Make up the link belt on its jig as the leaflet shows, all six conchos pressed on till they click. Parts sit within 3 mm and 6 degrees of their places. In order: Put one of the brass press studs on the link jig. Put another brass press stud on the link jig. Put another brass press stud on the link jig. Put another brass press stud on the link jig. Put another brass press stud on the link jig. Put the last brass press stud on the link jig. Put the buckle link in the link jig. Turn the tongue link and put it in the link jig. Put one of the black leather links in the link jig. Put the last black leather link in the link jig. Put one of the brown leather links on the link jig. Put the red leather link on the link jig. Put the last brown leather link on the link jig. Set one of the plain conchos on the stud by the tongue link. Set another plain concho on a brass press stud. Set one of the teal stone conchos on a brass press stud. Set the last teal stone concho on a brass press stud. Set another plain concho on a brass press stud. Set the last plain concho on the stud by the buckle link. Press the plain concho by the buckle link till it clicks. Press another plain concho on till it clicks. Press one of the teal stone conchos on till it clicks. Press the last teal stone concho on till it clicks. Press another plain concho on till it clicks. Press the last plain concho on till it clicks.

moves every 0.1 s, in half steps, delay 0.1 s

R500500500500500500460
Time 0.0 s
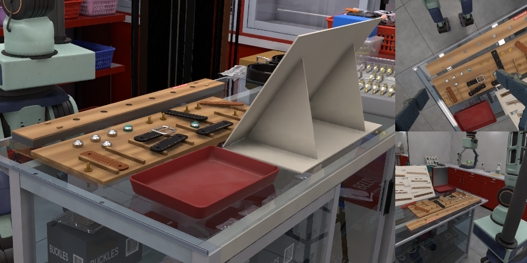C519 R450528580500600500577500564138e397460650

R500506492500502500460
R501514480500506500460
R503528457500512500460
R504542435500518500460
R507552419500522500460
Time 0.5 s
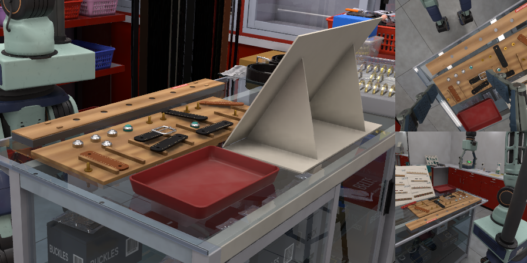C519 R450534571500600501582499557093e403462644

R506556415498526499460
R504558414498530501460
R506558413498530499460
R507558411498532499472
R506556413498534499500
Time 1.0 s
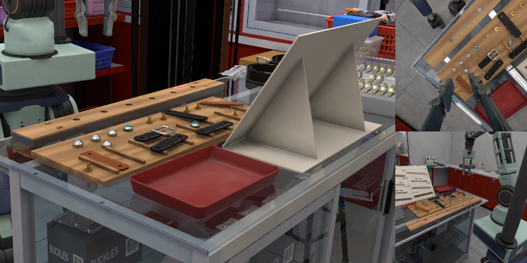C519 R452550547500600501595500533022e418471626

R506556415498534499500
R506556413498534499500
R506558413498532499500
R506558413498532499500
R507560417498532499500
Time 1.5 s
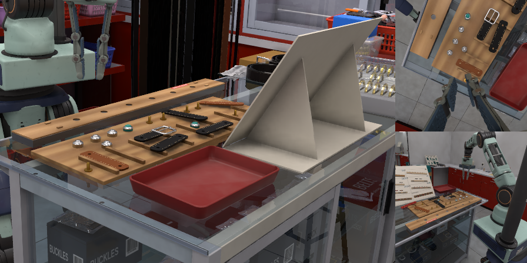C519 R453566523499600502600501502022e427488605

R508568423498532499500
R506580444496528499500
R502592468496526499500
R502588486498524499500
R502578494498518499500
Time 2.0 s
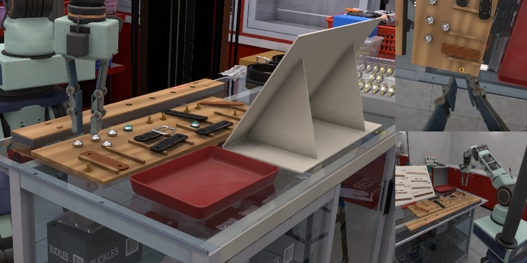C519 R454588510499600502597501475022e430506592

R502556499498510499500
R501534502
R500514500498502499500
R500504500
hold
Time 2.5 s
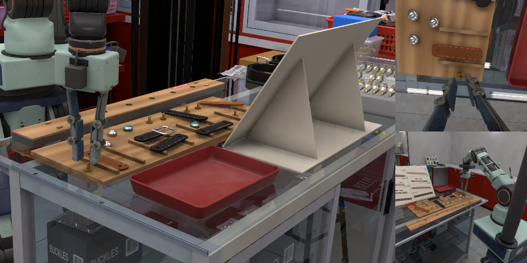C519 R454597510499600501595501470022e432507592

hold
R499510502
R499520502501500498500
R499524502
R500518500
R500510500
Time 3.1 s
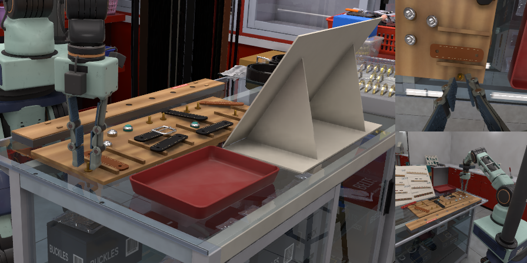C519 R454601510500600501595500470022e432508591

hold
hold
hold
R500500500500500500478
hold
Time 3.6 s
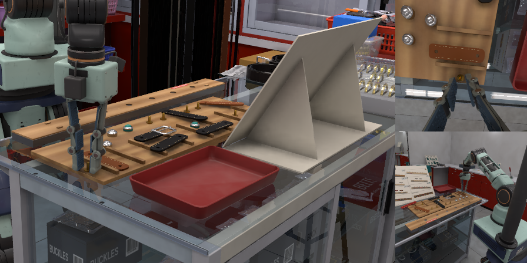C519 R454602510500600501595500470021e432509591

hold
hold
hold
hold
R500492500
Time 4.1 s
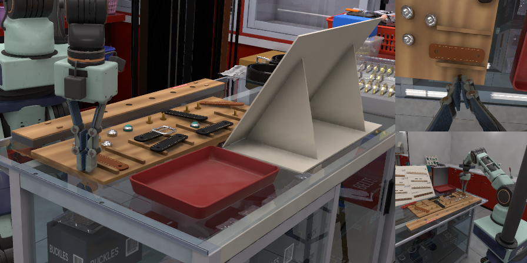C519 R454602510500600501595500470004e432509591

R500476500
R497456510
R493440527
R486446554e501434552
R476470583e502422571
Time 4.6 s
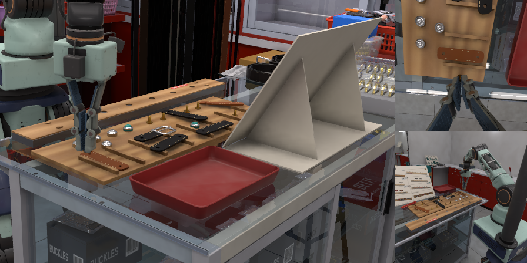C519 R453590517501600500595499470004e431498599

R472492600
R470498606
R468500605
R471500604
R470500606503498503500
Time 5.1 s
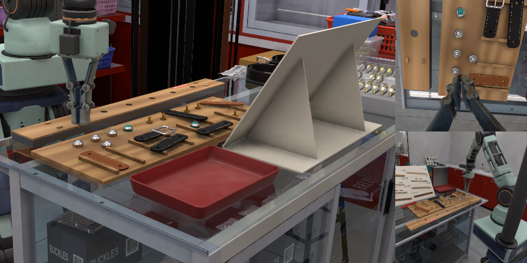C519 R445590545501600500595499470004e426478620

R471500604
R471500602
R472500598502500501500
R478510577
R487526548
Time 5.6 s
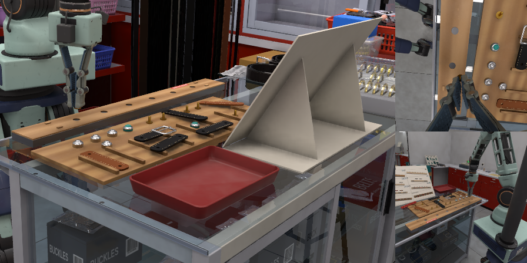C519 R437590571500600500596500471004e415466637

R494532521
R498526506
R498516501
hold
hold
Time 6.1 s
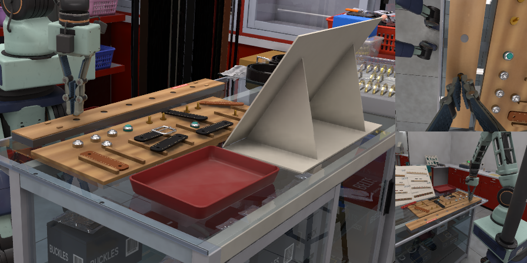C519 R436596574500600501596501471004e417467635

hold
R502506501
R502514501
R500514500
R501510498
R500506500501500498500
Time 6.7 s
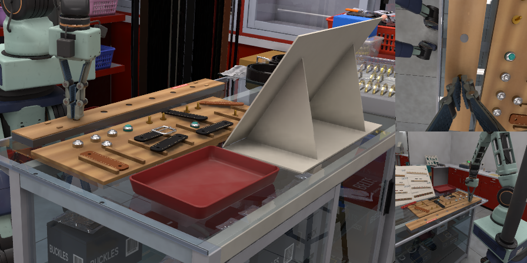C519 R437599574500600501596501471004e418468634

R500502500
hold
hold
R500500500500500500516
hold
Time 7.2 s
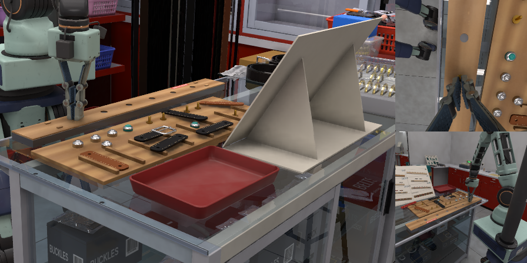C519 R437599574500600501596500471005e418468634

hold
hold
R500498500
R500484500
R504470501
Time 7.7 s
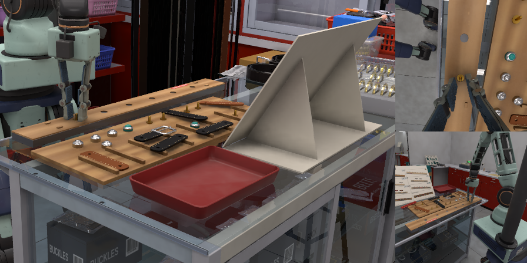C519 R437597574500600501596500471022e417468635

R519458505
R543456511
R572472519
R595492525
R605502527
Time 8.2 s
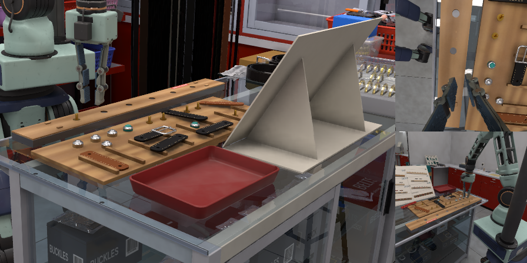C519 R451589578500600501596500471022e418467639

R606500530
R600500528500502500500
R591504524
R560522516
R529538508e533518498
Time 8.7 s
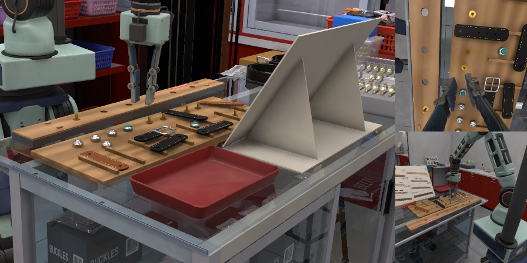C519 R476591585499600501595502470022e431472640

R510536503
R502524501
hold
hold
hold
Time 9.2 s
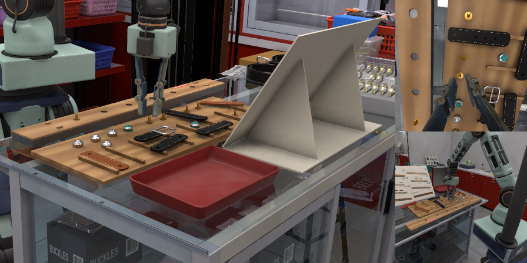C519 R477597585500600502595501470022e434474639

hold
R498512499
R498522501
R498522501
R498516501
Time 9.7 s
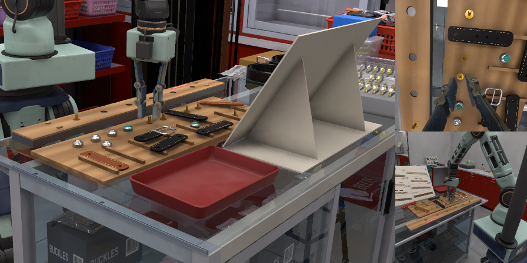C519 R476600585500600502595501470022e435475639

R499510502
hold
hold
hold
R501500498500500500478
hold
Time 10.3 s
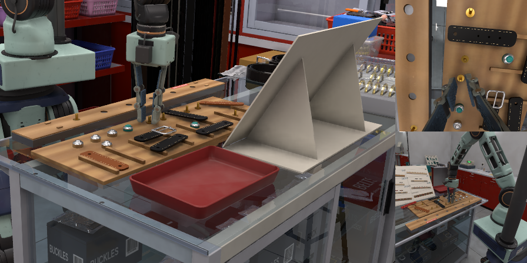C519 R476602585500600502595501470021e436476638

R500500500
hold
hold
hold
R500492500
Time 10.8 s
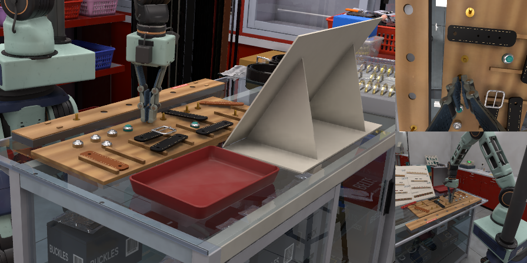C519 R476602585500600502595501470004e436476638

R500478500
R491460502
R476442506
R450446510
R421472517500498500500
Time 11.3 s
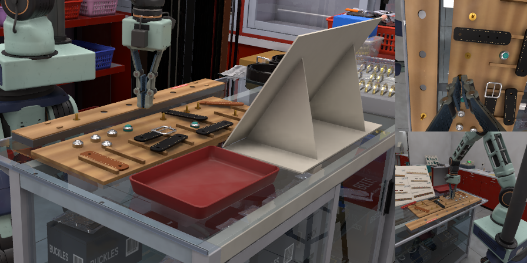C519 R471590586500600501595500470004e427470642

R406492521
R403498522
R426510516
R456528509
R483534504
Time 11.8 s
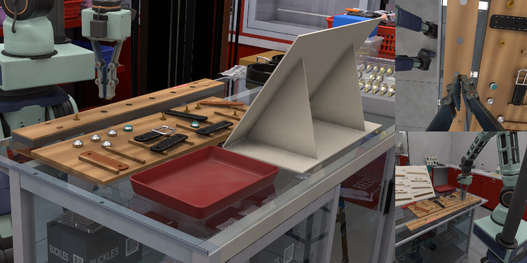C519 R450592591501600501596500471004e413464645

R496528501
R498516499
R500506500
hold
hold
hold
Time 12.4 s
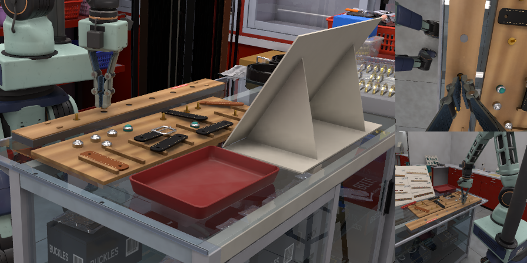C519 R449596591500600501596500471004e416465644

R500506500
R500512500
R500514500
R500510500
R500506500
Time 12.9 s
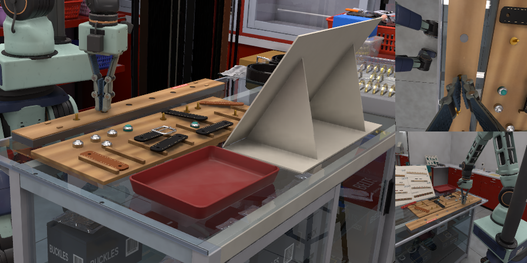C519 R449599591500600501596500471004e418466643

R500502500
hold
hold
R500500500502500501516
hold
hold
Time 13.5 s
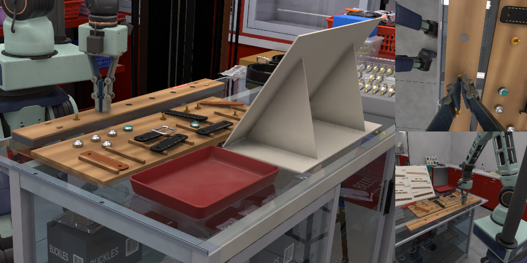C519 R449599591500600502596501471012e418466643

hold
hold
hold
R500492500
R500480500
R508466500
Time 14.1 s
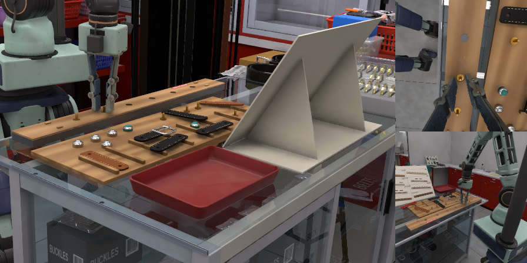C519 R449597591500600502596501471022e417465643

R520456501
R545462501
R574480503
R594496504500500500500
R600502505
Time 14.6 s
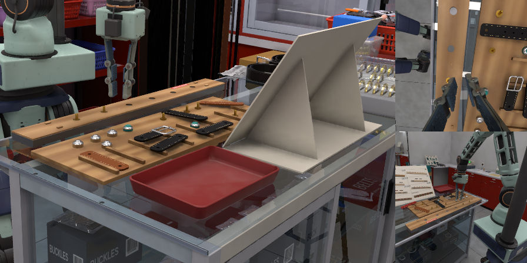C519 R464589592500600502596501471022e421466645

R596502506
R587502506499502498500
R563514504
R533532500
R513538499
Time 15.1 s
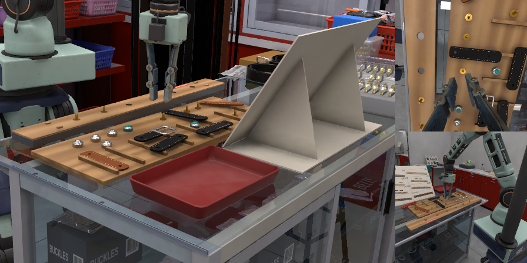C519 R484593593500600502595501470022e434473643

R500528500
R498514501
R500506500
hold
hold
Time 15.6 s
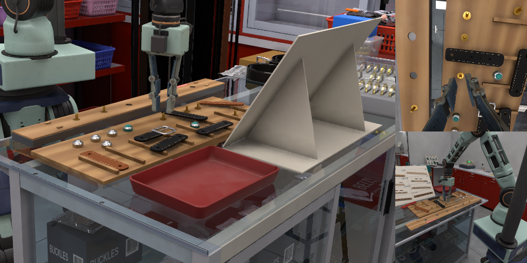C519 R484597593500600501595500470022e435474642

hold
R498510499
R498520499
R500522500
R500518500
hold
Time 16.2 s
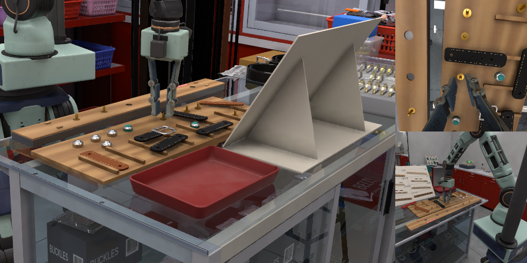C519 R484601593500600501595500470022e437476641

hold
R500500500
Re507502506
hold
hold
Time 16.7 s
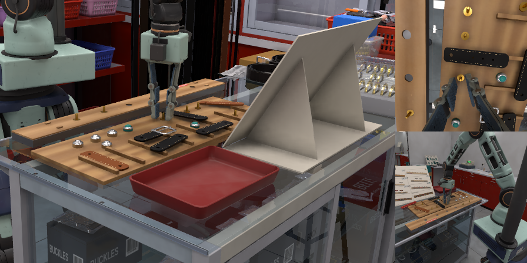C519 R484602593500600501595500470022e438476642

R500500500500500500478
hold
hold
hold
hold
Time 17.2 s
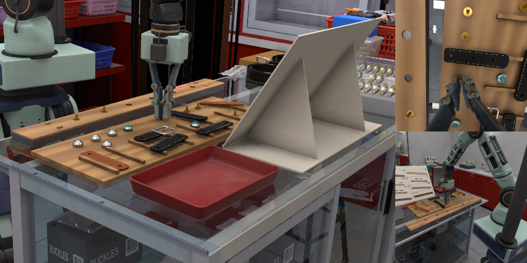C519 R484602593500600502595500470005e438476642

hold
R500496500
R500486500
R498470499
R488452507
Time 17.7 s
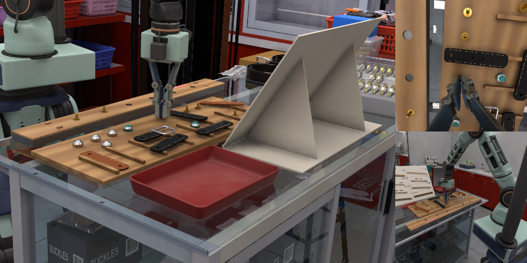C519 R484600593500600501595500470004e436475643

R472440520
R447458538
R427482551
R422496554501498502500
R430502548
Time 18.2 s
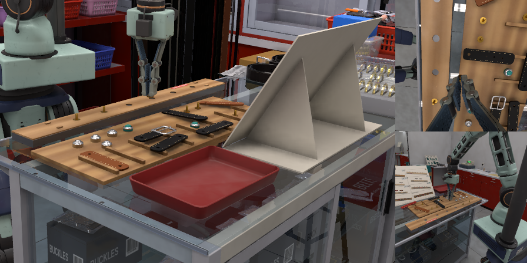C519 R471590602501600501596499470004e418465650

R452518533
R477532517
R494532507
R499522502
R498510499
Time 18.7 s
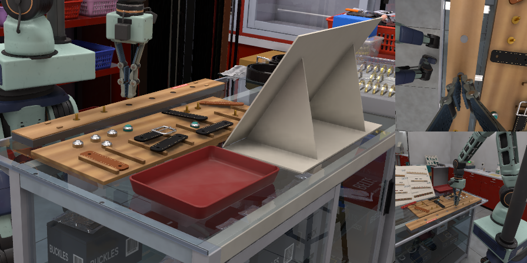C519 R462595608500600502596501471004e417464650

hold
hold
hold
R502506501
R501514502
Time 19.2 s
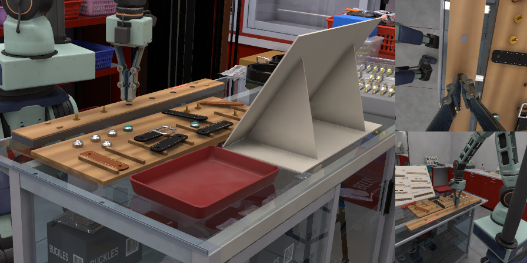C519 R462596608500600502596501471004e417464650

R499514502
R500510500
R500506500
hold
hold
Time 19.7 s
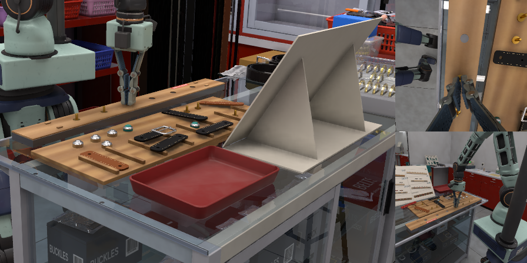C519 R462599608500600502596501471004e419465650

R500500500
R500500500498500499516
hold
hold
hold
R500498500
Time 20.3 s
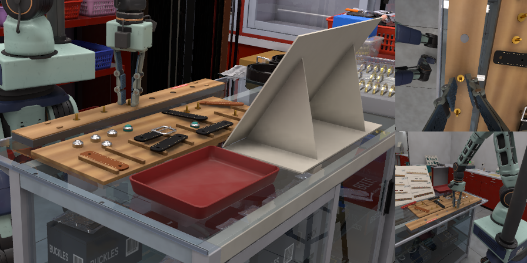C519 R462599608500600501596500471022e419465650

R500486500
R502472501
R515460500502506501500
R532456502502512501500
R561472503500518500500
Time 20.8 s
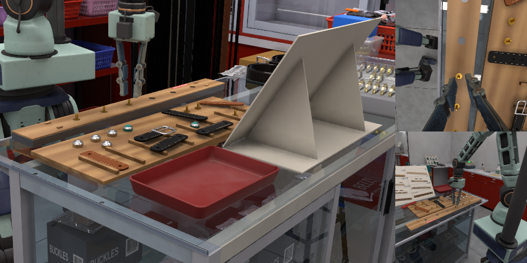C519 R465591608500600501594500467022e415464651

R585490506500522500500
R598500505500526500500
R600502505500526500500
R591502507500524500500
R577506506501520498500
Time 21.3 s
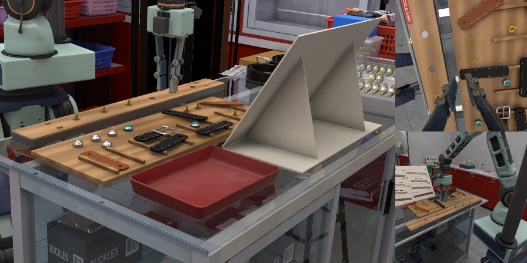C519 R490590610499600501584502446022e432471652

R549522502501514498500
R521538499499510498500
R506534500
R500522500
hold
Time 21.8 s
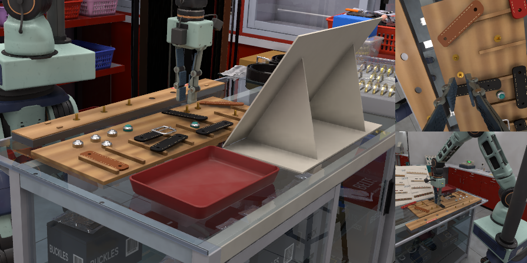C519 R497597610500600501579501439022e440475652

R500504500
hold
hold
R500510500
R500520500
R499522502
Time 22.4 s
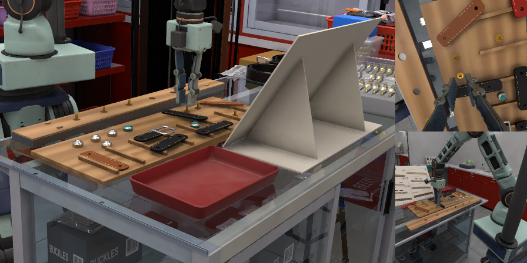C519 R497599610500600501580500439022e441476652

R500516500
R500508500
hold
hold
R498500499500500500478
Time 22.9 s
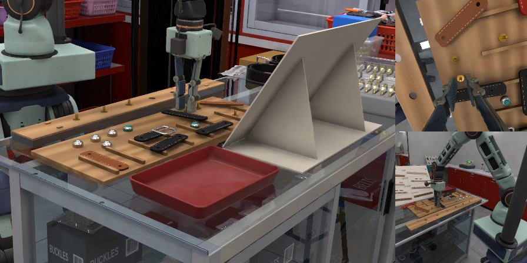C519 R497602611500600501580500439022e442477651

hold
hold
hold
hold
hold
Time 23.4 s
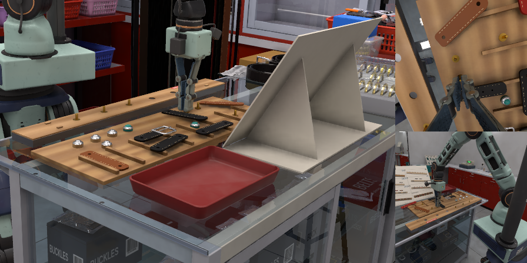C519 R497602610500600501580500439004e442477651

R500498500
R500486500
R499470502
R487450509
R473440518
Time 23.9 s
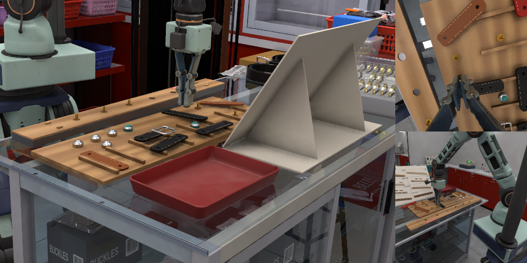C519 R496595611501600501580500439004e438474652

R445456535
R425482549501500502500
R418498553
R425504549
R448518534
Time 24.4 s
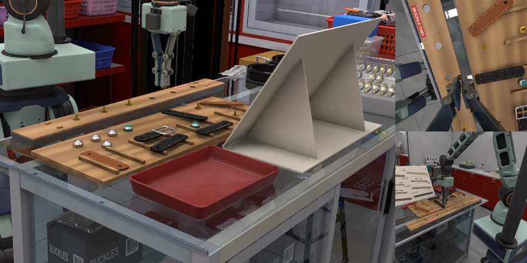C519 R478590623501600501580500440004e418464657

R475532516
R493532504
R499522502
hold
hold
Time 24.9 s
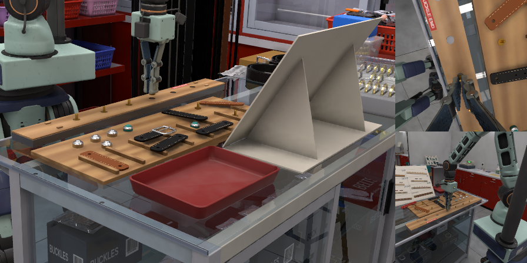C519 R474596625500600501580501439004e420465657

R500500500
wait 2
R500506500
R500512500
R500514500
R500512500501500498500
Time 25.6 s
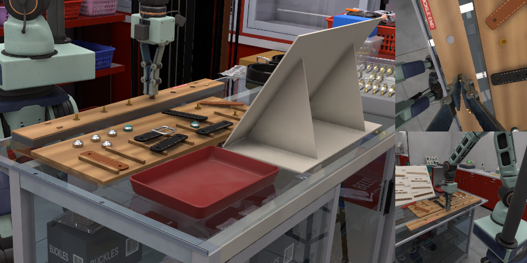C519 R474598625500600501580501440004e422466657

hold
hold
hold
R500500500500500500516
hold
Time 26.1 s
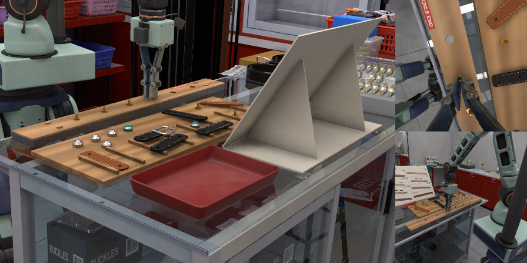C519 R474599625500600502580501440005e422466657

hold
hold
hold
hold
R500492500
R501476498
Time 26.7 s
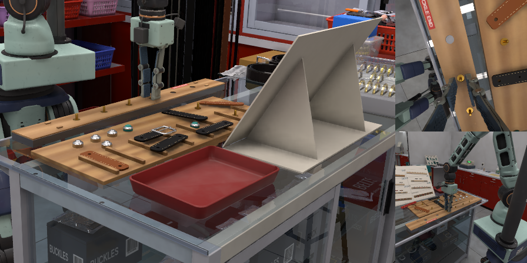C519 R474599625500600502580501440022e421465657

R511462497
R531456494
R559464488e529512509
R587484481
R603498479
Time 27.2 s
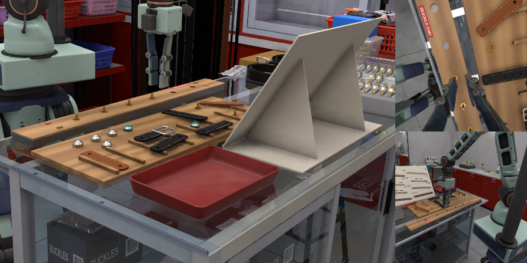C519 R484589623501600502580501440022e426467658

R599502478
R576512485
R543532493
R520540495
R507532498
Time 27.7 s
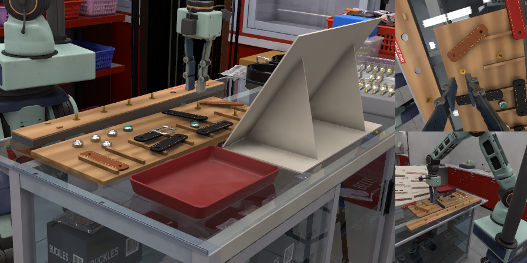C519 R503594619499600502580502440022e442476656

R500518500
hold
hold
hold
R500510500
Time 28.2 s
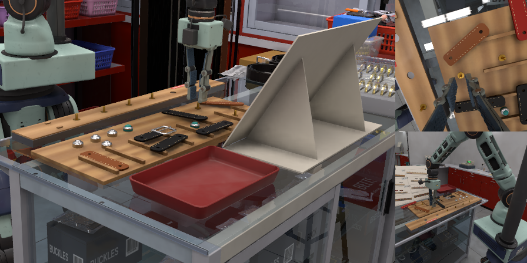C519 R504597619500600502580501440022e442477656

R500520500
R500522500
R500516500
R500510500
hold
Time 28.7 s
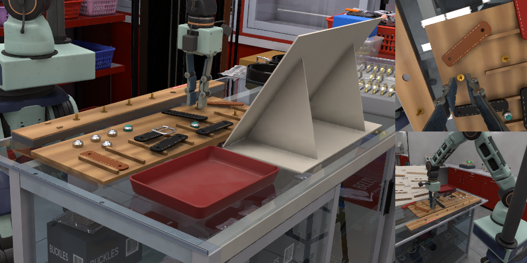C519 R504601619500600502580501439022e444479655

hold
hold
R500500500498500499478
hold
hold
hold
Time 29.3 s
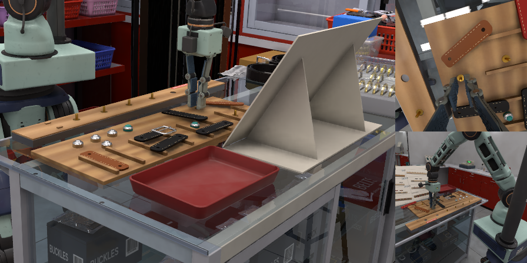C519 R504602619501600501580500439006e444479656

hold
hold
R500492500
R500476500
R494458507
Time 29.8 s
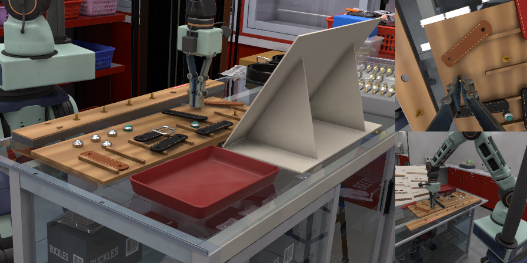C519 R504600619501600501580500439004e443478656

R484442521
R469448541
R451472568501500502500
R444492580
R442500580
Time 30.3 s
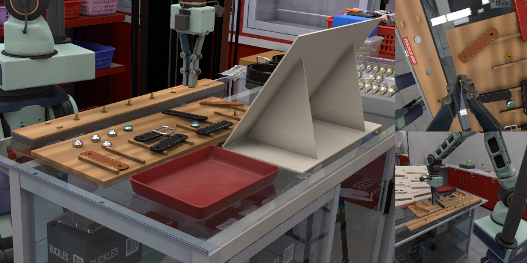C519 R495590630501600501580500439004e428468662

R455510563
R472526536
R487532517
R497526505
R499516502
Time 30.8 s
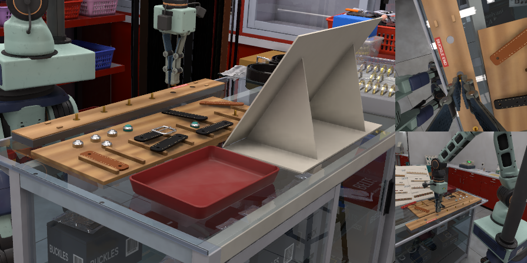C519 R487595642500600501580501439004e425467664

hold
hold
hold
R501506498
R502514499
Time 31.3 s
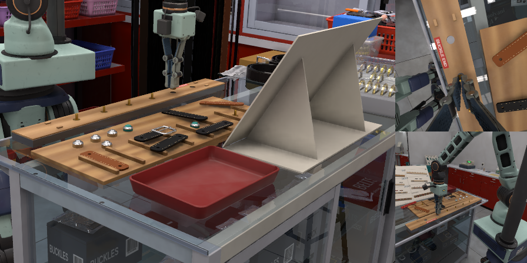C519 R487596642500600501580501440004e426467664

R502514501
R500510500
R498506499
hold
hold
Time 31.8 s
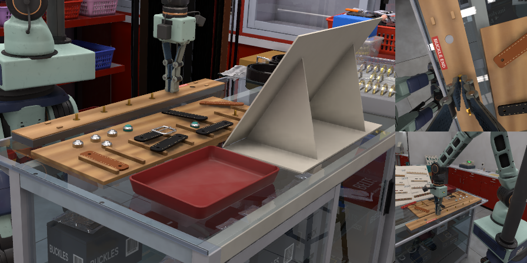C519 R487599642500600501580501439004e428468664

hold
R500500500500498500516
hold
R500500500500500500500
hold
R500492500
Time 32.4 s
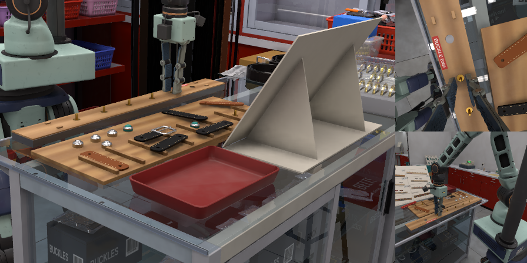C519 R487599642500600501580501440022e428468664

R500478500
R508464492
R524454479
R545462462
R564484444
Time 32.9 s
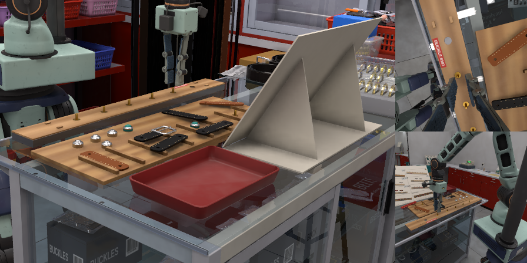C519 R490590639500600501580500440022e426468663

R578498431
R580502430
R579500428
R581500428499502498500
R580500430
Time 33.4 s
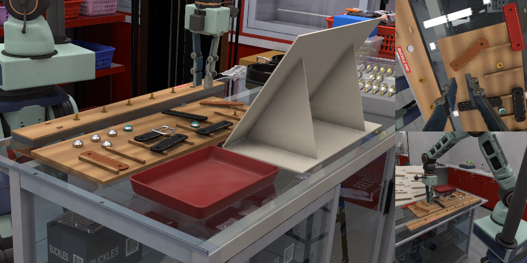C519 R512589620499600502580502440022e446480655

R574500437
R559512449
R535530468
R514534487
R505526497
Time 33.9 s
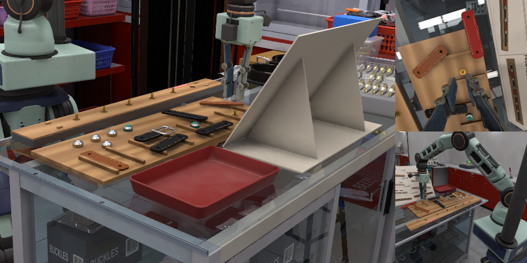C519 R527593607500600502579501439022e457492648

R500516500
hold
hold
R502500501
hold
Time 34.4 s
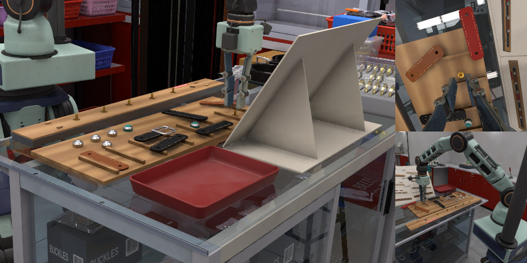C519 R527596607501600501579500439022e457492648

R500506500
R500516500
R500522500
R500520500
R498512499
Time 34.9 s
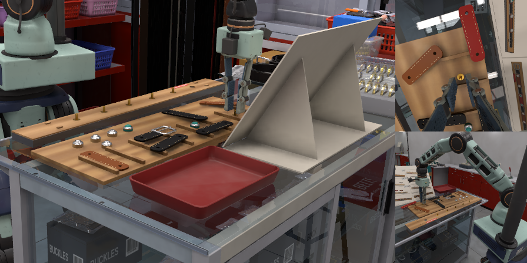C519 R527600607500600501579500439022e458494647

hold
hold
R500502500500500500478
hold
hold
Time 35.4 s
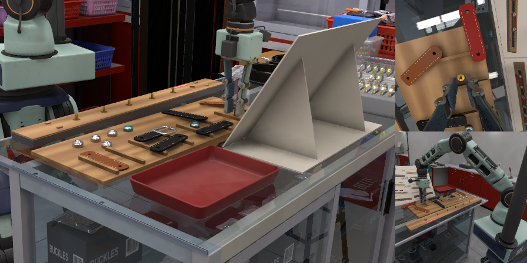C519 R527601607501600501579500439010e458494647

hold
hold
hold
R500496500
R500486500
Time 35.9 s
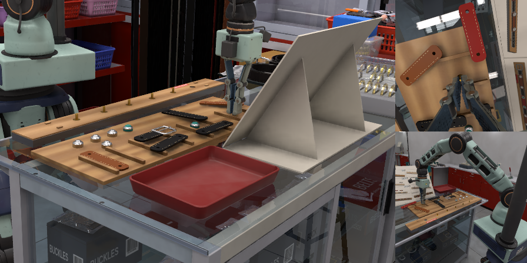C519 R527601607501600501579500439004e458494647

R499472502e496492509
R495454511
R487444528
R471458555
R459484576
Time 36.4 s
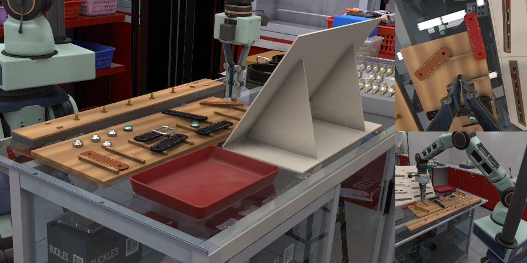C519 R524590613501600501579500439004e453486653

R454496589
R455498587
R455500587501498502500
R454500591
R454500591
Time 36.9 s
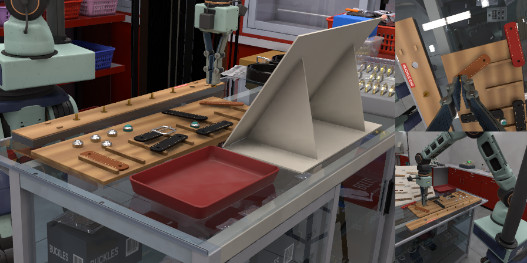C519 R511590638501600501580500440004e440475664

R455500587
R458500580
R462502573
R474514551
R487528526
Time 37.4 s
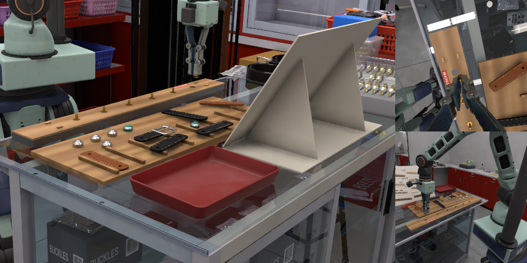C519 R500591658500600501580500440004e430470671

R496528509
R499520502
hold
hold
hold
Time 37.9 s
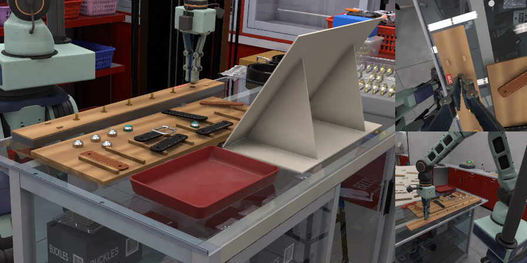C519 R500595659500600501580501440004e432471671

R500506500
R500514500
R500514500
R500510500
R500506500
hold
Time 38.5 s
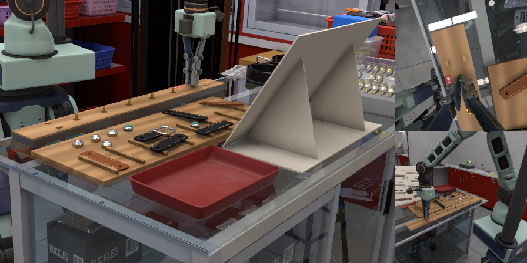C519 R500598659500600501580501440004e433472671

hold
hold
R499500502500500500538
hold
R500500500
hold
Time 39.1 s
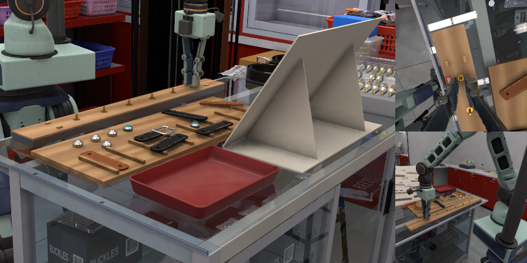C519 R500598659500600501580501440029e433472672

hold
hold
R500492500
R500478500
R498466491
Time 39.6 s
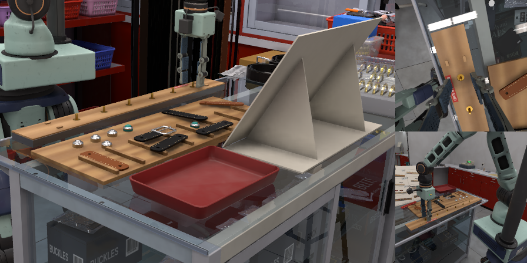C519 R500596659500600501580501440044e432471671

R494460474
R489466448
R483484421
R480498404
R479500399
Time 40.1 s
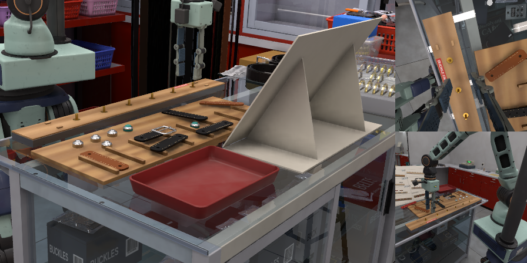C519 R496590643500600502580501440044e428469665

R479500399500502500500
R477500399
R478500401
R477500399e518510472
R477500399
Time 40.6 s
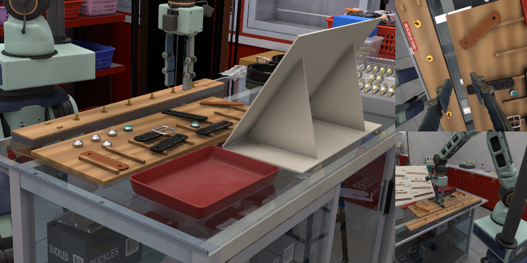C519 R490589615500600502579501439044e431470656

R479500399498502501500
R479500399
R478500401
R478500401
R479500399
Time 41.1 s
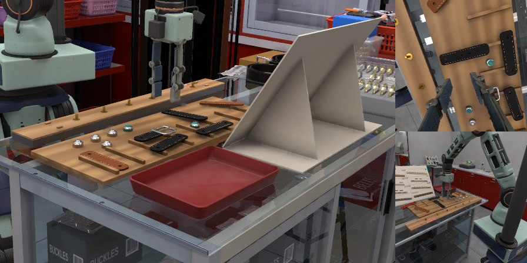C519 R484589587500600502579501439044e436474644

R478500401
R478500401
R478500401498502499500
R481502406
R486508428
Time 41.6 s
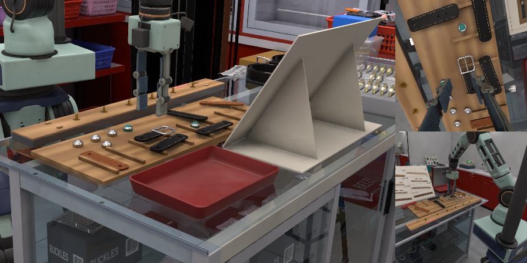C519 R478590560500600502578501438044e440482628

R490522458
R496530483
R499526496
R500514500
R499506502500500500500
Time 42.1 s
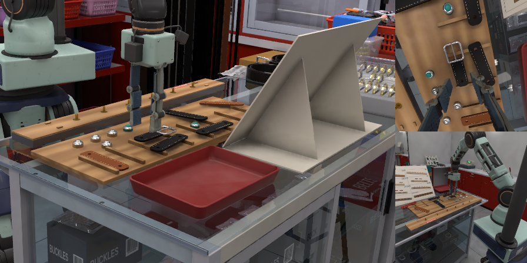C519 R477595554500600501578501438044e442486624

hold
hold
hold
R500512500
R501524498
R501526498
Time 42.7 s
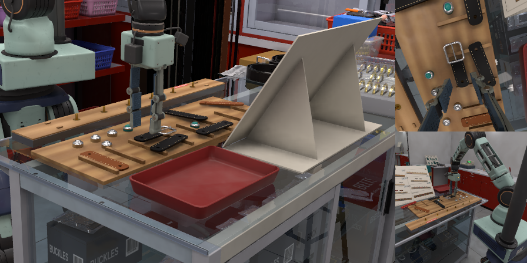C519 R477597555500600502578501438044e443487623

R500520500
R499512502
hold
hold
hold
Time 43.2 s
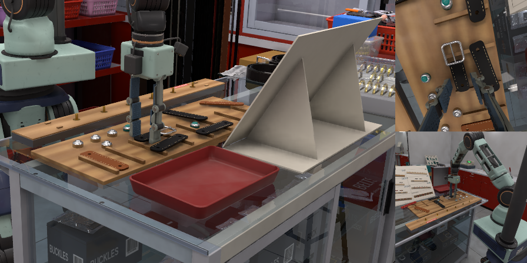C519 R477601554500600501578501438044e443488622

R500500500500500500473
hold
hold
hold
hold
hold
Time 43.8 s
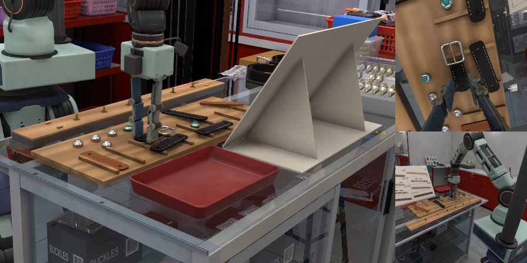C519 R477601554500600502578501438029e443488622

R500492500
R500478500
R502460509
R506444524
R512448551
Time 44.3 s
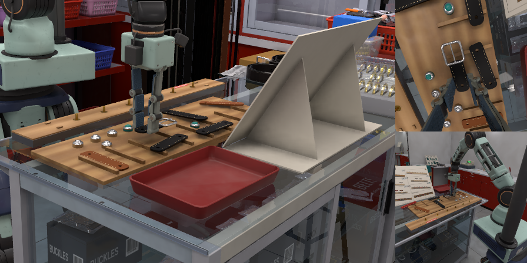C519 R478593557500600501578501438029e441484626

R519474579
R524492597
R525498604
R524500605502498501500
R523500601
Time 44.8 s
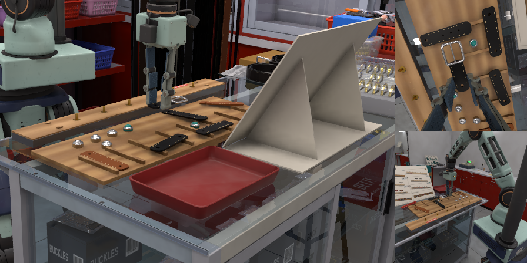C519 R484589582500600501579501438029e437475641

R524500599
R525500604
R525500604e487486550
R525500604
R523500601502498501500
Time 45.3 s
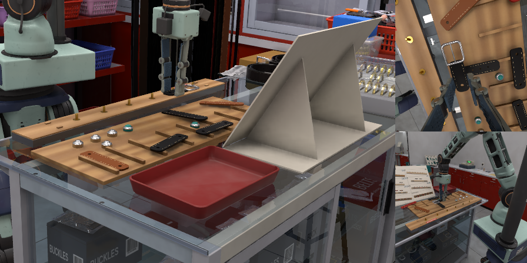C519 R490589611500600501579501439029e433471655

R523500601
R525500604
R525500604
R525498602
R525500602500498500500
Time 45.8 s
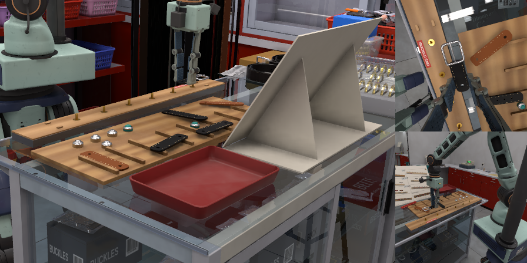C519 R497589639499600501579501439029e430469664

R524500599
R522500599
R517506579502500499500
R512514551
R507520522
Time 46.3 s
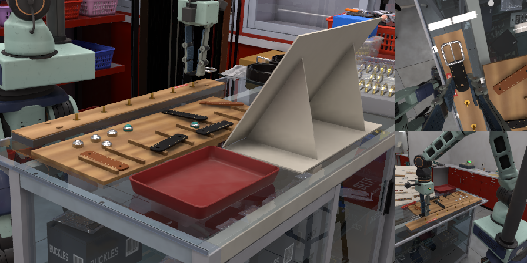C519 R502591661500600501580501440029e431471672

R502520509
R500514500
hold
hold
hold
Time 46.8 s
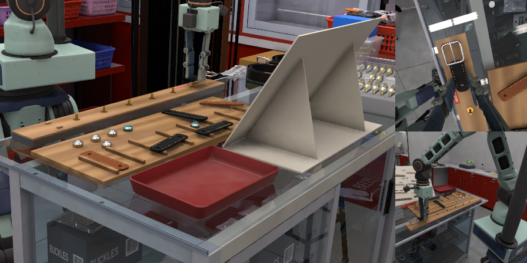C519 R502594662500600502580501440029e433472673

R500506500
R500510500
R500512500500498500500
R500510500
R500512500
R500512500
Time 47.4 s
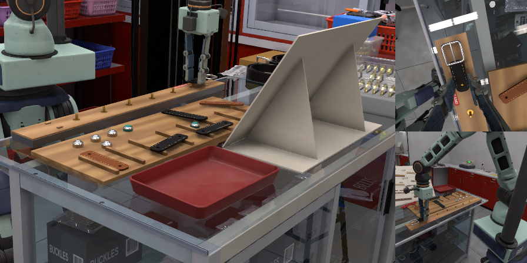C519 R502597662500600502580501441029e434473673

R500512500
R500512500
R500508500
hold
hold
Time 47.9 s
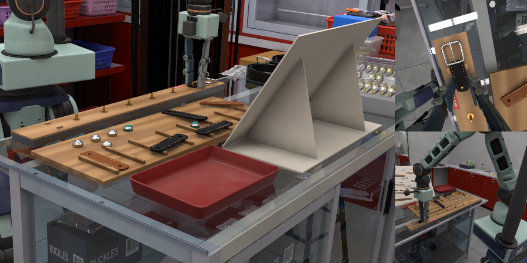C519 R502599662500600502580501440029e435474673

R500502500500500500515
hold
hold
hold
R501496498
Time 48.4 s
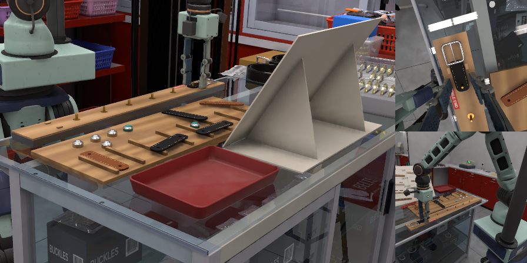C519 R502599662500600502580501440044e435473673

R501482498
R498464491500492500500
R496450476498474501500
R493458449498458501500
R490480421498446501500
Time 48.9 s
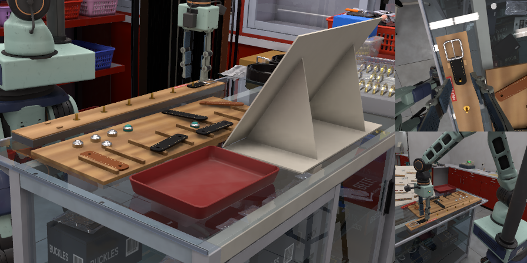C519 R502591658500600500588501452044e430470669

R488496404496436501500
R487500398496430501500
R485500397496426501500
R487500399496426499500
R487500398494424498500
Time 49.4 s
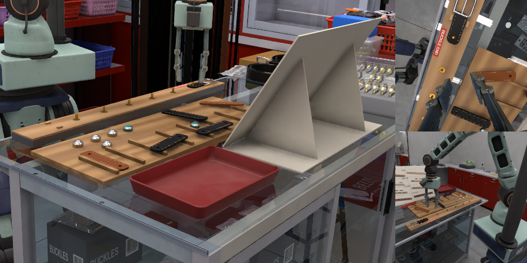C519 R498589631500600497599500514044e430469657

R487500399497428497500
R486500401497432497500e498504460
R487500408497442497500
R491510430496452499500
R494528459498466499500
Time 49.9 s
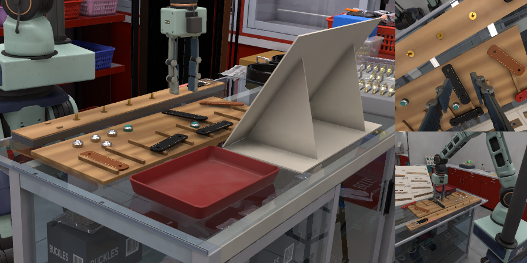C519 R495590605506600496572499569044e430471645

R500534484498480499500
R502528494498492499500
R500516500
hold
hold
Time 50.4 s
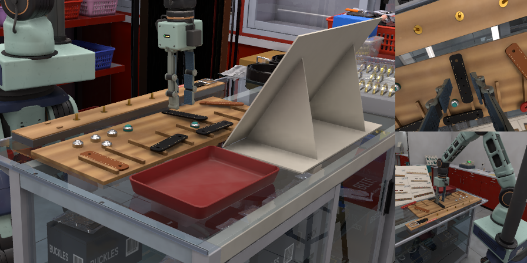C519 R494596601506600496562499578044e432472643

hold
hold
R502512499
R502524499498500501500
R502526499
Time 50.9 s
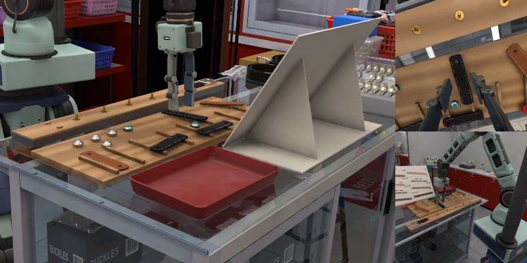C519 R495599601506600495563500578044e434474643

R502520501
R500512500
hold
hold
R500500500
R500500500500500500473
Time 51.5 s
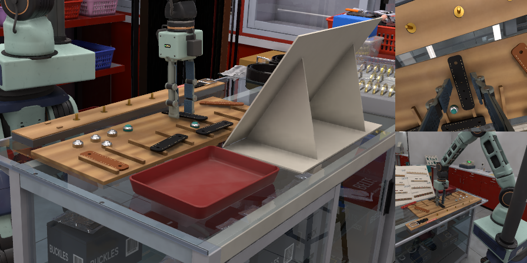C519 R495602601506600495563500578044e436475642

hold
hold
hold
hold
hold
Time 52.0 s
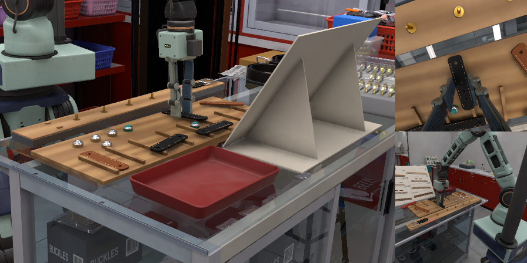C519 R495602601506600495563500578029e436475642

R500498500
R500486500
R498470499500502500500
R487452495500516500500
R471442486501530502500
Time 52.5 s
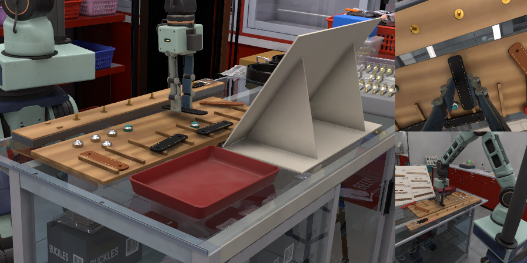C519 R494595601506600494566500575029e432472644

R445458471501544502500
R422480457503552503500
R411494452503558503500
R409498452503562503500
R409502454503562503500
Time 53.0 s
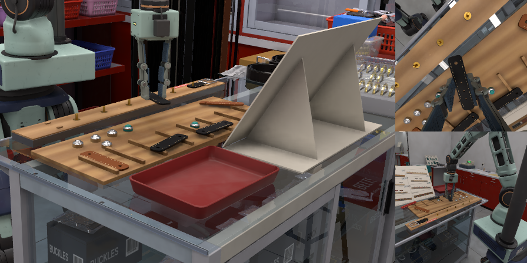C519 R473589590501600496594500533029e423468644

R411502452504564501500
R411500452504564501500
R409500454502562501500
R411500452502560501500
R409500452502560501500
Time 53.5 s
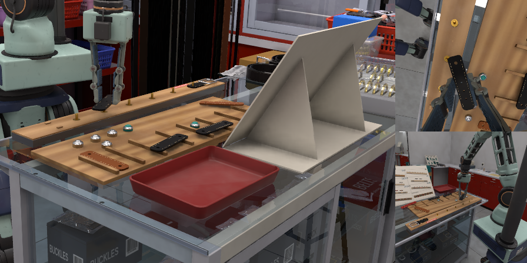C519 R448589577500600499597500474029e418466640

R415500453502554501500
R422502459502544501500e501504480
R447510472502532501500
R471518484500520500500
R489520493500510500500
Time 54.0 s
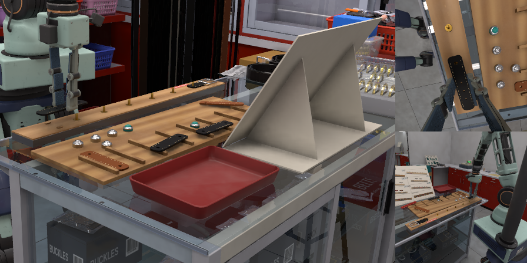C519 R431592568500600502580501440029e418468635

R496518499
R500510500
R502504501
hold
R500500500
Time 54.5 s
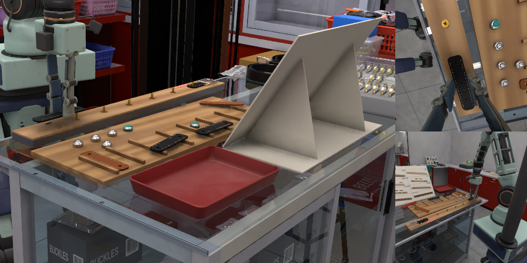C519 R431594567500600502579501439029e419469633

hold
R500504500499500502500
R500510500
R500510500499500502500
R500510500
R500512500
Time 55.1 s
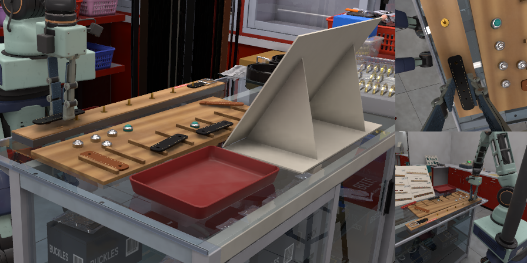C519 R431596567499600501579502439029e420469632

R500514500
R500512500
R500512500
hold
hold
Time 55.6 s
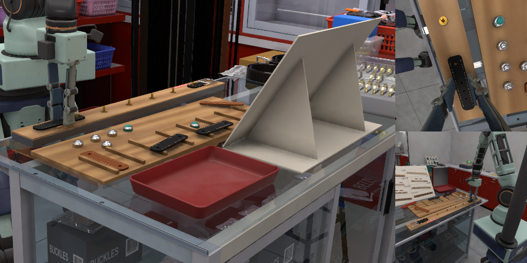C519 R431599567499600501579501439029e422470631

R500502500500500500515
hold
hold
hold
R501500498
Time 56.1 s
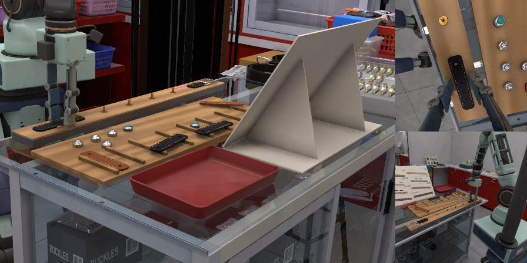C519 R431599567500600501579501439043e421470631

R500488500
R504472499
R518456494500498500500
R536452489500496500500
R563468479500494500500
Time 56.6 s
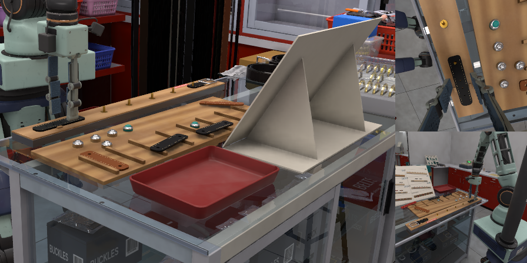C519 R433592566500600501580501440044e420469634

R588490473502494501500
R601500468502494501500
R601502468500494500500
R597500469498494499500
R601500468499492498500
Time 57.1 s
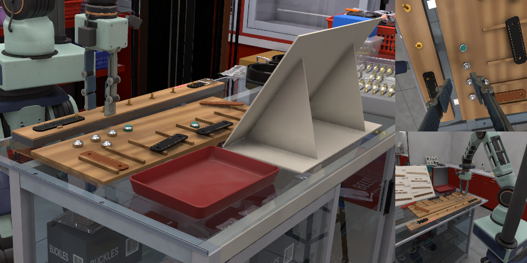C519 R458589559499600502583502444044e433477628

R599502468499492498500
R597502467499494498500
R592500470499494498500
R583502474
R556516484501496498500
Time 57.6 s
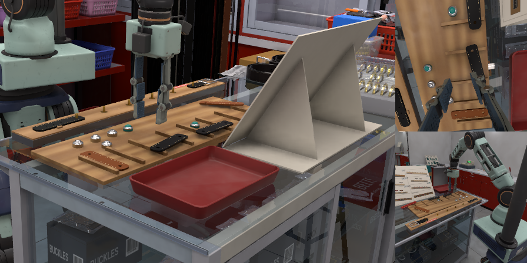C519 R484589550499600501586502450044e445491620

R529530491
R509530496499498498500
R501520498e507506504
hold
R500502500
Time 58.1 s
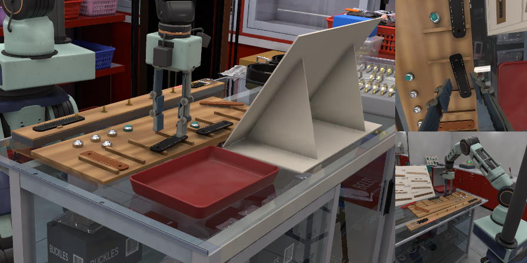C519 R490595548500600501587501451044e448496619

hold
hold
R500514500
R500524500
R500526500499500502500
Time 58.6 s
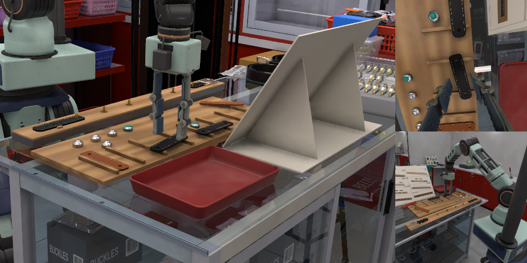C519 R490598548500600501587501451044e449497618

R499522502
hold
R500504500
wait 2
R500500500500500500473
hold
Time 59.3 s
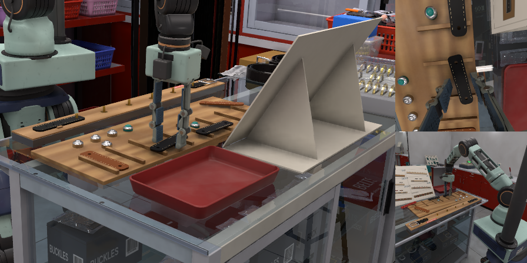C519 R490601549499600501587501451044e450498618

hold
hold
hold
hold
R500492500
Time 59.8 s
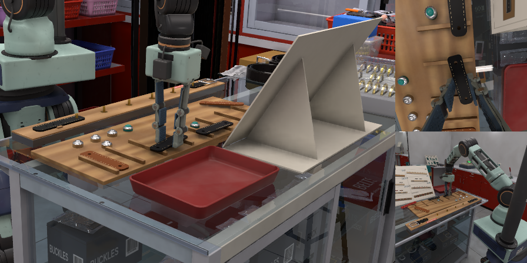C519 R490601549499600501587501451029e450498618

R500478500
R496460507500502500500
R487444519500504500500
R473448540500504500500
R456472567502504501500
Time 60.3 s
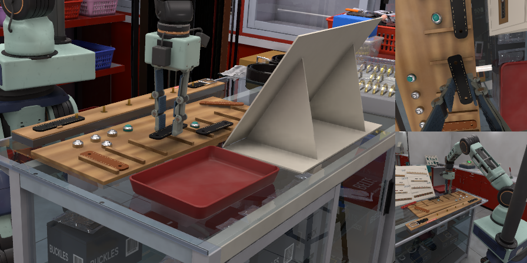C519 R488591552500600501586501450029e446489624

R445492583502506501500
R445498585502506501500
R444500587502506501500
R442500586501508502500
R442500586501508502500
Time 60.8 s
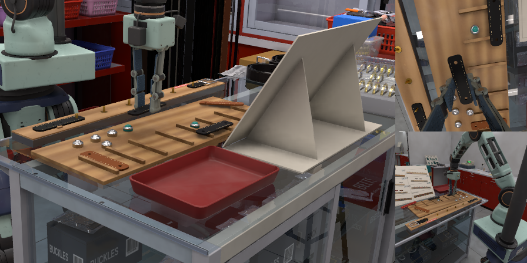C519 R473590574501600501583500445029e432473640

R444500587502506501500
R445500585502506501500
R448500581501506502500
R459506564501504502500
R473514539
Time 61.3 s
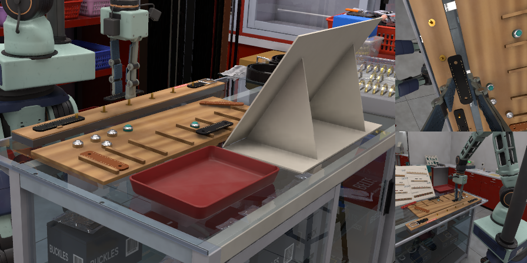C519 R458590597500600501580500440029e415464650

R487520517502502501500
R496520507
R499514502
hold
hold
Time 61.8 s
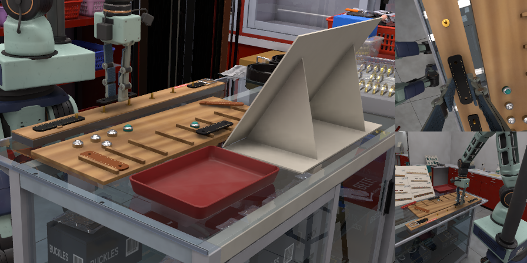C519 R456594601500600502579501439029e416464650

hold
R501504498499500502500
R502510499
R502512501
R500510500
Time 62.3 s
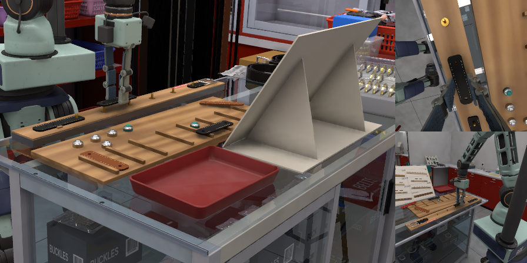C519 R456596601499600501579502439029e418465650

R500510500
R500514500
R500514500
R500512500
R500506500
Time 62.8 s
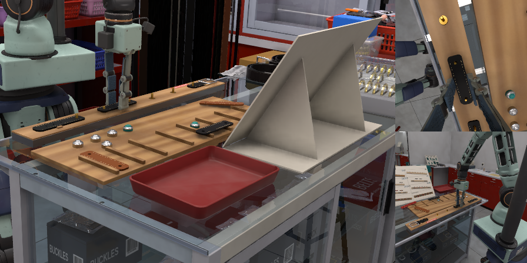C519 R456599601499600501579501439029e420466649

hold
R500502500
hold
R500502500499500502510
hold
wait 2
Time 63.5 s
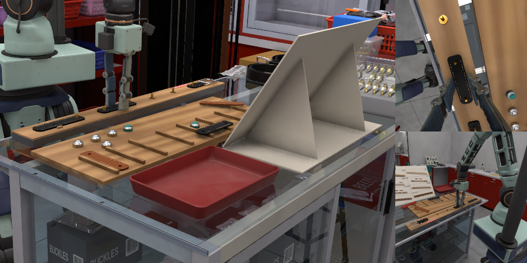C519 R456599601499600501579501439038e420466649

R500500500
R500488500
R502472499
R517456492
R535452484
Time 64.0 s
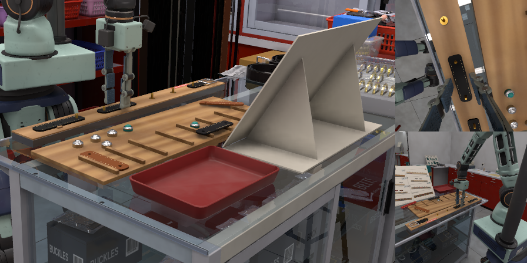C519 R457595601499600501579502439039e417464650

R564470475e537514501
R588490465e572528492
R599500460500500500500e581538484
R597502459501502498500e573540480
R597500459e570544477
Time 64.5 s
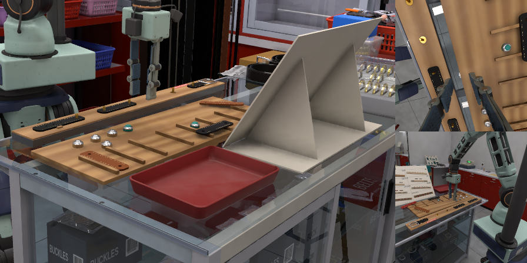C519 R477589592498600501579502439039e434472647

R597500459e567548474
R597502459
R595502461
R593500462499502496500
R583502466
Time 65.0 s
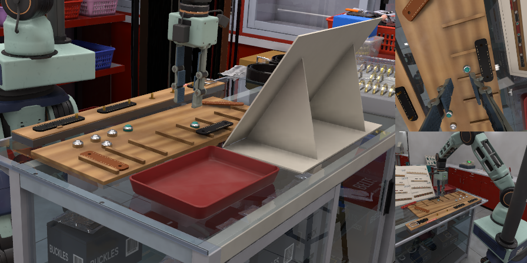C519 R504589582499600502579502438039e451487639

R556516475
R528530487
R510528494
R502520499
R500510500
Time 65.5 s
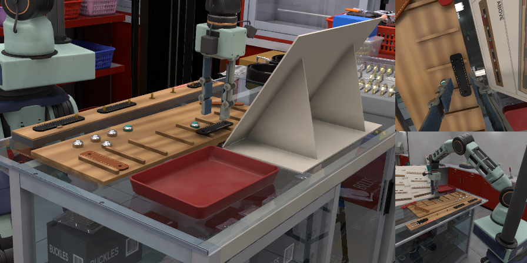C519 R514595577500600502578501438039e456495635

hold
hold
R501512502500500500500
R501524502499500502500
R500526500
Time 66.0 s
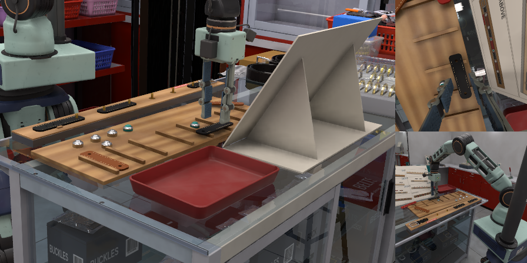C519 R514597577500600502578501438039e457496634

R500520500
R498512499
R500504500
hold
hold
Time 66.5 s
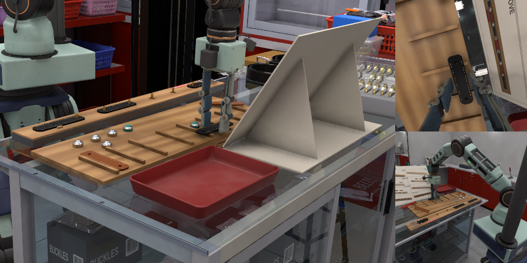C519 R514601577499600501578501438039e458498634

R500500500500500500478
hold
hold
hold
hold
hold
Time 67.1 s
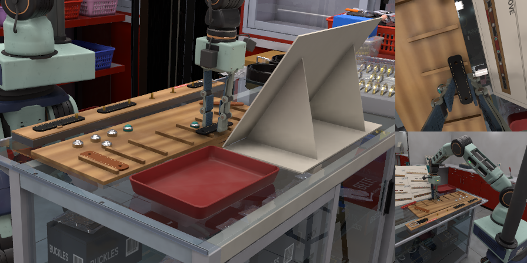C519 R514601577499600501578501438029e458498634

R500492500
R500478500
R496458509
R485444525
R471450548
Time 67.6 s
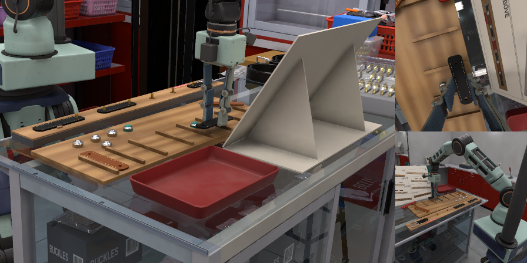C519 R514594578500600501578501438029e455492637

R459474572
R450494588
R447500594
R446500596502498501500
R447498592
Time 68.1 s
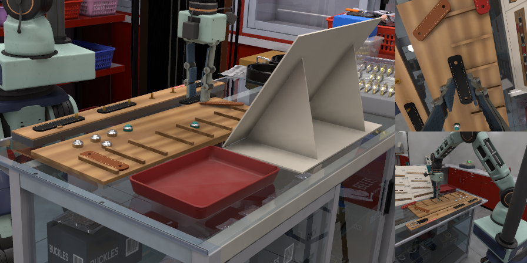C519 R501589600500600501578500438029e441476652

R447500594e444462547
R446500596
R449500592
R451500586
R459506572
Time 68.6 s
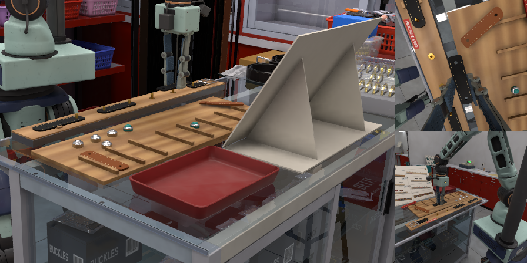C519 R487589626500600501579500439029e424467662

R473514549
R487520526
R496520507500498500500
R498514501
R500506500
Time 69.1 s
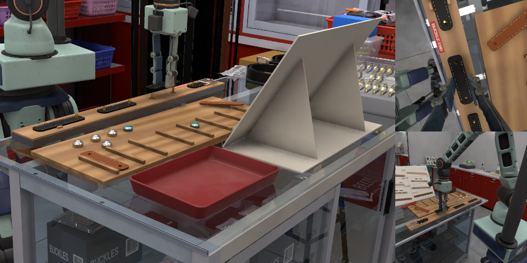C519 R481594635500600501579501439029e422466663

hold
hold
hold
R501506498
R501510498501500502500
R500512500
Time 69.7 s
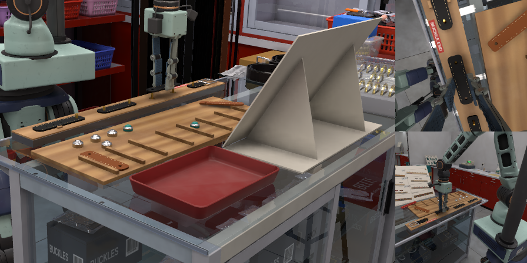C519 R481595635499600501579501439029e424466663

R500510500
R499512502
R499514502
R500514500
R501510498
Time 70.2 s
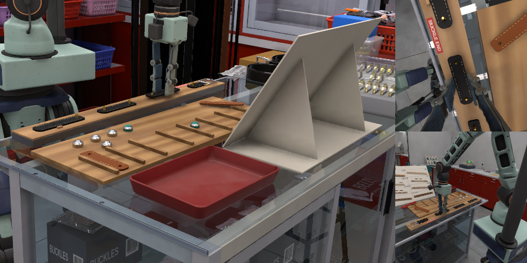C519 R481599635499600502579502439029e426468663

R500506500
hold
hold
R500502500499500502515
hold
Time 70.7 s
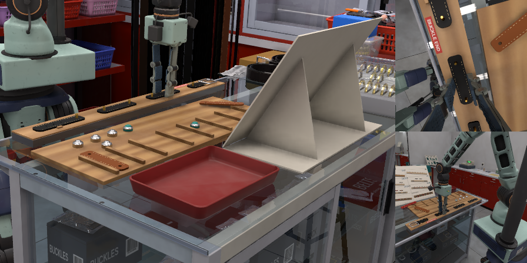C519 R481599635499600501579502439031e427468664

hold
hold
R501494498
R501480498500498500500
R511464499500478500500
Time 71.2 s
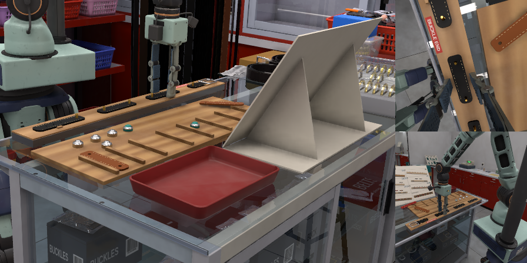C519 R482597635499600501580502440044e425467664

R527452499499444502500
R547460494499418504500
R562480491497408505500
R568496491497404503500
R566502492497406503500
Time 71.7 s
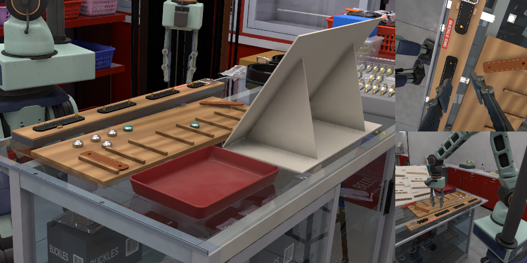C519 R495589633496600497600504509044e430469661

R567500490496404501500
R568500491496402499500
R568500491496404499500e532520490
R572500492496404499500
R562510493497416497500
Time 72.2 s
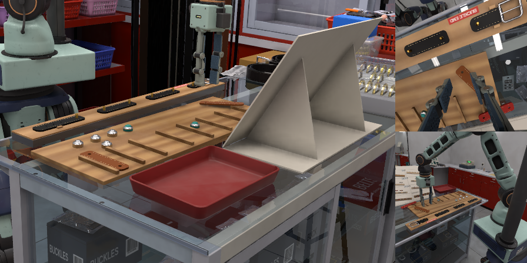C519 R514589631500600492554506584044e440476657

R541526494497432497500
R519532497497456497500
R508526500499480498500
R501516498
hold
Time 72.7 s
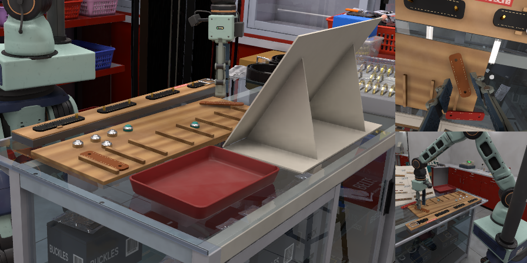C519 R520596630505600491521507598044e444479654

hold
hold
R500512500
R501524498
R502528499
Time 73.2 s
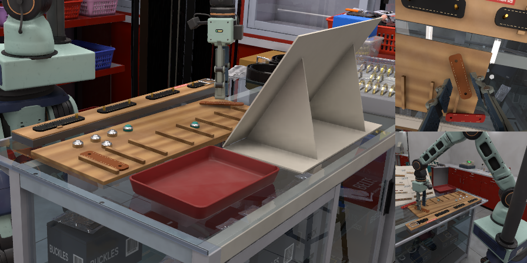C519 R520599630505600491521507597044e445480654

R501522498
R501512498
hold
hold
R500500500500500500473
hold
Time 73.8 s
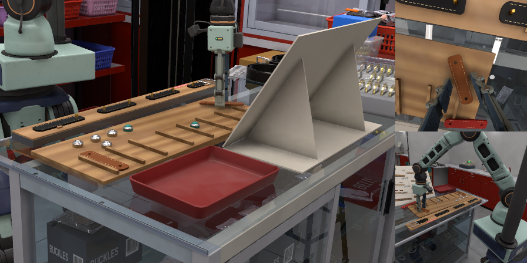C519 R520602629505600491521507597043e447481653

hold
hold
hold
hold
R500496500
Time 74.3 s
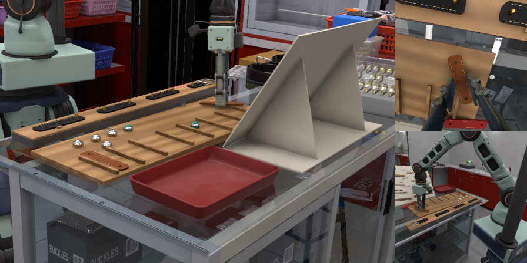C519 R520602629505600491521507597029e447481653

R499484502500502500500
R497470503500508500500
R489452510502540501500
R481442518504576501500
R468458529504590501500
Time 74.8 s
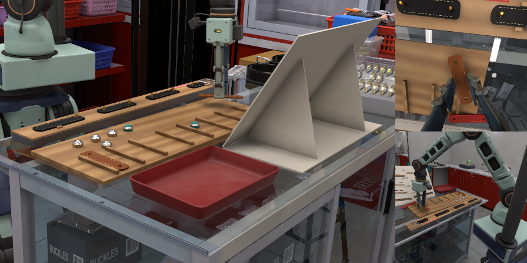C519 R518593631503600492542506591029e443477657

R457482536504594501500
R455496540506596502500
R455500540506596500500
R455500538504594499500
R455500540505594497500
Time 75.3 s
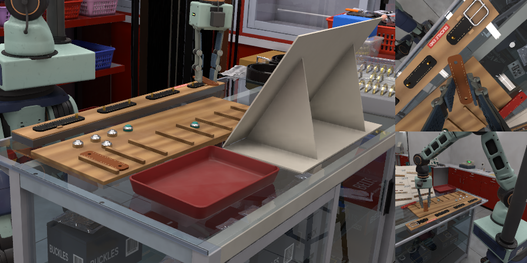C519 R506590641497600496597503524029e436473665

R452500543505596497500e464480528
R452502541505592497500e462482527
R465510532503574497500
R476518521501554498500
R489520512500530500500
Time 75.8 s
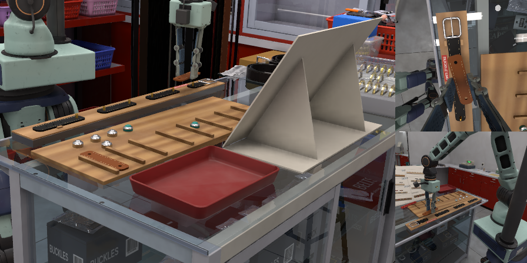C519 R495591651500600501584501446029e427469671

R497518503
hold
hold
hold
R500506500500502500500
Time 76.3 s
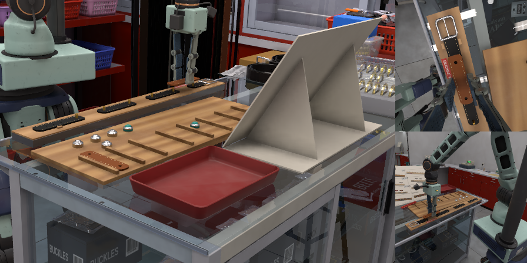C519 R494594652500600501579501439029e428469671

R500514500502502501500
R500514500
R500512500
R500514500
R501514498
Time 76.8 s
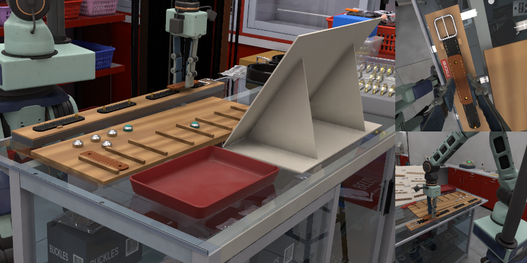C519 R494597652500600502579502439029e431471671

R501510498
hold
hold
R499502502500500500510
hold
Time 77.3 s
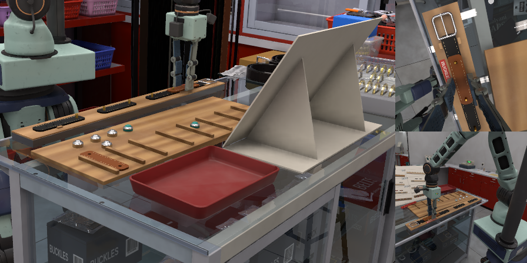C519 R494599652500600502579501439029e431471672

hold
hold
R501490498
R501476498
R510464494
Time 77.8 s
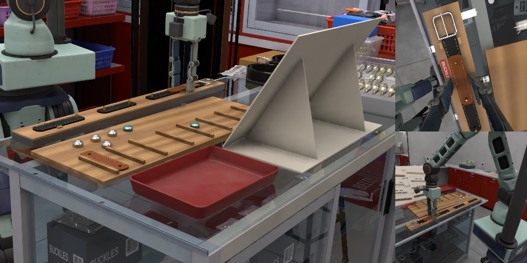C519 R494597652500600502579501439039e430470671

R527456484498500501500
R551462470495500503500
R575484458495500505500
R590500449495498505500
R594504448495498505500
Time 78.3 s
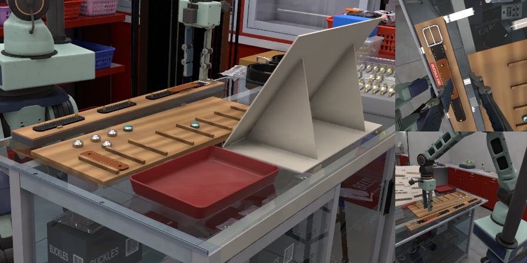C519 R507589644497600499579501439039e440476671

R595500446495500503500
R595500446493500502500
R593502446493500502500
R597500447493500502500
R592500449494500500500
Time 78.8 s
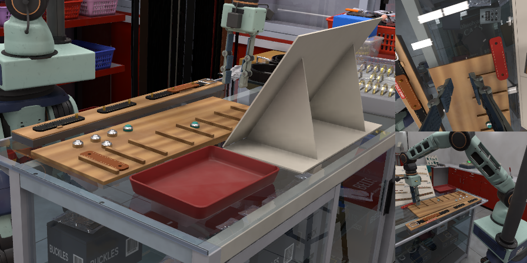C519 R533589629492599493579502439039e462497663

R579500457496498501500
R565504463496498501500
R546524475
R524538488
R510532494499500498500
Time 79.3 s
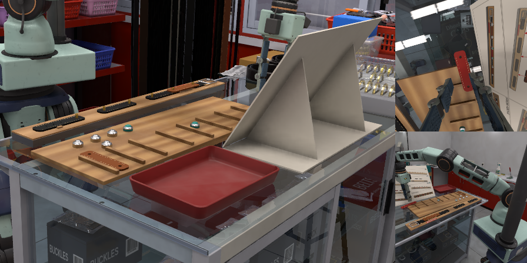C519 R550593619490599490579502439039e473519652

R505520497
R500510500
hold
hold
hold
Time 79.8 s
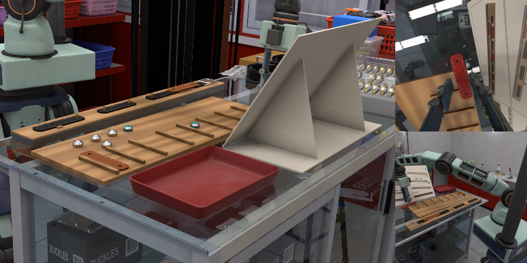C519 R551597619491599489579501439039e473520652

R501512498
R499524496499500502500
R497528495
R499520496
R499510498
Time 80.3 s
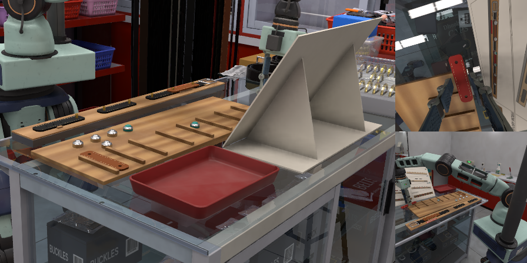C519 R550601618490599489579502439039e474522652

hold
R500500500
hold
R500500500500500500478
hold
hold
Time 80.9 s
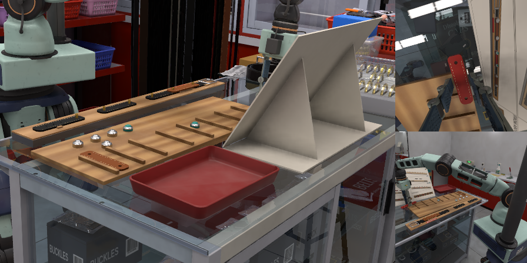C519 R550602618490599489579501439032e474522652

hold
hold
hold
R500498500
R501486502
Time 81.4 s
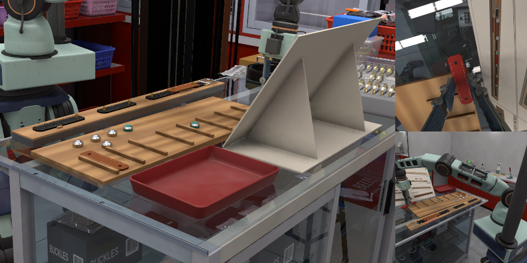C519 R550602618490599489579502439029e474522652

R501470502
R489450501502500499500
R471440499
R444452500502500499500
R421478500502500499500e450402543
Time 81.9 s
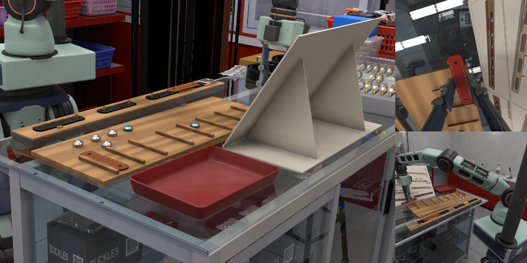C519 R546591618491599491579501439029e469508655

R407492499503500497500
R399496499505502497500
R397500500504502499500
R397502500504500499500
R397500500504500499500
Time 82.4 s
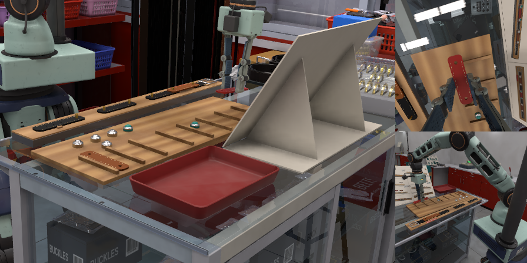C519 R520589618495600494579500439029e450484662

R397500498504500499500
R397500500504500499500
R401500501504500499500
R401500499504500499500
R399500499504500499500
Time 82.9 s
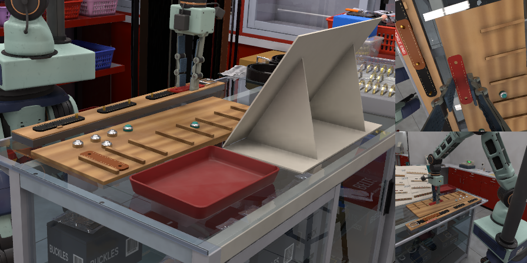C519 R492589618499600498580500439029e430469660

R403500500504500499500
R411500500504500501500
R434508499504500501500
R463518499
R485522500
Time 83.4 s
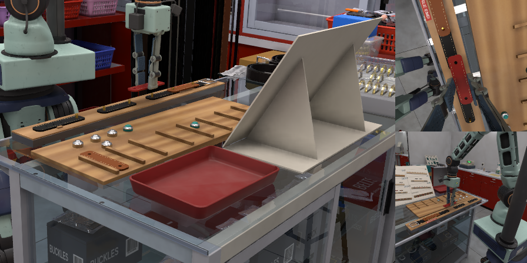C519 R470591618501600501580500440029e416464657

R496520501
hold
R500502500
hold
hold
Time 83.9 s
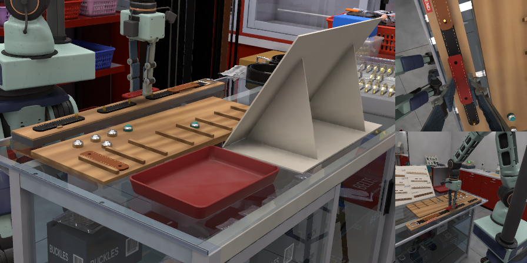C519 R468594618500600501580501439029e418464657

R502506499
R502510499
R502512501
R499512502
R500514500
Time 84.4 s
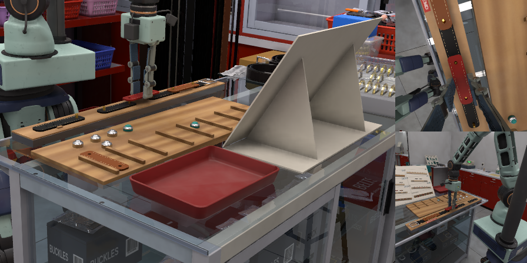C519 R469596618500600501580501439029e420465657

R500514500
R500508500
R500502500
hold
hold
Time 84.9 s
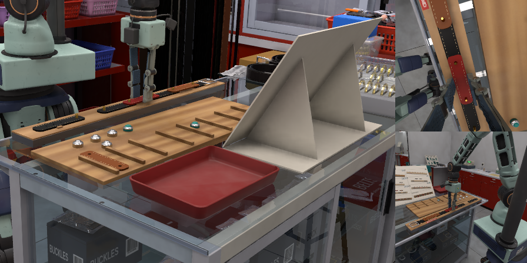C519 R469598618500600501580501439029e422466657

R500500500500500500540
R500500500500500500540
R500500500500500500540
R500500500500500500540
R500500500500500500540
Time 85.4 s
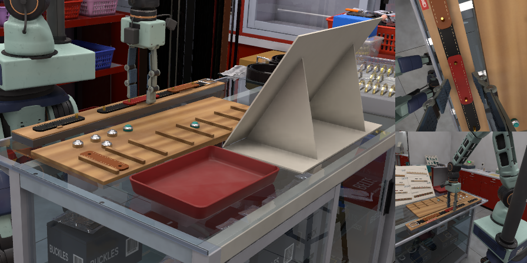C519 R469598618500600501580501439065e422466657

R500500500500500500540
R500500500500500500540
R500500500500500500530
hold
hold
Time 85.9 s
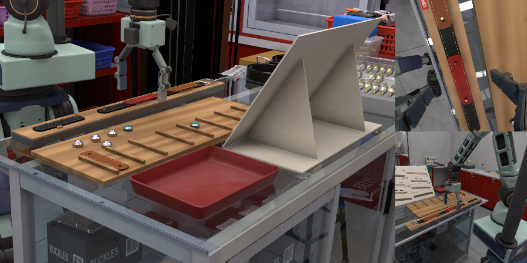C519 R469598618500600501580501440124e422466657

R500496500
R500482500
R500466492500490500500
R498458475500470500500
R495462449500450500500
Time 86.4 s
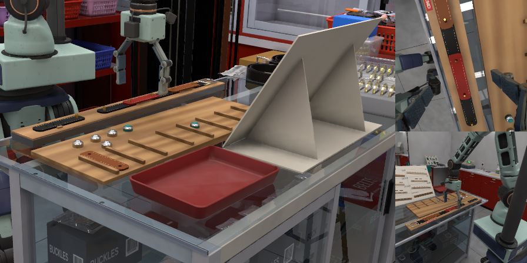C519 R469592616500600501585501448124e417464656

R492480419500432500500
R491496400500420500500
R493502393500410500500
R492500397498408499500
R490500396498404499500e528520449
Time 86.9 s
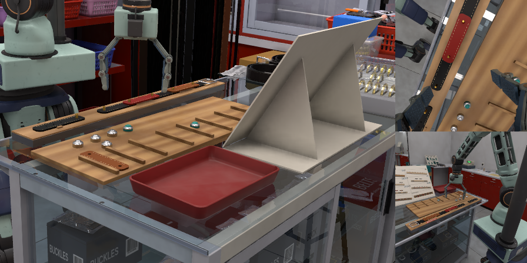C519 R467589590500600501598500522124e423467644

R489500398498404499500
R491500400498404499500
R492500405498404499500
R490500402498404499500
R491502400500402500500
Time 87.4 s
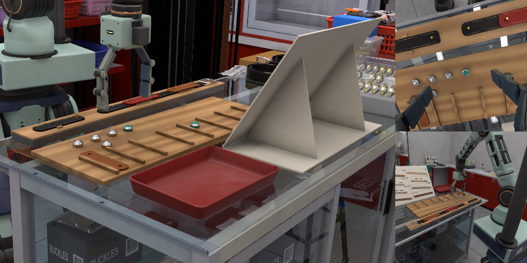C519 R464589563500600501542499591124e426474627

R491500399500402500500
R492500397498404499500
R490500394498406499500
R491504400498414499500
R493510407498424499500
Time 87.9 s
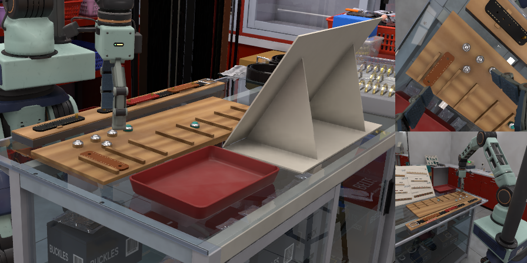C519 R461590534499600501455499590124e424486606

R494520426498434499500
R496542460500446500500
R500554485498460499500e505524481
R502540499498482499500
R501522502
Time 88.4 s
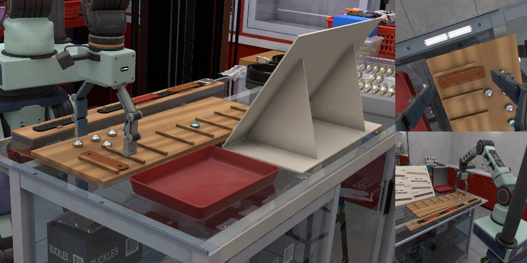C519 R461599524499600501422499562124e424496596

hold
hold
hold
R500512500499500498500
R498524499
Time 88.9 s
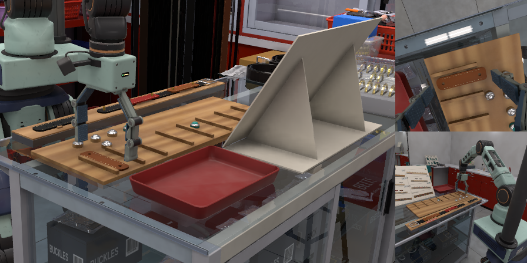C519 R461601524500600500422500562124e424496596

R498528501
R500522500
hold
hold
R500500500
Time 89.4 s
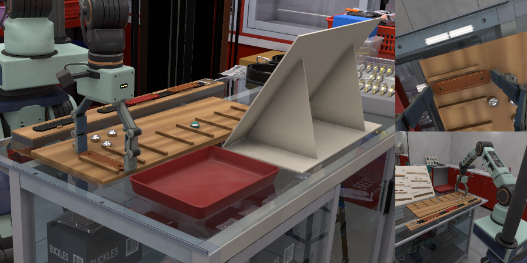C519 R460606524500600500422500562124e424497595

hold
R500502500500500500486
R500500500
hold
hold
hold
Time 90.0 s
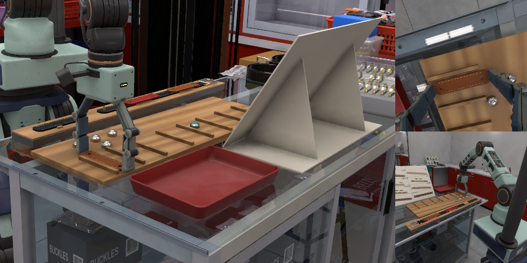C519 R460605524500600500422500562114e424497595

hold
R500502500500500500494
R500490500
R499470502498504499500
R497440512498522499500
R492424529500540500500
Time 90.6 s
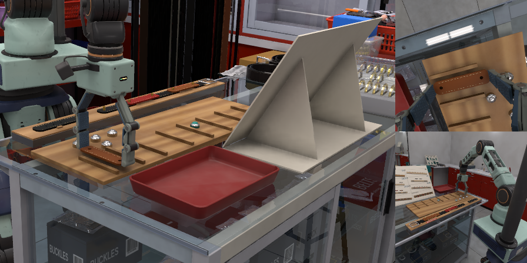C519 R460599525500600499427501568114e423493598

R483440558502552501500
R476464585502560501500
R472484598502566501500
R471494604501570502500
R471500604501572502500
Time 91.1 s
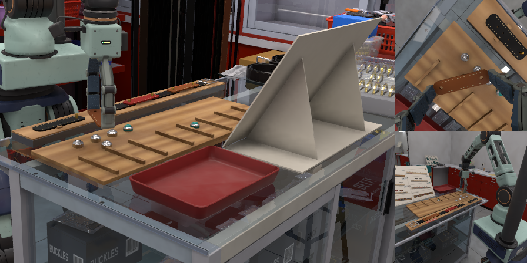C519 R454589548500600499477501597114e420476617

R471500602502572501500
R469500604504572501500
R471500602504566501500
R473500594502560501500
R475504589502554501500
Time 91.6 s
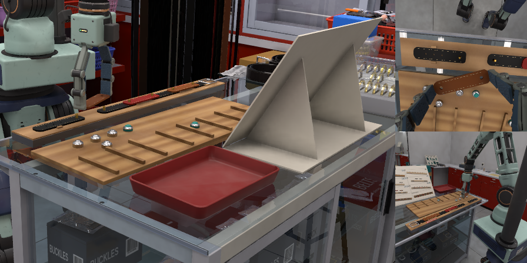C519 R446589576500600500541501591114e412465636

R482520559504540501500
R492536529504528501500
R498536508502514501500
R499524502
R500512500
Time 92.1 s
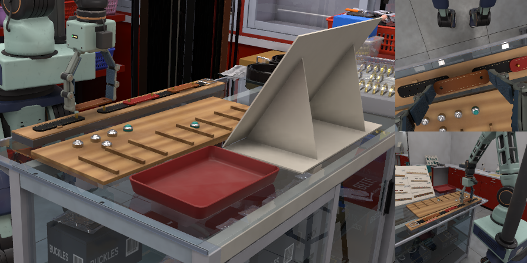C519 R443596584499600501560499580114e413465638

hold
hold
hold
R500504500
R500508500
R500512500e510504501
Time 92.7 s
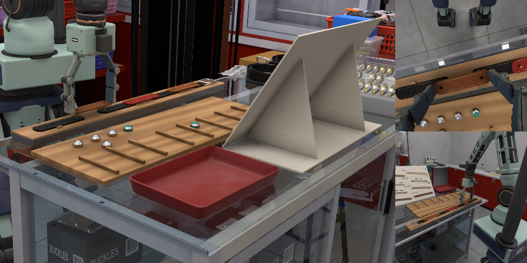C519 R443598584499600501560499580114e413465637

R500512500e510504501
R500514500e509504496
R498512499
R500508500
hold
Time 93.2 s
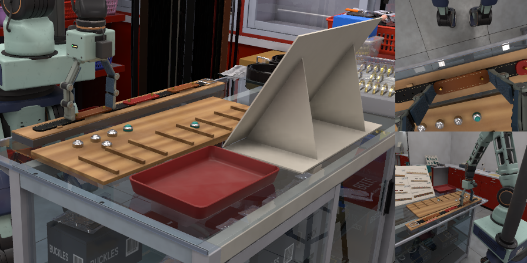C519 R443601584499600501560499580114e416467636

hold
hold
R500500500500500500510
R500500500500500500509
hold
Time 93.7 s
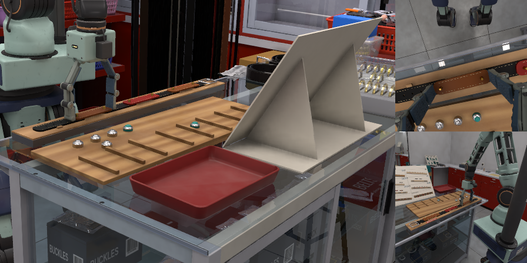C519 R443601584499600501560500580121e416467636

hold
R500498500
R500490500
R500480500
R500466500
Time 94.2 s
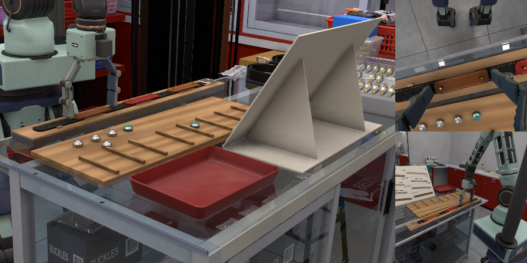C519 R443599584500600501560500580123e414466637

R500456500
R500462500
R500476500500500500500
R500490500
R500496500
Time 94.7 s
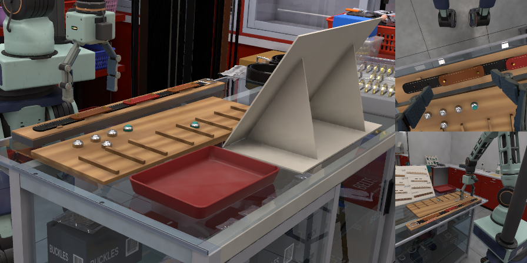C519 R443591584500600501560500580123e410464641

hold
hold
R500500484500500500460
R500500461500500500460
R502500430500502500460
R504498406500502500460
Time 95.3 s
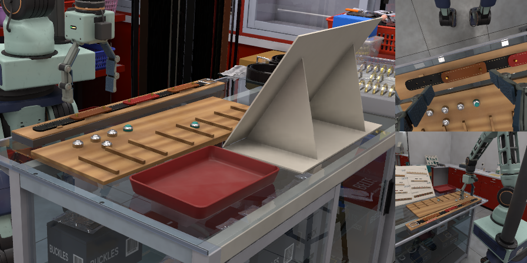C519 R443590578500600501560499580107e413466637

R503498393500500500460
R502500391498500499460
R502500395498502499464
R503502402
R503520433498500501500
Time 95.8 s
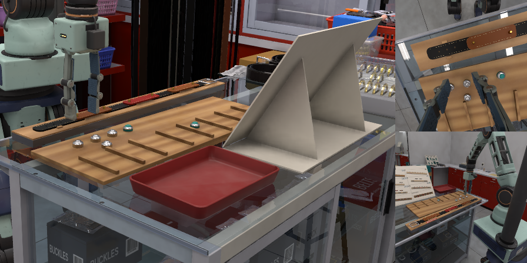C519 R444590549500600501561499579037e422476618

R500536467
R501534490
R501526498
hold
R499504502
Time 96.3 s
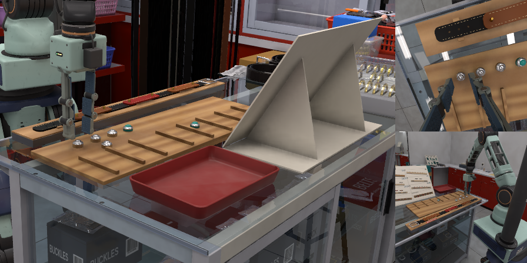C519 R444597542499600501561500579036e424481613

hold
R500500500
R500502500
R500510500
R500520500
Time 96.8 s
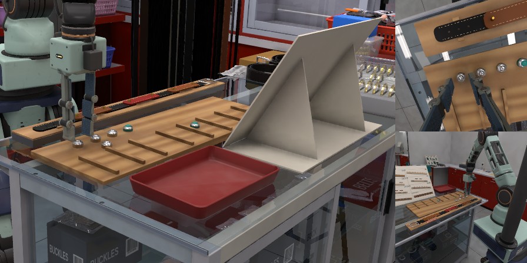C519 R444598542499600500561500579036e424481613

R500524500
R500520500501500498500
R500510500
hold
hold
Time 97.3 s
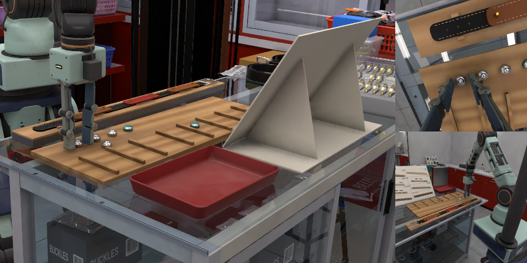C519 R445602542500600501561500579036e425482611

R500500500500500500473
hold
hold
hold
hold
hold
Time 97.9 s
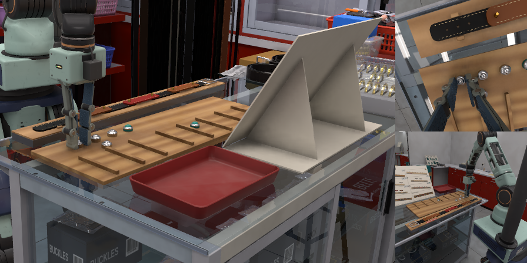C519 R445602542500600501561500579021e425482611

R500498500
R500486500
R499472502
R497452510
R496440522e490470539
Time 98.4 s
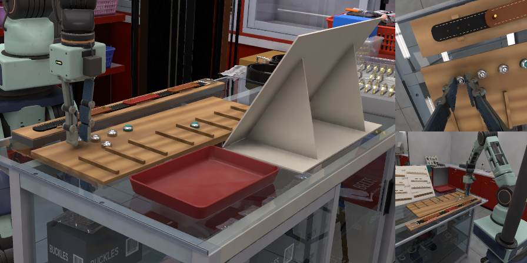C519 R444598543500600500561500579021e423480614

R491452551
R484474576
R479490588
R481496590
R483500589501498502500
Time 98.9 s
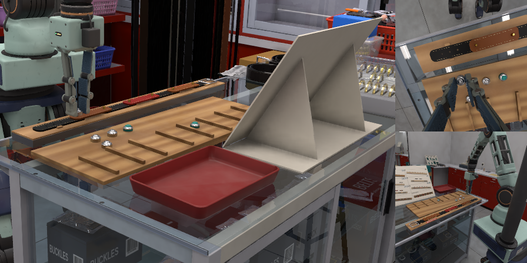C519 R441589560500600500561500579021e416468630

R484502576
R488510553
R493518527
R500520508
R499516504
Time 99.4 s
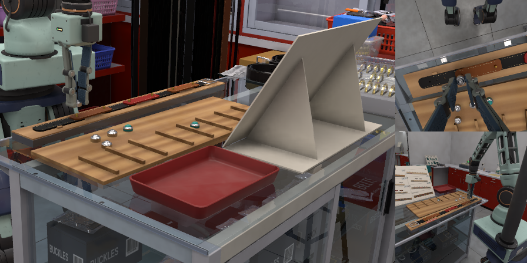C519 R437592575499600500560500580021e412465636

R500508500
hold
hold
hold
R500504500
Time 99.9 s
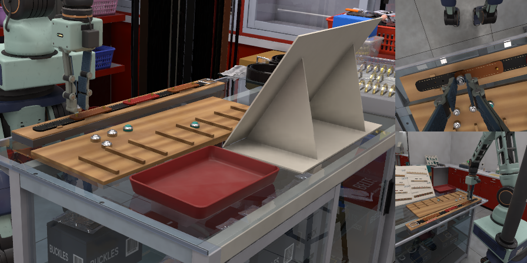C519 R438594575499600500560500580021e412466636

R500510500
R500512500
R500510500
R500508500
R500508500
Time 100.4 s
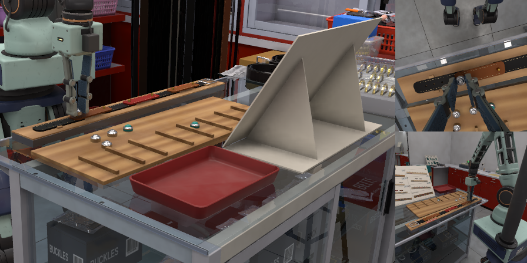C519 R438596575499600500560500580021e414466634

hold
hold
hold
R500500500500500500515
hold
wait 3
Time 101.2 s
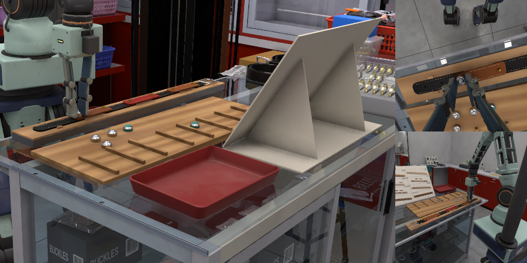C519 R438597575499600500560500580021e414467634

hold
hold
hold
R500492500
R500478500
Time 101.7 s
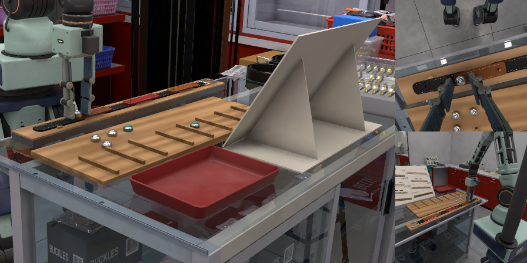C519 R438597575499600500560500580036e414466635

R504468491
R514466477
R529476454
R543490429
R551500416500502500500
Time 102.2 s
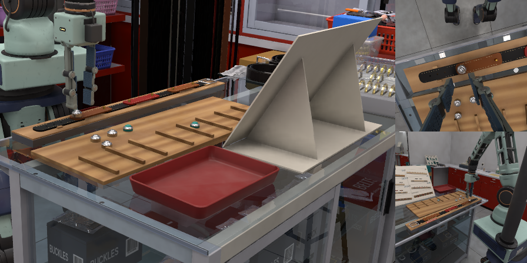C519 R442589568499600500560500580036e416468631

R550504418
R538514440
R521534466
R507540487
R502530499
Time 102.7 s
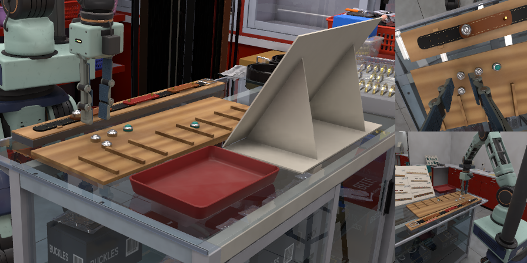C519 R452594552499600501561500579036e426477620

R499516502
hold
R500500500
hold
hold
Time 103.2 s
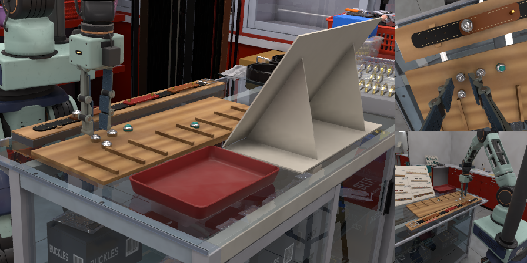C519 R452597552499600500561500579036e426478619

R500512500
R500522500
R500524500
R498520499
hold
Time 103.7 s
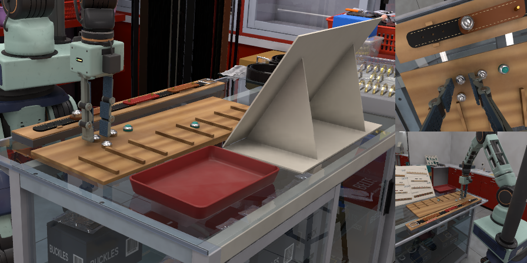C519 R452602552499600500561500579036e427480617

R500502500
hold
hold
R500500500502500501474
hold
hold
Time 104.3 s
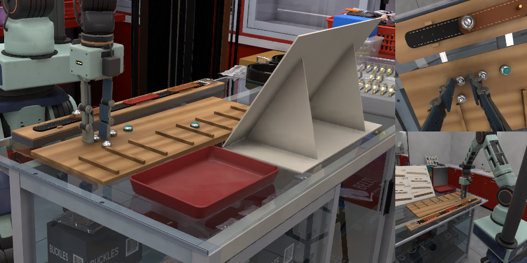C519 R452602552499600501561500579023e427480617

hold
hold
hold
R501492498
R501478498e499492512
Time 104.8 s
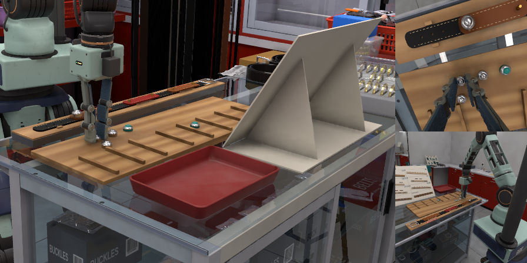C519 R452602552499600501561500579021e427480617

R500458508e492482525
R500440525e480468538
R498444549500500500500e472462551
R496468580e470460560
R497488600
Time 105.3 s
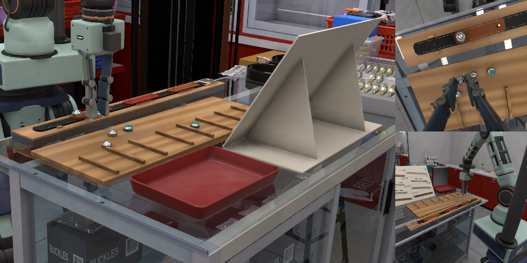C519 R451590562500600500561500579021e421471629

R495498606
R494500602
R495500600502498501500
R497504582
R499512551
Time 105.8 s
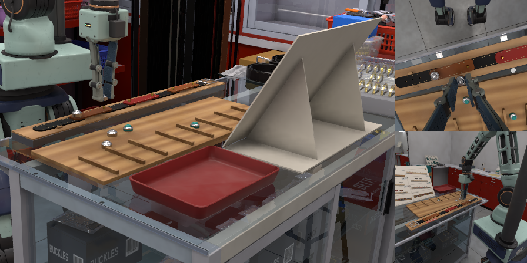C519 R450590589500600500560500580021e411463644

R499518527
R500518508
R499514502
R500508500
hold
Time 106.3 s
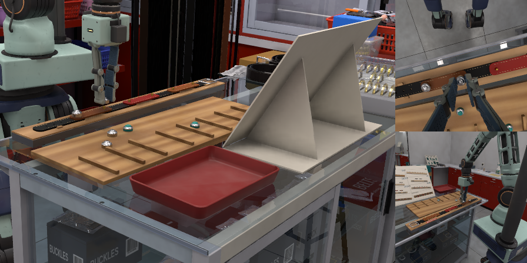C519 R450594593499600501560500580021e412464643

hold
R498504499
R498510499
R500512500
R500510500
R500508500
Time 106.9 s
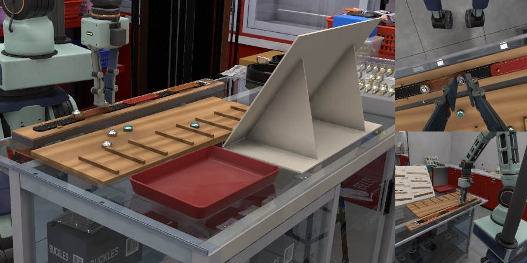C519 R450596593499600501560500580021e413464642

R500508500
hold
hold
R500502500500500500515
hold
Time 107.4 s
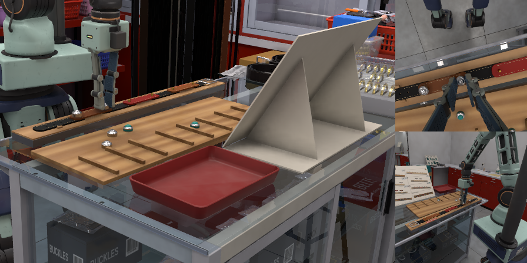C519 R450597592499600501560500580021e414465642

hold
hold
R500496500
R500484500
R503472497
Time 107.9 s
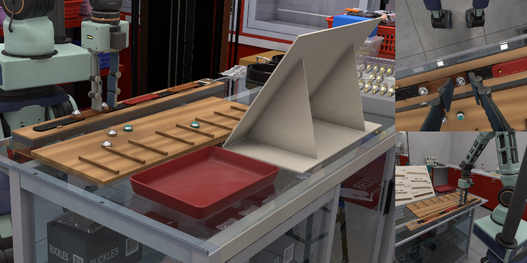C519 R450596593499600501560500580036e413464643

R512466485
R525470467
R541482445
R556496428
R561502425500502500500
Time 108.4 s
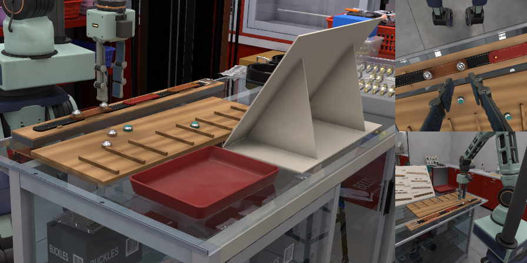C519 R457589583499600501560500580036e419467638

R553506433
R533524459
R515540481
R504536493
R501524498
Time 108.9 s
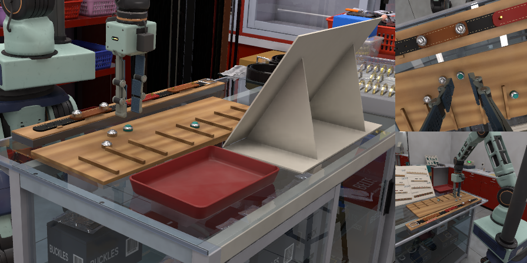C519 R467595571499600501561500579036e429474629

hold
R499502502
hold
R500500500
R500498500
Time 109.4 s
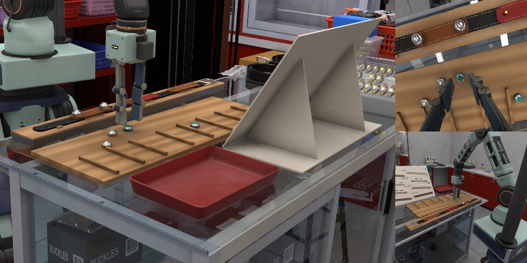C519 R467597571499600501561500579036e429475629

R500488500
R500476500500506500500
R500472500500534500500e502494517
R500476500500562500500e509498521
R500490500500576500500
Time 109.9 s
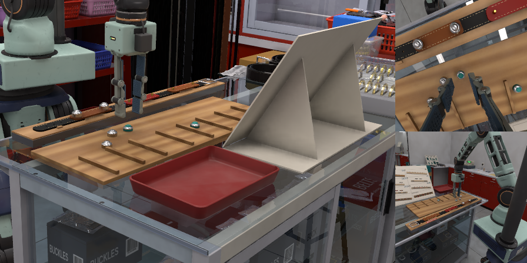C519 R467592571500600501579500562036e429473632

R497508497500576500500
R497520497500574500500
R498524499500566500500
R498522499500542500500
R500518500
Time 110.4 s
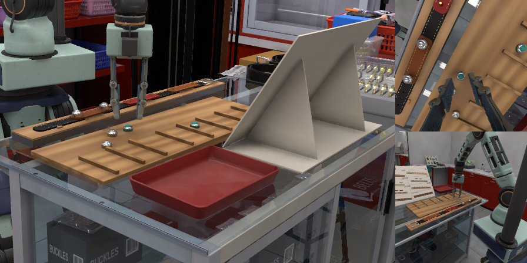C519 R466596571500600501600500505036e433476633

hold
R500502500
hold
hold
R500512500
R500522500
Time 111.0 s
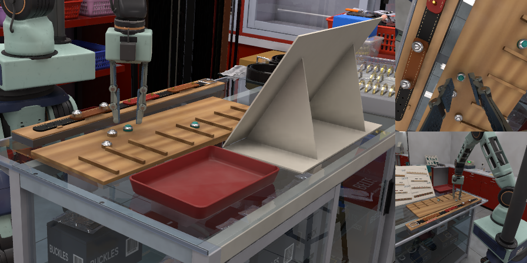C519 R466598570500600501600500505036e434476633

R500524500
R500520500
hold
hold
R500500500
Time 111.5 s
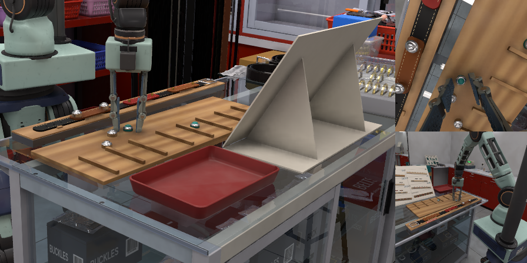C519 R466602570500600501600500505036e436478631

hold
R500500500500500500474
hold
hold
hold
hold
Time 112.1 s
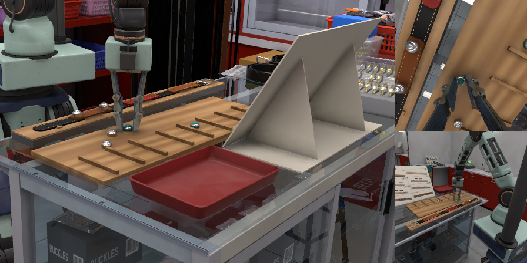C519 R466602570500600501600500505021e436478631

hold
R500498500
R500486500
R501470502
R498450514
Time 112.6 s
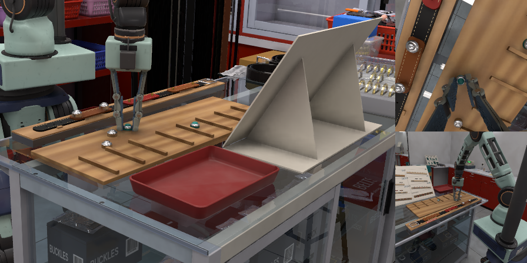C519 R466600570500600501600500505020e434476632

R496438532
R495454561
R492478587
R491494599
R490498601
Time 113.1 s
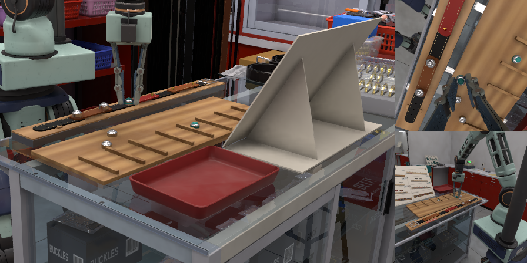C519 R465589586500600500600500505020e422467645

R490500601
R491502591
R494508563
R497516536501498502500
R498520514
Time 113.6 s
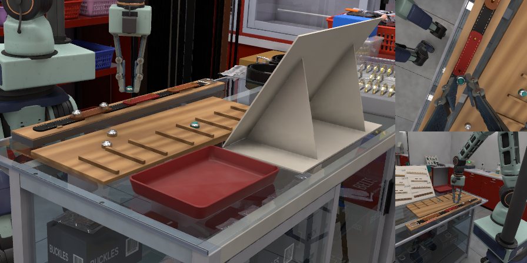C519 R462590608500600500600500505020e414463652

R499518504502500501500
R500510500
hold
hold
R500504500
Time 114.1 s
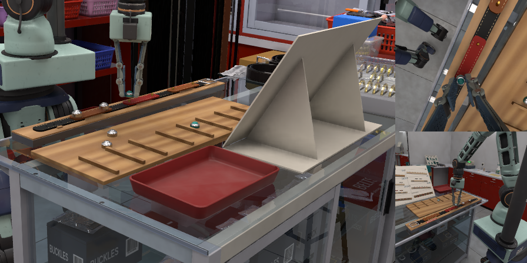C519 R462594609499600501600501505020e416464652

R500510500
R501512498501500498500
R501510498
R500508500
R499508502
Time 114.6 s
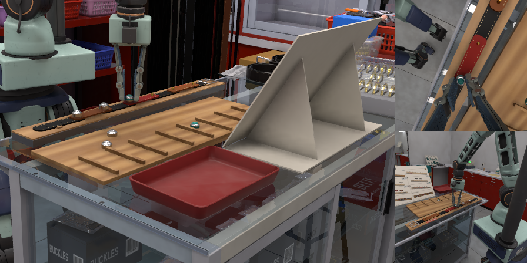C519 R462596609500600502600500505020e417464651

hold
R500502500
hold
hold
R500502500500500500515
hold
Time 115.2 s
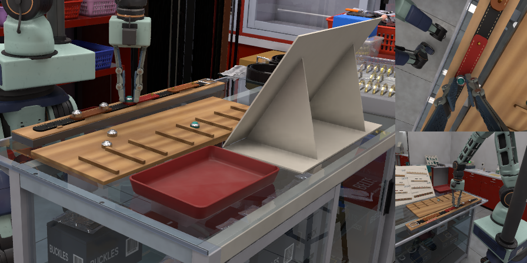C519 R462597609500600502600500505020e418465651

hold
hold
hold
hold
R500492500
R500478500
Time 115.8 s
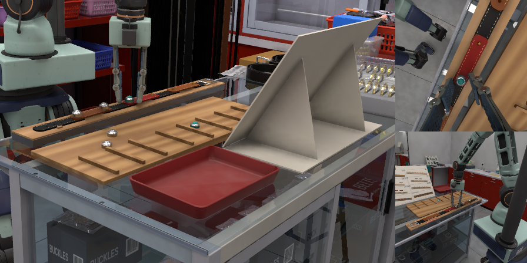C519 R462597609500600502600500505036e417464651

R508468494500504500500
R522466485501512502500
R545474470499522502500e532510502
R567488456500530500500e563524496
R580498448500536500500
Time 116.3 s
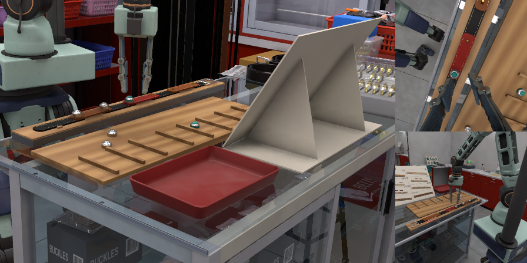C519 R469589604500600502600501493036e422466651

R585502442500542500500
R585502444498542499500
R583500445498540499500
R580500446499538498500
R573504449499534498500
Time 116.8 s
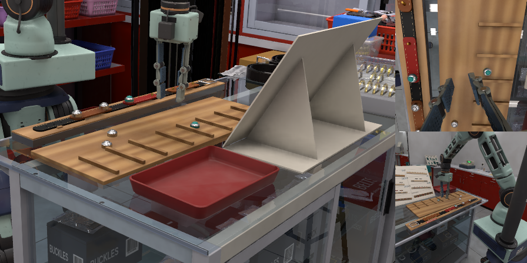C519 R493589589499600502590502456036e444480645

R558516461499526498500
R530536481499520498500
R510540494499512498500
R501530498
R500516500
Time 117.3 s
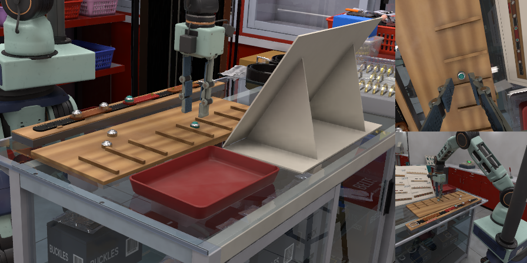C519 R503596582500600502580501439036e452488641

R500506500498500499500
hold
hold
hold
R500510500
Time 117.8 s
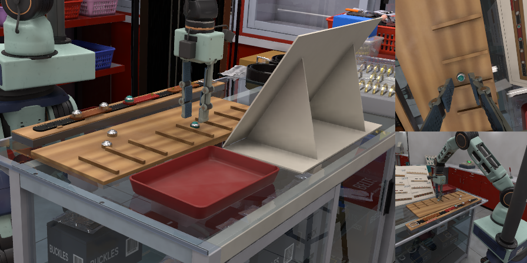C519 R503598582500600501579500439036e452488641

R500522500
R500526500
R500518500
R500510500
hold
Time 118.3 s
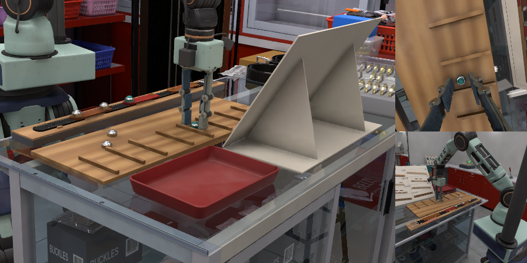C519 R503603582500600501579500439036e454490640

hold
hold
R500500500500500500474
hold
hold
hold
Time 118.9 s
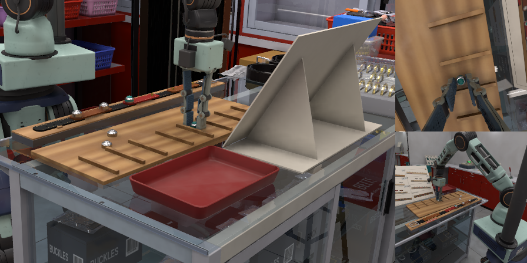C519 R503603582500600501579500439021e454490640

hold
hold
R500492500
R498478499
R494458507
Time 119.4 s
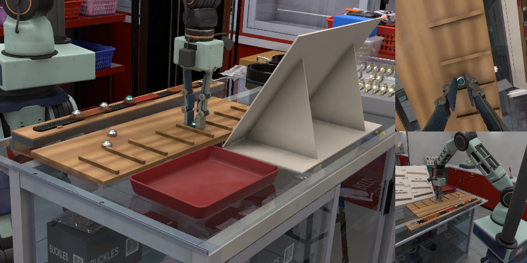C519 R503601582500600501579500439020e453489641

R489438520
R472442542
R456466567
R447488583e449452553
R444496589e448456550
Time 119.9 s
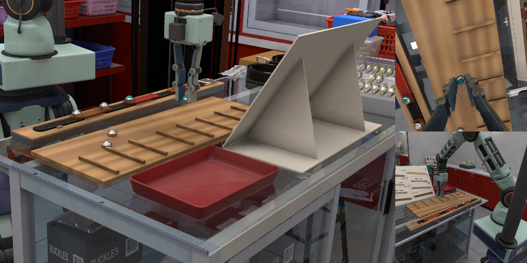C519 R494589596501600500580499439020e441476651

R443500591
R444500587
R444500587
R447500583
R458504568
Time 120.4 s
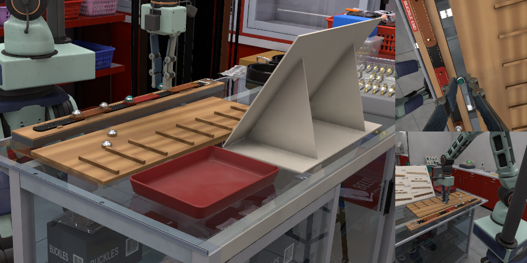C519 R479589620501600500580499439020e422466661

R472512544
R486518523
R496520507
R500514500502500501500
R500506500
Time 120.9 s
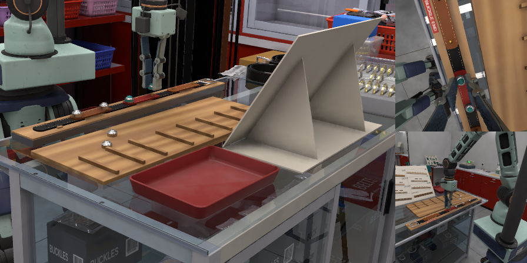C519 R475593626500600501580501439020e420465662

hold
R500500500
hold
R500502500
R500508500
R500512500500498500500
R500510500
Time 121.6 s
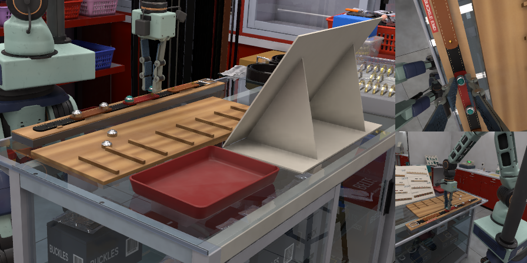C519 R475595626500600501580501440020e421465661

R500510500
R500508500
R500506500
hold
hold
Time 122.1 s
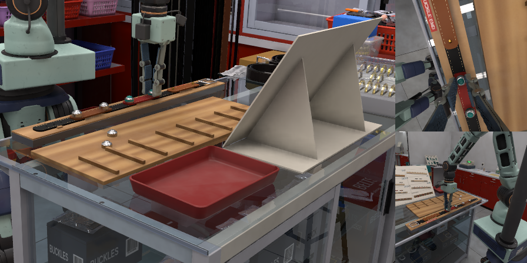C519 R475597626500600501580501440020e423466661

hold
R500500500500500500515
hold
hold
hold
hold
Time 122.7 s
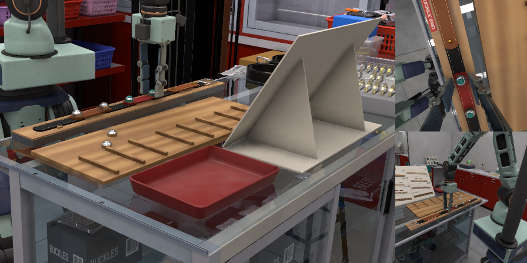C519 R475597626500600501580501440035e423466661

hold
R500492500
R500476500
R497466487
R493466465
R485476438
R477490413
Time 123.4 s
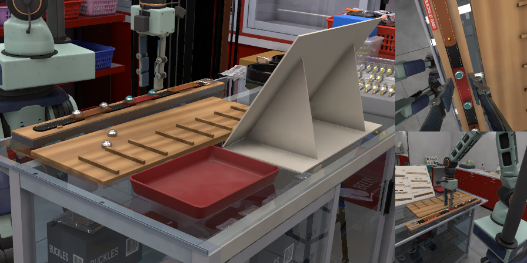C519 R474590621500600501580501440035e418464659

R475498398
R472500392
R474500392500502500500
R474500394e539522461
R474500394
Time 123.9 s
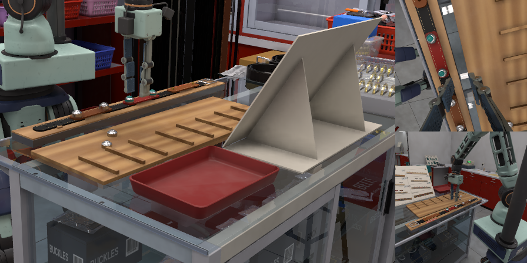C519 R467589593500600503580501439035e427468649

R472500392
R473502396
R476502403
R481512423
R489532456
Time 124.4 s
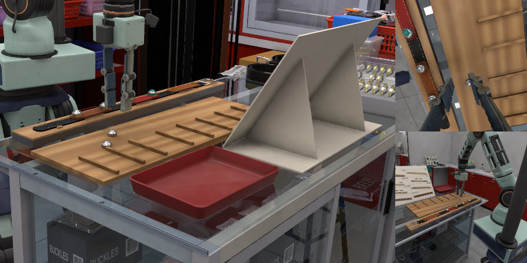C519 R460590565500600503580501439035e435476633

R496540483
R501532496
R500518500
R499506502498500499500
hold
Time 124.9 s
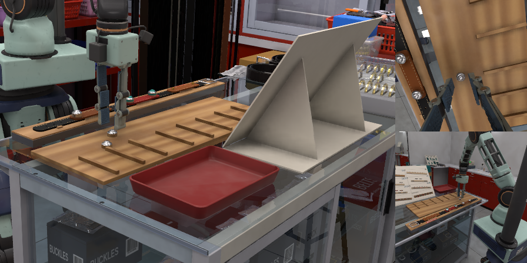C519 R458597561500600502580501439035e437479630

hold
hold
R500512500
R500522500
R500524500
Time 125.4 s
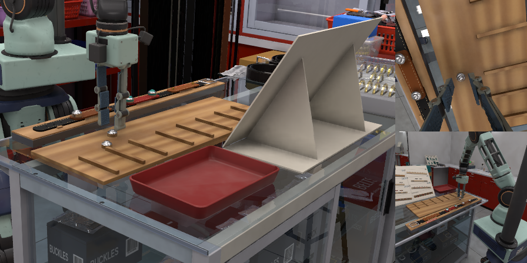C519 R458599561500600501580501439035e438480629

R500520500
hold
R500504500
hold
R500500500
R500500500500500500474
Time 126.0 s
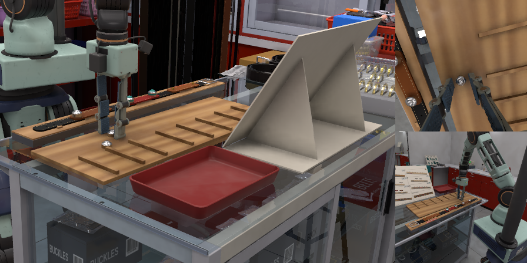C519 R459603561500600501580501439035e439481628

hold
hold
hold
hold
hold
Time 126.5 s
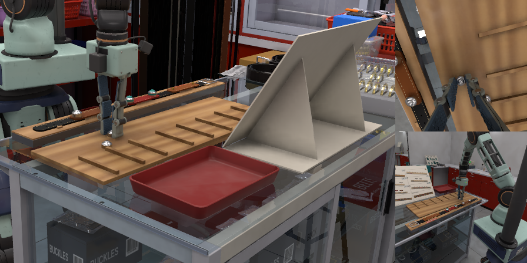C519 R459603561500600501580501439021e439481628

R500496500
R500484500
R501468502
R505448514
R511438530
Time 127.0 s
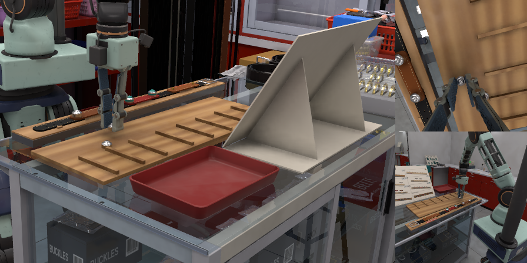C519 R459596562501600501580500439021e436478632

R521454561
R529480586
R534496598
R536500598e485482556
R534500600e484484552
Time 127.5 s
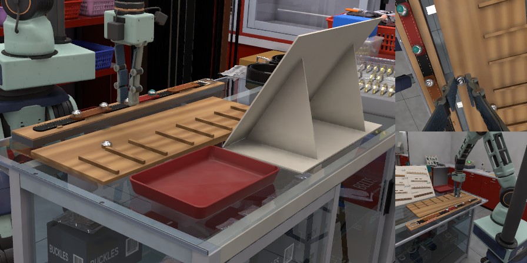C519 R467589584500600501580500439021e430470647

R536500600
R534500598
R534500598
R534500598
R535500602
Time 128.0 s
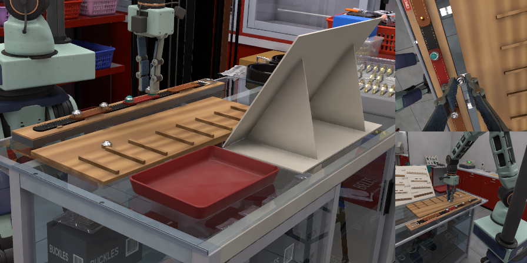C519 R476589612500600501580500439021e424467658

R536500600
R536500598
R535500596
R531502589
R523508564
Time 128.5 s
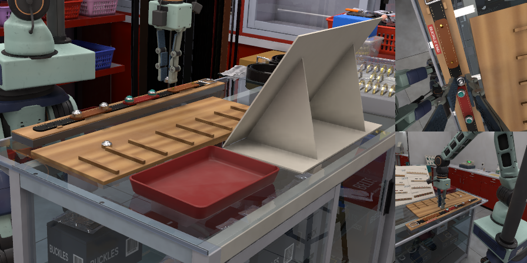C519 R486590638500600501580501439021e422466667

R514516535
R505518514
R499518504
R500510500
hold
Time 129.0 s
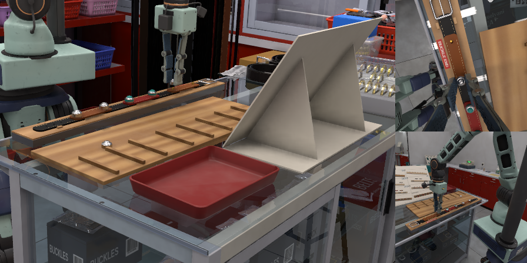C519 R487594643500600501580501439021e425467668

R500500500500498500500
hold
hold
R500504500
R500510500502500501500
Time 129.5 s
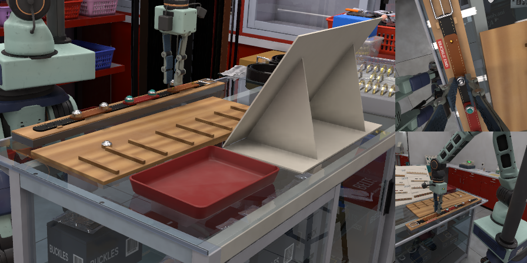C519 R487594643500600501580501440021e425468668

R500512500
R501510498
R501510498
R500508500
hold
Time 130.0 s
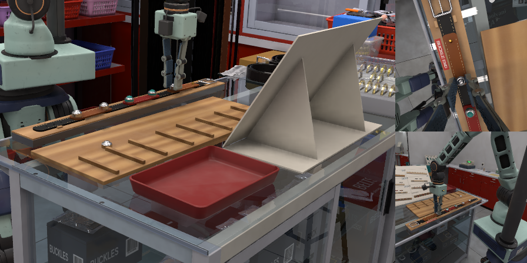C519 R487597643499600502580502440021e428469668

hold
R500500500501500498515
hold
hold
hold
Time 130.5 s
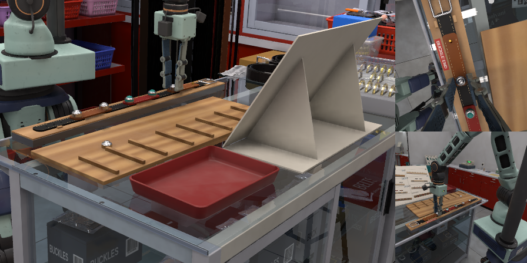C519 R487597643500600502580501440036e427468668

R500498500
R500484500
R499470496
R493466478500496500500
R487470453499490502500
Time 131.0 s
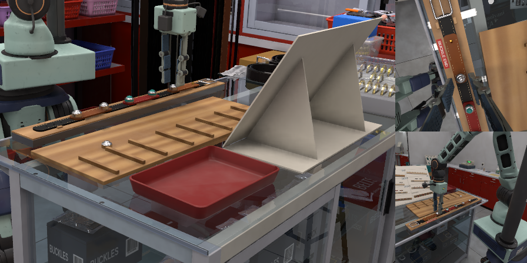C519 R487592641501600502581501441036e424467667

R480484427499486502500e497498481
R473496404500484500500e507502475
R468500394500482500500
R468500394500480500500
R469500397498480499500
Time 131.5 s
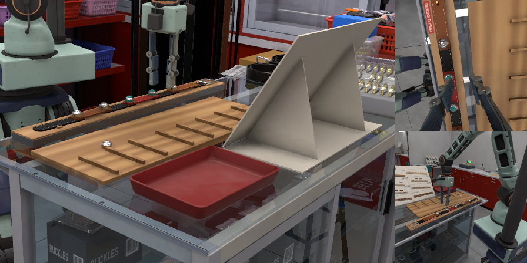C519 R480589616500600503589501455036e425467659

R470500393498478501500
R469500395498478501500
R471500397498478499500
R469500395498478499500
R470500393498478499500
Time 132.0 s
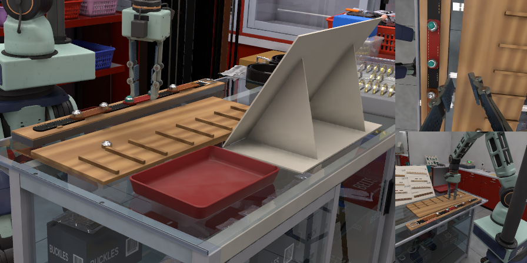C519 R471589587500600502597501474036e430471646

R469500395498478499500
R469500395498478499500
R469500397498480499500
R471500397498480499500
R470500399498482499500e514534439
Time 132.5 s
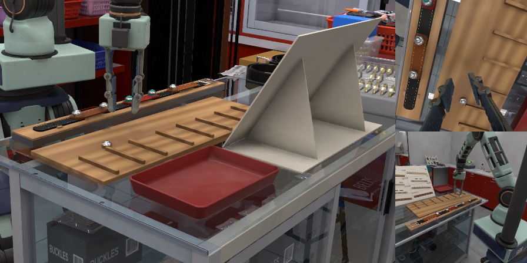C519 R463589558500600502600500495036e434478628

R475506413498486499500
R483524440498488499500
R492540469498492499500
R498536491498496499500
R500524500
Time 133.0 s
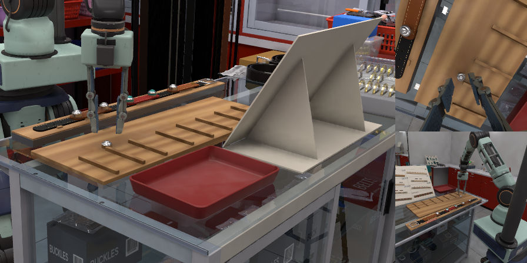C519 R459596544500600502600500504036e436485617

R500512500
hold
hold
hold
R501510498500480500500
R501520496500464500500
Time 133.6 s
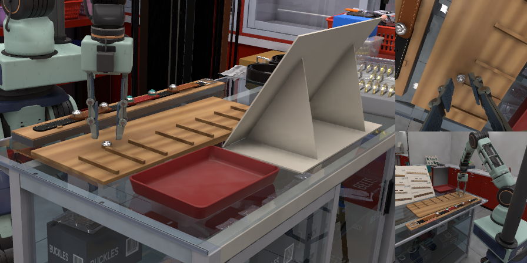C519 R459598544500600501600500506036e436486616

R499522496500474500500
R501520498
R500512500
hold
hold
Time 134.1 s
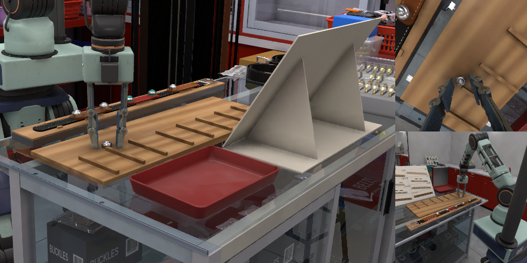C519 R459602543500600501598500522036e436487614

R500500500500500500474
R500500500
hold
hold
hold
hold
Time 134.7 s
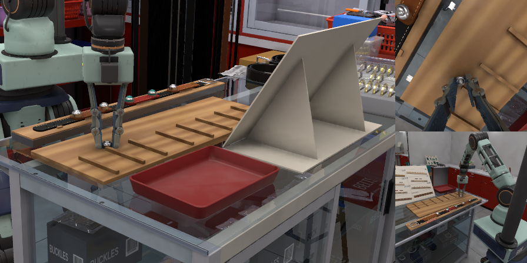C519 R459602543500600501598500522020e436487614

R500498500
R500484500
R501468502
R506446516
R512436534
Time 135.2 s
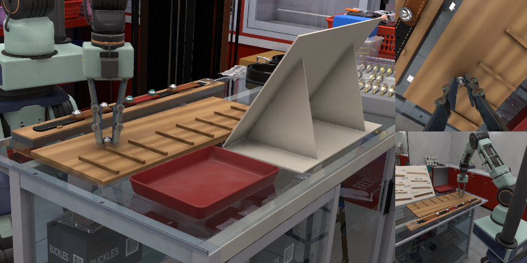C519 R459598544500600501598500522020e435484617

R521454561
R531482587
R538496601
R536498600
R536500600
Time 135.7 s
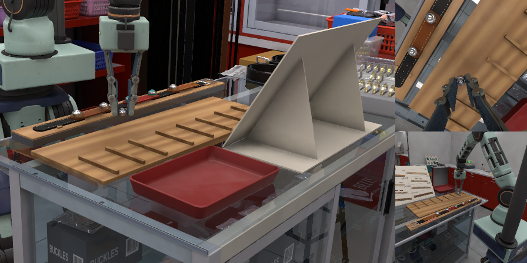C519 R467589564500600501598500522020e431474633

R536500600
R535500602
R536500600e493486550
R536500598
R538500599
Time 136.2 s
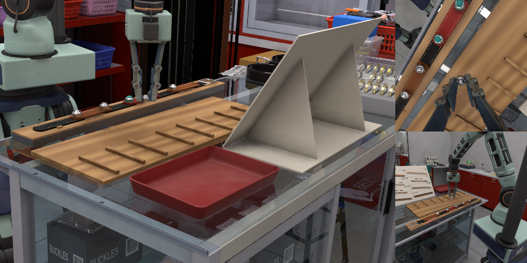C519 R476589592500600501598500522020e428469647

R536500600
R535500602
R538500601
R538500601
R536500598502498501500
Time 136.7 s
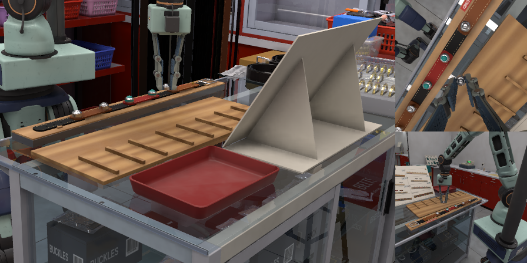C519 R486589620499600501598501522020e426468657

R536500600
R536500600
R535500602
R534500598
R532502591
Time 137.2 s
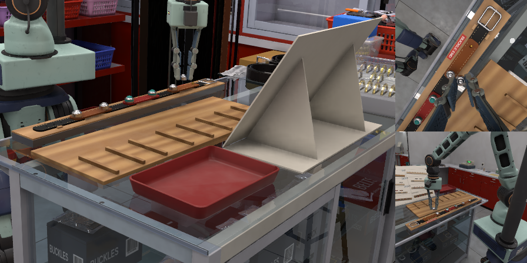C519 R496589648499600501597501523020e428469666

R523508564
R513514537
R507518514
R503518505e510506511
R500510500
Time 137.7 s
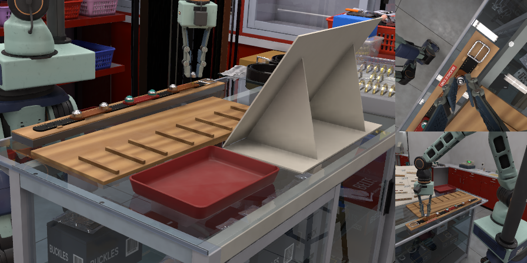C519 R501593660499600501597501523020e432471670

hold
R499500498
hold
hold
R500506500
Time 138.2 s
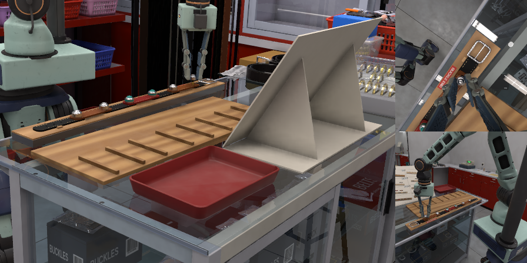C519 R501594660499600502597501523020e432471670

R501510498
R501512498
R500510500
R499508502
R500508500
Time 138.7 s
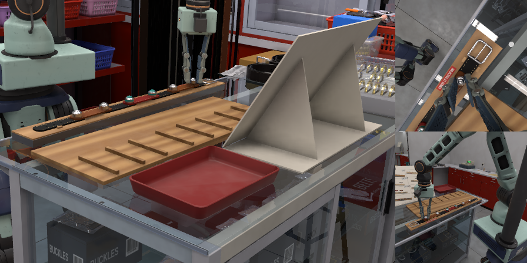C519 R501596660499600501597501523020e433472671

R500506500
hold
hold
R500500500500500500510
hold
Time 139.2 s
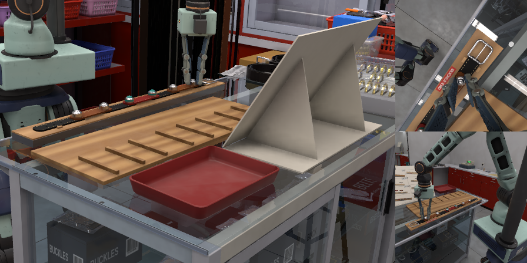C519 R501597660499600501597501523023e434472671

hold
hold
R500496500
R500488500
R500482500
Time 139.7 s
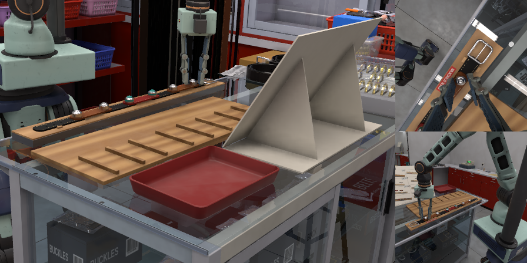C519 R501596660499600502597501523030e433472670

R500480500
R500484500
hold
hold
hold
R500500500500500500470
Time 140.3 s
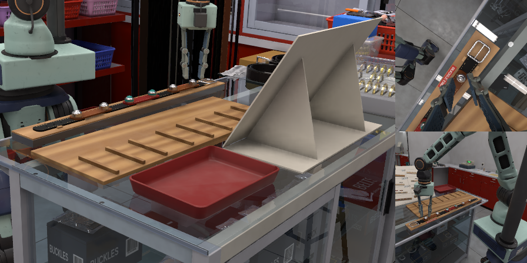C519 R501593660499600501597501523030e431471670

hold
hold
hold
hold
hold
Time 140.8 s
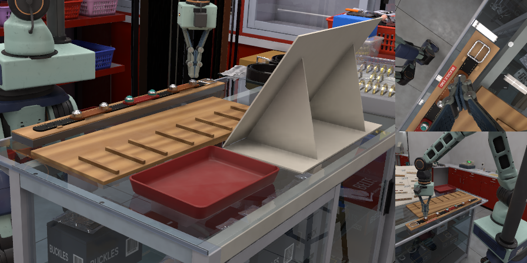C519 R501593660499600502597501523000e431471670

R500502500
R499506502
R499512504
R499516502
R500516500
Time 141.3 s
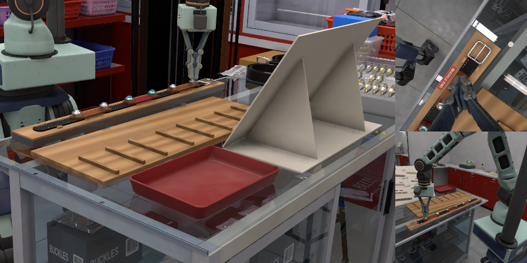C519 R501594660499600501597501523000e432471670

R500520500
R500522500
hold
R500510500
R500494500
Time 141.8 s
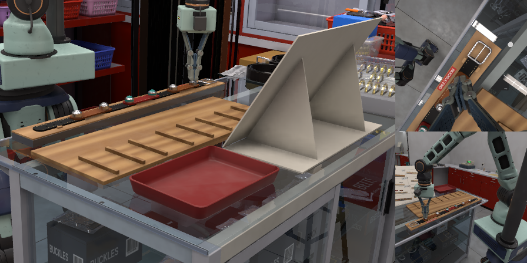C519 R501595660499600502597500523000e433471670

R492482490
R478478474
R461484451
R451494434
R451504435
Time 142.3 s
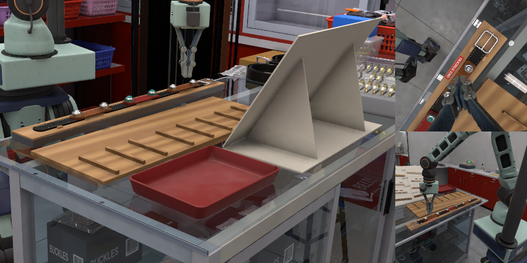C519 R493591650499600502597500523000e426468666

R463512453
R480518474
R493520488
R499520498
R499520502
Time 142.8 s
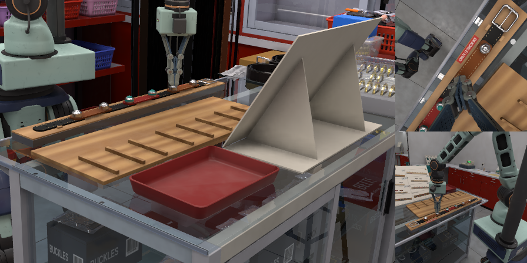C519 R488595643500600502597500523000e425467663

R499522502
hold
R499510502
R499494502
R492482492
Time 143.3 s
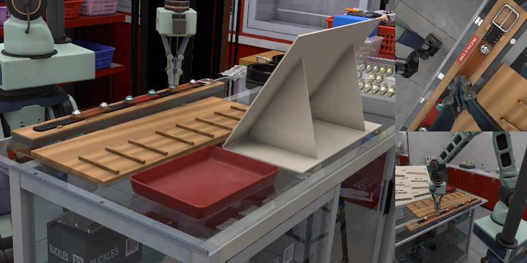C519 R488594643499600501597501523000e425467663

R480478472
R463486451
R450494431
R451504435
R463512451
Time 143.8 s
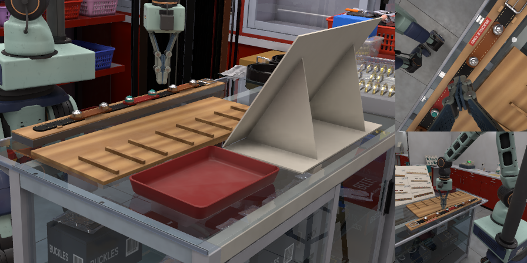C519 R477592630499600502597500523000e418464658

R480518472
R492520490
R498520499
R499520502
R500522500
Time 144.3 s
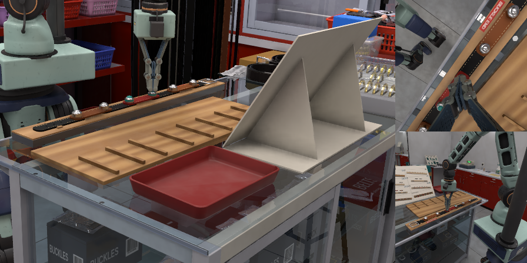C519 R475595626500600501597500523000e420465657

hold
R502510501
R501494502
R494482492
R478478474
R463486451
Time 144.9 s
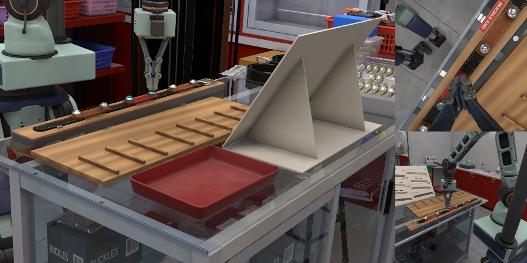C519 R474592625499600501597500523000e417464656

R452496432
R451504434
R463512451
R478518472e515506498
R492520490
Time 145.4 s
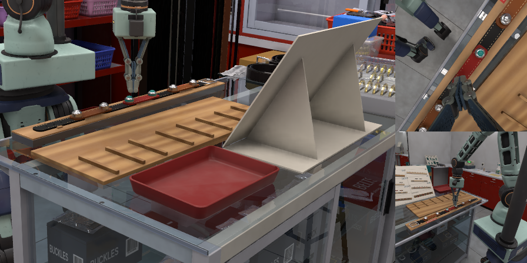C519 R463593610500600502597500523000e416464652

R498520499
R500520500
R500522500
hold
R501510502
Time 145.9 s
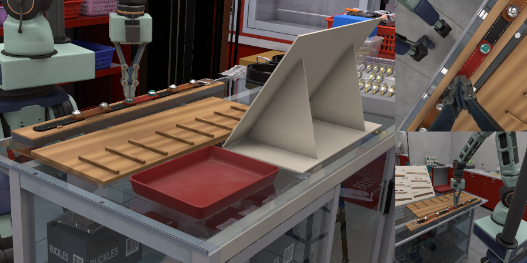C519 R462595610500600501597500523000e417464652

R499494502
R492482492
R480478474
R465486452
R452496432
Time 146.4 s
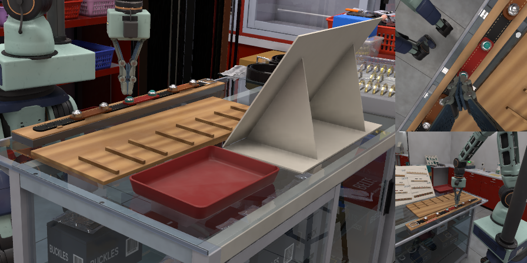C519 R459592606499600501597500523000e414463651

R449504433
R463512453
R478514474
R492508490
hold
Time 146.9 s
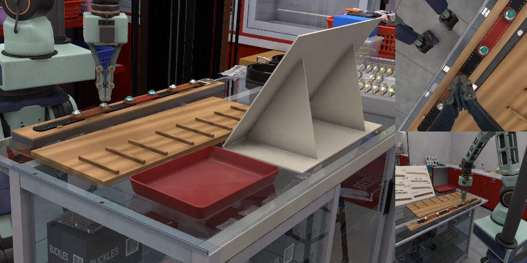C519 R449593593500600502597500523000e415464647

hold
R500508500
R500516500
R500520500
R500522500
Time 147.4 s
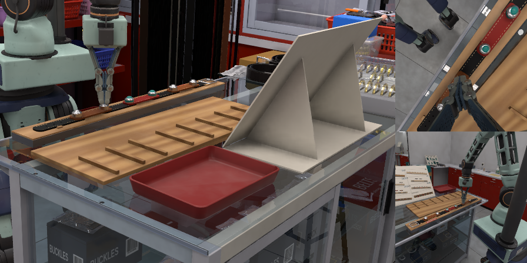C519 R450595593500600501597500523000e417465646

hold
R502518501
R500502500
R499488498
R486480482
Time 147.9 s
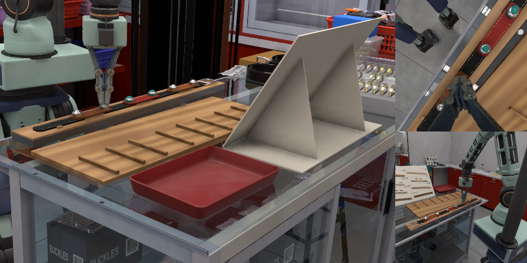C519 R450594593499600501597500523000e416465647

R472480464
R457490441
R450500429
R457510441
R473516460
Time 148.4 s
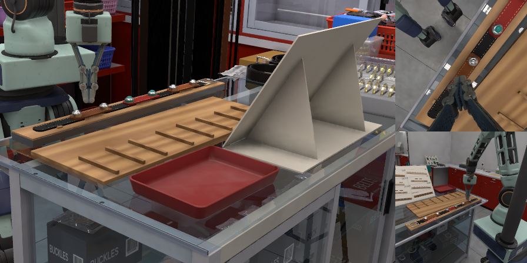C519 R440592579500600502597500523000e416466640

R487518480
R497518495
R499518502
R499522502
hold
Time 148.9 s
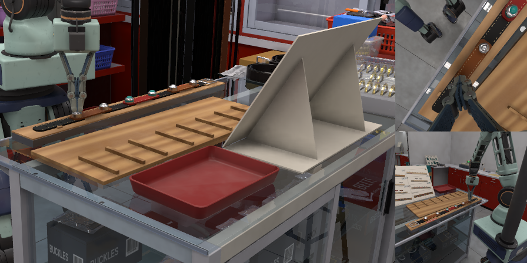C519 R437595575500600501597500523000e418467637

R499518502
R499502502
R499486502
R499468502
R499460502
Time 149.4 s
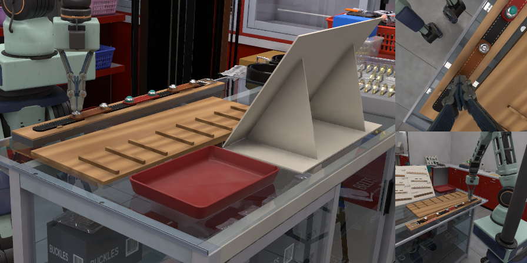C519 R437591576499600501597500523000e416466639

R502468501
R502480501
R500490500
hold
hold
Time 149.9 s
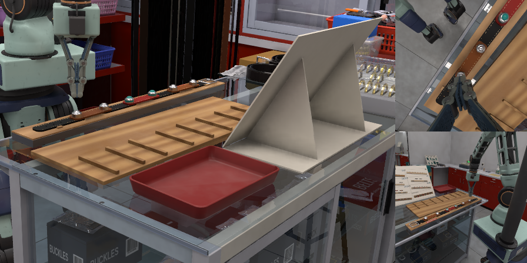C519 R437586576499600501597500523000e413465641

hold
R491488494500500500540
R481472485500500500540
R468452473500500500540
R456436464500500500540
R449428458500500500540
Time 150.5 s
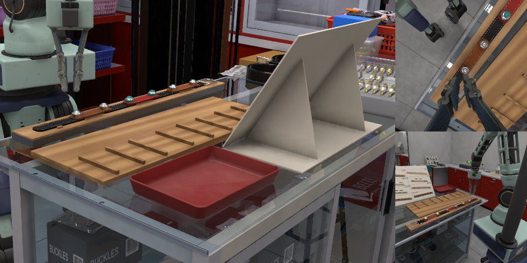C519 R432579571500600501597500523025e408463642

R449428458500500500528
R462446470e494498500
R478468482
R492486492
hold
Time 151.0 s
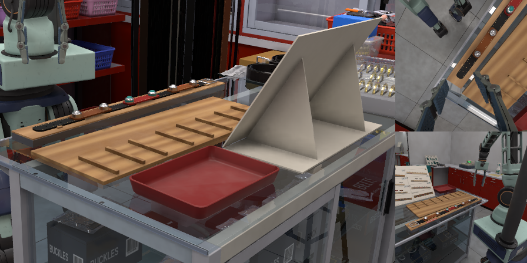C519 R422564563500600501597500523060e405462642

hold
R500500500
hold
hold
hold
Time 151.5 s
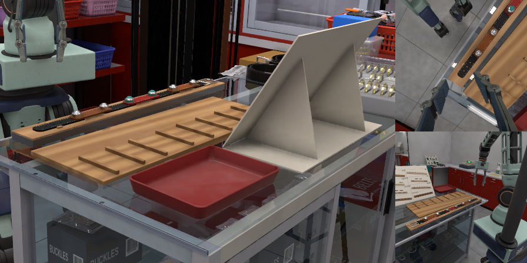C519 R422564563500600501597500523060e405462642

hold
hold
hold
hold
hold
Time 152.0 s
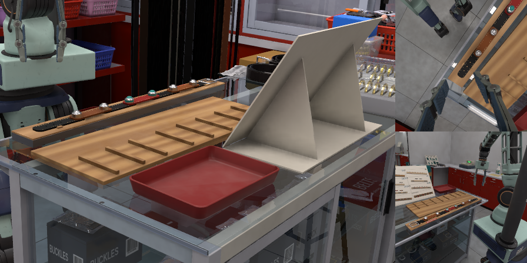C519 R422564563500600501597500523060e405462642

done
